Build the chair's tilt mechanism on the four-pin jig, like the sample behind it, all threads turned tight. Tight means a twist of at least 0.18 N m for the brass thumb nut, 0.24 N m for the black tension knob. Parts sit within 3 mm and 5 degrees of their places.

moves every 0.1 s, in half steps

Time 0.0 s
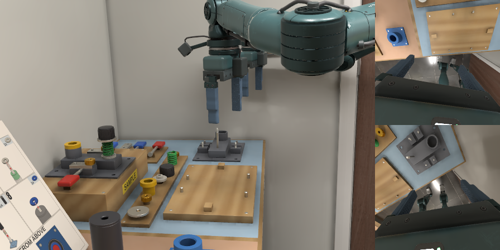C514 R549563586500600500548500588110e619536590 L519553476500600500548500588110e545511405

hold
B501502500
B502507501
B504514502
B506521503
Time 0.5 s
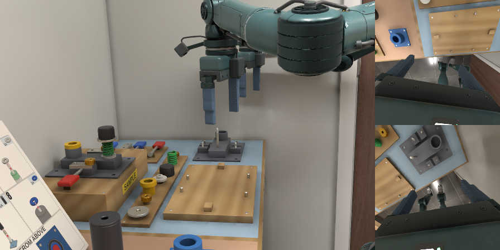C514 R546563583500600500548500588110e616536587 L516553472500600500548500588110e543511403

B509526503
B510531504
B511534504
B511535505
B511535505
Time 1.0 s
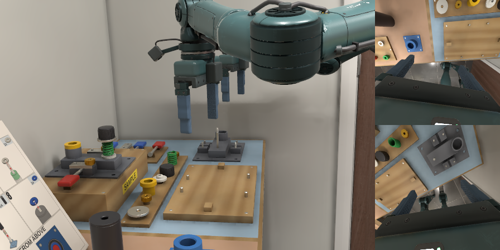C514 R533563570500600500547500588110e603536575 L505553459500600500546500589110e531511390

B510532504
B509529503
B507524503
B505519503
B504512502
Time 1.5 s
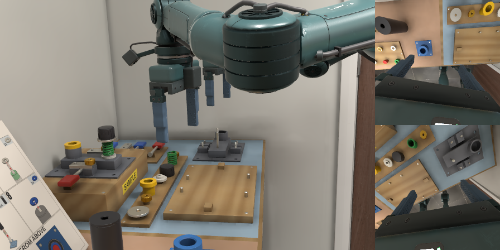C514 R521563557500600500545500589110e591536564 L494554446500600500545500589110e522511378

hold
hold
hold
hold
hold
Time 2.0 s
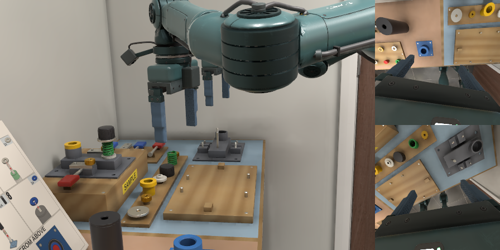C514 R520563557500600500545500589110e590536563 L494553446500600500545500589110e521511377

hold
hold
R500494502500504500500
R501490508500510500462
R502490522500526500500e506482519
R506496539500544500500e514472534
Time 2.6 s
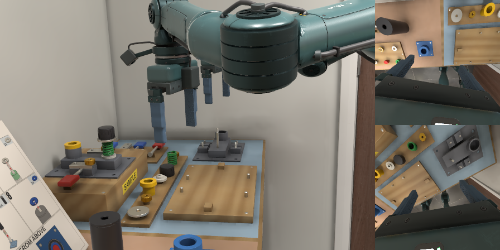C514 R520561559500600500553500585100e590534565 L494554446500600500545500589110e521511377

R507504559500568500500e523466543
R508514571500586500500e525466543
R509520580500596500500e523480531
R511522582500596500500
R510520576500590500500
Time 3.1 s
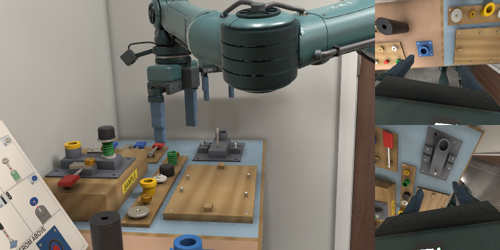C514 R523565578500600500597500525072e595528573 L494554446500600500545500589110e521511377

R508518567500580500500
R505512549500558502500
R503508530502536500500
R501504512502516500500
hold
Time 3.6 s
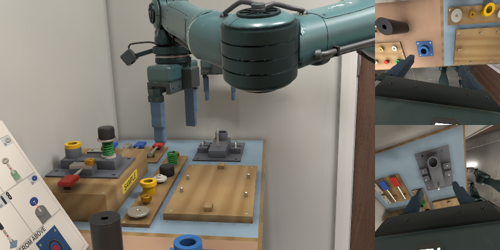C514 R524568589500600500598500479072e596529573 L494553446500600500545500589110e521511377

hold
R502500500500500500500
R502504500
R500510500e500508502 L500498500e498506502
R500516500e500514502 Le498512502
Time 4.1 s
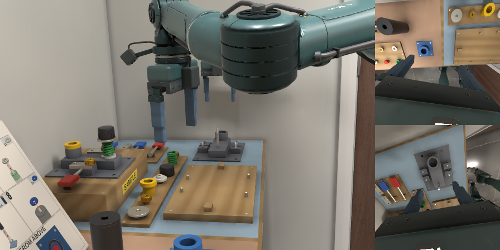C514 R524570589500600500598500479072e596529574 L494553446500600500545500589110e521511377

R500522500e500522502 Le498518504
R500528500e500528500 Le498520504
R500534500e498534500 Le496524504
R498536500e498536500 Le495524506
R500540500e500540500 Le495526506
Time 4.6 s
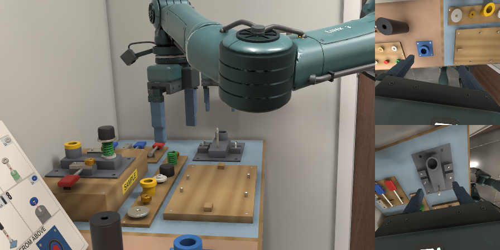C514 R524577589500600500598500479072e596537574 L494553446500600500545500589110e520517378

R500542500e500540500 Le495526506
R500542500e500540500 Le495526508
R500542500e500542500 L500500500e495526508
R500540500e500542500 Le495528509
R500538500e500540500 Le495528509
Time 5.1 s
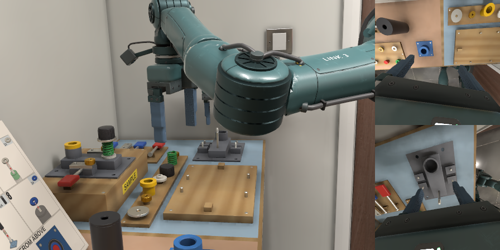C514 R524589589500600500598500479072e596548574 L494553446500600500545500589110e519524379

R500532500e500536500 L500500500e495524509
R500528500e500530500 Le495520508
R500522500e500524500 L500502500e497516506
R500516500e500516500 Le498510504
R500510500e500510500
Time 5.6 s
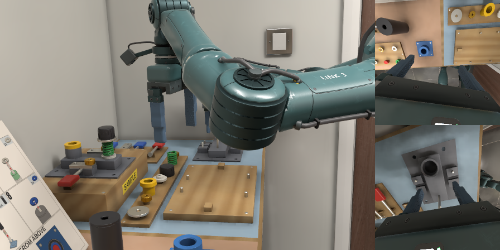C514 R524595589500600500598500479072e596556574 L494553446500600500545500589110e518529381

hold
hold
hold
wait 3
R498504500
R496512502
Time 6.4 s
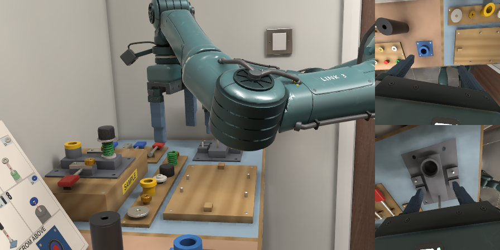C514 R524596589500600500598500479072e596556574 L494553446500600500545500589110e518529381

R494524501500498500500
R494534501
R494540501500498500500
R496538502
R500526500
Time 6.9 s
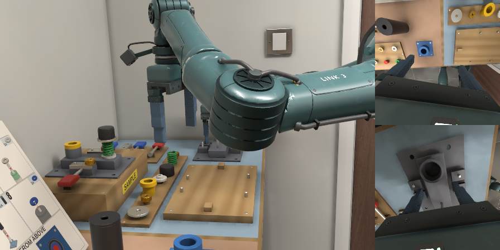C514 R523604590500600500598500480072e595558572 L494553446500600500545500589110e518529381

R500514500
R500506500
hold
hold
R500500500500500500460
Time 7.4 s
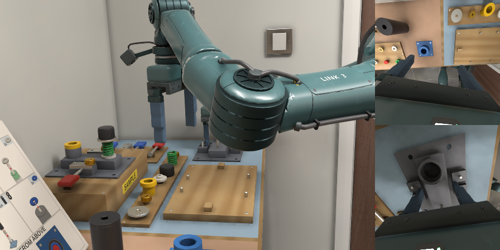C514 R523606589500600500598500480071e595559571 L494553446500600500545500589110e518529381

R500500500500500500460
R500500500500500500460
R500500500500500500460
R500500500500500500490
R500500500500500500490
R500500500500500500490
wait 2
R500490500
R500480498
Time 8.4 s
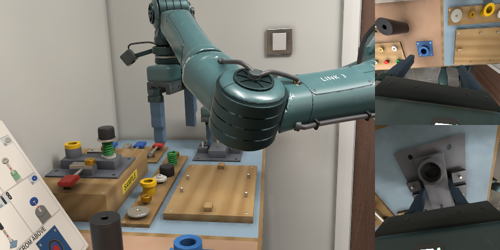C514 R523606589500600500598500480056e595559571 L493554446500600500545500589110e518529381

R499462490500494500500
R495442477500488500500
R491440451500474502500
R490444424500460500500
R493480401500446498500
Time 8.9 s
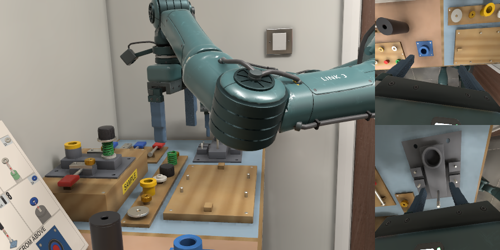C514 R522596582499600500600501493056e594557571 L494553446500600500545500589110e518529381

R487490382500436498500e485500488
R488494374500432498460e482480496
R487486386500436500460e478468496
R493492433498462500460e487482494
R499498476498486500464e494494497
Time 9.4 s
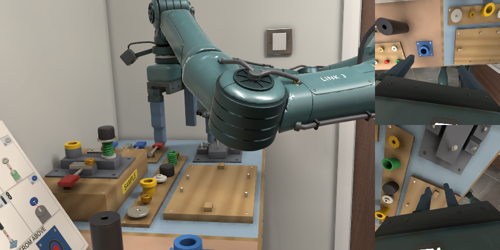C514 R518591552500600501587500549027e589554569 L494553446500600500545500589110e518529381

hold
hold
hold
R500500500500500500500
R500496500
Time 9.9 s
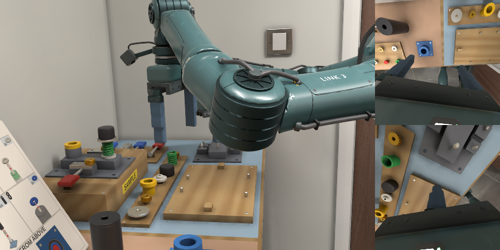C514 R518592552500600500587500549000e590554569 L494553446500600500545500589110e518529381

R500488500
R501478506500504500540e499478510
R502470518500510500540e504464519
R503468543500524500540e509464523
R506474571500540500540e515474524
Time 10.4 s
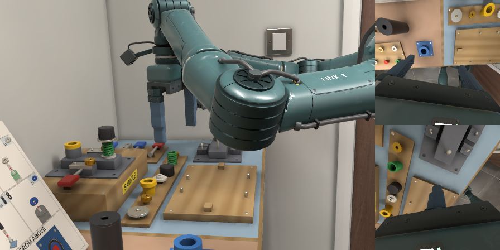C514 R519586556500600501591500542000e590548572 L494553446500600500545500589110e518529381

R508484593500550500540
R510494606500556500540
R508508604500556500540
R508524587500550500540
R505538565500536500539
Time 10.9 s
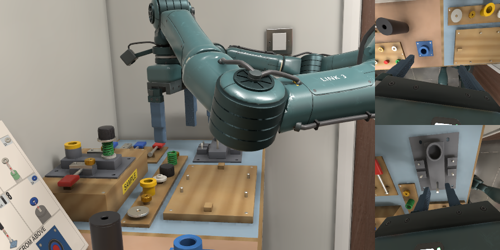C514 R521586581500600500600500495042e595546577 L494553446500600500545500589110e518529381

R503550541500522500500
R500550518
R500540504502502502500
R500524500
R500510500500500500500
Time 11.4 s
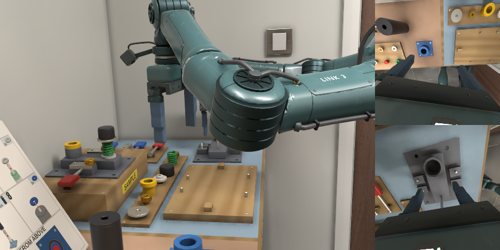C514 R522597587500600500599500485072e596550576 L494553446500600500545500589110e518529381

R500502500
hold
hold
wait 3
R500506500
R502512500
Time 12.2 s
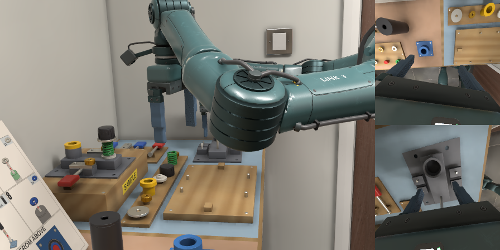C514 R522598587500600500599500485072e596550576 L494553446500600500545500589110e518529381

R502524500
R500530500
R500532500
R500530500
R500522500
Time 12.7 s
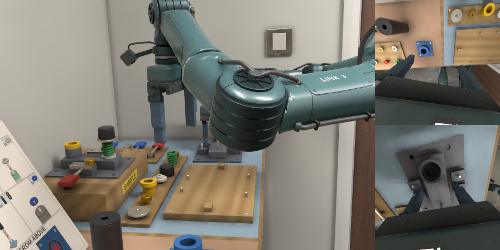C514 R522604587500600500599500485072e596553575 L494553446500600500545500589110e518529381

R500512500
R500506500
R500502500
hold
R500500500500500500460
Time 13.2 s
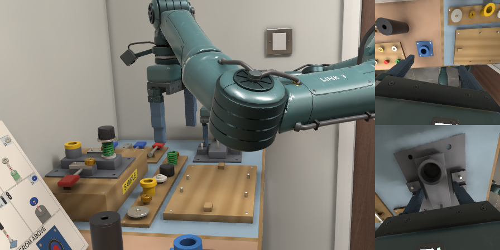C514 R522606587500600500599500485072e596554575 L494553446500600500545500589110e518529381

R500500500500500500460
R500500500500500500460
R500500500500500500460
R500500500500500500490
R500500500500500500490
R500500500500500500490
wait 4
R500496500
R500492500
R500486500
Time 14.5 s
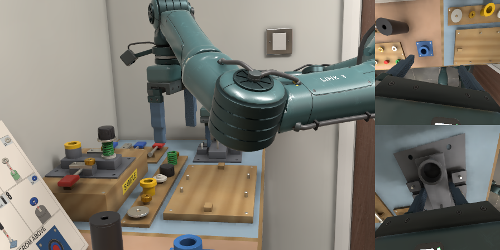C514 R522606587500600500599500485056e596554575 L493554446500600500545500589110e518529381

R500480500e499484506
R500478500
R498476500
hold
R498478500
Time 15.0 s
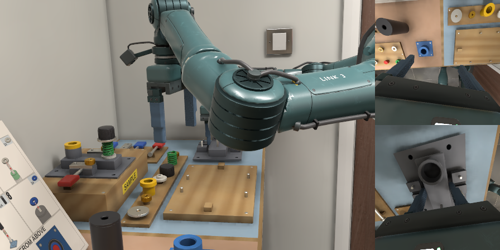C514 R522604587500600500599500485056e596552576 L493553446500600500545500589110e518529381

hold
hold
hold
R502482498
R502470496
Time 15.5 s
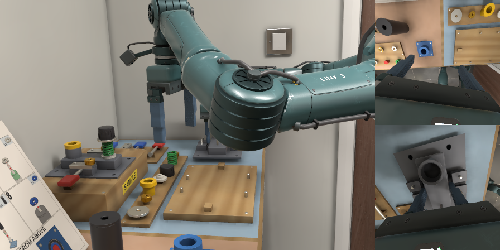C514 R522603587500600500599500485056e596551576 L493554446500600500545500589110e518529381

R499456492500496500500
R498450482500490500500
R496452463500480500500
R496460443500470502500
R493474421500458502500
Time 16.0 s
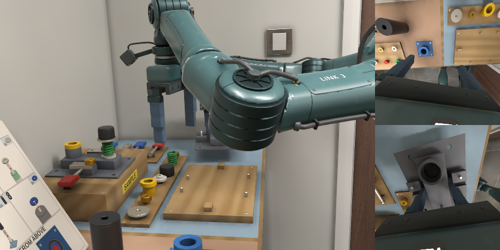C514 R521593580500600500600500499056e596549576 L493554446500600500545500589110e518529381

R493484405500450500500
R492488394500444500500
R490488394500442500500
R490488396500442500500e473500475
R490488396500444500500e469496472
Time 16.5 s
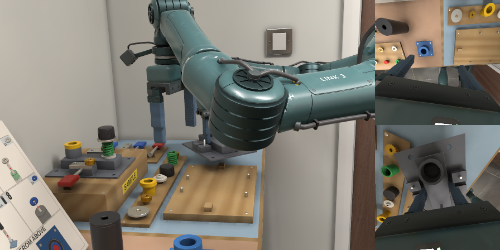C514 R519592554500600500588500548056e590551571 L493554446500600500545500589110e518529381

R492486396500444500500e469494470
R492486394500444500500e464494464
R492488394500444500500e464496460
R492490396500444500500e463494456
R491488402500446500500e463490454
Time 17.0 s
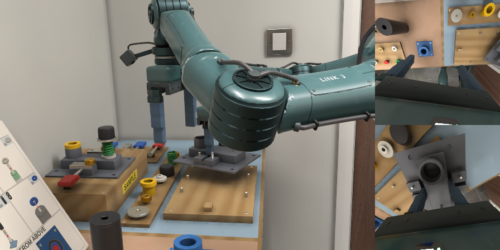C514 R516591526500600500552500585056e581550561 L493554446500600500545500589110e518529381

R492490409500450500500e467492454
R493498421500458500500e473496457
R495504437500466500500e480500464
R496506461500478500500e489502477
R500506480500490500500e495502489
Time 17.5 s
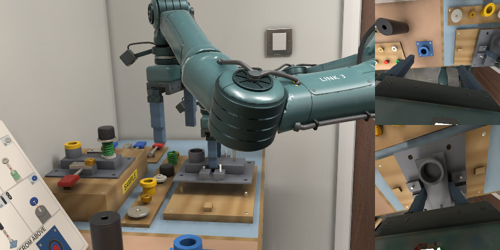C514 R514593507500600500519500598056e574550551 L493554446500600500545500589110e518529381

R501500494e500500498
Re500498500
hold
hold
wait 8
R500494498
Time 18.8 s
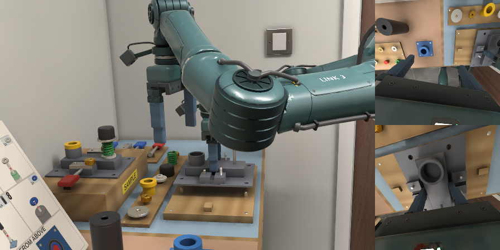C514 R514594507500600500518500598056e574551550 L493554446500600500545500589110e518529381

R500498498500498500500
R498504498
R498510498
R500512498
R500512498
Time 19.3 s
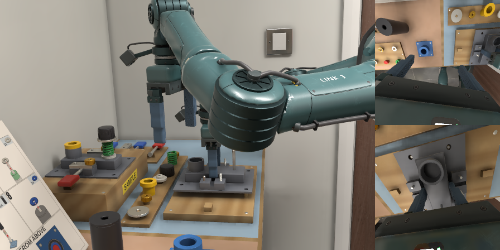C514 R514598506500600500517500598056e575552550 L493554446500600500545500589110e518529381

R500512500
R500510500
R502504500
R500496500
hold
hold
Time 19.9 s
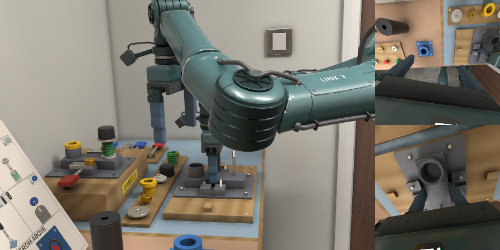C514 R514601506500600500517500599056e575554549 L493554446500600500545500589110e518529381

hold
R502500500500500500510
R502500500500500500507
hold
hold
hold
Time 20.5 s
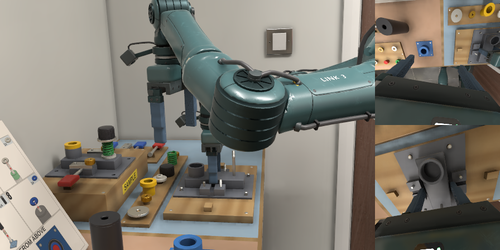C514 R514601506500600500517500599063e575554549 L494554446500600500545500589110e518529381

hold
R500502500
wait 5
R500502500
hold
hold
R500492500
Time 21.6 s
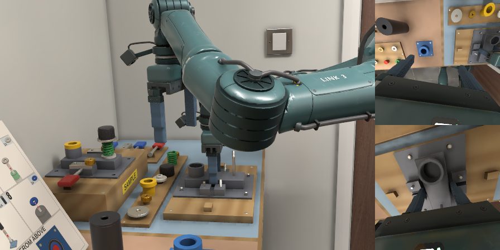C514 R514602506500600500517500599063e575554549 L494553446500600500545500589110e518529381

R500480500
R500460500
R500444500
R500432498e491462505
R500424498e489444509
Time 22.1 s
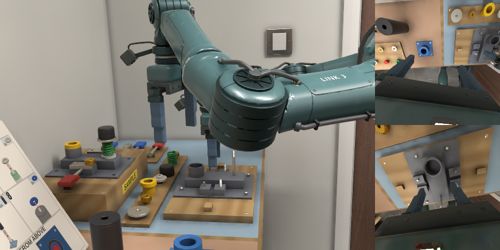C514 R514588506500600500517500599063e574549550 L494553446500600500545500589110e518529381

R500422500e490430513
R500428500e491432509
R500432500e493438505
R500440500e499444506
R500454500e498456502
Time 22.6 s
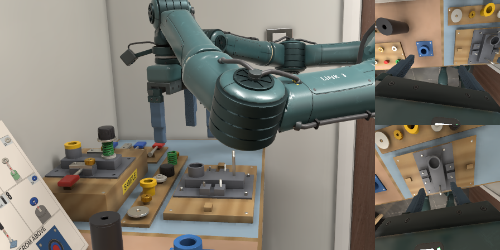C514 R514570506500600500517500599063e572532552 L494553446500600500545500589110e518529381

R500470500
R500488500500500500500
hold
hold
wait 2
B501500506
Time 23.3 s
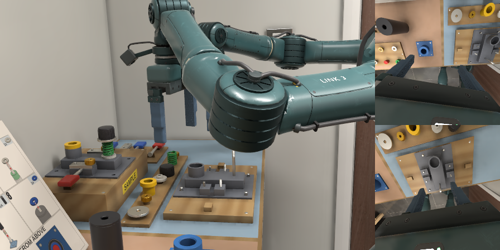C514 R514568506500600500517500598063e571529552 L494553446500600500545500589110e518530382

B504500517
B507499530
B510499542
B513499553
B515500562
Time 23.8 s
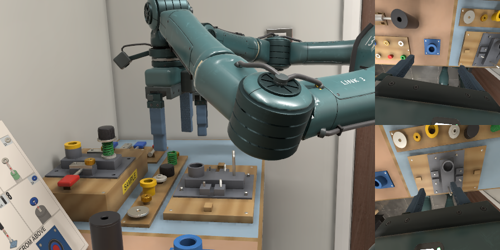C514 R506568495500600500505500600063e557529547 L493553433500600500534500594110e525530371

R500500500 B517500569
B518499575
B518499578
B519499579
B519500579
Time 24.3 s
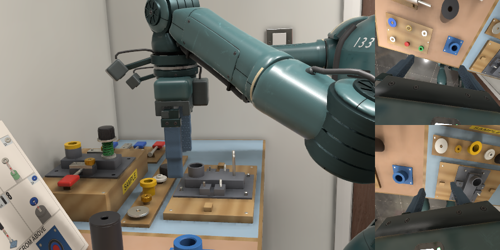C514 R492568465500600500478500598063e527529529 L497553401500600500507500600110e544530351

B518500575
B517500571
B515499564
B513499556
B511499546
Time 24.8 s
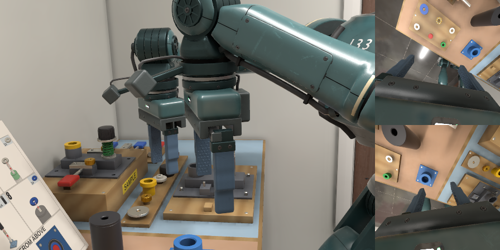C514 R487568435500600500455500589063e506529507 L507554375500600500483500598110e566530338

B508500534
B505500520
B502500509
hold
hold
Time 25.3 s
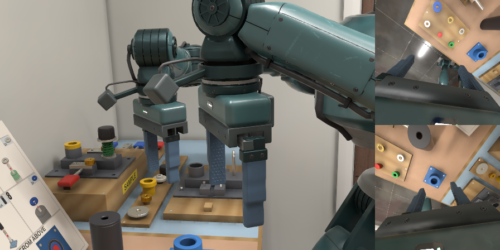C514 R487568427500600500448500586063e501529499 L511553368500600500476500597110e572530335

hold
hold
R500496504
R497492510500500500489e497486512 Le498500500
R493494527
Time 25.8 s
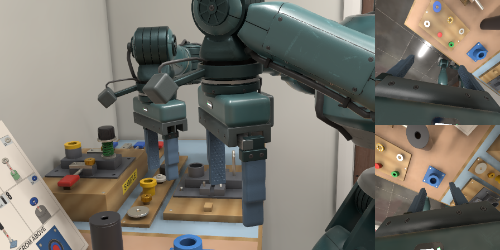C514 R487567428500600500448500586053e500528500 L511553368500600500476500597110e572530335

R488500549500498500500
R483514577
R477526598500496500500
R473534612
R473538614500496500500e506522607
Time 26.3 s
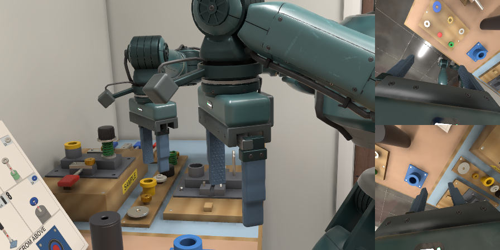C514 R482572452500600499446500584052e499532521 L511553368500600500476500597110e572530335

R475538614e514514608
R475536612502496498500
R473538612
R473540616500496500500
R473540614500496500500
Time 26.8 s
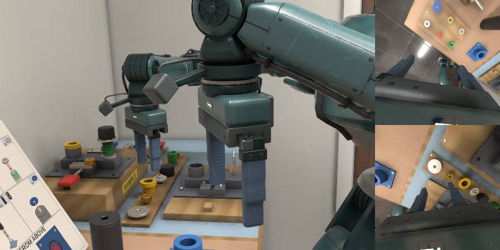C514 R475583482500600500443500582052e505537547 L511554368500600500476500597110e572530335

R475540612500496500500
R480538588
R484536567
R490530539502498500500
R494522519
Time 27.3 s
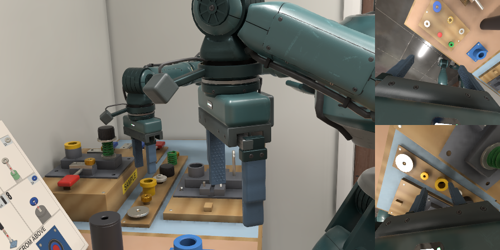C514 R471592500500600500441500581052e514540562 L511553368500600500476500597110e572530335

R497510508
hold
hold
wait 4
R502504504
R503510508
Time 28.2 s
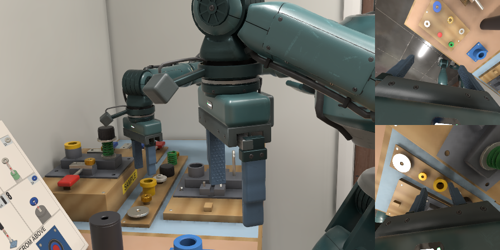C514 R471593501500600500441500581052e514540563 L511553368500600500476500597110e572530335

R505520513
R505530513
R503534508498500500500
R502534504e504502504
R500526500e500502500
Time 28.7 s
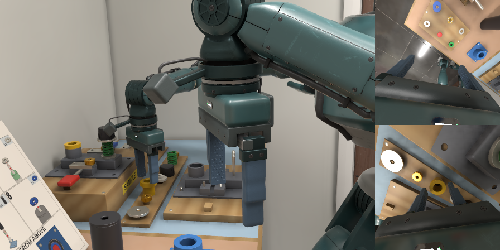C514 R472600504500600500441500581052e516542565 L511553368500600500476500597110e572530335

R500516500
hold
hold
R500500500500500500460
R500500500500500500460
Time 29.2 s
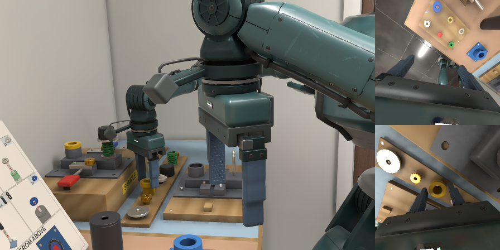C514 R472602504500600500441500581046e516542565 L511553368500600500476500597110e572530335

R500500500500500500460
R500500500500500500460
R500500500500500500490
R500500500500500500490
R500500500500500500490
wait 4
R500490500
R500480500
R508464501
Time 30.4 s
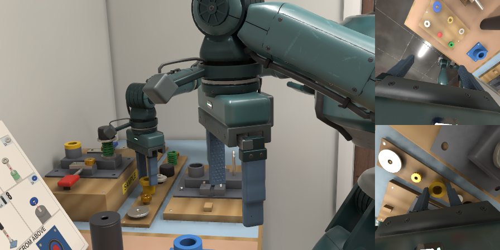C514 R472600504500600499441500581041e516542565 L511553368500600500476500597110e572530335

R520450504
R545442509
R569440512
R591444518
R602450522
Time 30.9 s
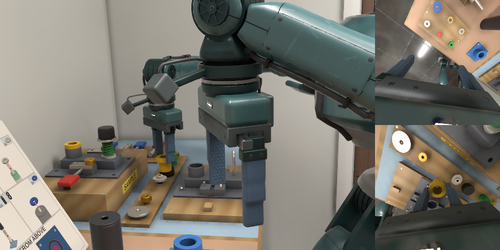C514 R485586506499600499442500581041e522537572 L511553368500600500476500597110e572530335

R594466519
R573482514
R545496509
R524504505
R510506501
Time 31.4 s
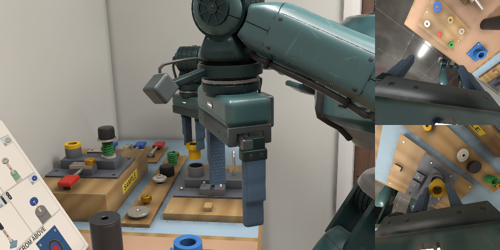C514 R502581509500600499442500581041e529534579 L511553368500600500476500597110e572530335

hold
hold
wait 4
R498502498
R498504498
R498512496
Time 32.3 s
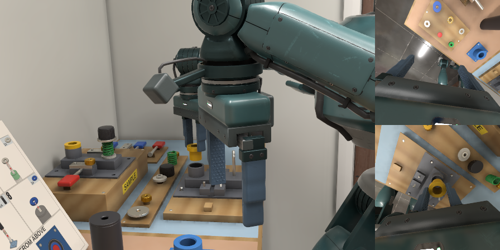C514 R502582509500600499441500581041e529535579 L511553368500600500476500597110e572530335

R498518496
R498524498
R500526500e500500498
R500526500
R500522500
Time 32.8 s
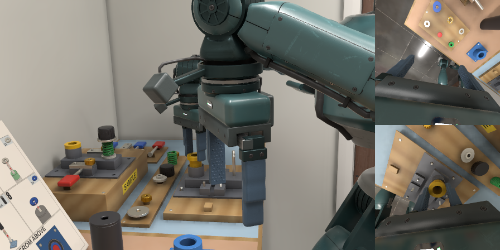C514 R502589508500600500441500581041e529536579 L511553368500600500476500597110e572530335

R500522500
R500520500
R500514500
R500508500
R500504500
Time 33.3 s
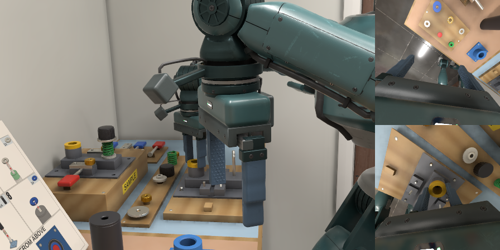C514 R502593509500600499442500581041e529537579 L511553368500600500476500597110e572530335

hold
hold
R500500500502500500510
R500500500502500500508
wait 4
R500494500
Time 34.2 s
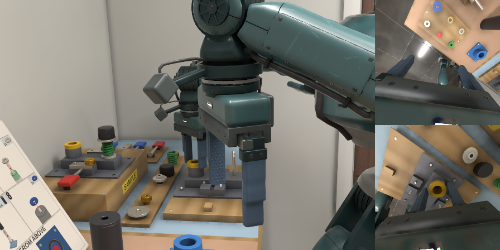C514 R502593509500600500441500581049e529537579 L511553368500600500476500597110e572530335

R500484500
R500470504500504500500
R497460510500508500493
R491460527500522500500
R482470548500538500500
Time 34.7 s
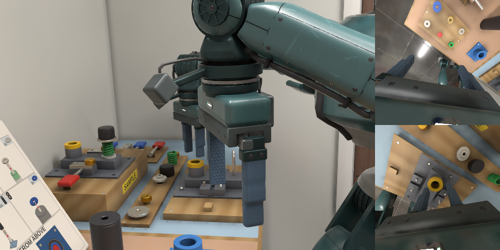C514 R501585511500600500448500585042e531535580 L511553368500600500476500597110e572530335

R471490575498558500500
R465506597500574500500
R462516606500582500500
R462518606500582500500
R459518610500586500500
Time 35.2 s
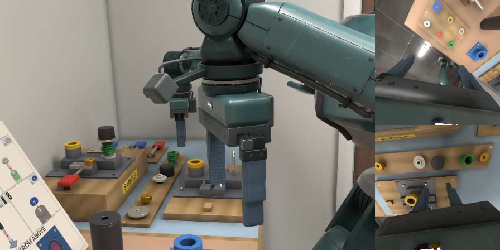C514 R492586535500600500510500599042e545531589 L511553368500600500476500597110e572530335

R457518614500590500500
R459520612500588500500
R462520608502584500500
R459520610502586500500
R457518614502588500500
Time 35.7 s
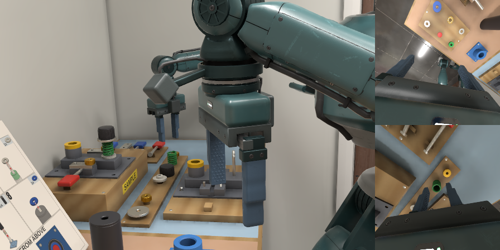C514 R482591565500600500579500561042e552529591 L511553368500600500476500597110e572530335

R459518612500586500500
R460518606500582502500
R463518596502576502500
R466516585502566500500
R475512560500548500500
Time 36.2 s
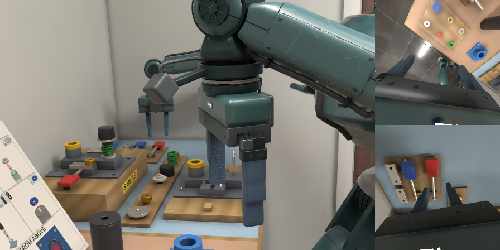C514 R473595590500600500600500499042e547532589 L511553368500600500476500597110e572530335

R486506535500528500500
R492502513502512500500
hold
hold
hold
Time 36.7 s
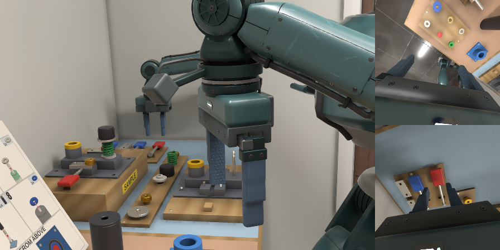C514 R470597597500600500598500480042e544533588 L511553368500600500476500597110e572530335

hold
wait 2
R502506502
R504512502
R506526503
R506536503
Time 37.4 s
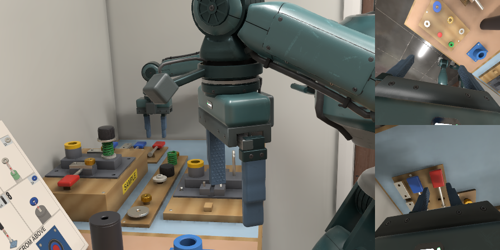C514 R471599598500600500598500480042e545533588 L511553368500600500476500597110e572530335

R504540502
R500536502e496502498
R498526500e494498497
R498516500
hold
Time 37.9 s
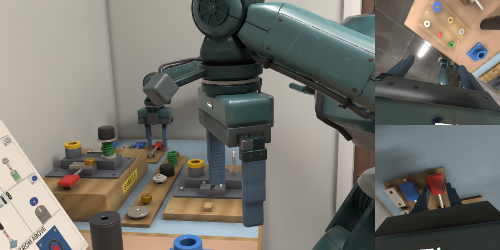C514 R471607598500600500598500480042e543534588 L511554368500600500476500597110e572530335

hold
hold
R500500500500500500460
R500500500500500500460
R500500500500500500460
R500500500500500502466
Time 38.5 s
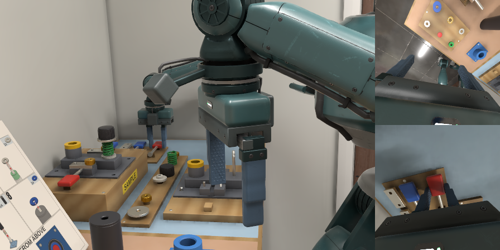C514 R471608598500600500598500480033e543534588 L511553368500600500476500597110e572530335

hold
hold
hold
hold
R500490500
R500480498
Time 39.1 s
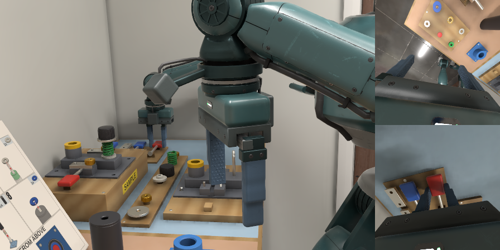C514 R471606598499600500598501480033e544534588 L511553368500600500476500597110e572530335

R502468496500498500500
R505460489500492498500
R510456469500476498500
R516456445500458500500
R528466417500438500500
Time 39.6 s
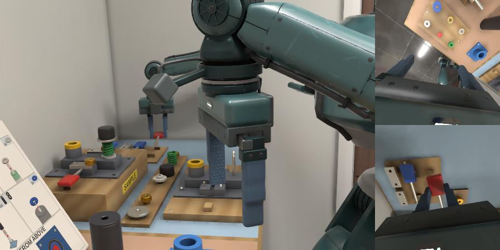C514 R474596589500600501600500503033e548531590 L511553368500600500476500597110e572530335

R534476397500422500500
R535484389498418500500
R535488387498416498500
R535488385500414498500
R538488381500410500500
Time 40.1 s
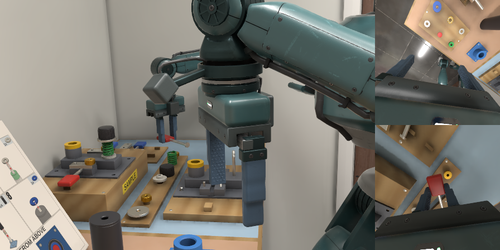C514 R483592560499600501570500572033e551530591 L511553368500600500476500597110e572530335

R538486377498410500500
R538486379498412498500
R535486383500414498500
R535488387500416500500
R535486385500414500500e439508469
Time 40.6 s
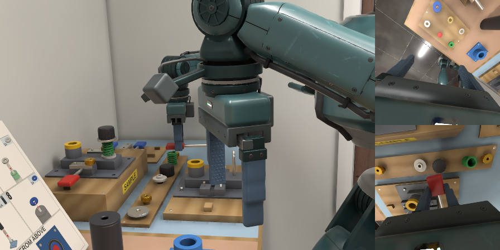C514 R492588529499600500497500600033e542533587 L511553368500600500476500597110e572530335

R538486381500412500500
R536484379500410500500
R538486379500410498500
R535486383500414498500
R535488387498416500500
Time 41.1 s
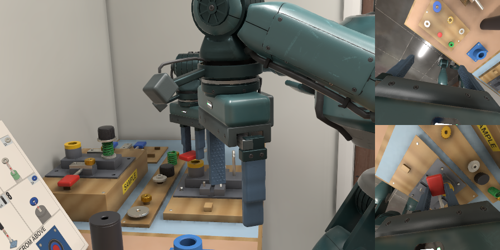C514 R502584497500600500426500567033e521536572 L511553368500600500476500597110e572530335

R532492395498420500500
R532500399500424500500
R525518420500442500500
R518536444500460500500e474516447
R507550473498480500500e493518477
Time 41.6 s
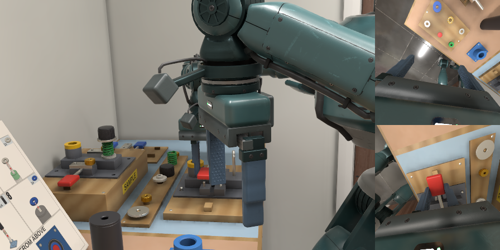C514 R508587477500600500402500521033e508540552 L511553368500600500476500597110e572530335

R501552490498492500500
R500542500
R500528502
hold
R500504500
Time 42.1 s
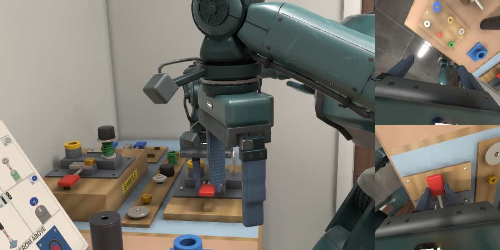C514 R508597476500600499402500517033e508544552 L511553368500600500476500597110e572530335

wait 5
R500502500
R500506500
R500514500
R502518500
R500522500500500498500
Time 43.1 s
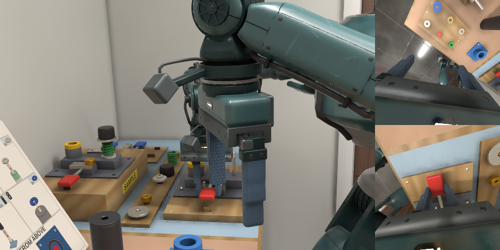C514 R509599476500600500402500517033e508546552 L511553368500600500476500597110e572530335

R500522500
R500520500
R500516500
R500510500
R500506500
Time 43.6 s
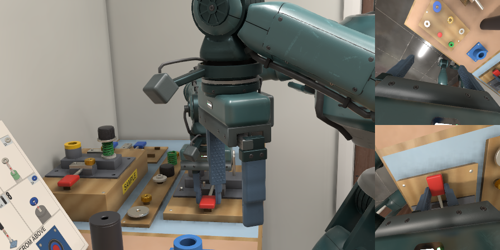C514 R508604476501600500402501517033e509548551 L511553368500600500476500597110e572530335

hold
hold
R500502500500500500510
R500502500500500500508
hold
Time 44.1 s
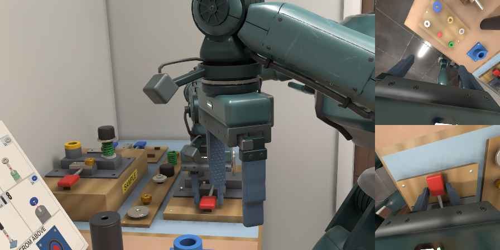C514 R508604476500600500402500517041e509548551 L511553368500600500476500597110e572530335

hold
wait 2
R500492500
R500480500
R500464500
R500450500
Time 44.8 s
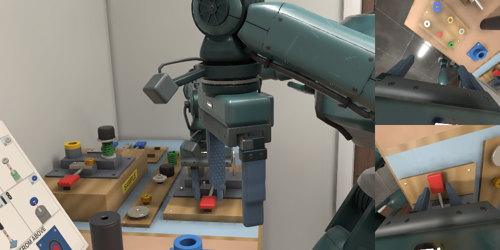C514 R508600476500600500402500517041e509546552 L511553368500600500476500597110e572530335

R500438502
R497434510
R489444527
R478460548
R465480577
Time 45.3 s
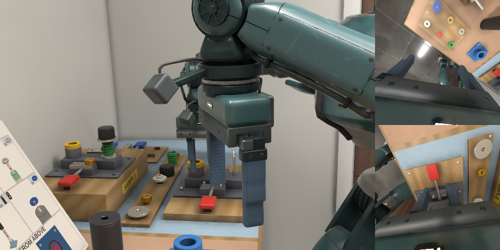C514 R506586481500600500402500517041e510539556 L511553368500600500476500597110e572530335

R457496598
R451506609e565482584
R449508615e571480581
R449508615
R449508617
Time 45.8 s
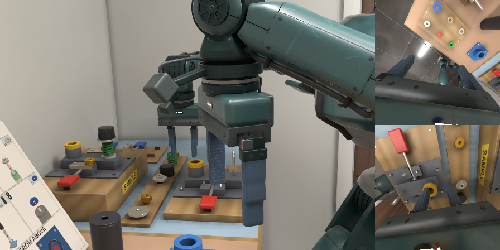C514 R494586510501600500402501517041e527535577 L511553368500600500476500597110e572530335

R449508613
R452508607
R451508609
R449508613
R449508615
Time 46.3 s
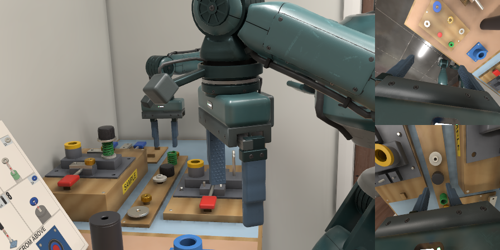C514 R481589540501600500402501517041e540533586 L511553368500600500476500597110e572530335

R449508615
R449508615
R449508615
R447508615
R445508615
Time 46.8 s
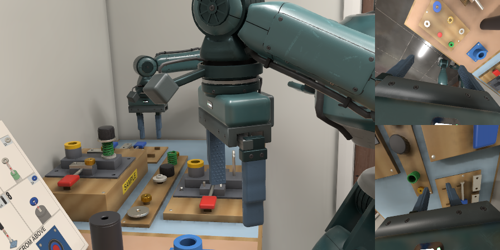C514 R467591570501600500402501518041e540533586 L511553368500600500476500597110e572530335

R447510615500500502500e464504480
R450512607e455504471
R455514594e448506464
R464520570
R475520543
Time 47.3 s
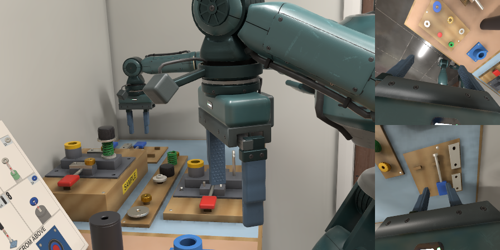C514 R456594597500600499402501518041e528535578 L511554368500600500476500597110e572530335

R486516519
R493508505
hold
hold
hold
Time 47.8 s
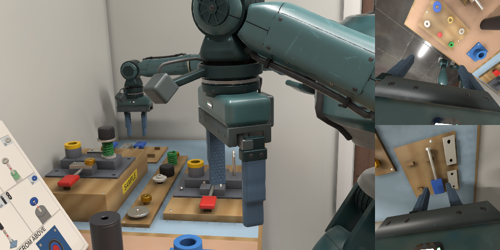C514 R454596600500600500402500517041e525536576 L511553368500600500476500597110e572530335

R500500500
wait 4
R502508502
R502516502
R502528504
R504538504
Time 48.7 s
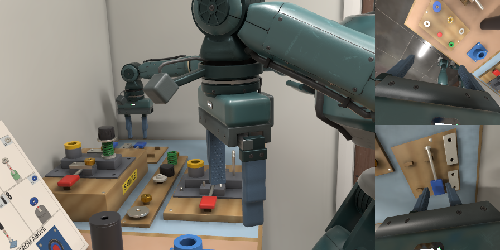C514 R455600600500600500402500518041e525537575 L511553368500600500476500597110e572530335

R502540502
R502536500
R500526500
R500516500
hold
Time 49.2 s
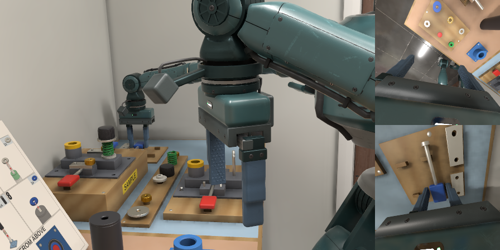C514 R455608600500600500402500517041e524540574 L511553368500600500476500597110e572530335

R500502500
R500500500500502500460
hold
hold
hold
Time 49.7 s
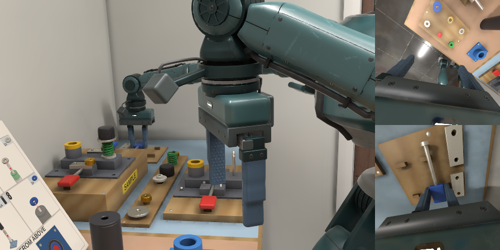C514 R455608600500600500402500518033e524540574 L511553368500600500476500597110e572530335

hold
hold
R500494500
R500484500
R502468498
R509458493
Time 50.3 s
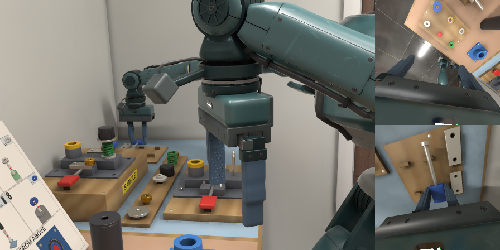C514 R455603600500600500402500518033e525539575 L511553368500600500476500597110e572530335

R520456480
R536462466
R556474446500498500500
R572486432
R581492423
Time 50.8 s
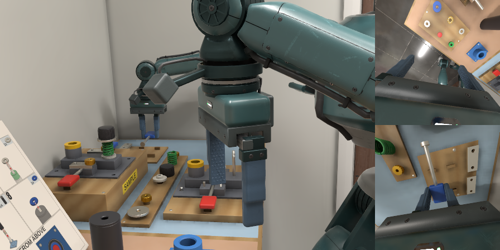C514 R468596587499600501402499517033e542534587 L511553368500600500476500597110e572530335

R581494421
R586496417498500498500
R590498412
R590498414
R586498415
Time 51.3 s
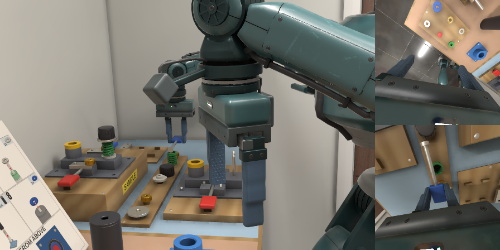C514 R491595565499600501402499517033e558527593 L511553368500600500476500597110e572530335

R586496417e539492510
R586496415
R584498415
R581502421
R568506433
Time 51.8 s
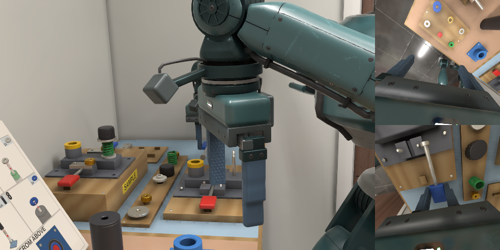C514 R513594544499600500402499517033e566524594 L511553368500600500476500597110e572530335

R552512446
R534514464
R518514482
R507510495
hold
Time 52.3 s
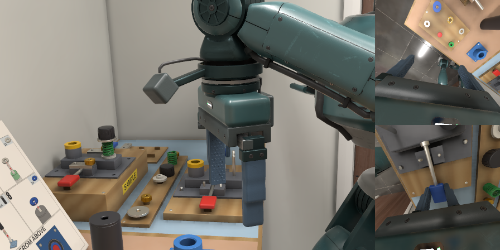C514 R519597537500600500402500517033e565524594 L511553368500600500476500597110e572530335

hold
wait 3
R500502500
R500506500
R500512500
R500516502
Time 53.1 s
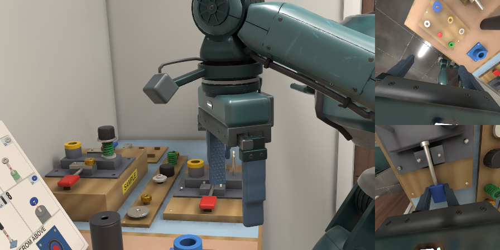C514 R519599537500600500402500517033e565525594 L511553368500600500476500597110e572530335

R500520502
R500522500
R500520500502500500500
R500514500
R500510500
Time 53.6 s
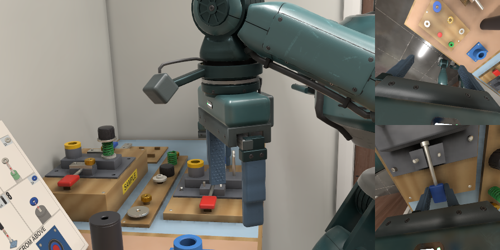C514 R519604537500600500402500517033e563525594 L511553368500600500476500597110e572530335

R500506500
hold
hold
R500502500500500498510
R500502500500500498508
hold
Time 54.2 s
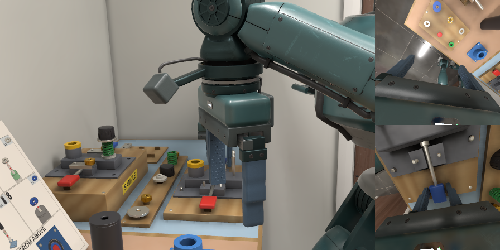C514 R519604537501600500402501517041e563526594 L511553368500600500476500597110e572530335

hold
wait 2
R500492500
R500480500
R502466500
R500454500
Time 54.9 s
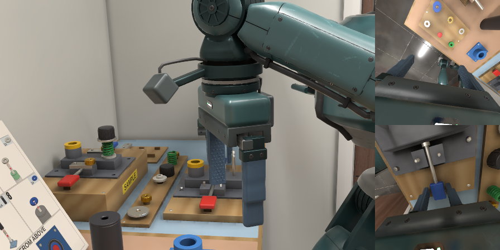C514 R519601537501600500402501518041e564525594 L511553368500600500476500597110e572530335

R491446505
R481446512500500500495
R463460522
R444478532
R418496547
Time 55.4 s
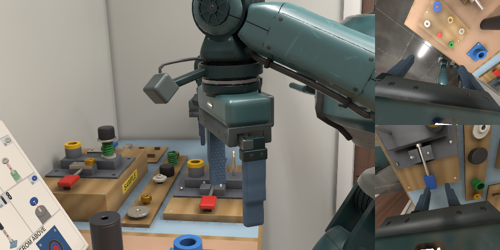C514 R512589542501600500402501518036e565524594 L512553368500600500476500597110e572530335

R401508557
R399514561
R401516559
R399516561
R392516564
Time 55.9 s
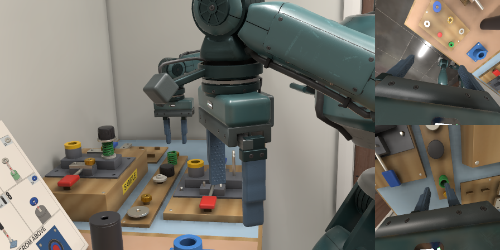C514 R486592557501600500402501518036e552529591 L512553368500600500476500597110e572530335

R394516563
R399516559e433522468
R396516563e428518460
R392514564
R403514555502500502500
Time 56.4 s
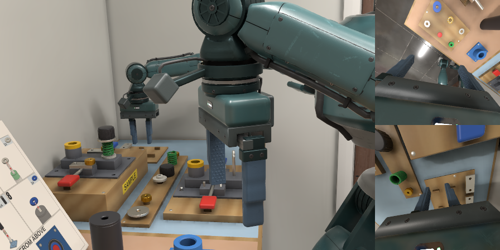C514 R459596574501600499402501518036e533535581 L511553368500600500476500597110e572530335

R418512547
R444510534
R463506522
R481502512502500502500
hold
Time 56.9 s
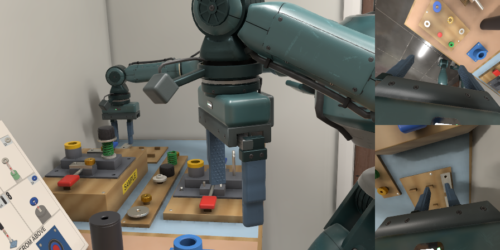C514 R445598582501600500402501518036e519538569 L511553368500600500476500597110e572530335

R498500502
hold
hold
B500495500
B499487500
B499479500
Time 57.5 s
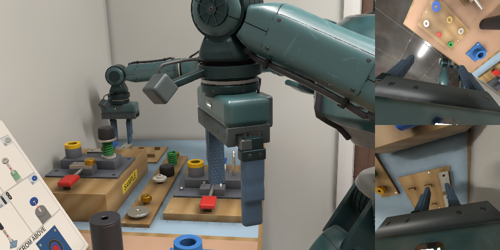C514 R444598584500600500402500518036e518538571 L511554370500600500476500597110e572530337

B499473501
B499472501
B499474501
B499480500
B499488500
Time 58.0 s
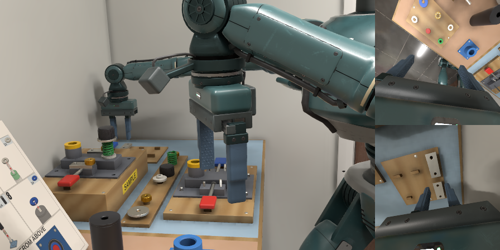C514 R442598597500600500402500517036e515538584 L509553383500600500475500597110e569530351

hold
hold
hold
hold
hold
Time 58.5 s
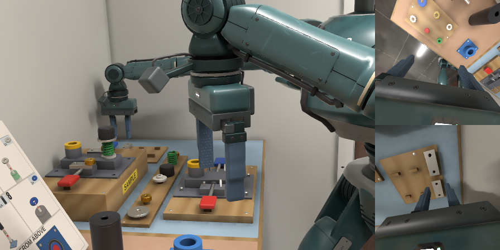C514 R441598598500600500402500517036e515538585 L509553384500600500475500597110e569530351

hold
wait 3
R502504502
R504510504
R504522504
R504530504
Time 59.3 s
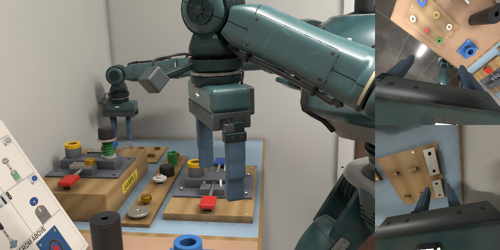C514 R442601598500600500402500518036e516539585 L509553384500600500475500597110e569530351

R504534502
R502532502
R500524500
R500514500
R500506500
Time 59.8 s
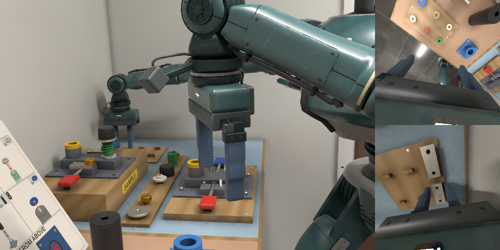C514 R442608599500600500402500517036e515542584 L509553384500600500475500597110e569530351

R500502500
hold
R500500500500500500464
hold
hold
hold
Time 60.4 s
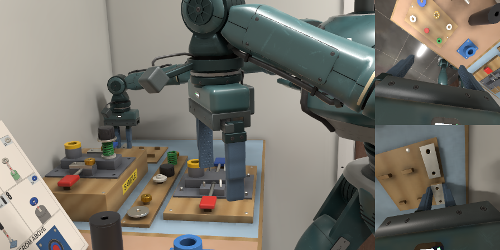C514 R442608599500600500402500518025e515542584 L509553384500600500475500597110e569530351

hold
hold
R500492500
R500480498
R502464496500502500500
R507454489500506500500
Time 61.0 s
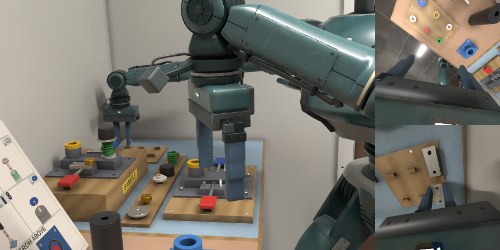C514 R443603598500600500402500519025e516540585 L508553384500600500475500597110e569530351

R519452474500512500500
R531460453500520500500
R546470429500532500500
R559478408498540498500
R566482397498544498500
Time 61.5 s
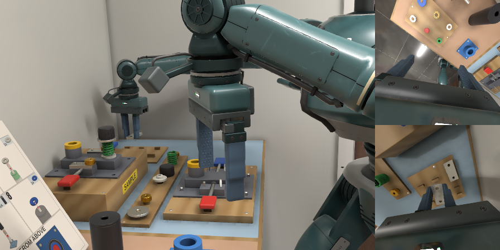C514 R454594581500600500410500543025e526537595 L509553384500600500475500597110e569530351

R568484393498546498500e532488524
R568484393498546500500e522488517
R568484393498546500500e513492510
R566484397498546498500e500498500
R564486401500544498500e492502495
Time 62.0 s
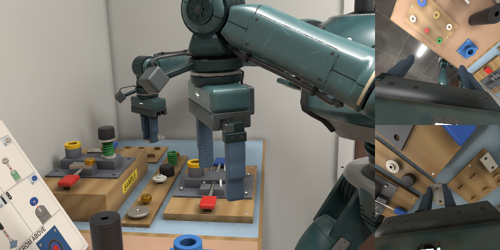C514 R471589554500600500435500576025e532535599 L509553384500600500475500597110e569530351

R564486397500544498500e481502488
R566484395498546498500
R569482391498548500500
R569484391500548500500
R567484391500546498500
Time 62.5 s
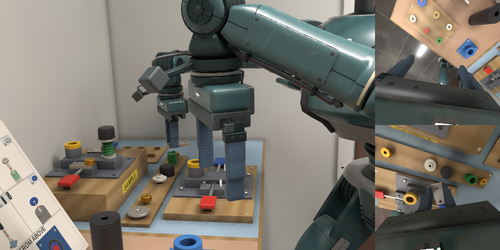C514 R489585526500600501471499596025e524536594 L509553384500600500475500597110e569530351

R566484393500546498500
R566484393498548500500
R566488399498546500500
R556498412500540500500
R544514432500532500500e463510439
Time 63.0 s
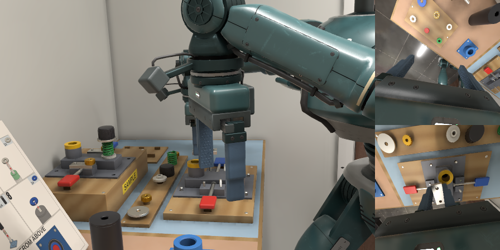C514 R505583500500600501509499600025e509540576 L509553384500600500475500597110e569530351

R529532455498522500500
R517542474498512500500
R507540489
R500528496500502500500
R500514500
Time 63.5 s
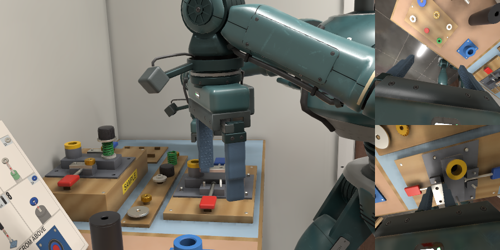C514 R508592495500600500518500598025e506545570 L509553384500600500475500597110e569530351

R500504500
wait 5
R498502498
R498504496
R498510496
R496514496498498500500
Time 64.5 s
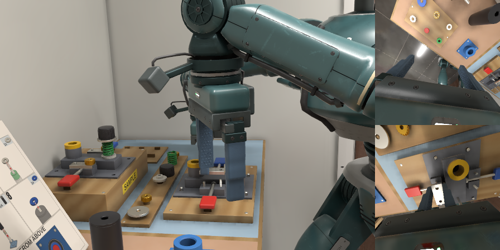C514 R508593494500600500518500598025e506545569 L509553384500600500475500597110e569530351

R498520498
R498522500
R498522500
R500522500
R500522500
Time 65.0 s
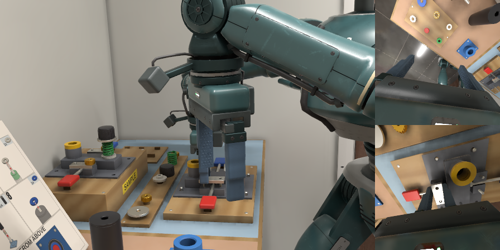C514 R507598494500600499517501599025e507548570 L509553384500600500475500597110e569530351

R500518500
R500512498
R500506498
hold
hold
R500502500500500498510
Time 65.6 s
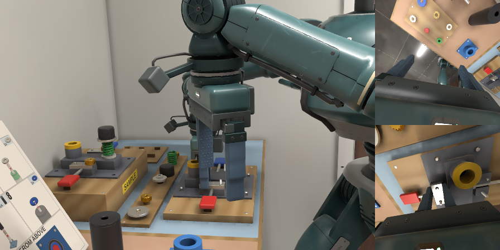C514 R507601494500600499517501599025e507549569 L509553384500600500475500597110e569530351

R500502500500500498503
hold
hold
hold
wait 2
R500492500
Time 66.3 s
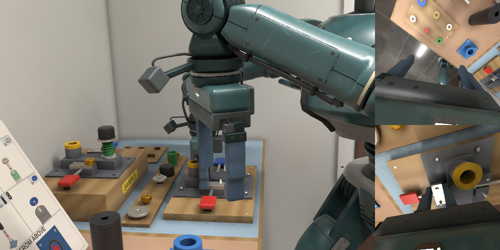C514 R507601494501600499517501599028e507549569 L509553384500600500475500597110e569530351

R500482500
R500466500
R500452502
R497442506500498500500
R493438511500494500508
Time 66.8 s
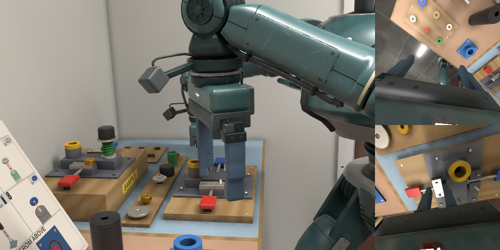C514 R507592494501600499516501599028e506545570 L509553384500600500475500597110e569530351

R479450530500486500500
R462466550500476500500
R445486574500464500500
R433500591500456500500
R429508597500454500500
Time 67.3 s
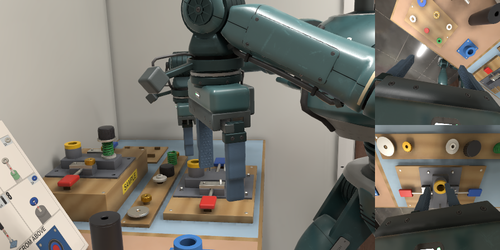C514 R496584509501600499491501600036e514540582 L509553384500600500475500597110e569530351

R431508595502454500500e546480556
R429508597502452500500
R426508600500450500500
R426510600500450500500
R426510602500450502500
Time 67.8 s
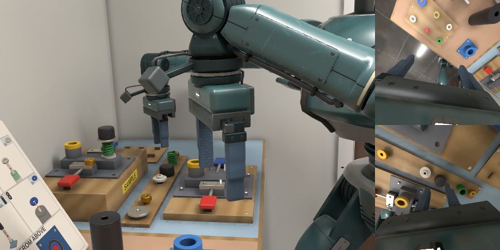C514 R477586536501600500450501587036e524536594 L509553384500600500475500597110e569530351

R429508597500452502500
R431508595500452502500
R429510595502452502500
R426510598502450502500
R424510600502450500500e480496484
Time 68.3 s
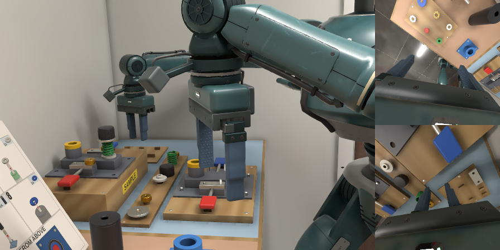C514 R458589562501600500418501558036e526536595 L509553384500600500475500597110e569530351

R424510600500450500500
R427514592500452502500
R436522581500458502500
R451528561502468502500
R467530539502478502500
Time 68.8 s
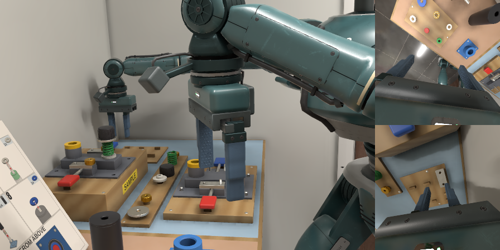C514 R442594585501600499403501523036e517537587 L508553384500600500475500597110e569530351

R482528518502488502500
R491524505
R498514500
R500506498
hold
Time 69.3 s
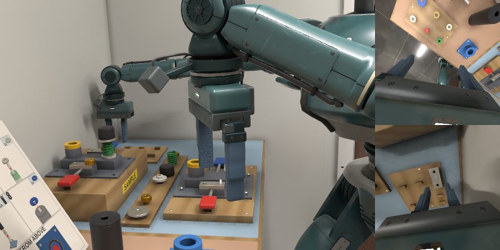C514 R440599588500600500402500518036e515539584 L509553384500600500475500597110e569530351

hold
hold
hold
R498500498
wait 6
R502504500
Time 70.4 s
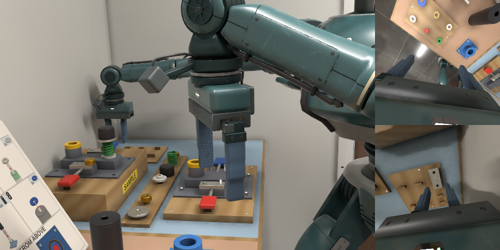C514 R440599587500600500402500518036e514539584 L509553384500600500475500597110e569530351

R502512502
R502522504
R502530504
R502532502
R502530502
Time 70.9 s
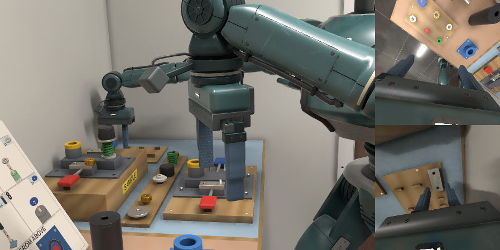C514 R440605588500600500402500518036e515541583 L509553384500600500475500597110e569530351

R500522502
R500514500
hold
R500502500
R500500500500498500464
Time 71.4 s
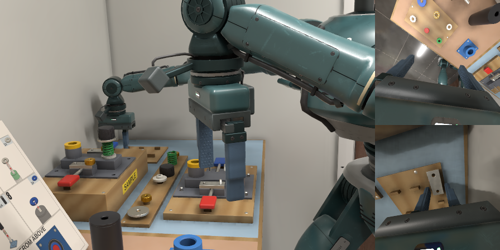C514 R440608588500600500402500518036e514542583 L509553384500600500475500597110e569530351

hold
R500500500500500500500
hold
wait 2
R500492500
R500480500
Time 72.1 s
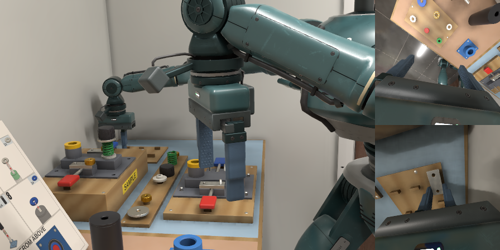C514 R440607588500600500402500517025e514542583 L509553384500600500475500597110e569530351

R504462496500496500500
R513448487500488500500
R532446469500472500500e532474540
R550454451500456500500
R570466433500438500500
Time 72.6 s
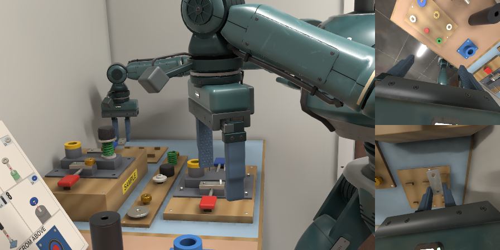C514 R446596582499600501400499498025e521537591 L509553384500600500475500597110e569530351

R586472419498424498500
R595476408498414498500
R597476404498410498500
R597476404498410498500
R595478408498414498500
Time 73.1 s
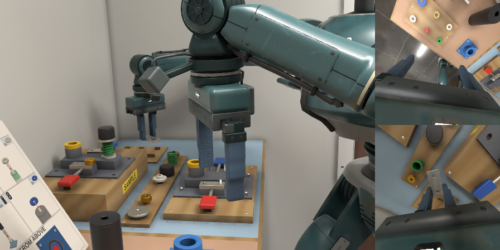C514 R470588559500600500428500430025e533534600 L509553384500600500475500597110e569530351

R588482413498420498500
R581488421498426498500
R564504435498440500500
R546520453500456500500
R525528473500476498500
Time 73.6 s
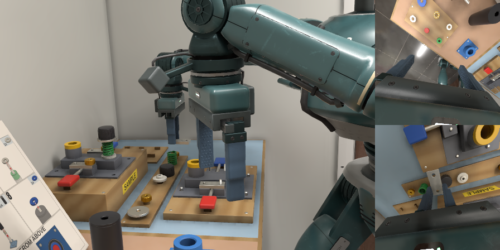C514 R487587542500600500476500403025e534534601 L509553384500600500475500597110e569530351

R509524489498492498500
R502514498498498500500
hold
hold
hold
B499502500
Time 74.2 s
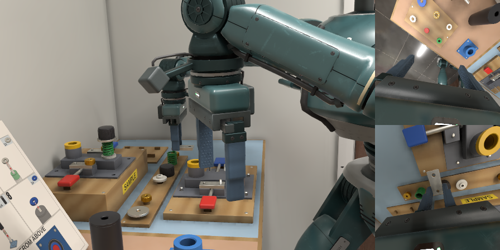C514 R490591539500600499483499401025e534535600 L509553384500600500475500597110e569530351

B494508500
B488516499
B483523499
B479529499
B477532499
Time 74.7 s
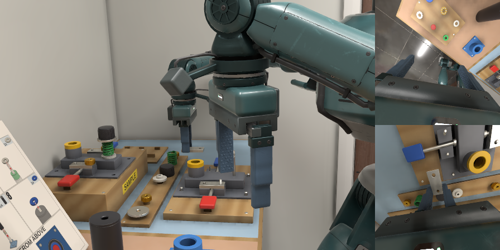C514 R498591532500600499483499401025e543535594 L517553377500600500476500597110e577530344

B477532499
B479529499
B482524499
B487517499
B493508500
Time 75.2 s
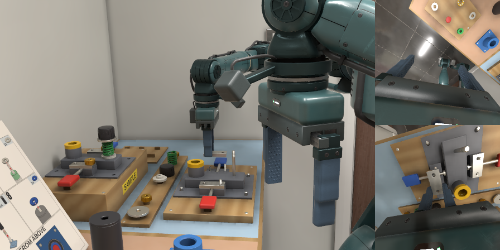C514 R512591521500600499483499401025e556535583 L530553366500600500476500597110e590530333

hold
hold
hold
hold
hold
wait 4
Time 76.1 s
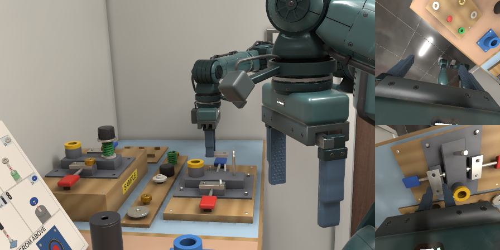C514 R512591521500600499483499401025e557535582 L530553366500600500476500597110e591530333

hold
hold
R500500502
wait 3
R500504500
R500508498
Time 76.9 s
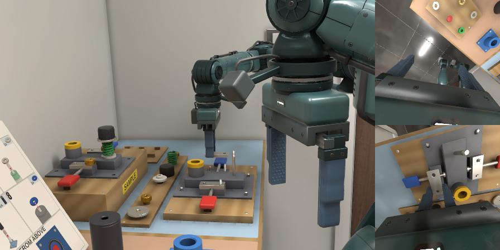C514 R512591521500600499483499401025e557535582 L530553366500600500476500597110e591530333

R500514498
R500520498502500500500
R500522498
R498524498
R498524498
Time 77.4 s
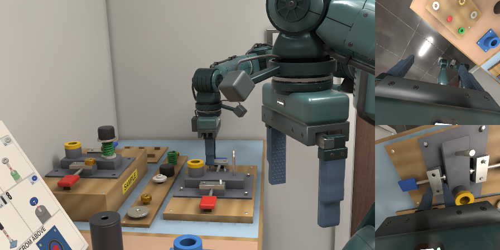C514 R512597521500600500483500401025e556537582 L530553366500600500476500597110e591530333

R500522500
R500518500
R500516500
R500512500
R500508500
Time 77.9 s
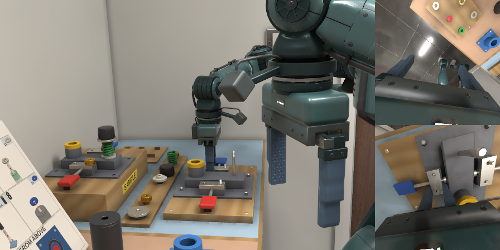C514 R512601521500600500483500401025e556538581 L530553366500600500476500597110e591530333

hold
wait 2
R500502500500500500510
R500502500500500500503
R500502500
hold
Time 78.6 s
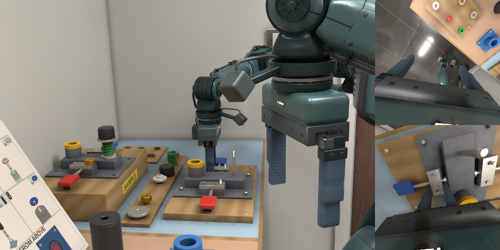C514 R512601521500600500483500401028e556538581 L530553366500600500476500597110e591530333

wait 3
R500492500
R500482500
R500466500
R500454500
R498444498
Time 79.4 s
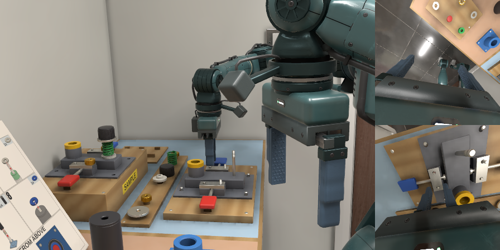C514 R512595521500600500483500401028e556536582 L530553366500600500476500597110e591530333

R491442493500498500507
R474454479500490498500
R456472465500484498500
R435492450500476500500
R420508439500470500500e427512435
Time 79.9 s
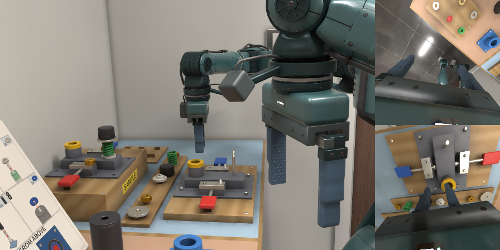C514 R503585514500600500494500400035e547538575 L530553366500600500476500597110e591530333

R409520429500466500500e422512421
R406522427500466502500e427518411
R408526427500466502500e436518408
R413526432500468502500e446510411
R426528443500474502500
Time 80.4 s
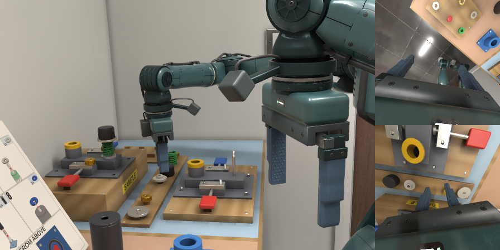C514 R480591496501600500524500403035e529541552 L530554366500600500476500597110e591530333

R442530457500480502500
R464524476500488502500
R483518488500494502500
R494510497
hold
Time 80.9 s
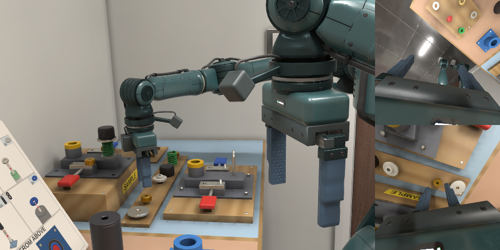C514 R471596489500600500534500406035e524543542 L530553366500600500476500597110e591530333

R500502500
hold
hold
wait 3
R500506500
R500512500
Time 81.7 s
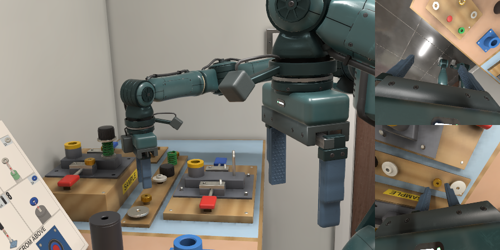C514 R471597489500600500533500406035e524543543 L530553366500600500476500597110e591530333

R500524500
R500532500
R500534500
R498530500
R500522500
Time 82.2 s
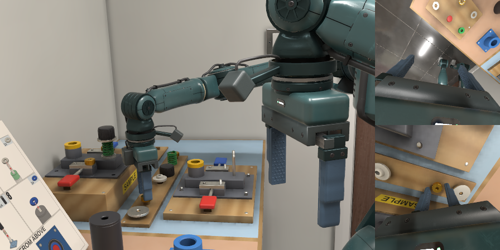C514 R471605489500600500534500406035e525546542 L530553366500600500476500597110e591530333

R500514500
hold
hold
R500500500500500500465
hold
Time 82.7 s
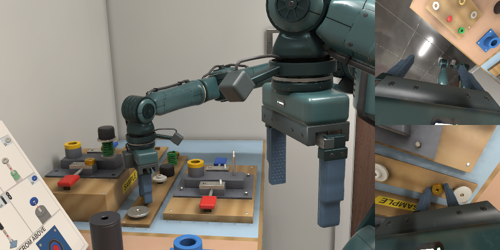C514 R471606489500600500534500406028e525547542 L530553366500600500476500597110e591530333

hold
hold
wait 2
R500490500
R500480500
R502468500498498500500
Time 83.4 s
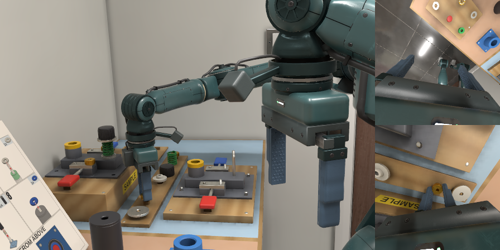C514 R471604489500600500534500406025e525546542 L530553366500600500476500597110e591530333

R510458501500496500500
R528454503500486500500
R552458504500474500500
R582470507500460500500
R606482510500448500500e529492560
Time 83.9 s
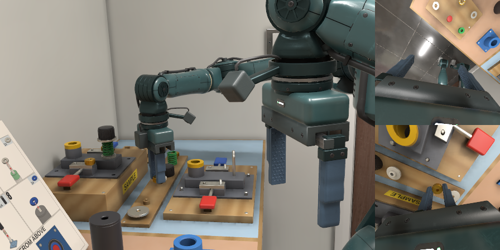C514 R479595490500600500546500411025e528543550 L530553366500600500476500597110e591530333

R619490511500440498500e533492560
R624492510500440498500e536492558
R610496508500446498500e529494544
R590498508500454498500
R566498505500466498500
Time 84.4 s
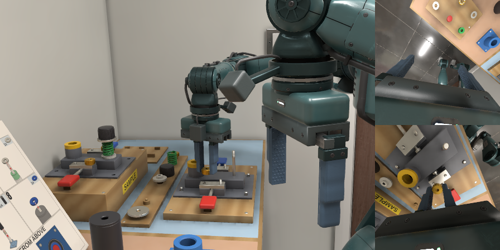C514 R510592492499600500585501448025e536541563 L530553366500600500476500597110e591530333

R544498503500478498500
R522500500
hold
R500500500
hold
hold
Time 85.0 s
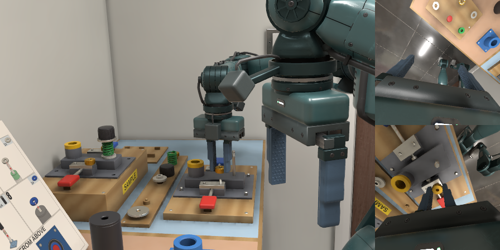C514 R516592493500600500590500456025e537541565 L530553366500600500476500597110e591530333

R500500500
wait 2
R500504500
R500510500500502500500
R498516498
R498522498500504500500
R500524498
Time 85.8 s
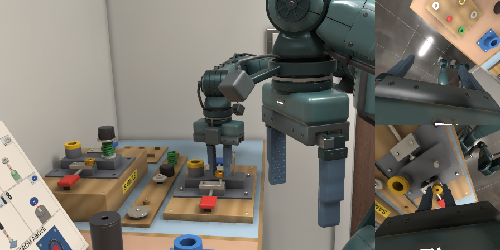C514 R516595492500600500589500455025e537542565 L530553366500600500476500597110e591530333

R500522498
R500514498
R500510500
hold
hold
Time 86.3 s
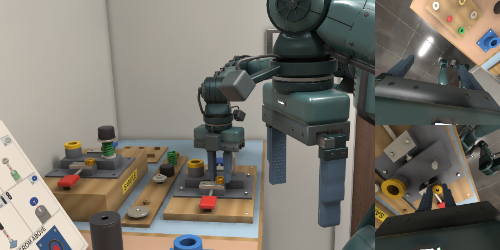C514 R516598492500600500589500454025e538544565 L530553366500600500476500597110e591530333

R498504502500550500500
R498504502500600500500
R498504502500622500500
R498504502500622500500
R500504502502626500500
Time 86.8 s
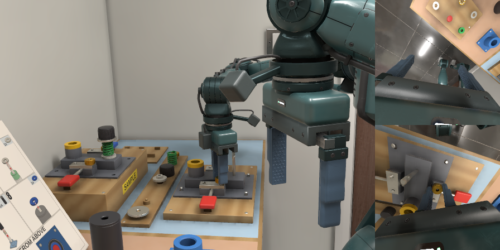C514 R516598492500600499521499402025e538545565 L531553366500600500476500597110e591530333

R500504502502626500500e500502500
R500504502500624500500
R500504502500622500500
R500504502502624500500
R500504502502624500500
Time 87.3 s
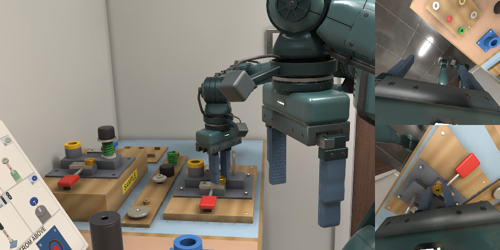C514 R516598492500600500429500430025e539547564 L530553366500600500476500597110e591530333

R500504500500626502500
R500504500500624502500
R500504500500622500500
R500504500500624500500
R500504500500624500500
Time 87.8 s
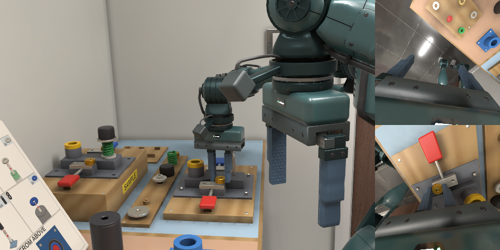C514 R517598493500600500410500544025e539550564 L530553366500600500476500597110e591530333

R500504500500624500500e500506496
R498504500500624500500
R498504500500626502500
R498504500502624502500
R498506500500624500500
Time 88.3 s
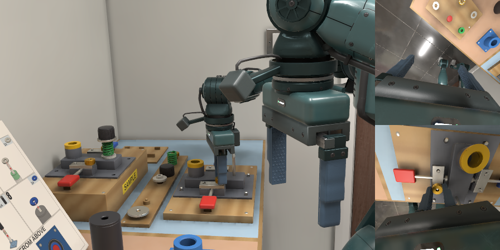C514 R517598492500600500499500600025e540553563 L530553366500600500476500597110e591530333

R498506500500626500500
R498506500500624500500
R498506500500624500500e502512496
R498506500500624500500
R498506500500624502500
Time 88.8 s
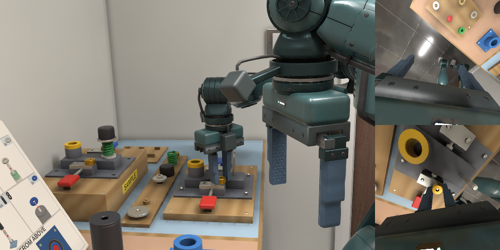C514 R517598492501600500589500545025e540557562 L531553366500600500476500597110e591530333

R498506502502614502500
R498506502500576500500
R498504502500530500500
hold
hold
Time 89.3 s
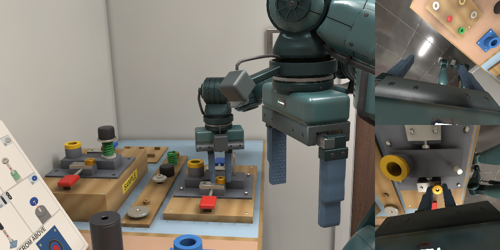C514 R516598492500600500600500502025e541559561 L531553366500600500476500597110e591530333

R498506502500452500510
R498504502500402500508
R500502500500376500500e495480506
R500498500500374500500
R500500500500376500500
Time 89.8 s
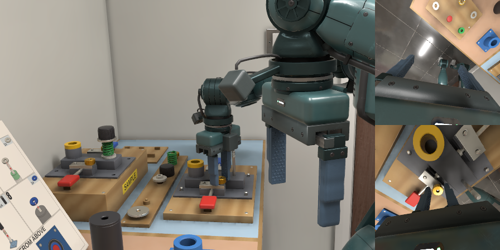C514 R516599492500600500560500580033e540556562 L530553366500600500476500597110e591529333

R500500500500378500500
R500500500500376500500
R500498500500378500500
R500500500500376498500
R500500500500376500500e496482504
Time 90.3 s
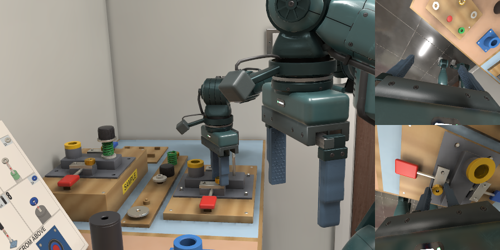C514 R516599492500600500454500589033e540553563 L530553366500600500476500597110e591530333

R500500500500376500500
R500500500500376500500
R500500500502376500500
R500500500502378500500
R500498500500376500500
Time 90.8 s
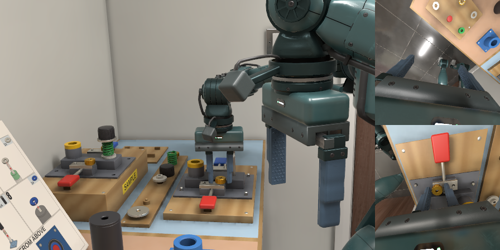C514 R516599492499600500400499497033e539550564 L530553366500600500476500597110e591530333

R500500502500376498500
R500500500500376500500e498484504
R500500500500376500500
R500500500500378500500
R500500500500376498500
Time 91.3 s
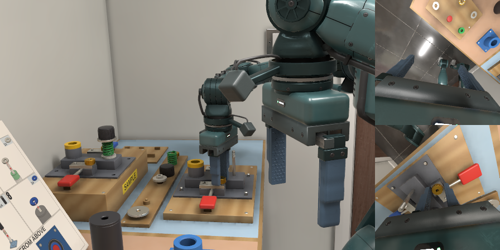C514 R516599492500600500459500409033e538547564 L530553366500600500476500597110e591530333

R500500500500376498500
R500500500500376500500
R500500500500374500500
R500500500500384500467
R500500500500426500500
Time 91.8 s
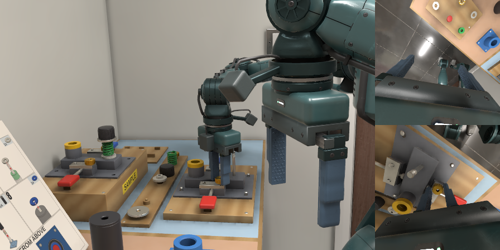C514 R516598492500600500560500420026e538545564 L530553366500600500476500597110e591530333

R500500500500472500500
hold
R500500502500508500500
R500500502500550500500e500496502
R500500502500596500500
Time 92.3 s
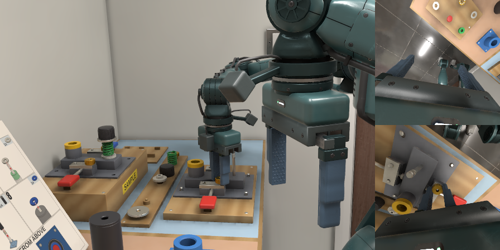C514 R516598492500600500545500411025e538545565 L530554366500600500476500597110e591530333

R500500500500622500500
R500500500500626500500
R500500500500624500500
R500500500500622502500
R500500500500624502500
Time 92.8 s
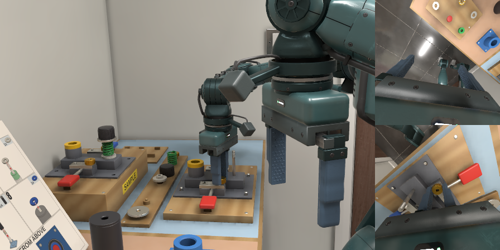C514 R516599492500600500439500421025e539547564 L530553366500600500476500597110e591530333

R500500500500624500500e500504498
R500500498500626500500
R500500498500624502500
R500500498500622502500
R498500498500624500500
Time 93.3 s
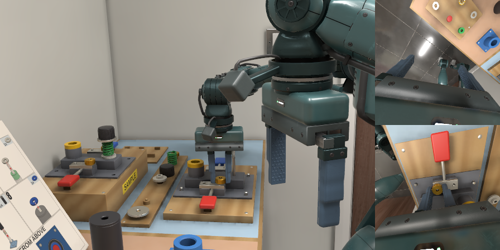C514 R516599493500600500402500521025e539549564 L530553366500600500476500597110e591530333

R498500498500624502500
R498500500500624502500
R498500500500624502500e502506498
R498500500500624502500
R498500500500626502500
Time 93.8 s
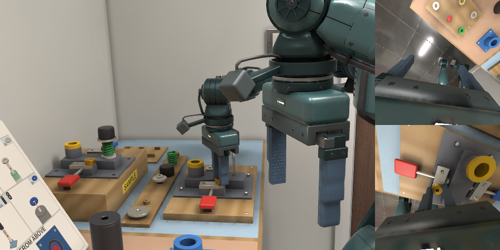C514 R517599492500600500476500597025e540552563 L530553366500600500476500597110e591529333

R498500500502624502500
R498500500502624502500
R498500502502624502500
R498500502500624502500e502510496
R498500502500616500500
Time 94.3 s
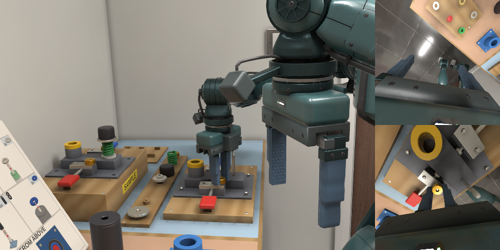C514 R516599492500600500577500564025e541556562 L530554366500600500476500597110e591530333

R498500502500574500500
hold
R500500502502504500500
hold
hold
R500500502500450500510
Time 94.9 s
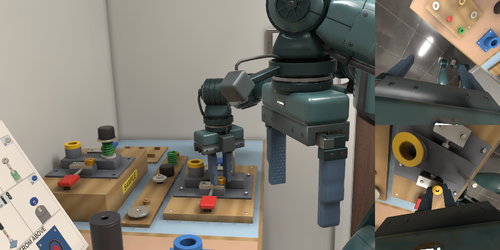C514 R516599492500600500589500545025e541557562 L530553366500600500476500597110e591530333

R500500502500400500508
R500500502500376500500
R500498500500376500500
R500500500502376500500e494480503
R500500500502376500500
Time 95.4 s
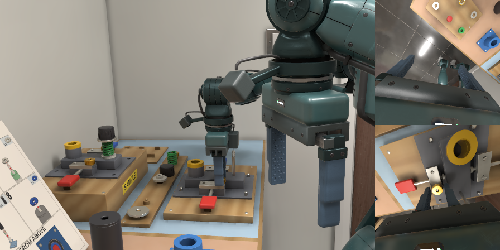C514 R516599492500600500509500600033e540554563 L530553366500600500476500597110e591530333

R500500500500374498500
R500500500500376498500
R500498500500376500500
R500498500500376500500
R500500500500376498500
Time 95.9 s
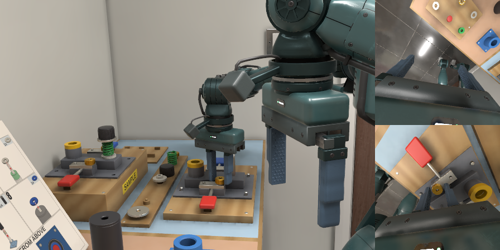C514 R516598492499600500414499551033e539551564 L530553366500600500476500597110e591530333

R500500500500378498500
R500500500500376500500e498484504
R500500500500376500500
R500498500500378500500
R500500500500378500500
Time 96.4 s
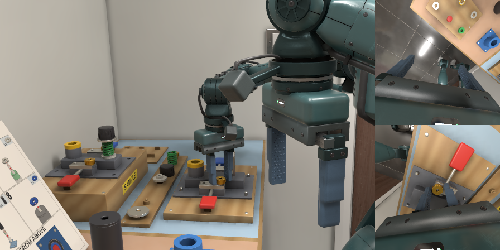C514 R516598492500600500417500445033e539548564 L530553366500600500476500597110e591529333

R500500500500376500500
R500500500500374498500
R500498500500376498500
R500498500500378500500
R500500500500376500500e498486504
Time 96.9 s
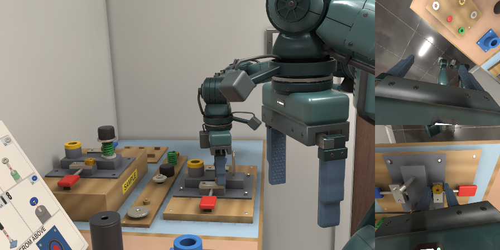C514 R516598492500600500514500401033e538546564 L530553366500600500476500597110e591529333

R500500500500384500467
R500500500500428500500
R500500500500472500500
hold
R500500500500508500500
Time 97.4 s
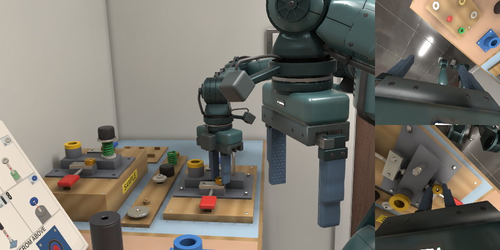C514 R516598492500600500564500423025e538544565 L530553366500600500476500597110e591530333

R500500500500550500500
R500500500500596500500
R500500500500620500500
R500500500500622500500
R500500500500622500500
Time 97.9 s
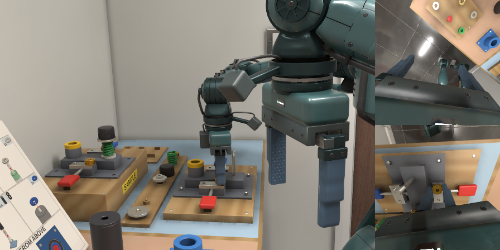C514 R516598492500600500490500401025e538546564 L530553366500600500476500597110e591530333

R500500500500622502500e502506500
R500500500500624502500
R500500500500624502500
R500500500500626500500
R500500500500624502500e502504502
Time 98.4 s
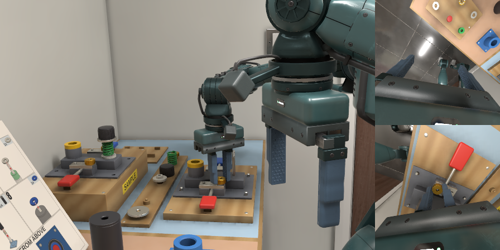C514 R516598492500600500406500466025e539549564 L530553366500600500476500597110e591530333

R500500500500622502500
R500500500500622502500
R500500500500624502500
R500500500500624502500
R500500500500624502500
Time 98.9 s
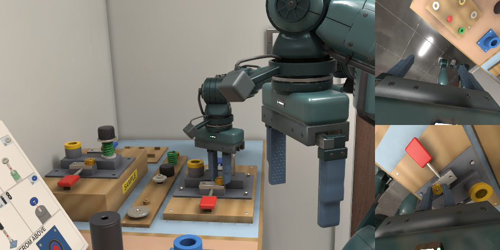C514 R516598492500600500421500561025e539551563 L530553366500600500476500597110e591530333

R500500500500624502500
R500500500500622500500
R500500500500622500500e500506498
R500500500500626500500
R500500500500626500500
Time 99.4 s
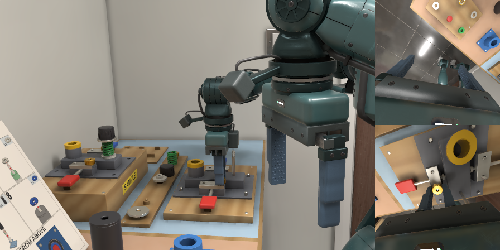C514 R516598492500600500532500595025e540554563 L530554366500600500476500597110e591530333

R500500500500622500500
R500500500500622500500
R500500500500626500500
R500500500500618500500
R500500500500574500500
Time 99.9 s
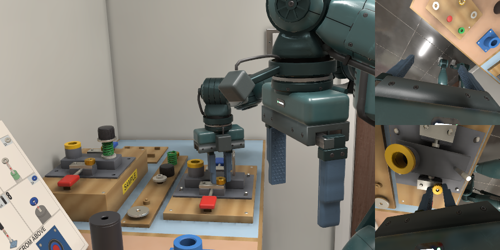C514 R516598492501600500599499514025e541558562 L530553366500600500476500597110e591530333

R500500500502528500500
hold
hold
R500500500500450500510
R500500500500400500508e497480510
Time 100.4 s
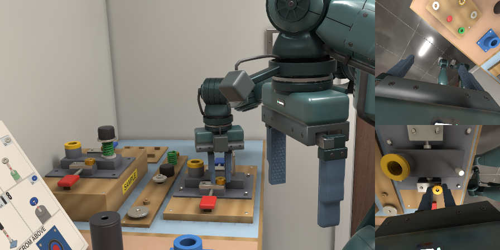C514 R516598492501600500599499514026e541559561 L530553366500600500476500597110e591530333

R500502502500378500500
R500500500500378500500
R500500500500376498500
R500500500500376498500
R500500500500378500500
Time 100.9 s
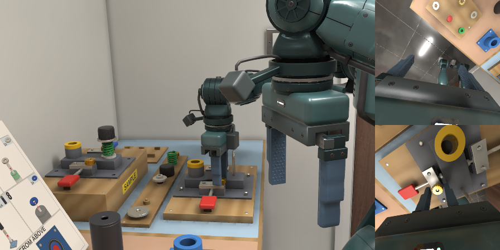C514 R516598492500600501530499595033e540554563 L530553366500600500476500597110e591530333

R500500500500378500500
R500500500500376498500
R500500500500376498500e496482504
R500500500500376500500
R500500500500376500500
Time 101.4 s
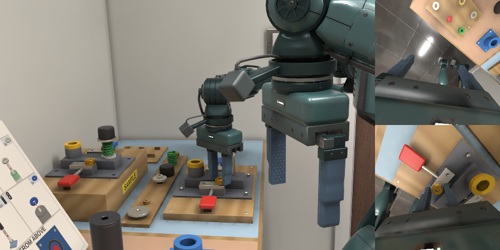C514 R516598492500600500428499569033e539551564 L530553366500600500476500597110e591530333

R500502500500376500500
R500500500500376500500
R500500500500378498500
R500500500500376498500
R498500500500376500500
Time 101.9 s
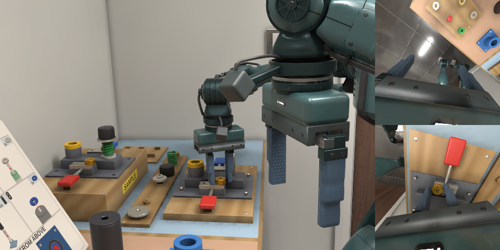C514 R516599492500600500407500464033e539549564 L530553366500600500476500597110e591530333

R500500500500378500500e496484502
R500500500500376500500
R500500500500376500500
R500500500500376500500
R500500500500378500500
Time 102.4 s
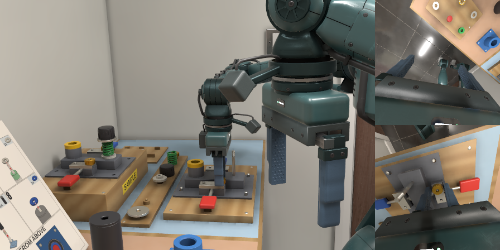C514 R516599492500600500492500400033e538546564 L530553366500600500476500597110e591530333

R500500500500378500500
R500500500500386500467
R500500500500426500500
R500500500500470500500
hold
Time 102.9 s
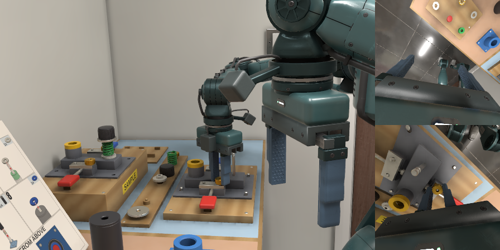C514 R516599492500600500564500423025e538545565 L530553366500600500476500597110e591530333

R500500500500508500500
R500500500500550500500e500496502
R500500500500596500500
R500500500500620500500
R500500500500622500500
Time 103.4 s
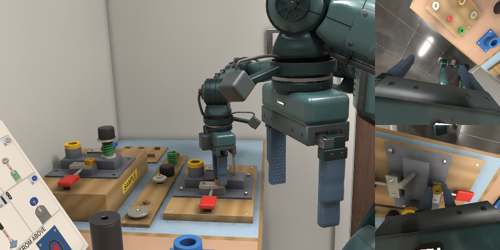C514 R516599492500600500512500401025e538545565 L530553366500600500476500597110e591530333

R500500500500622500500
R500500500500624500500
R500500500500624500500
R500500500500624502500
R500500500500624502500e502506500
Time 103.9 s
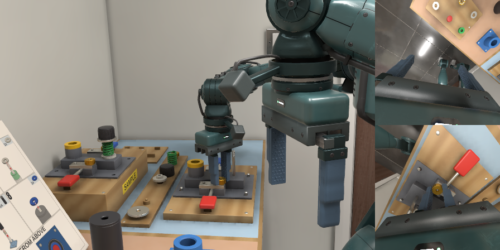C514 R516599492500600500423500437025e539548564 L530553366500600500476500597110e591530333

R500500500500624502500
R500500500500624502500
R500500500500622502500
R500500500500622502500
R500500500500624502500e500506496
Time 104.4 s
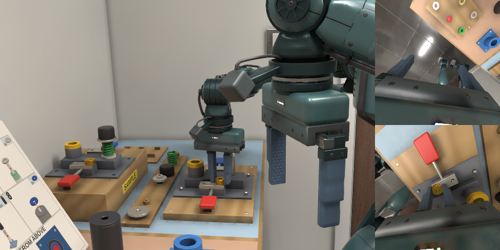C514 R516599492500600500415500552025e539551564 L530553366500600500476500597110e591530333

R500500500500624502500
R500500500500624502500
R500502500500624500500
R500502500500624500500
R500502500500624500500
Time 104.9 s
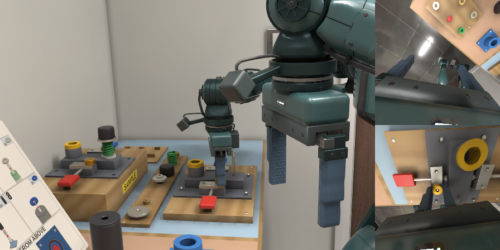C514 R516599492500600500510500600024e540554563 L530553366500600500476500597110e591530333

R500502500500624500500
R500502500500624500500e502508496
R500502502500616500500
R500502502500574500500
R500502502502530500500
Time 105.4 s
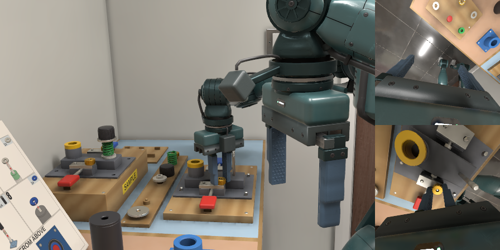C514 R516599492500600500588500547024e541557562 L530553366500600500476500597110e591529333

hold
hold
R500500502500448500510
R500500502500400500508
R500500502500378500500
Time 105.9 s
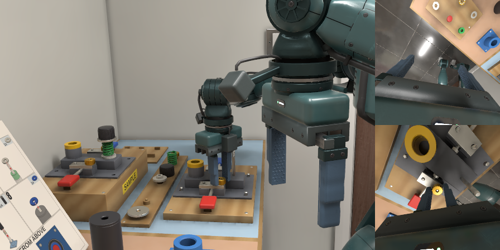C514 R516599493500600500569500572033e541556563 L530554366500600500476500597110e591530333

R500500500500376500500
R500500500500376500500
R500500500502376498500e492482501
R500500500502376498500
R498498500500378500500
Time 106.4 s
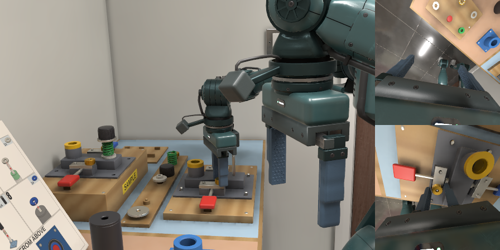C514 R516599492500600501465499594032e539552563 L530554366500600500476500597110e591530333

R500498500498376500500
R500500498500376500500
R500502500500376500500
R500500500500376500500
R500498500500376498500
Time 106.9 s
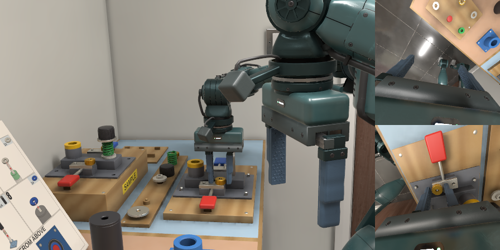C514 R516599492499600500400499509032e539550564 L530553366500600500476500597110e591530333

R500500500502376500500e496486502
R500500500500378500500
R500500500500376500500
R500500500500376500500
R500500500500376500500
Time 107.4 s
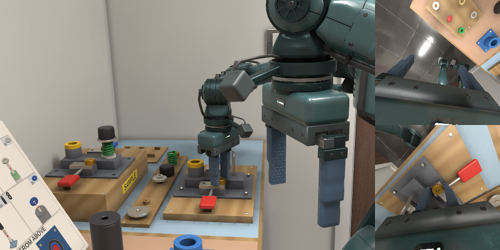C514 R516599492500600500449500414032e538547564 L530553366500600500476500597110e591530333

R500500500500376498500
R500500500500376498500e496486500
R500500500500378500500
R500498500500384500467
R500500500500426500500
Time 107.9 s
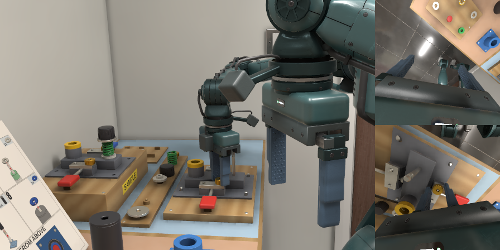C514 R516599492500600500554500416027e538544565 L530553366500600500476500597110e591529333

R500500500500472500500
hold
R500500500500508500500
R500500500500548500500
R500500500500592500500
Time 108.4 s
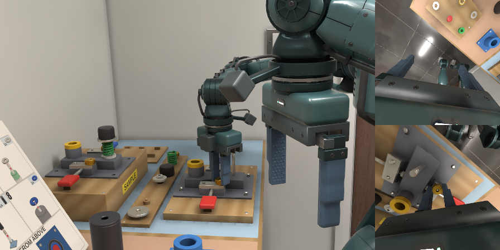C514 R516599492500600500553500415024e538545564 L530553366500600500476500597110e591530333

R500500500500614500500
R500500500500616502500
R500500500500616502500e500500500
R500500500500618500500
R500500500500618500500
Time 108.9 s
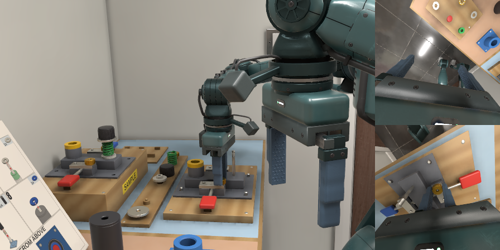C514 R516599492500600500454500411024e538546564 L530554366500600500476500597110e591530333

R500500500500618500500
R500500500500618500500
R500500500500618502500
R500500500500618502500
R500500500500616500500
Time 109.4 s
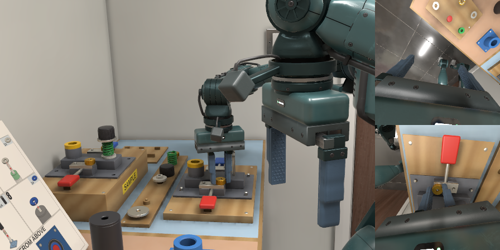C514 R516599492500600500401500488024e539549564 L530553366500600500476500597110e591530333

R500500500500618500500
R500500500500618502500
R500500500500618502500e502508498
R500500500500618500500
R500502500502618500500
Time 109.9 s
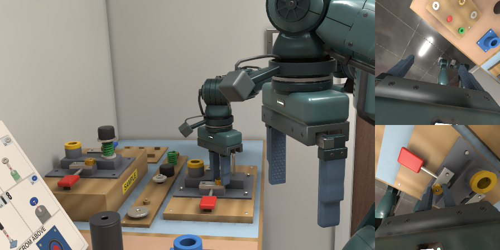C514 R516599492500600500441500581024e540552564 L530553366500600500476500597110e591530333

R500502500502620500500
R500502500500620500500e502508498
R500502500500616500500
R500502500500616500500
R500502500500618500500
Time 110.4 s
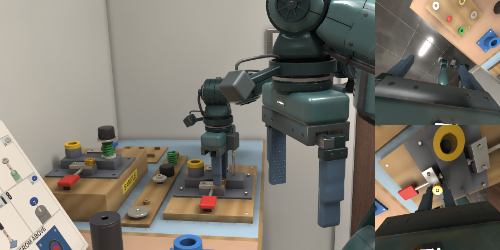C514 R516599492500600500552500586024e540555563 L530553366500600500476500597110e591530333

R500502500500618500500
R500502500500610500500
R500502500502572500500
R500500500502530500500
hold
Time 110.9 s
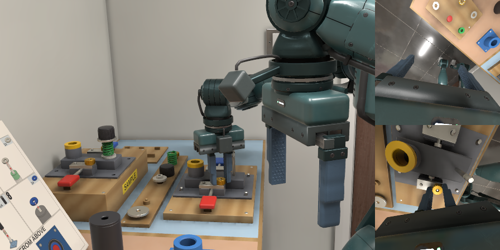C514 R516599492501600501596499528025e541558562 L530553366500600500476500597110e591530333

hold
R500500502500524500500
R500500500500542502500e502498504
R500500500500532500500
R500500500500514500500
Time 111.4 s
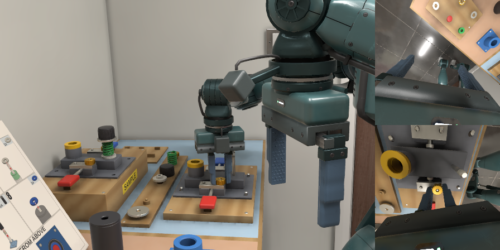C514 R516599492500600500599500510025e541558562 L530553366500600500476500597110e591530333

hold
hold
R500500500500502500510
R500500500500502500508
hold
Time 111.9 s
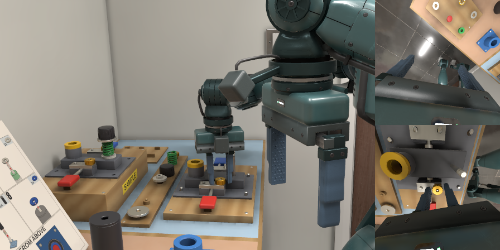C514 R516599492500600500600500508032e541558562 L530553366500600500476500597110e591530333

hold
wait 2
R500492500
R500480500
R500462500
R500450502500498500503
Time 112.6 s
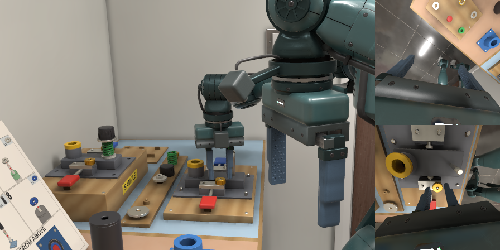C514 R516595492500600500600500508032e540557562 L530553366500600500476500597110e591530333

R494448513500486500500e491466509
R489452529500470500500e501454526
R480468550500448500500e516458536
R474488568500428498500e533466548
R467502583500412498500
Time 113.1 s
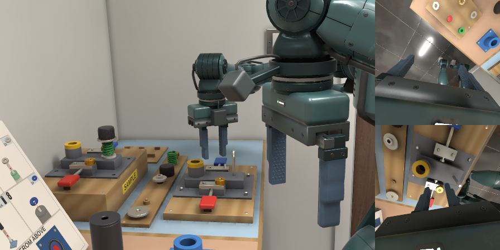C514 R513585502500600500591500542035e543547569 L530553366500600500476500597110e591530333

R464508590500402500500
R463512594500398500500
R463512596500396500500
R461512594500396500500
R461512594500396500500
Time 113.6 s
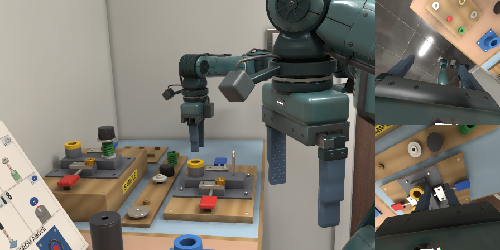C514 R503588527500600500523500597035e555540580 L530553366500600500476500597110e591530333

R463510592500398500500
R463510594500396500500
R463512592500398502500
R461512592500398502500
R463512592502398500500
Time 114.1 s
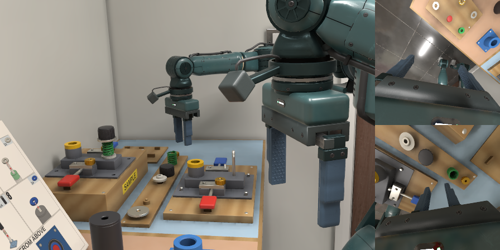C514 R493591552500600499436501577035e561537584 L530553366500600500476500597110e591530333

R466514589502402500500
R469518575500418502500
R477522558500436502500
R486520535502458500500
R492516517502478500500
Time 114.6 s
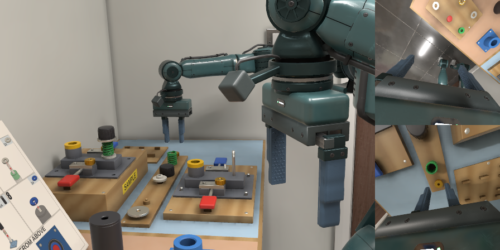C514 R486596570500600500402500521035e560538584 L530553366500600500476500597110e591530333

R495510506
hold
R500500498
hold
hold
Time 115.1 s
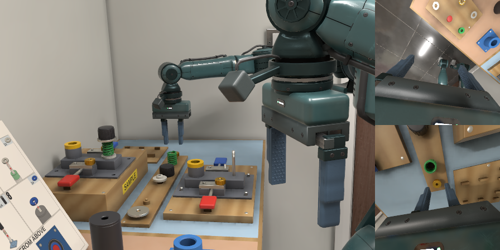C514 R486597570500600500402500518035e560538583 L530553366500600500476500597110e591530333

R500500500500498500500
hold
R500500500500500500500
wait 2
R500506500
R502512502
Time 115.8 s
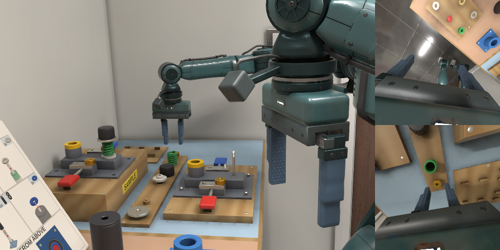C514 R486597570500600500402500518035e560539583 L530553366500600500476500597110e591530333

R502524502
R502532502
R502534500
R502530502
R500522502
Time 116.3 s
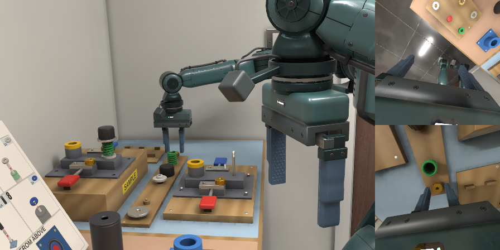C514 R486605571500600500402500518035e560540583 L530553366500600500476500597110e591530333

R500514500
hold
hold
hold
R500500502500500500465
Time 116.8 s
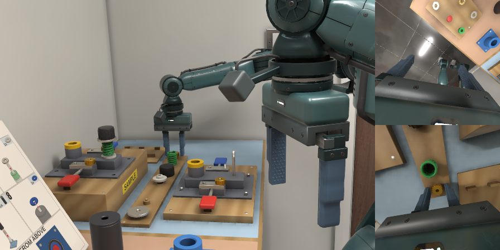C514 R486606571500600500402500518035e560541583 L530553366500600500476500597110e591530333

hold
R500500500
hold
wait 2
R500490500
R500480500
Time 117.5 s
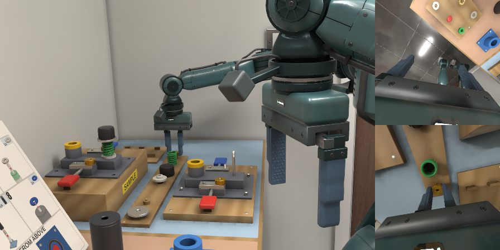C514 R486605571500600500402500518025e560541583 L530553366500600500476500597110e591530333

R500468498500498500500
R503460494500494500500
R510456485500478500500
R519460472500460500500
R529472457500438500500
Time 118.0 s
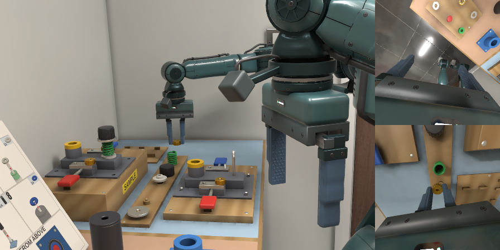C514 R489595566500600500400500496025e562537585 L530553366500600500476500597110e591530333

R536484448500424500500
R541494440500412500500
R544496434500404500500
R546498435500404498500
R543498436500408498500
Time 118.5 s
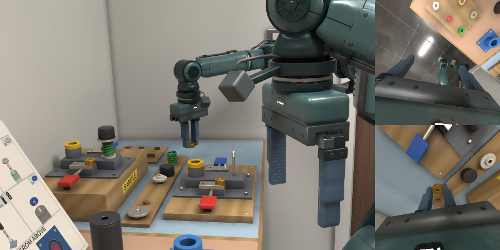C514 R500593550500600501435500424025e566535587 L530553366500600500476500597110e591530333

R544498434498406498500
R546496433498402500500
R543496436500406500500
R543498436500408500500
R544498434500406498500
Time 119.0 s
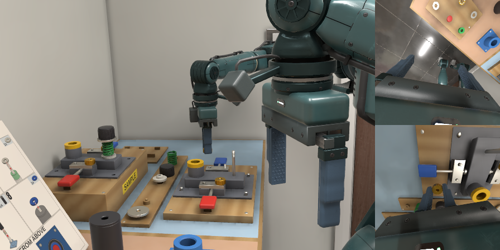C514 R512593533500600500515500401025e565535586 L530553366500600500476500597110e591530333

R544496434500404498500e481508492
R539496440498412498500
R534498451498428500500
R526500467500448500500
R517498478500466500500
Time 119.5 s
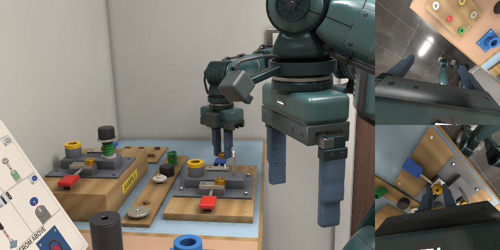C514 R520592520500600500573500432025e561538584 L530553366500600500476500597110e591530333

R507498489500484498500
hold
R498500500500500500500
hold
R500500500
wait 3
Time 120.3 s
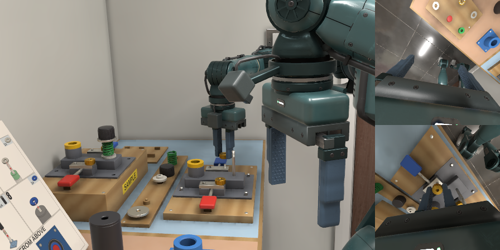C514 R521592519500600500576500435025e560539583 L530553366500600500476500597110e591530333

R500504500
R500510500500502500500
R502516498
R502520498500504502500
R500522500
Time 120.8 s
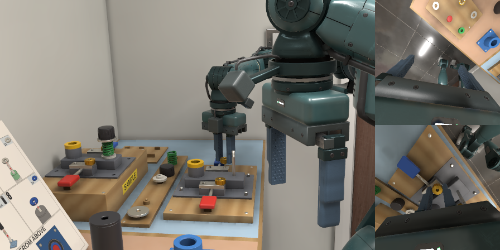C514 R521596519500600500574500433025e560539583 L530553366500600500476500597110e591530333

R500520500
R500516500
R500510500
hold
hold
hold
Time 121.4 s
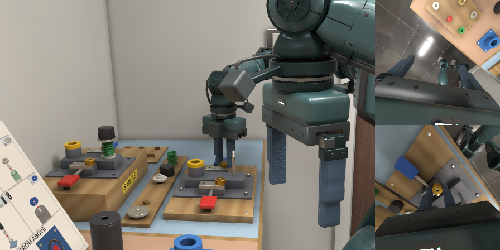C514 R521598519500600500574500433025e560540583 L530553366500600500476500597110e591530333

R500504500500550500500
R500504500500600500500
R500504500500622500500
R500504500500622500500
R500504500500622500500
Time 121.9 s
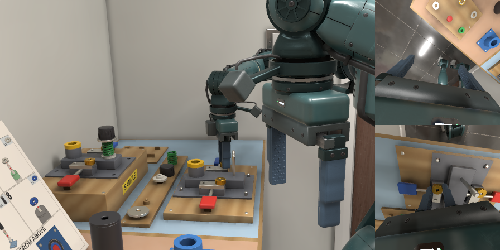C514 R521598519500600500505500400025e560541583 L530553366500600500476500597110e591530333

R500504500500624500500
R500504500500626500500
R500504500500622500500
R500504500500622500500
R500504500500624500500
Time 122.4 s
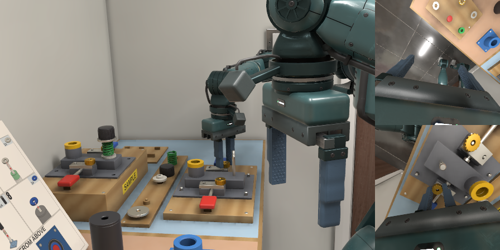C514 R521598519500600500413500450025e560542583 L530553366500600500476500597110e591530333

R500504500500626500500e498498498
R500504498500626500500
R500504498500624500500
R500504498500624500500
R500504498500624500500
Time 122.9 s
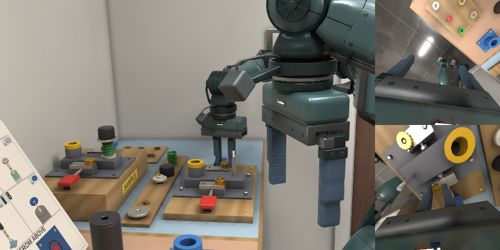C514 R521598519500600500412500547025e561542583 L530553366500600500476500597110e591530333

R498504500500622500500
R498504500500624500500
R498504500500624500500
R498506500500624500500
R498506500500622500500
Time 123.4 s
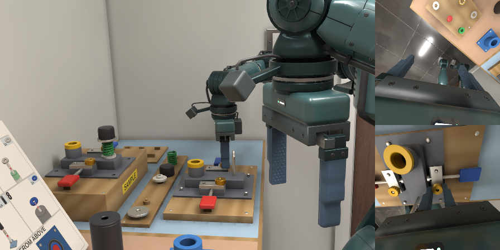C514 R521598519500600499514501599025e561543583 L531553366500600500476500597110e591530333

R498506500500624500500
R498506500500624500500e498502498
R498506500500624500500
R498506500500624500500
R498506500500626500500
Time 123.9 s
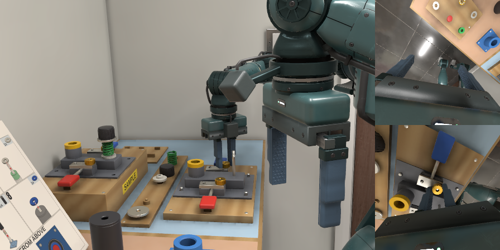C514 R521598519500600500595500532025e561543583 L531553366500600500476500597110e591530333

R498506500500616500500
R500506500500574500500
R500506500500530500500
hold
hold
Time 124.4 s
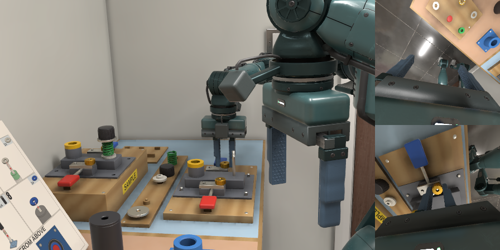C514 R521598519500600500597500476025e561544583 L530553366500600500476500597110e591530333

R500506500500450500510
R500504500500400500508
R498502500500378500500e498488502
R500498500500376500500
R500498500500378500500
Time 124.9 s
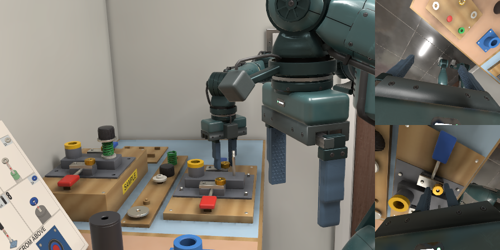C514 R521599519500600500585501553033e561543583 L530553366500600500476500597110e591530333

R500500500500378498500
R500500500500376500500
R500500500500376500500
R500500500500374500500
R500500500500376500500
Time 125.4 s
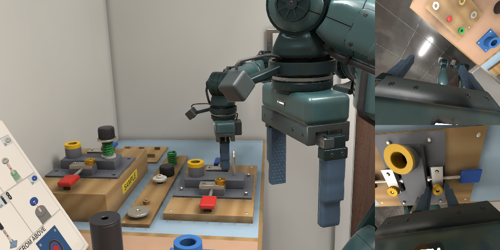C514 R521599519500600500489500599033e560542583 L530553366500600500476500597110e591530333

R500500500500376500500
R500498500500376500500
R500500500500378500500
R500500500500376500500
R500500502502376500500
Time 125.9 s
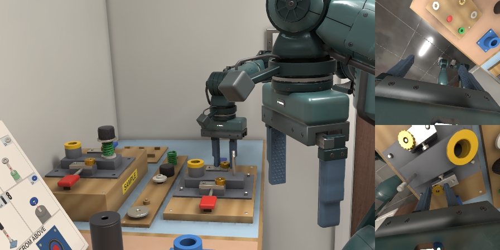C514 R521599519500600500406500533033e560542583 L530553366500600500476500597110e591530333

R500500500502376500500
R500500500500376500500
R500500500500376500500
R500498500500376500500
R500498500500374500500e498492500
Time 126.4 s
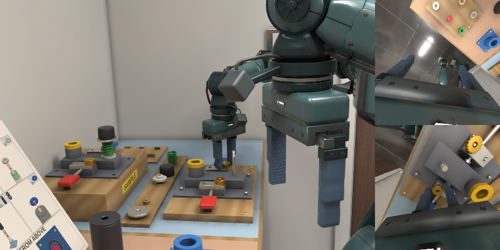C514 R521598519500600500429500430033e560542583 L530553366500600500476500597110e591530333

R500500500500376500500
R500500500500376500500
R500500500500376498500
R500500500500384500467
R500500500500426500500
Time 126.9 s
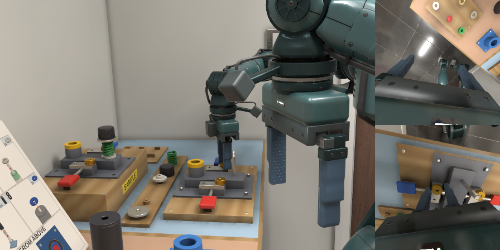C514 R521598519500600500531500405032e560541583 L530553366500600500476500597110e591530333

R500500502500470500500
R500500500
R500500500500510500500
R500500500500552500500
R500500500500596500500
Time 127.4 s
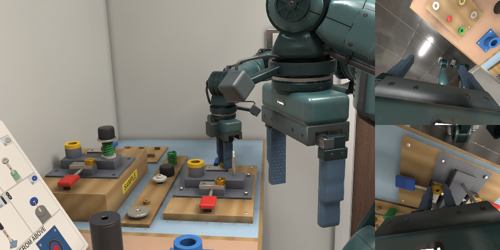C514 R521598519500600500529500404025e560541583 L530553366500600500476500597110e591530333

R500500500500618500500
R500500500500622500500
R500500500500624500500
R500500500500624500500e498498498
R500500498500622500500
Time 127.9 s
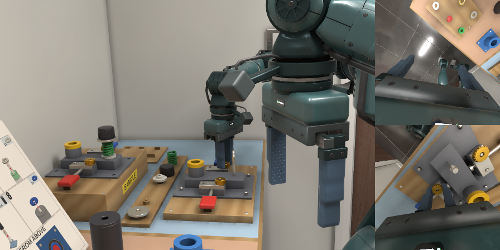C514 R521598519500600500428500431025e560541583 L530553366500600500476500597110e591530333

R500500498500622500500
R500500498500624500500
R500500498500624500500
R500500498500624500500
R500500498500624500500
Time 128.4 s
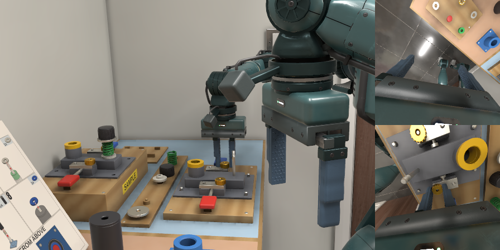C514 R521598519500600500406500535025e560542583 L530553366500600500476500597110e591530333

R498500498500624500500
R498500498500624500500
R498500498500622500500e498498500
R498500498500624500500
R498500500500624500500
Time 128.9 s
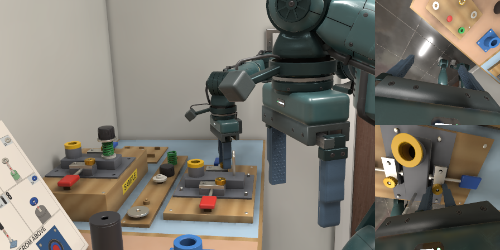C514 R521598519501600500491501600025e561542583 L530553366500600500476500597110e591530333

R498500500502622500500
R498500500502624500500
R498500500500624500500
R498500500500624502500
R498500500502616500500
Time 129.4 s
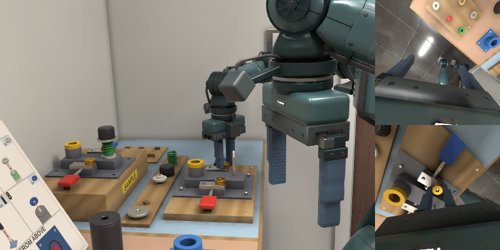C514 R521598519500600499585500552025e561543583 L530553366500600500476500597110e591530333

R498500500500576500500
hold
hold
hold
R500500500500450500510
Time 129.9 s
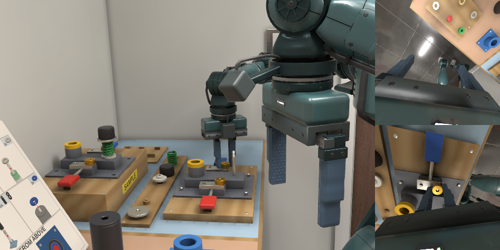C514 R521598519500600500598500521025e561544583 L530553366500600500476500597110e591530333

R500500500500400500508
R500500500500376500500
R500500500500378500500e498490502
R500500500500376500500
R500500500500378500500
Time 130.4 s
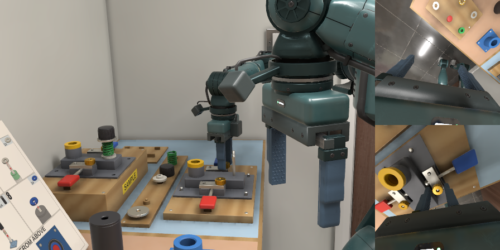C514 R521598519500600500533500594033e560542583 L530554366500600500476500597110e591530333

R500500500500376500500
R500500500500378500500
R500500500500376500500
R500500500500376500500
R500500500500376498500
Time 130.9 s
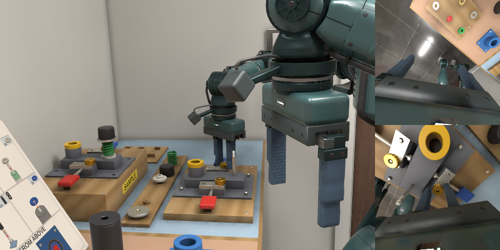C514 R521598519500600500430500571033e560542583 L530553366500600500476500597110e591530333

R500500500500376498500
R500500500500378500500
R500498500500376500500
R500498500500376500500
R500500500500376500500
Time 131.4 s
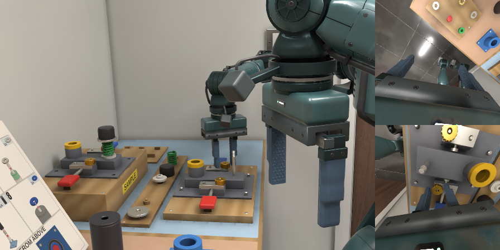C514 R521598519500600500406500467033e560542583 L530553366500600500476500597110e591530333

R500500500500378500500
R500500500500378500500e500490502
R500500500500378500500
R500500500500376500500
R500500500500376500500
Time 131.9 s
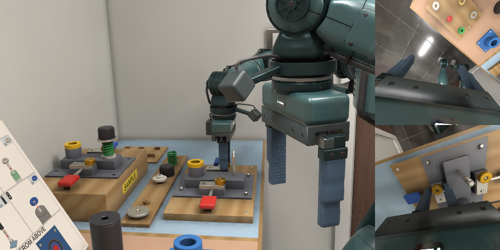C514 R521598519500600500489500401033e560541583 L530553366500600500476500597110e591530333

R500500500500384500467
R500500502500426500500
R500500502500472500500
hold
R500500500500508500500
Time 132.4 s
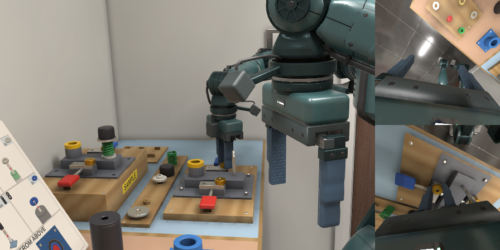C514 R521598519500600500543500410024e560540583 L530553366500600500476500597110e591530333

R500500500500550500500
R500500500500596500500
R500500500500618500500
R500500500500624500500
R500500500500624500500
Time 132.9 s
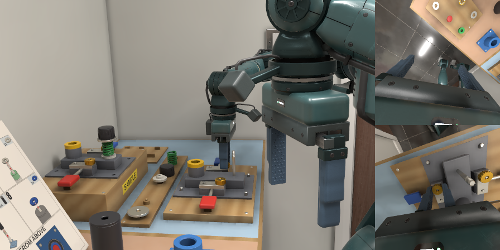C514 R521598519500600500465500406024e560541583 L530553366500600500476500597110e591530333

R500500500500624500500
R500500500500624502500
R500500500500624502500
R500500500500624500500e498494500
R500500500500624500500
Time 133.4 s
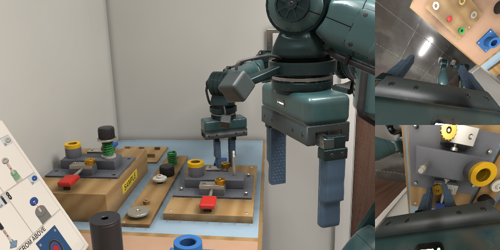C514 R521598519500600500400500490024e560542583 L530553366500600500476500597110e591530333

R500500500500624500500
R500500500500622500500
R500500500500624500500
R500500500500626500500
R500500500500624500500
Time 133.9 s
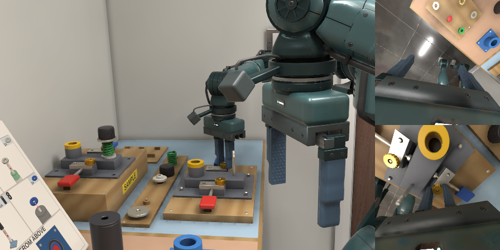C514 R521598519501600500448501585024e560542583 L530553366500600500476500597110e591530333

R500500500502624500500
R500500500502624500500
R500500500500624500500
R500500500500624500500
R500500500502626500500
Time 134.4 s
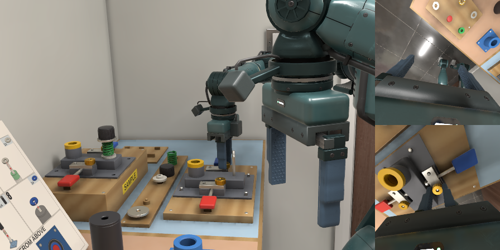C514 R521599519500600499554500584024e561543583 L530553366500600500476500597110e591530333

R498500500502624500500
R498500500500622500500
R500500500500624500500
R500500500500616500500e500498500
R500500500500574500500
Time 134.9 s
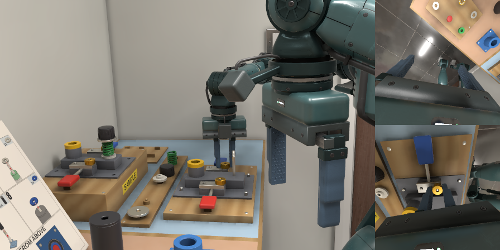C514 R521599519500600500599500489024e561544583 L530553366500600500476500597110e591530333

R498500500500528500500
hold
hold
R500500500500450500510
R500500500500400500508
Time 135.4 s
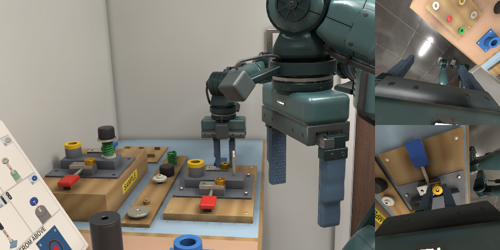C514 R521599519500600500599500489027e561543583 L530553366500600500476500597110e591530333

R500500500500378500500
R500500500500376500500
R500500500500374500500
R500500500500376500500
R500500500500376500500
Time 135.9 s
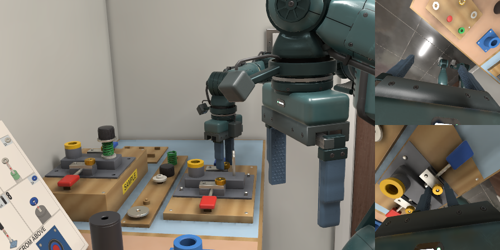C514 R521599519500600500553500585032e561543583 L530553366500600500476500597110e591530333

R500500500500376500500
R500500500500376500500
R500500500500378500500e498494500
R500500500500378500500
R500500500500376500500
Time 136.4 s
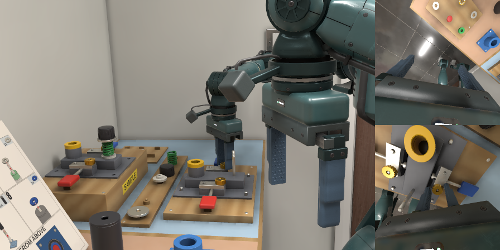C514 R521599519500600500447500585032e561542583 L530553366500600500476500597110e591530333

R500500500502376500500
R500500500502376500500
R500500500500376498500
R500500500500376498500
R500500500500376500500
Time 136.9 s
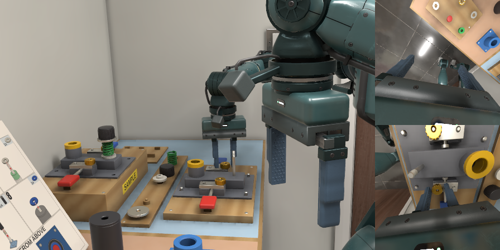C514 R521599519501600500401501489032e560542583 L530553366500600500476500597110e591530333

R500500500500376500500
R500500500500376500500e500492502
R500500500500376500500
R500500500500376500500
R500500500500376500500
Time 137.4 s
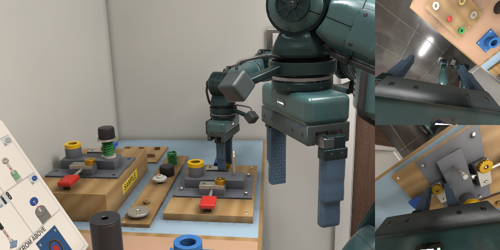C514 R521599519500600500467500406032e560541583 L530553366500600500476500597110e591530333

R500500500500376500500
R500500500500386500467
R500500500500426500500
R500500500500472500500
hold
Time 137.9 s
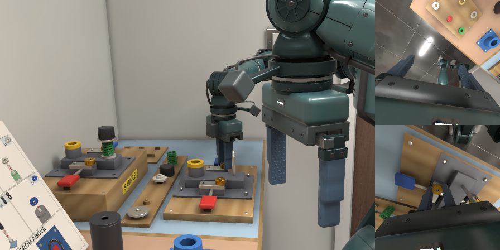C514 R521599519499600500542500409025e560541583 L530553366500600500476500597110e591530333

R500500500500508500500
R500500500500550500500
R500500500500596500500
R500500500500618500500
R500500500500622500500
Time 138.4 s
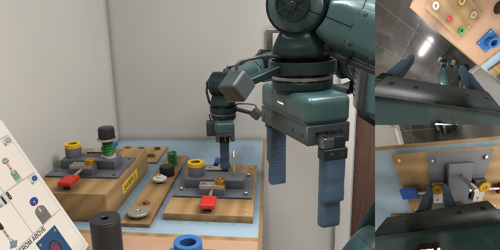C514 R521599519500600500487500401024e560541583 L530553366500600500476500597110e591530333

R500500500500622500500e498496500
R500500500500624500500
R500500498500624500500
R500500498500624502500
R500500498500624502500
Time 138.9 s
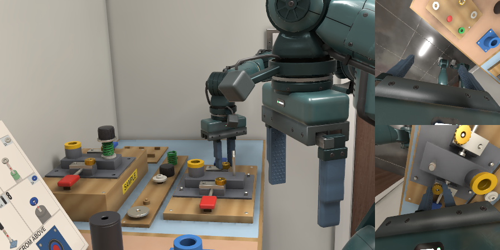C514 R521599519500600500405500469024e560541583 L530553366500600500476500597110e591530333

R500500498500622500500
R500500498500624500500
R500500498500624502500
R498500498500624502500
R498500498500624502500
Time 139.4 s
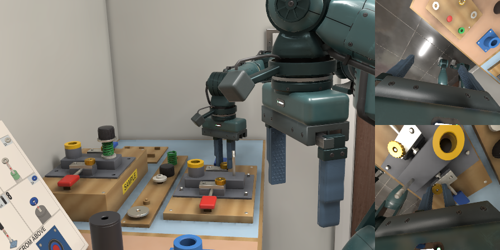C514 R521599519501600500430500572024e560542583 L530553366500600500476500597110e591530333

R498500498500624502500
R498500498500624500500
R498500500500624500500
R498500500500624502500e500496500
R498500500502624502500
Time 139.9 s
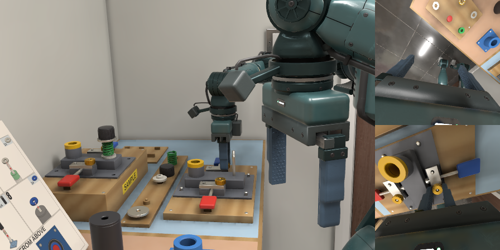C514 R521599519500600500535500594024e561543583 L530553366500600500476500597110e591530333

R498500500500624500500
R498500500500622500500
R498500500500616500500
R498500500500574500500
hold
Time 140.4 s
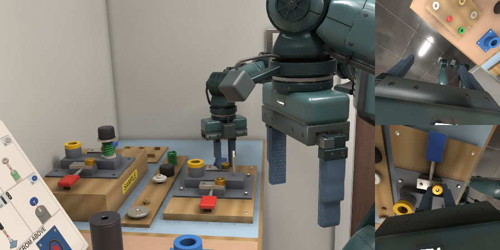C514 R521599519500600499597500523024e561543583 L530553366500600500476500597110e591530333

hold
R498500500502500500500
hold
R498500500500500500500
hold
hold
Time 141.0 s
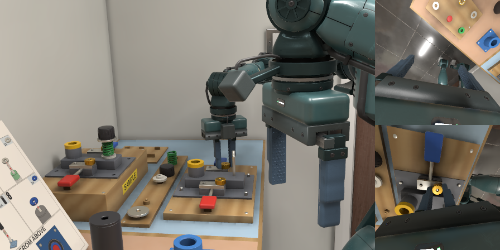C514 R521599519500600500598500521024e561544583 L530553366500600500476500597110e591530333

R500500500500450500510
R500500500500400500508
R498500500500376500500
R500500500500376500500
R500500500500376500500
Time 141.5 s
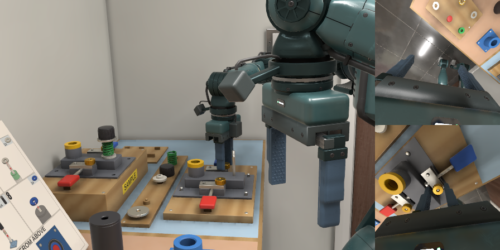C514 R521599519500600500544500590032e560543583 L530553366500600500476500597110e591530333

R500500500500376498500
R500500500500374498500e498490502
R502502500500376500500
R500500502500376500500
R500500500500376500500
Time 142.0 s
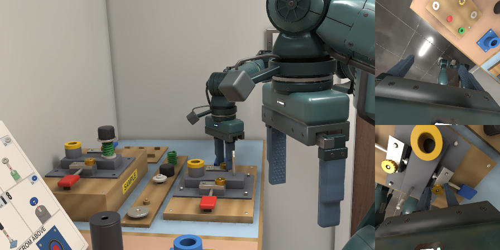C514 R521599519500600500438500578032e560542583 L530553366500600500476500597110e591530333

R500500500500376500500
R500500500500378500500
R500500500500378498500
R500500500500374498500
R500500500500376500500
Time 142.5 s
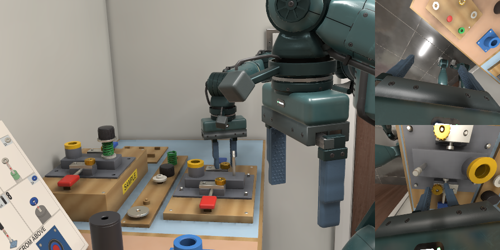C514 R521599519501600500403501478032e560542583 L530553366500600500476500597110e591530333

R500500500500378500500
R500500500500376500500
R500500500500376500500
R500500500500376500500
R500500500500376500500
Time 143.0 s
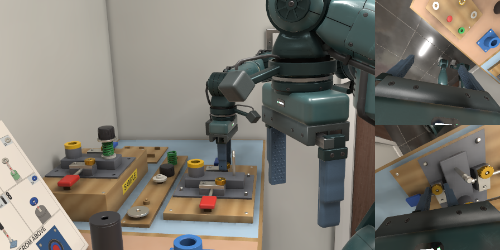C514 R521599519500600500467500406032e560542583 L530553366500600500476500597110e591530333

R500500500500376500500
R500500500500386500467
R500500500500428500500
R500500500500472500500
hold
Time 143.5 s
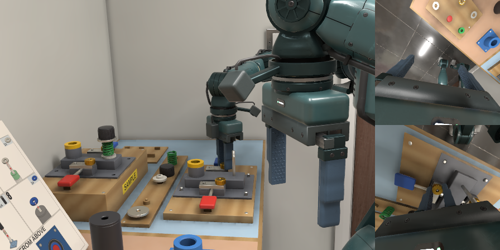C514 R521599519500600501543501409024e560541583 L530553366500600500476500597110e591530333

R500500500500508500500
R500500500500548500500e500494502
R500500500500590500500
R500500500500614500500
R500500500500618502500
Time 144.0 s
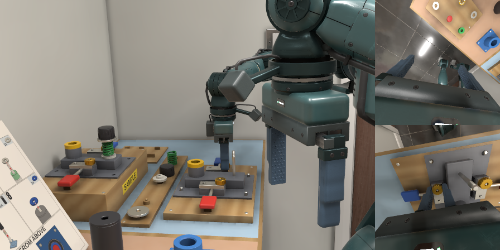C514 R521599519500600501490501401024e560541583 L530553366500600500476500597110e591530333

R500500500500618502500
R500500500500618500500
R500500500500618500500
R500500500500616500500
R500500500500616502500
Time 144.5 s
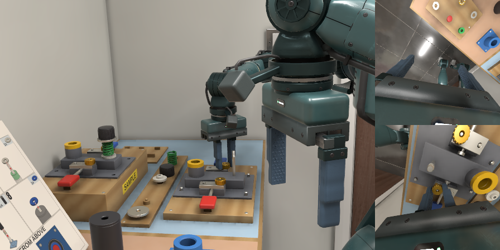C514 R521599519500600501404501471024e560542583 L530553366500600500476500597110e591530333

R500500500500618502500
R500500500500618502500
R500500500500616500500
R500500500500618500500e500498500
R500500500500618502500
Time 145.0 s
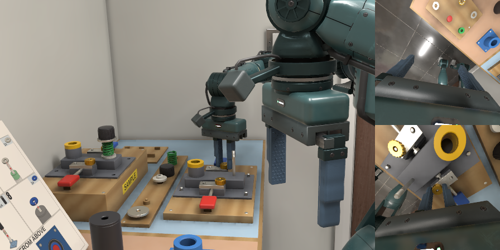C514 R521599519501600500429500570024e560542583 L530553366500600500476500597110e591530333

R500500500500618502500
R498500500500618500500
R498500500500618500500
R498500500500616500500
R498500500500618500500
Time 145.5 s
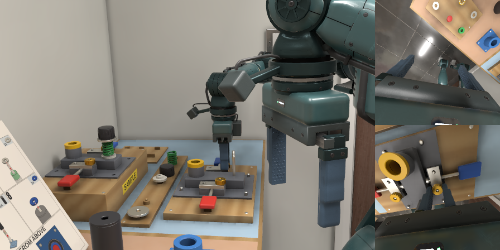C514 R521599519500600500527500596024e561543583 L530553366500600500476500597110e591530333

R498500500500618500500
R498500500500616500500e498496500
R498500500502618500500
R498500500502620500500
R498500500500612500500
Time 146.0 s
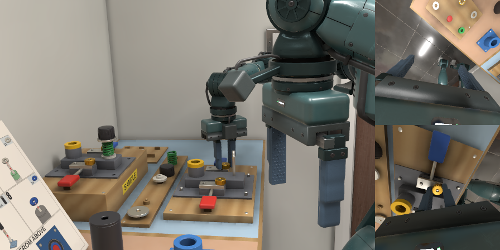C514 R521599519500600500597500523025e561543583 L530553366500600500476500597110e591530333

R498500500500570502500
R500500500500528502500
hold
R498500500500502500500
hold
R498500500500506500500
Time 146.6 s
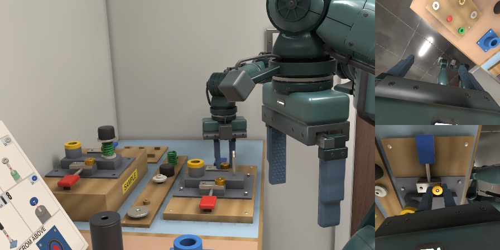C514 R521599519500600500600500502025e561543583 L530553366500600500476500597110e591530333

R500500500500524500500
R500500498500540500500
R498500498500530500500
R498500500500512500500
hold
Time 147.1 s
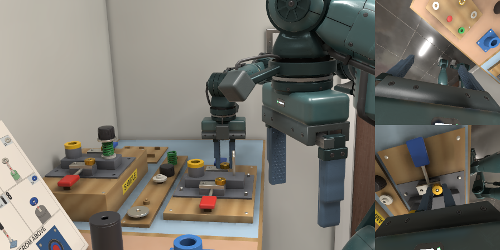C514 R521599519500600500599500483024e561544583 L530553366500600500476500597110e591530333

hold
R500500500500502500510
R500500500500502500508
hold
R500500500
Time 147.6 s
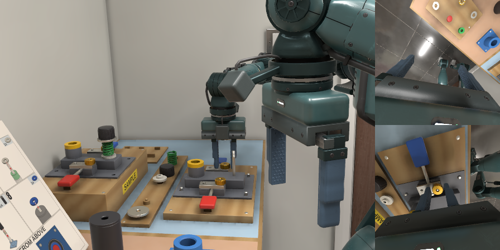C514 R521599519500600500598500482032e561544583 L530553366500600500476500597110e591530333

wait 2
R500492500
R500482500
R496466502500498500500
R490458501500494500516
R468460502500484500500
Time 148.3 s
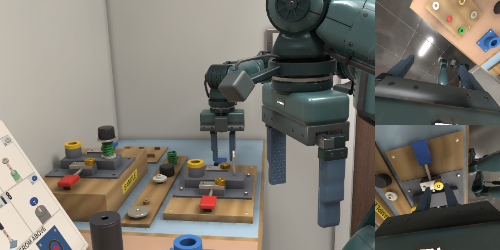C514 R520593519500600500599500484033e560543583 L530553366500600500476500597110e591530333

R441470501500470500500
R409490504500454500500
R383506505500440500500
R373514506500434500500
R377518506500436500500e442514445
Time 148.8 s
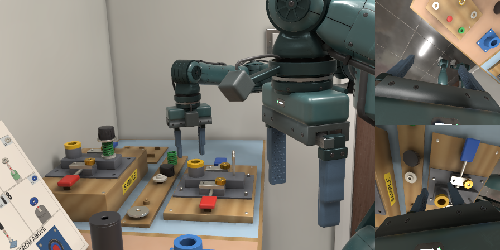C514 R496591520501600499596500527048e548549573 L530553366500600500476500597110e591530333

R399522507500446502500
R419524505502458502500
R449524504502474502500
R474520501500488502500
R490512501500496502500
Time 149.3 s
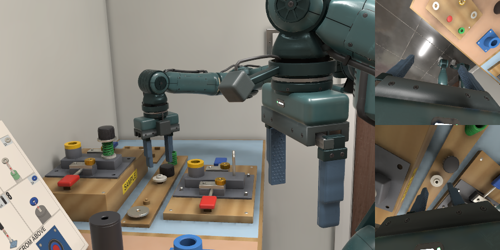C514 R478596521501600500583500556048e539551564 L530553366500600500476500597110e591530333

hold
R500500500
hold
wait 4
R500506502
R500512502
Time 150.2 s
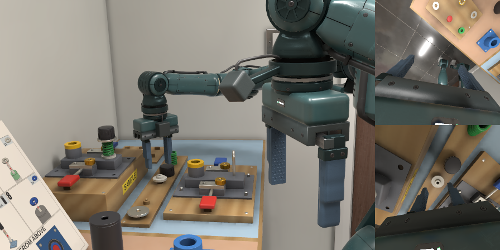C514 R477597521500600500582500557048e539551563 L530553366500600500476500597110e591530333

R500524502
R500534502
R500538502
R500534502
R500524500
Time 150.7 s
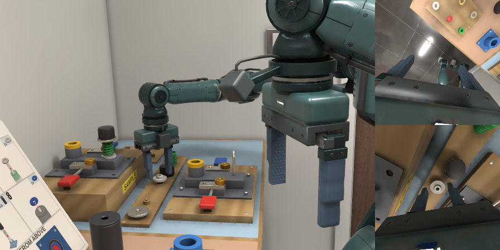C514 R477605522500600500582500557048e540554563 L530553366500600500476500597110e591530333

R500514500
R500506500
hold
hold
R500498500500500500460
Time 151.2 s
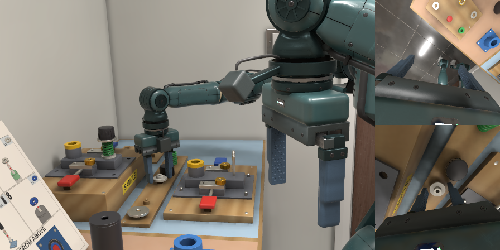C514 R477607522500600500582500557048e540554563 L530553366500600500476500597110e591530333

R500500500500500500460
R500500500500500500460
R500500500500500500464
hold
hold
R500492500
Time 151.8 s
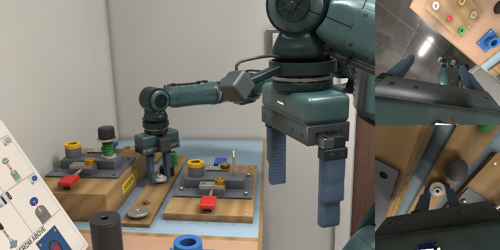C514 R477607522500600500582500557036e540554563 L530553366500600500476500597110e591530333

R500480500
R500464500
R502454500
R513444495
R529440489
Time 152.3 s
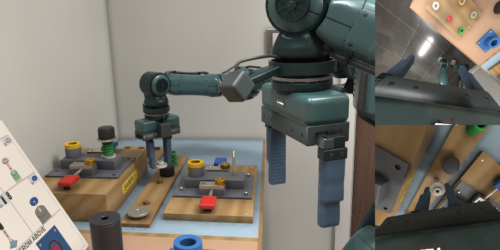C514 R479595521500600500582500557036e540551564 L530553366500600500476500597110e591530333

R552448482
R573456476
R594464466e525484531
R611470460
R617472459
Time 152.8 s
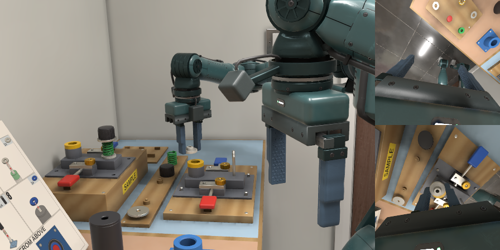C514 R502585513499600500582501557036e545548571 L530553366500600500476500597110e591530333

R617472459500498498500
R603474463e507480513
R588480470500500498500e501478508
R563486479
R542492485
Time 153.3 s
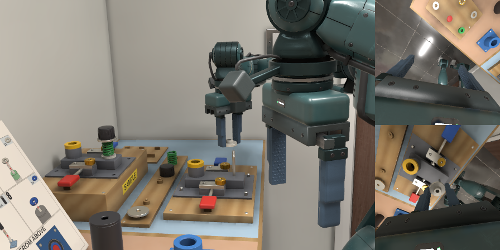C514 R524579505499600500582500557036e547544574 L530553366500600500476500597110e591530333

R521496492
hold
hold
hold
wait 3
R500504498
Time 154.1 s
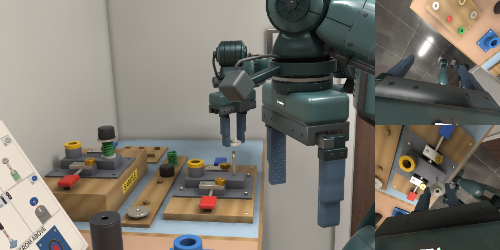C514 R526579505500600500582500557036e547544574 L530553366500600500476500597110e591530333

R498508498
R498516498
R498522498
R500528500
R500534500
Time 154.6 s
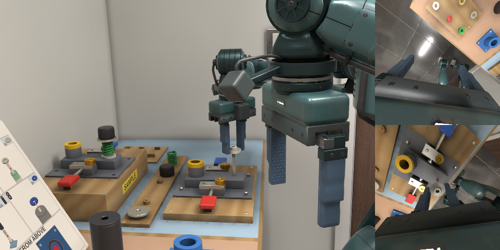C514 R526584504500600500582500557036e548546574 L530553366500600500476500597110e591530333

R500542500
R500548500
R500548500
R498544500
R498536500
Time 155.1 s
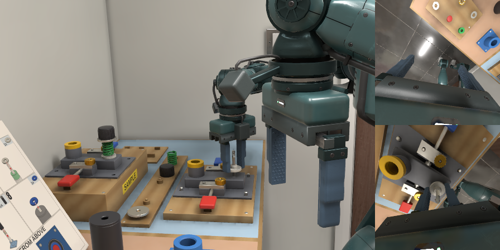C514 R526596504500600500582500557036e550549575 L530553366500600500476500597110e591530333

R500526500
R500518500
R500510500
hold
hold
R500502500500500500510
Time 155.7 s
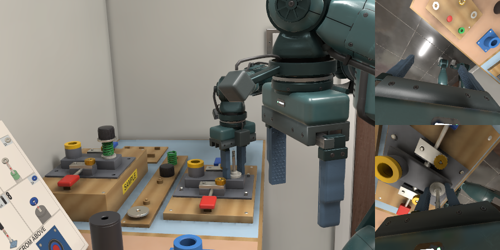C514 R526599504500600500582500557036e551550575 L530553366500600500476500597110e591530333

R500502500500500500509
hold
hold
hold
hold
R498494498
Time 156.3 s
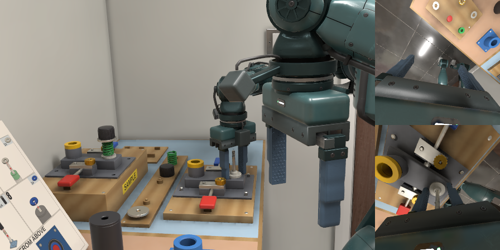C514 R526599504500600500582500557045e551550575 L530553366500600500476500597110e591530333

R498482500
R498464502
R495452509500500500494
R483454522500496500500
R469464541500494500500
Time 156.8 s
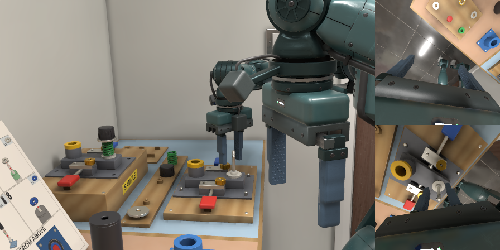C514 R523590507500600500581500559039e551547576 L530553366500600500476500597110e591530333

R451478563500492500500
R434488581500488500500
R425496592500486500500
R423500598500486500500
R422502600500486500500
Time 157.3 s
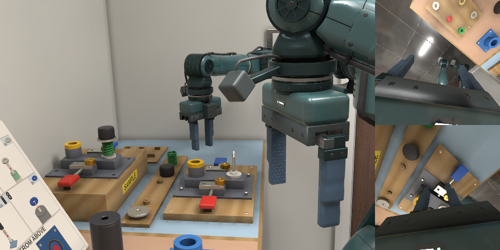C514 R505588530500600500574500567039e558540582 L530553366500600500476500597110e591530333

R422500600500486500500
R425502594502486502500
R430504587502488502500e491496495
R439510574502488502500
R451514559500490500500
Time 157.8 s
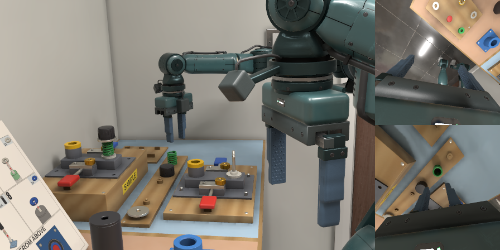C514 R487589553500600500566500575039e557539582 L530553366500600500476500597110e591529333

R470518537
R484516518502498500500
R493510505502498502500
hold
hold
hold
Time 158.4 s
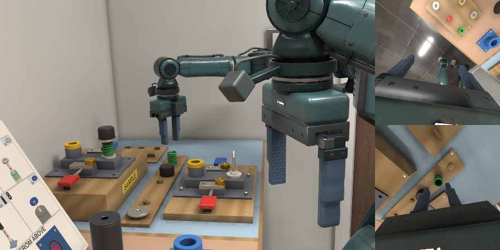C514 R484591557500600500565500576039e556540581 L530553366500600500476500597110e591530333

hold
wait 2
R502506500
R502512502
R502520502
R502528502
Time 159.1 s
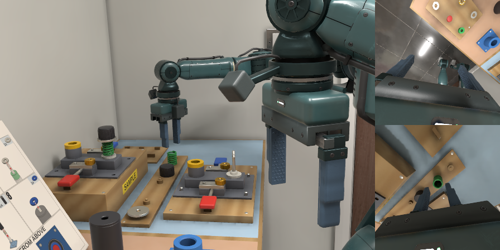C514 R485595557500600500565500576039e556541581 L530553366500600500476500597110e591530333

R500538500
R500544500
R500540500
R500530502
R500518500
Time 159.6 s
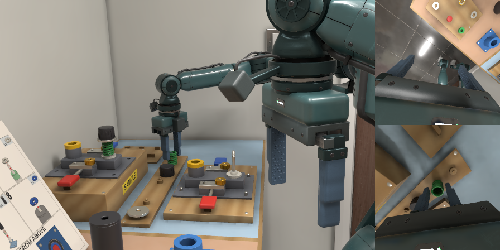C514 R485604557500600500565500576039e556543581 L530553366500600500476500597110e591530333

R500510500
hold
R500502500
R500502500500500498461
hold
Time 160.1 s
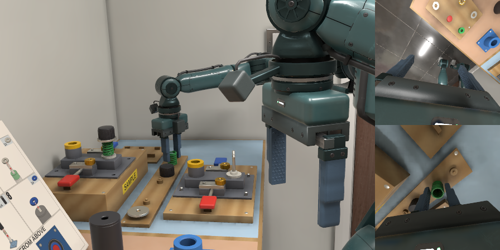C514 R485605557500600500565500576032e556544580 L530553366500600500476500597110e591530333

hold
hold
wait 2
R500490498
R502480496
R512466487
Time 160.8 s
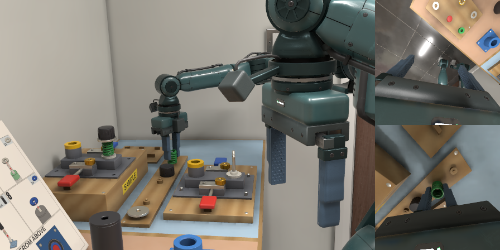C514 R485603557500600500564500576028e556543580 L530553366500600500476500597110e591530333

R523456474
R538450450
R554450430
R566454415
R573456408
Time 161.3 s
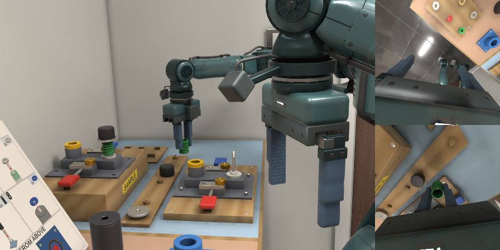C514 R496591542500600500565500576028e559539583 L530553366500600500476500597110e591530333

R575458406
R575460404
R575460402e472504483
R573460404
R568462411
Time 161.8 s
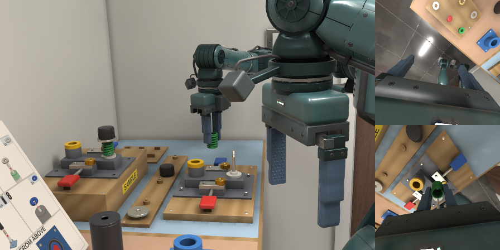C514 R515580517500600500565500576028e554540580 L530553366500600500476500597110e591530333

R561466422
R543476444e461504469
R526486463e474492481
R514494481e487490490
hold
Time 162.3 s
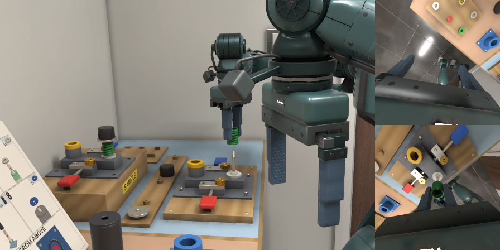C514 R525575504500600500565500576028e546540574 L530553366500600500476500597110e591530333

hold
R498498500
hold
hold
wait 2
R500504500
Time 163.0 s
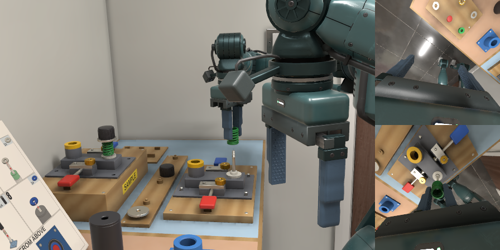C514 R525574504500600500565500576028e546540573 L530553366500600500476500597110e591530333

R500508500
R500516500
R500524502
R500534502
R500540500
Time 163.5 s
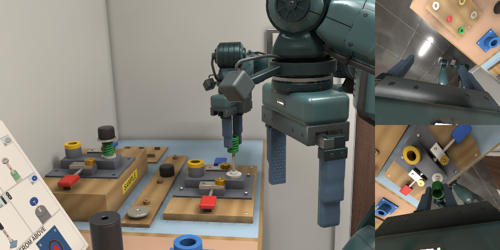C514 R525581504500600500565500576028e547542574 L530553366500600500476500597110e591530333

R500542500
R500542500
R500540500
R498536500
R500530500
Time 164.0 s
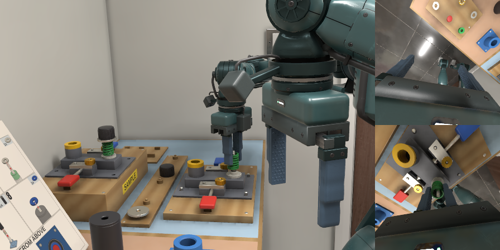C514 R525591504500600500565500576028e549545575 L530553366500600500476500597110e591530333

R500522500
R500514500
hold
R500502500
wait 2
R500502500500500500510
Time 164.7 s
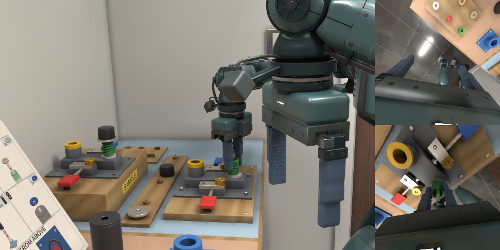C514 R525594504500600500565500576028e549546575 L530553366500600500476500597110e591530333

R500502500500500502508
hold
hold
hold
hold
R500492500
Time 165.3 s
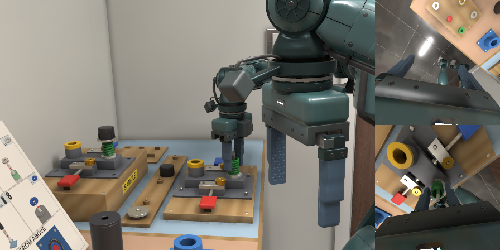C514 R525594504500600500565501576036e550546575 L530553366500600500476500597110e591530333

R500484500
R500468500
R500452500
R498442500
R492444495500500498523
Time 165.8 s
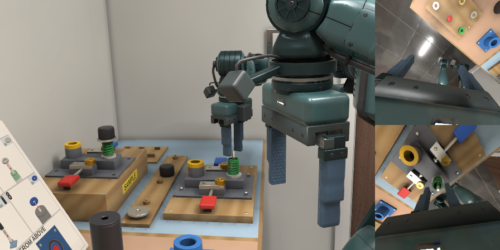C514 R525583504499600499565501576037e548544575 L530553366500600500476500597110e591530333

R475456487500494498500
R457476475500488500500e463496468
R436500463500482500500e456494459
R421520455500480500500e453500450
R409532449500478500500
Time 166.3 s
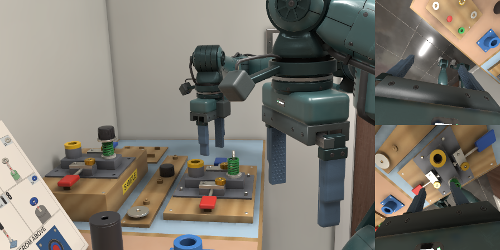C514 R510581496501600500554500584059e538542566 L530553366500600500476500597110e591530333

R403538447500474502500
R400540444500472502500
R398542444500472502500
R398542444500474502500
R402540445500474502500
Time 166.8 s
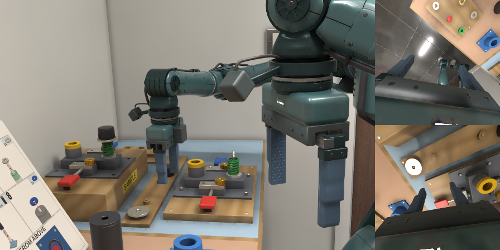C514 R484592481501600500532500595059e526547545 L530553366500600500476500597110e591530333

R411536450500476502500
R420532457500480502500
R443524469500486502500e485492440
R464514482500490502500
R485506492
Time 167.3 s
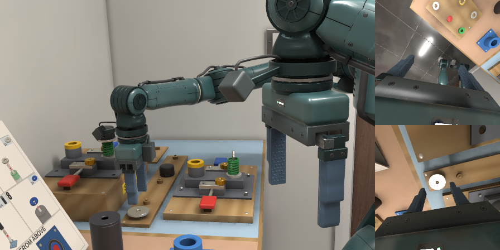C514 R468598473501600500518499598059e521546527 L530553366500600500476500597110e591530333

hold
hold
hold
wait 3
R500508500
R500516500
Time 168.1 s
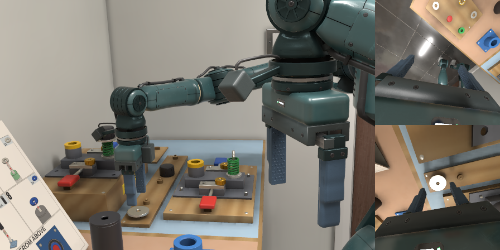C514 R468599473500600500518500598059e521546527 L530553366500600500476500597110e591530333

R500526500
R500532500
R500536502
R500532502
R500522502
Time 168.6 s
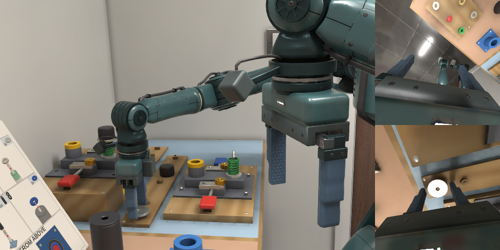C514 R468606473500600500518500598059e522550526 L530553366500600500476500597110e591530333

R500512500
hold
R500502500
R500500500498500500460
R500500500500500500460
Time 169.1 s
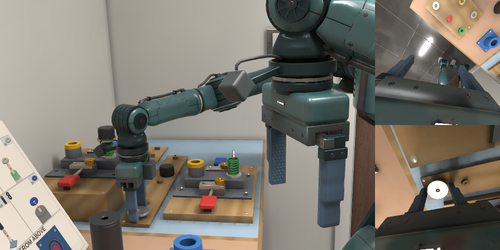C514 R468608473500600500518500598051e522550526 L530553366500600500476500597110e591530333

R500500500500500500460
R500500500500500500460
R500500500500500500490
R500500500500500500490
R500500500500500500490
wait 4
R500492500
R500482500
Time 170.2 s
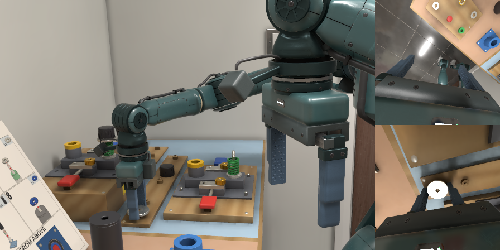C514 R468607473500600500518500598048e522550526 L530553366500600500476500597110e591530333

R504464502
R509452505500496500500
R525446513500490500500
R544448523500482500500e506480553
R568452538500474500500e517486578
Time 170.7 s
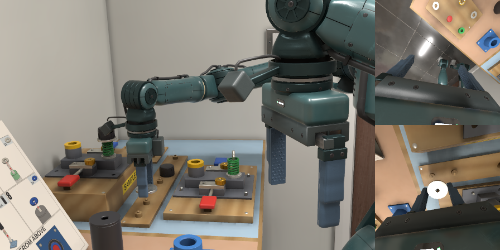C514 R475594477499600500509500600048e522546533 L530553366500600500476500597110e591530333

R589458550500466498500e526490589
R604462558500460498500e535490597
R606462558500458498500
R610462559500456498500
R610462559500456498500
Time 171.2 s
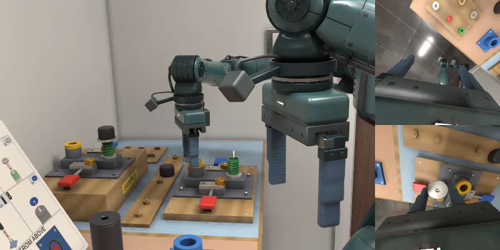C514 R502584491499600499472500596048e532543557 L530553366500600500476500597110e591530333

R604468558502458498500
R595472553502462498500
R582482543500468498500
R566492536500474498500
R544502523500482498500
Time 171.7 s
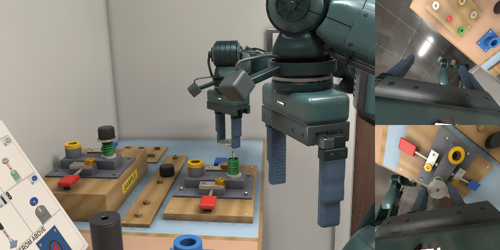C514 R524579503499600500445500584048e545539573 L530553366500600500476500597110e591530333

R523506513500490498500
R508506503
hold
hold
R498500500
hold
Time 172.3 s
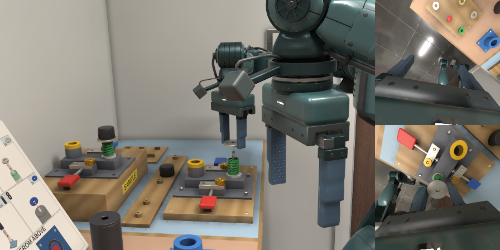C514 R525580504500600500443500582048e547539575 L530553366500600500476500597110e591530333

hold
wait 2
R500502500
R500506500
R500512500
R500518502
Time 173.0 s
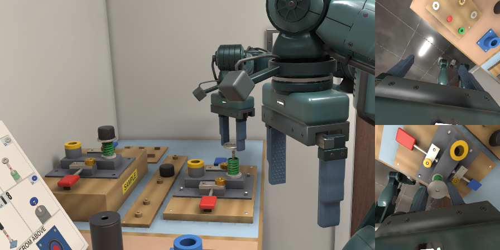C514 R525581504500600500443500582048e547539575 L530553366500600500476500597110e591530333

R500520502
R500522500
R500522500
R500522500
R500518500
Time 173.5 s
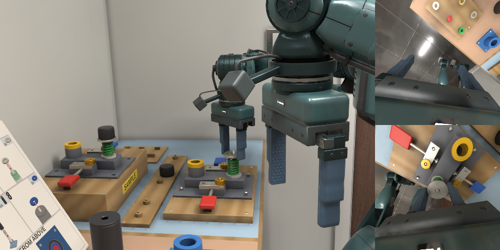C514 R525587504500600500443500582048e548541575 L530553366500600500476500597110e591530333

R500514500
R500510500
R500506500
R500504500
hold
hold
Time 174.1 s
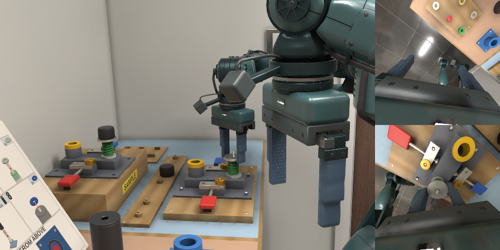C514 R525589504500600499443500582048e548541576 L530553366500600500476500597110e591530333

R500504500500500500510
R500504500500500500508
hold
hold
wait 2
R500490500
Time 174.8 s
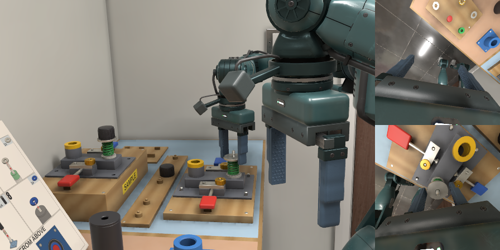C514 R525589504500600499443500582056e549541576 L530553366500600500476500597110e591530333

R500480500
R500464500e494484497
R498452502500498500495e494478499
R487452509500486500500
R471462521500472500500
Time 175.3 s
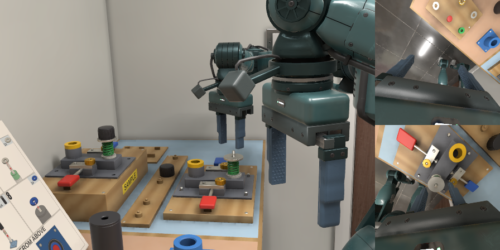C514 R523579505499600499438500578051e548538576 L530553366500600500476500597110e591530333

R450488535500448498500
R430512548500428498500
R417530559500416500500
R410540564500408502500
R406544566500404502500
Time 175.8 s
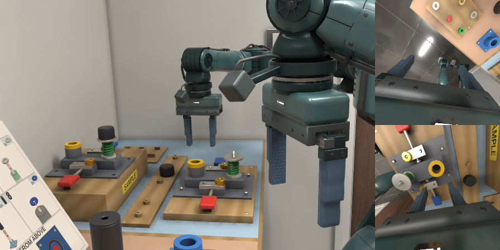C514 R504584520501600499402501520051e551537578 L530553366500600500476500597110e591530333

R406544566502402502500
R410542562502408502500
R417540557500414502500
R435532545500432502500e480502484
R454522529502454502500
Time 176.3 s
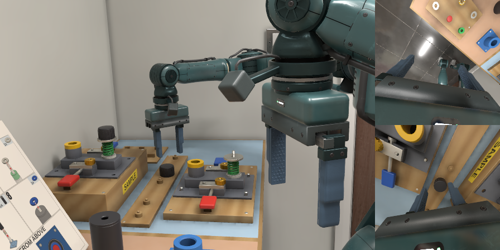C514 R483594534501600500414501450051e547540575 L530553366500600500476500597110e591530333

R474510515502474502500
hold
hold
hold
hold
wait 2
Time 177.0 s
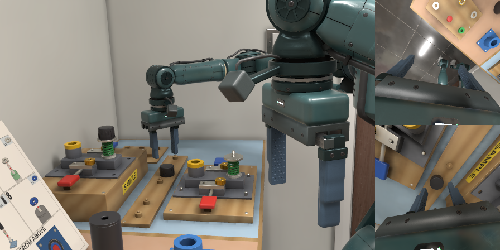C514 R481595535500600500418500443051e546540574 L530553366500600500476500597110e591530333

R500506502
R500512502
R502520502
R502528502
R500536502
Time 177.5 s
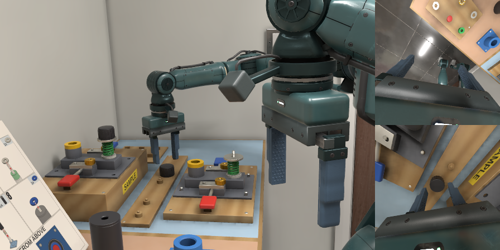C514 R481600536500600500418500443051e546541574 L530553366500600500476500597110e591530333

R500540502
R500536500
R500528500
R500518500
R500510500
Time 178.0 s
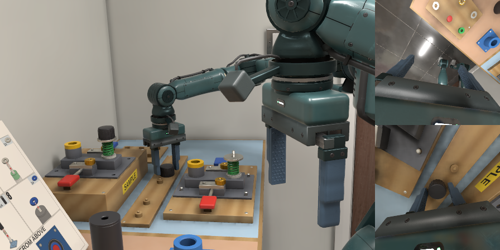C514 R481607536500600500418500443051e546544573 L530553366500600500476500597110e591530333

R500506500
hold
hold
R500500500500500500460
R500500500500500500460
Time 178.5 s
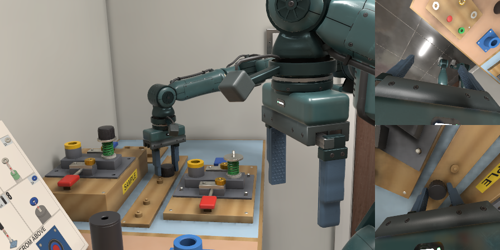C514 R481608536500600500418500443041e546544573 L530553366500600500476500597110e591530333

R500500500500500500460
R500500500500500500490
R500500500500500500490
R500500500500500500490
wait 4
R500490500
R502480498500498500500
R507462495500492500500
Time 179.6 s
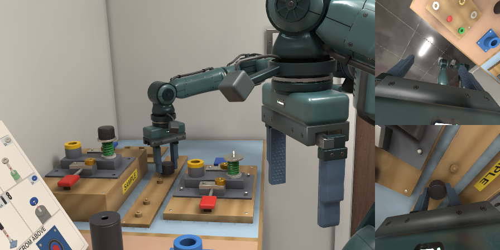C514 R482605536500600500418500442040e546543573 L530553366500600500476500597110e591530333

R513450489500482500500
R528444481500462500500
R546448469500440500500
R559452456500420500500
R570456450500406500500
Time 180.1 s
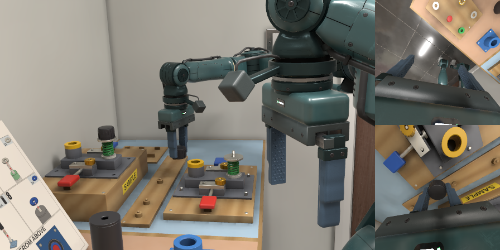C514 R492591528499600500456500410040e549539577 L530553366500600500476500597110e591530333

R577458446500400500500
R577460446500398498500
R577460446500398498500e500484502
R575460446500400498500
R575460446500400500500
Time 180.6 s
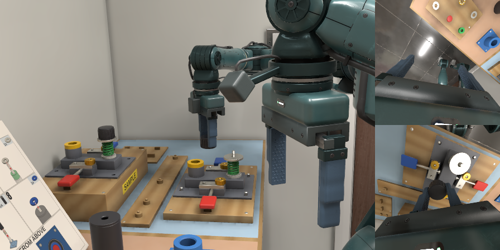C514 R513580514499600500546501411040e551536578 L530553366500600500476500597110e591530333

R572464448498402498500
R561476457500418498500
R548488465500436498500
R531500477500460500500
R515508490498480500500
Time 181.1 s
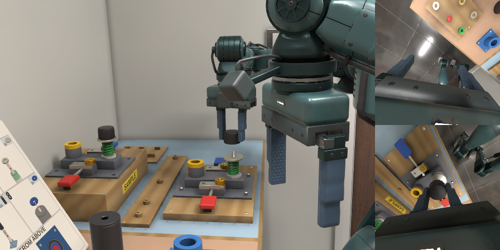C514 R525576504499600500588501452040e547536575 L530553366500600500476500597110e591530333

R506508497
hold
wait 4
R498502500
R498506500
R498514498502498498500
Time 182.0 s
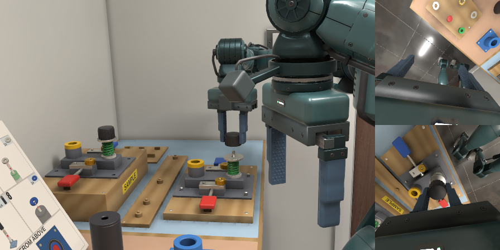C514 R525578504500600499588500453040e547536576 L530553366500600500476500597110e591530333

R498518498
R500518500
R500518500
R500518500
R500516498
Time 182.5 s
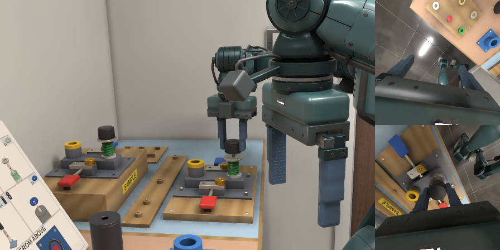C514 R525583504500600500589500454040e547538575 L530553366500600500476500597110e591530333

R500510500
R498506500
hold
hold
R498502500500550502500
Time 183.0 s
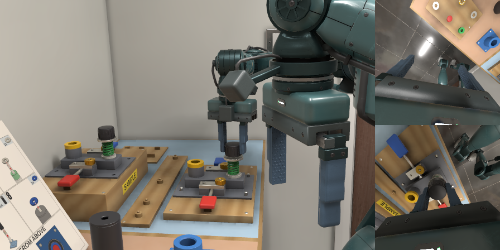C514 R525584504500600500587500451040e547538575 L530553366500600500476500597110e591530333

R498502500500600502500
R498502500500620502500e502498502
R498502502500622502500
R498502502500624502500
R498502502502626502500
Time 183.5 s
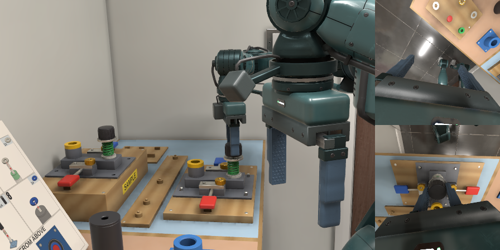C514 R525584504500600500496500400040e548539576 L530553366500600500476500597110e591529333

R498502502502622502500
R500502502502622502500e500500500
R500502502502624502500
R500502502502624502500
R500502502502622500500
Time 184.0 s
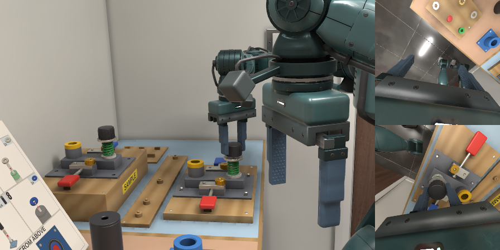C514 R526584504500600499409500459040e548539576 L530553366500600500476500597110e591529333

R500502502502624500500e496498496
R500502502504622500500
R500502500502622500500
R502502500502624500500
R502502500502624500500
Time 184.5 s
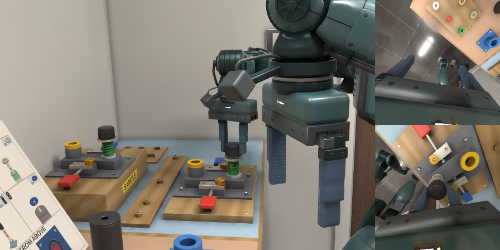C514 R526584504500600500423500564040e548539576 L530553366500600500476500597110e591530333

R500502500502622500500
R500502500502622500500
R500502500502622500500e496498498
R500504498502624500500
R500504498500622500500
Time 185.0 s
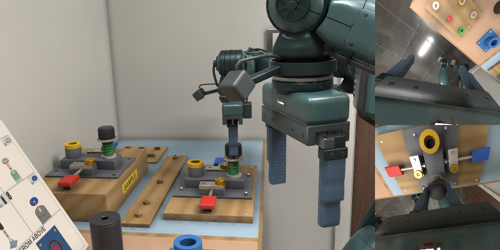C514 R526584504500600500523500597040e548540575 L530553366500600500476500597110e591530333

R500504498500624500500
R500504498500622500500
R498504498500622500500
R498504498500624500500e500498502
R498504500500616500500
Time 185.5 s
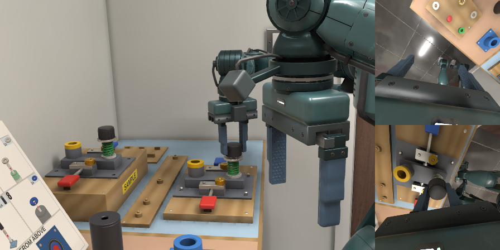C514 R526584504500600500597500522040e548540575 L530553366500600500476500597110e591530333

R498502500500572500500
R498502500500528500500
hold
hold
R500504500500448500510
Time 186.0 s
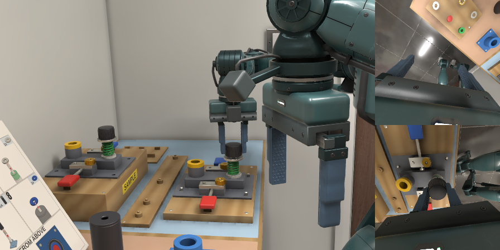C514 R526584504500600500600500503041e548540575 L530553366500600500476500597110e591530333

R500502500500398500509
R500500500500378500500
R500498500500378500500
R500500500500378498500
R500500500500376498500
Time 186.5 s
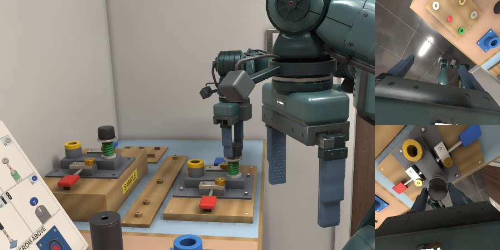C514 R526585504501600500542499591049e548540575 L530553366500600500476500597110e591530333

R498500500500376500500e498492500
R500500500500376500500
R500500500500376500500
R500500500500378498500
R500500500500376498500
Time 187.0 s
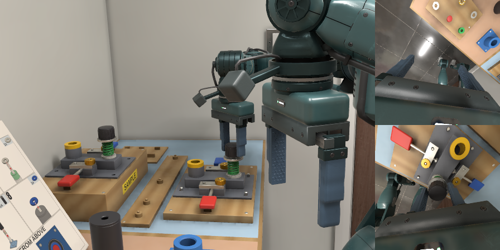C514 R525584504500600501437500578049e547540575 L530553366500600500476500597110e591530333

R500500500500376500500
R500500500500376500500
R500500500500376500500e500492500
R500500500500376500500
R500498502500376500500
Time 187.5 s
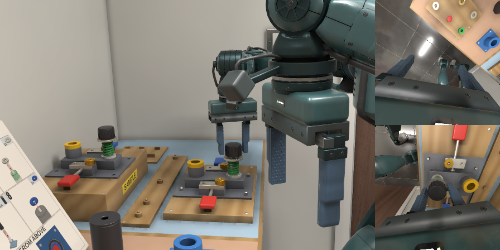C514 R525584504500600500403500476049e547539575 L530553366500600500476500597110e591530333

R500500502500376498500
R500500500500376498500
R500500500500376500500
R500500500500376500500
R500500500500378500500
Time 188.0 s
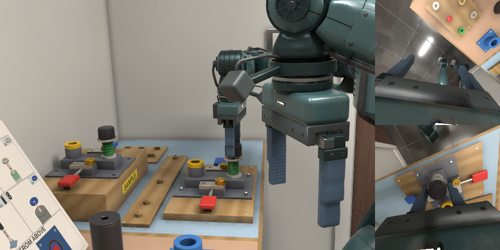C514 R525584504500600500479500402049e548539575 L530553366500600500476500597110e591530333

R500500500500376500500e500494500
R500500500500376500500
R500500500500384500460
R500500500500426500460
R500500500500472500460
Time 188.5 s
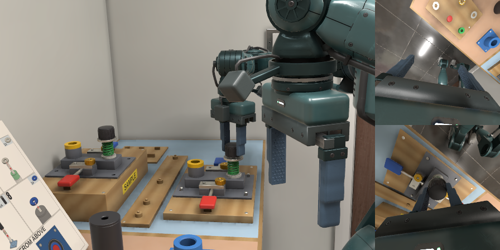C514 R525584504500600500563500422041e548538576 L530553366500600500476500597110e591530333

R500500500500494500460
R500500500500508500500
R500500500500550500500
R500500500500596500500
R500500500500620500500e500496502
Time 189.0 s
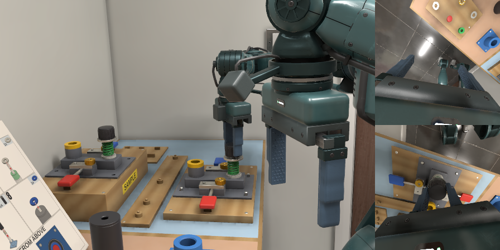C514 R525584504500600500523500403040e548539575 L530553366500600500476500597110e591530333

R500500500500624500500
R500500500500624500500
R500500500500624502500
R500500500500622502500
R500500500500624502500
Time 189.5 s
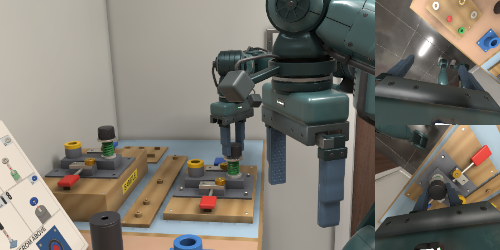C514 R526584504500600500422500438040e548539575 L530553366500600500476500597110e591530333

R500500500500624502500
R500500500502622502500
R500500500502624502500e498496500
R500500500502626502500
R498500500502624502500
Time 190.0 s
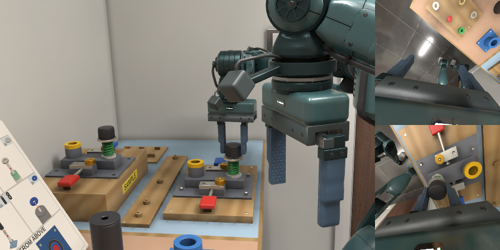C514 R526584504501600500410500543040e548539575 L530553366500600500476500597110e591530333

R498500500502624502500
R498500500502624502500
R498500500502624502500
R498500500502624502500
R498500500502624502500e500496502
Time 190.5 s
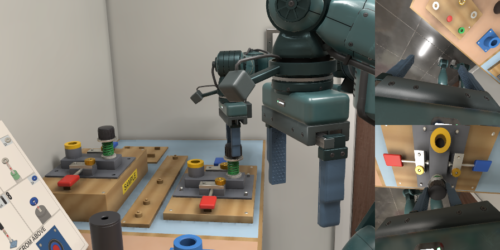C514 R526585504501600499500501600040e548540575 L530553366500600500476500597110e591530333

R498500500502624500500
R498500500502622500500
R498500502502624500500
R498500502502616500500
R498500502502576500500
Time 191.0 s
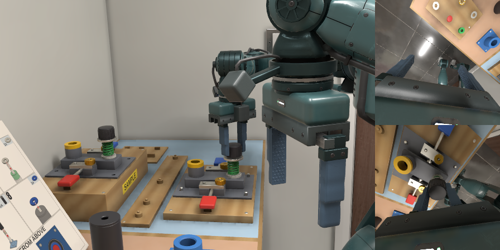C514 R526585504500600499587500549040e548540576 L530553366500600500476500597110e591530333

hold
hold
hold
R500500502502450500510
R500500502502400500508
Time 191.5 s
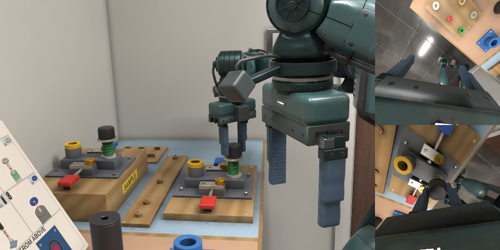C514 R526585504500600499577500564047e548540576 L530553366500600500476500597110e591530333

R500500502502376498500
R500500500502378498500e494494497
R500500500500378500500
R500500500500376500500
R500500500500378500500
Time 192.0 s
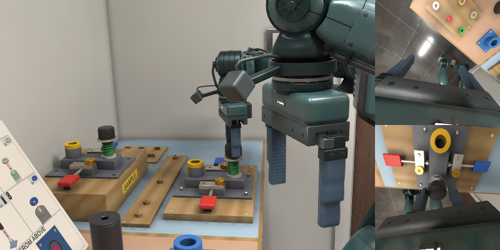C514 R526585504500600500476500597048e548540575 L530553366500600500476500597110e591530333

R500500500500376500500
R500500500500376500500
R500500500500376498500
R500500500500376498500e500494502
R500500500500376500500
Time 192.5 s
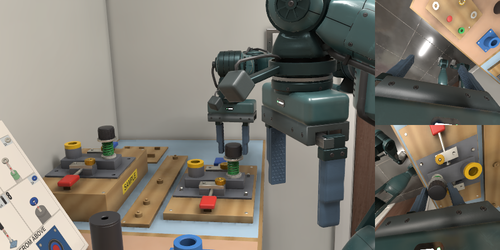C514 R525585504500600500402500521048e548539575 L530553366500600500476500597110e591530333

R500500500500376500500
R500500500500376500500
R498500500500376500500
R500500500500376500500
R500500500500376500500
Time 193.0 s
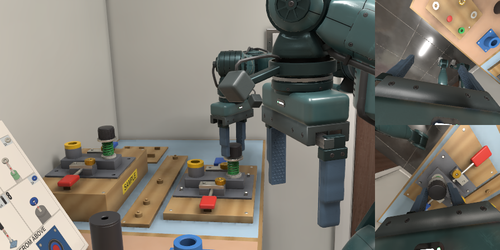C514 R526585504500600500439500421048e548539575 L530553366500600500476500597110e591530333

R500500500500378500500e500494500
R500500500500376500500
R500500500500376500500
R500500500500376498500
R500500500500386498460
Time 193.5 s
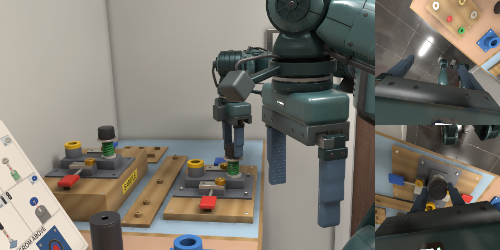C514 R525585504500600500544500410048e548539576 L530553366500600500476500597110e591530333

R500500500500428500460
R500500500500470500460
R500500500500494500460
R500500500500508500490
R500500500500552500490e500492502
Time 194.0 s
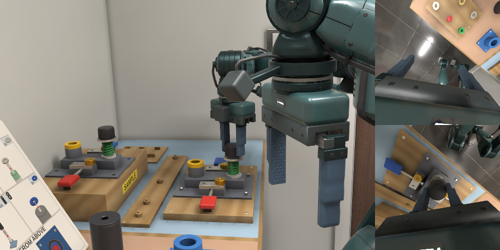C514 R525585504500600500559500419041e548539575 L530553366500600500476500597110e591530333

R500500500500596502490
R500500500500620502500
R500500500500622502500
R500500500500624502500
R500500500502624502500
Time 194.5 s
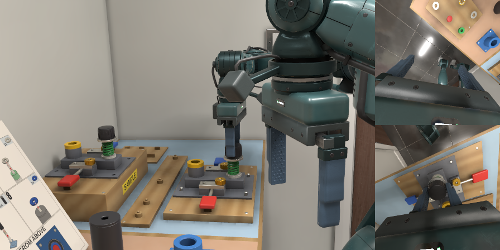C514 R525585504500600500457500410041e548539576 L530553366500600500476500597110e591530333

R500500500502624502500
R500500500502624502500
R500500500502624502500
R500500500502624502500e498494500
R500500500502622500500
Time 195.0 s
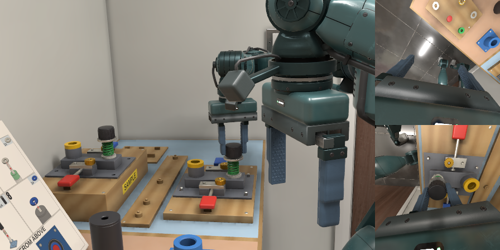C514 R526585504500600500400500499041e548539575 L530553366500600500476500597110e591530333

R500500500502624500500
R500500500502626502500
R498500500502622500500
R498500500502622500500
R498500500502624502500
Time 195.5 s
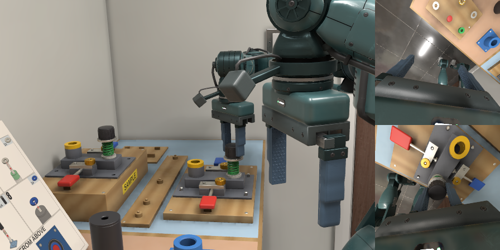C514 R526585504501600500456500590041e548540575 L530553366500600500476500597110e591530333

R498500500502624502500
R498500500502624500500
R498500500502624500500e498496500
R498500500502624500500
R498500500502624500500
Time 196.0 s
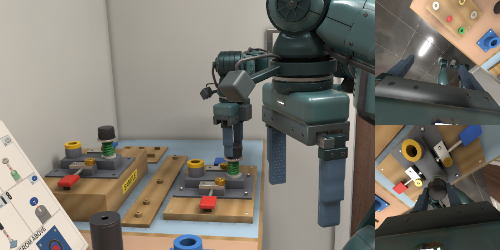C514 R526585504500600499562500579041e548540576 L530553366500600500476500597110e591530333

R498500502502624500500
R498500502502624500500
R498500502502616500500
R498500502502576500500
R500500502502530500500
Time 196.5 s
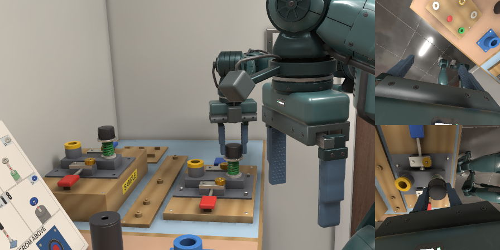C514 R526585504500600499600500501041e548541576 L530553366500600500476500597110e591530333

hold
hold
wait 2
R500500502502450498510
R500500502502400498508
R500500500500378500500e496494496
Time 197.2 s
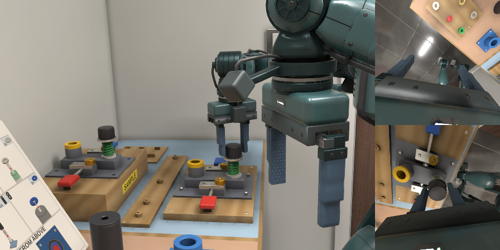C514 R526585504501600500590499545049e548541575 L530553366500600500476500597110e591530333

R500500498500376500500
R500500500500376500500
R500500500500378500500
R500500500500376500500
R500500500500376500500
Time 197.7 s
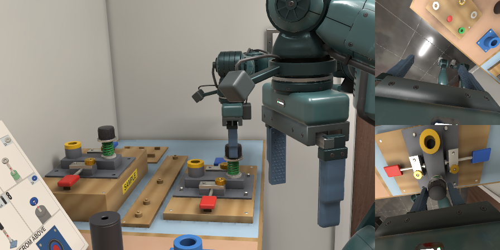C514 R526585504500600500499500600049e548540575 L530553366500600500476500597110e591530333

R500500500500374498500e498492500
R500500500500376498500
R500500500500378500500
R500500500500376500500
R500500500500378500500
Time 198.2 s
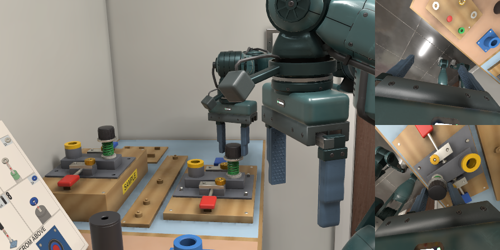C514 R526585504500600501409500542049e548539575 L530553366500600500476500597110e591530333

R500500500500376500500
R500500500500376500500
R500500500500378500500
R500500500500376500500e502492504
R500500500500376500500
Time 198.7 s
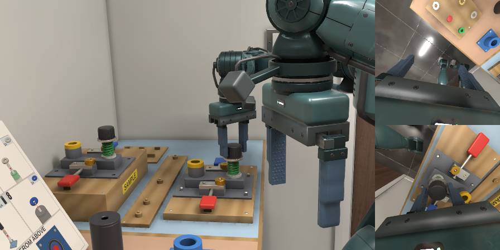C514 R526585504499600500423500436049e548539576 L530554366500600500476500597110e591530333

R498500500500376500500
R500500500500376498500
R500500500500376500500
R500500500500376500500
R500500500500376500500
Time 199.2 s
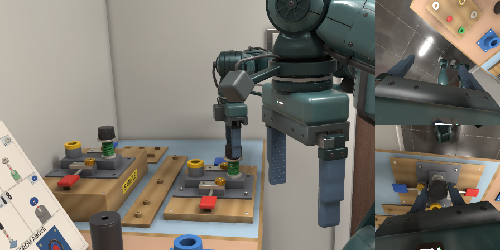C514 R525585504500600500524500403049e548539576 L530553366500600500476500597110e591530333

R500500500500384500460e500494500
R500500500500426500460
R500500500500472500460
R500500500500496500490
R500500500500508500490
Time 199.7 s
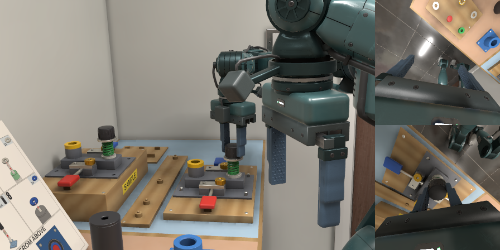C514 R526585504500600500563500423041e548538576 L530553366500600500476500597110e591530333

R500500500500550500490
R500500500500596500500
R500500500500618500500
R500500500500624500500
R500500500500624500500
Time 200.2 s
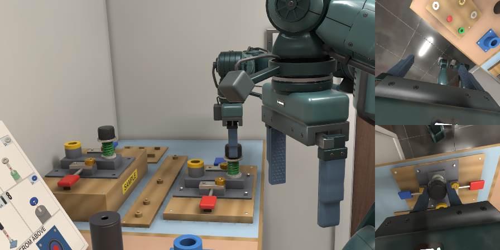C514 R525585504500600500478500402041e548539576 L530553366500600500476500597110e591530333

R500500500500624500500e498496498
R500500500500624500500
R500500500500624500500
R500500500502624502500
R500500500502624502500
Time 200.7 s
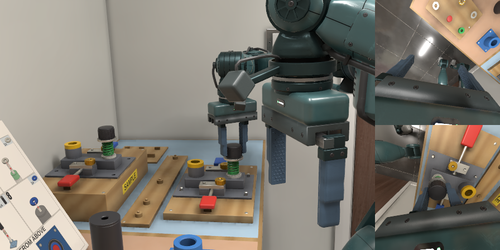C514 R526585504500600500403500477041e548539576 L530553366500600500476500597110e591530333

R500500500502626502500
R500500500502624502500
R498500500502624502500e498498500
R498500500502624502500
R498500500502624502500
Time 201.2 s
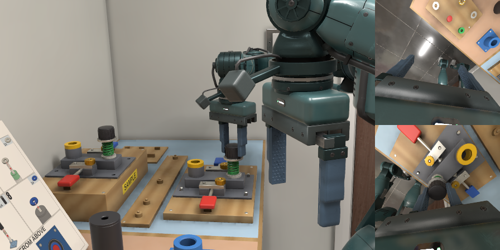C514 R526585504501600500437500578041e548539575 L530553366500600500476500597110e591530333

R498500500502624500500
R498500500502624500500
R498500500502624500500
R498500500502626500500
R498500500502624500500e498498500
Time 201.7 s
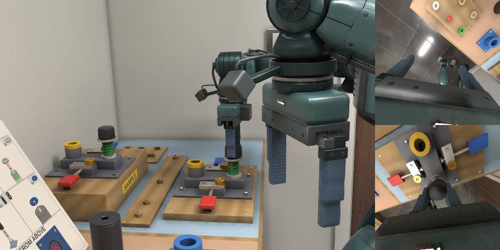C514 R526585504501600499544500590041e548541575 L530553366500600500476500597110e591530333

R498500500502624500500
R498500500502614500500
R498500500502574500500
R498500502502528500500
R500500502502506500500
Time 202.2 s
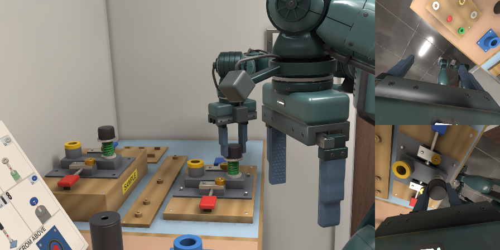C514 R526585504500600499590500544041e548541576 L530553366500600500476500597110e591530333

hold
hold
R498500500502452500510
R498500500502404498508
R500500500502382498500
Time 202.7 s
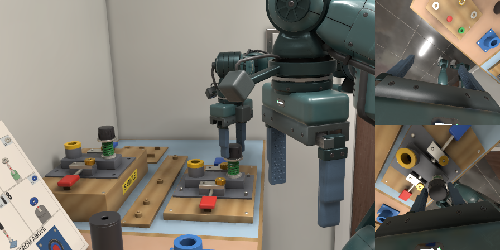C514 R525585504501600500563499578049e548541575 L530553366500600500476500597110e591530333

R502500500500382500500e500492502
R502498500500380500500
R500498500500382500500
R500500500500382500500
R500500500500382500500
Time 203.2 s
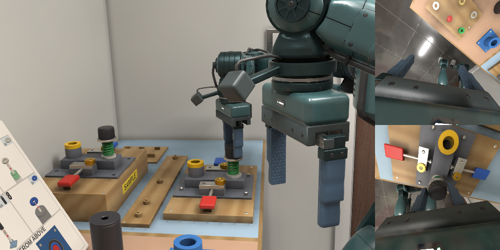C514 R526585504500600500472500596049e548540575 L530553366500600500476500597110e591530333

R500500500500380500500
R500500500500382498500
R500500500500382498500
R500500500500382500500e498492498
R500500500500380500500
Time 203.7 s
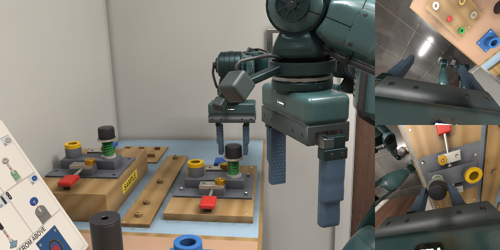C514 R526585504500600501400500510049e548540575 L530553366500600500476500597110e591530333

R500500502500380500500
R500500502500382500500
R500500500500384500500
R500500500500380500500
R500500500500380500500
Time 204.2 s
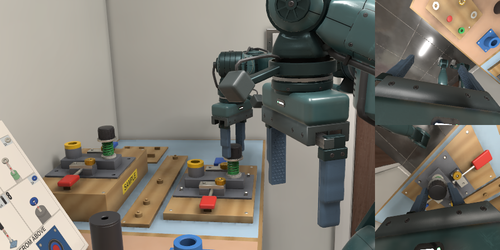C514 R526585504500600500445500416049e548539576 L530553366500600500476500597110e591530333

R498500500500382500500e500494500
R498500500500382500500
R500498500500382500500
R500500500500382498500
R500500500500382498500
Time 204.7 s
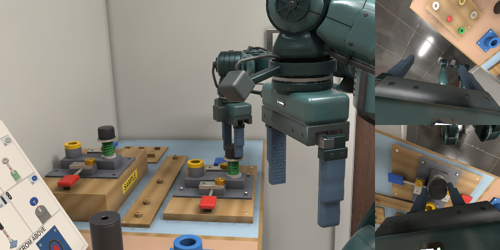C514 R525585504500600500547500412049e548539576 L530553366500600500476500597110e591530333

R500500498500388500460
R502500500500428500460
R500500500500472500460
R500500500500496500460
R500500500500510500490
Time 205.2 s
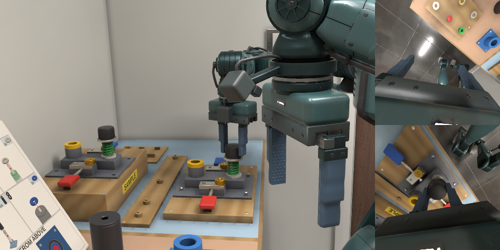C514 R526585504500600500579500439041e548539576 L530553366500600500476500597110e591530333

R500500500500550500490e500494502
R500500500500596500490
R500500500500620500500
R500500500500622502500
R500500500500622502500
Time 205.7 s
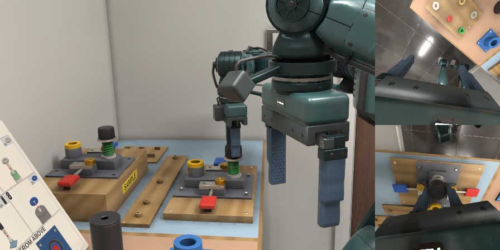C514 R525585504500600500512500401041e548539576 L530553366500600500476500597110e591530333

R500500500500624502500
R500500500500624502500
R500500500502624502500e498496500
R500500500502624502500
R500500500502622502500
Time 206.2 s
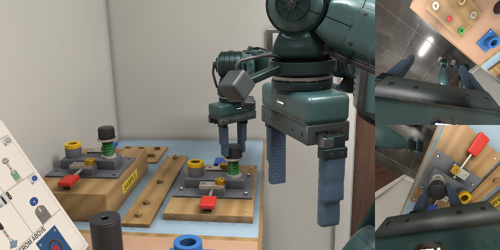C514 R526585504500600500410500456041e548539576 L530553366500600500476500597110e591529333

R500500500502622502500
R500500500500622502500
R500500500500624502500
R500500500500626502500
R498500500502624502500e498500500
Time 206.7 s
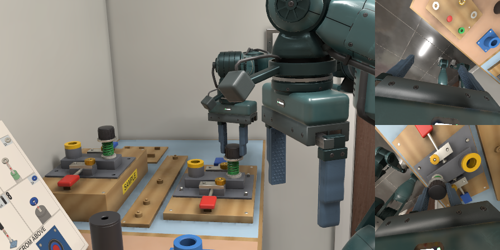C514 R526585504501600500421500561041e548540575 L530553366500600500476500597110e591530333

R498500500502624502500
R498500500502624502500
R498500500502624502500
R498500500502624502500
R498500500502624502500e498496500
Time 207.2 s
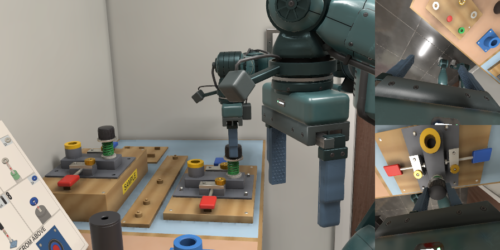C514 R526585504501600499521500598041e548540575 L530553366500600500476500597110e591530333

R498500500502622500500
R498500500502616500500
R500500500502576500500
R500500500502532500500
hold
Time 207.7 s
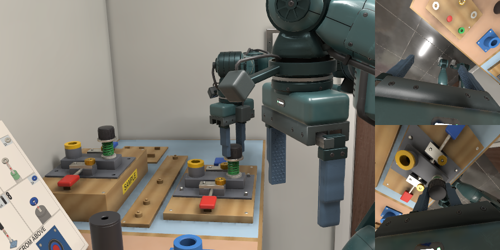C514 R526585504500600500574500567040e548540575 L530553366500600500476500597110e591530333

hold
R498500500500508500510
R498500500500508500509
R500500500
hold
hold
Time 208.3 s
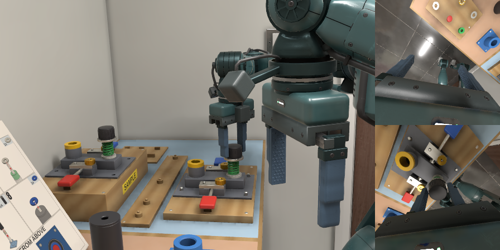C514 R525585504500600500577500564049e548540575 L530553366500600500476500597110e591530333

hold
R500494500
R500484500
R500466500
R500452502
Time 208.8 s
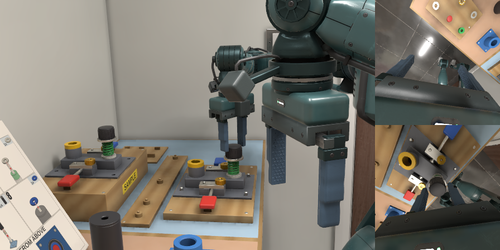C514 R525580504500600500577500564049e547539575 L530553366500600500476500597110e591530333

R498446514
R499448530500500500531
R497460558
R494470586
R494480604
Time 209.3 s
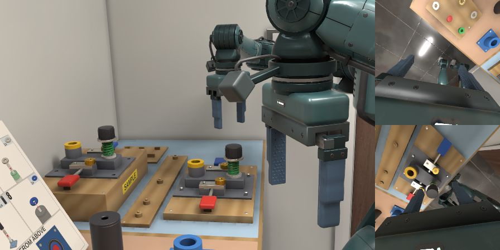C514 R525569519500600500577500564075e556533582 L530553366500600500476500597110e591530333

R494486608
R492490604
R494492592
R497494566
R497496540
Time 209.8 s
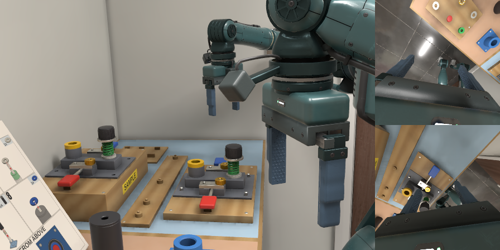C514 R523567541500600500577500564080e578525591 L530553366500600500476500597110e591530333

R498500518
hold
hold
hold
hold
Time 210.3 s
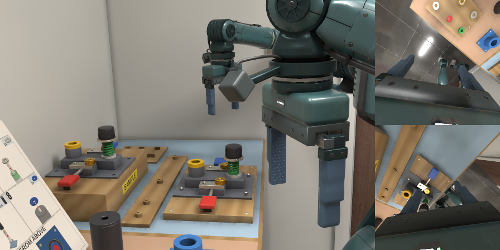C514 R523567543500600500577500564080e579525591 L530553366500600500476500597110e591530333

hold
hold
hold
hold
hold
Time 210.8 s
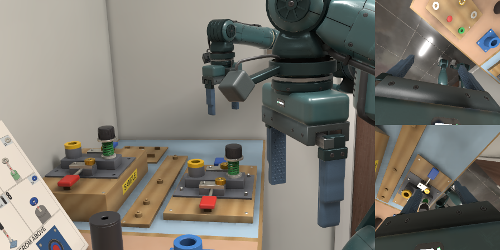C514 R523567543500600500577500564080e579525591 L530553366500600500476500597110e591530333

done
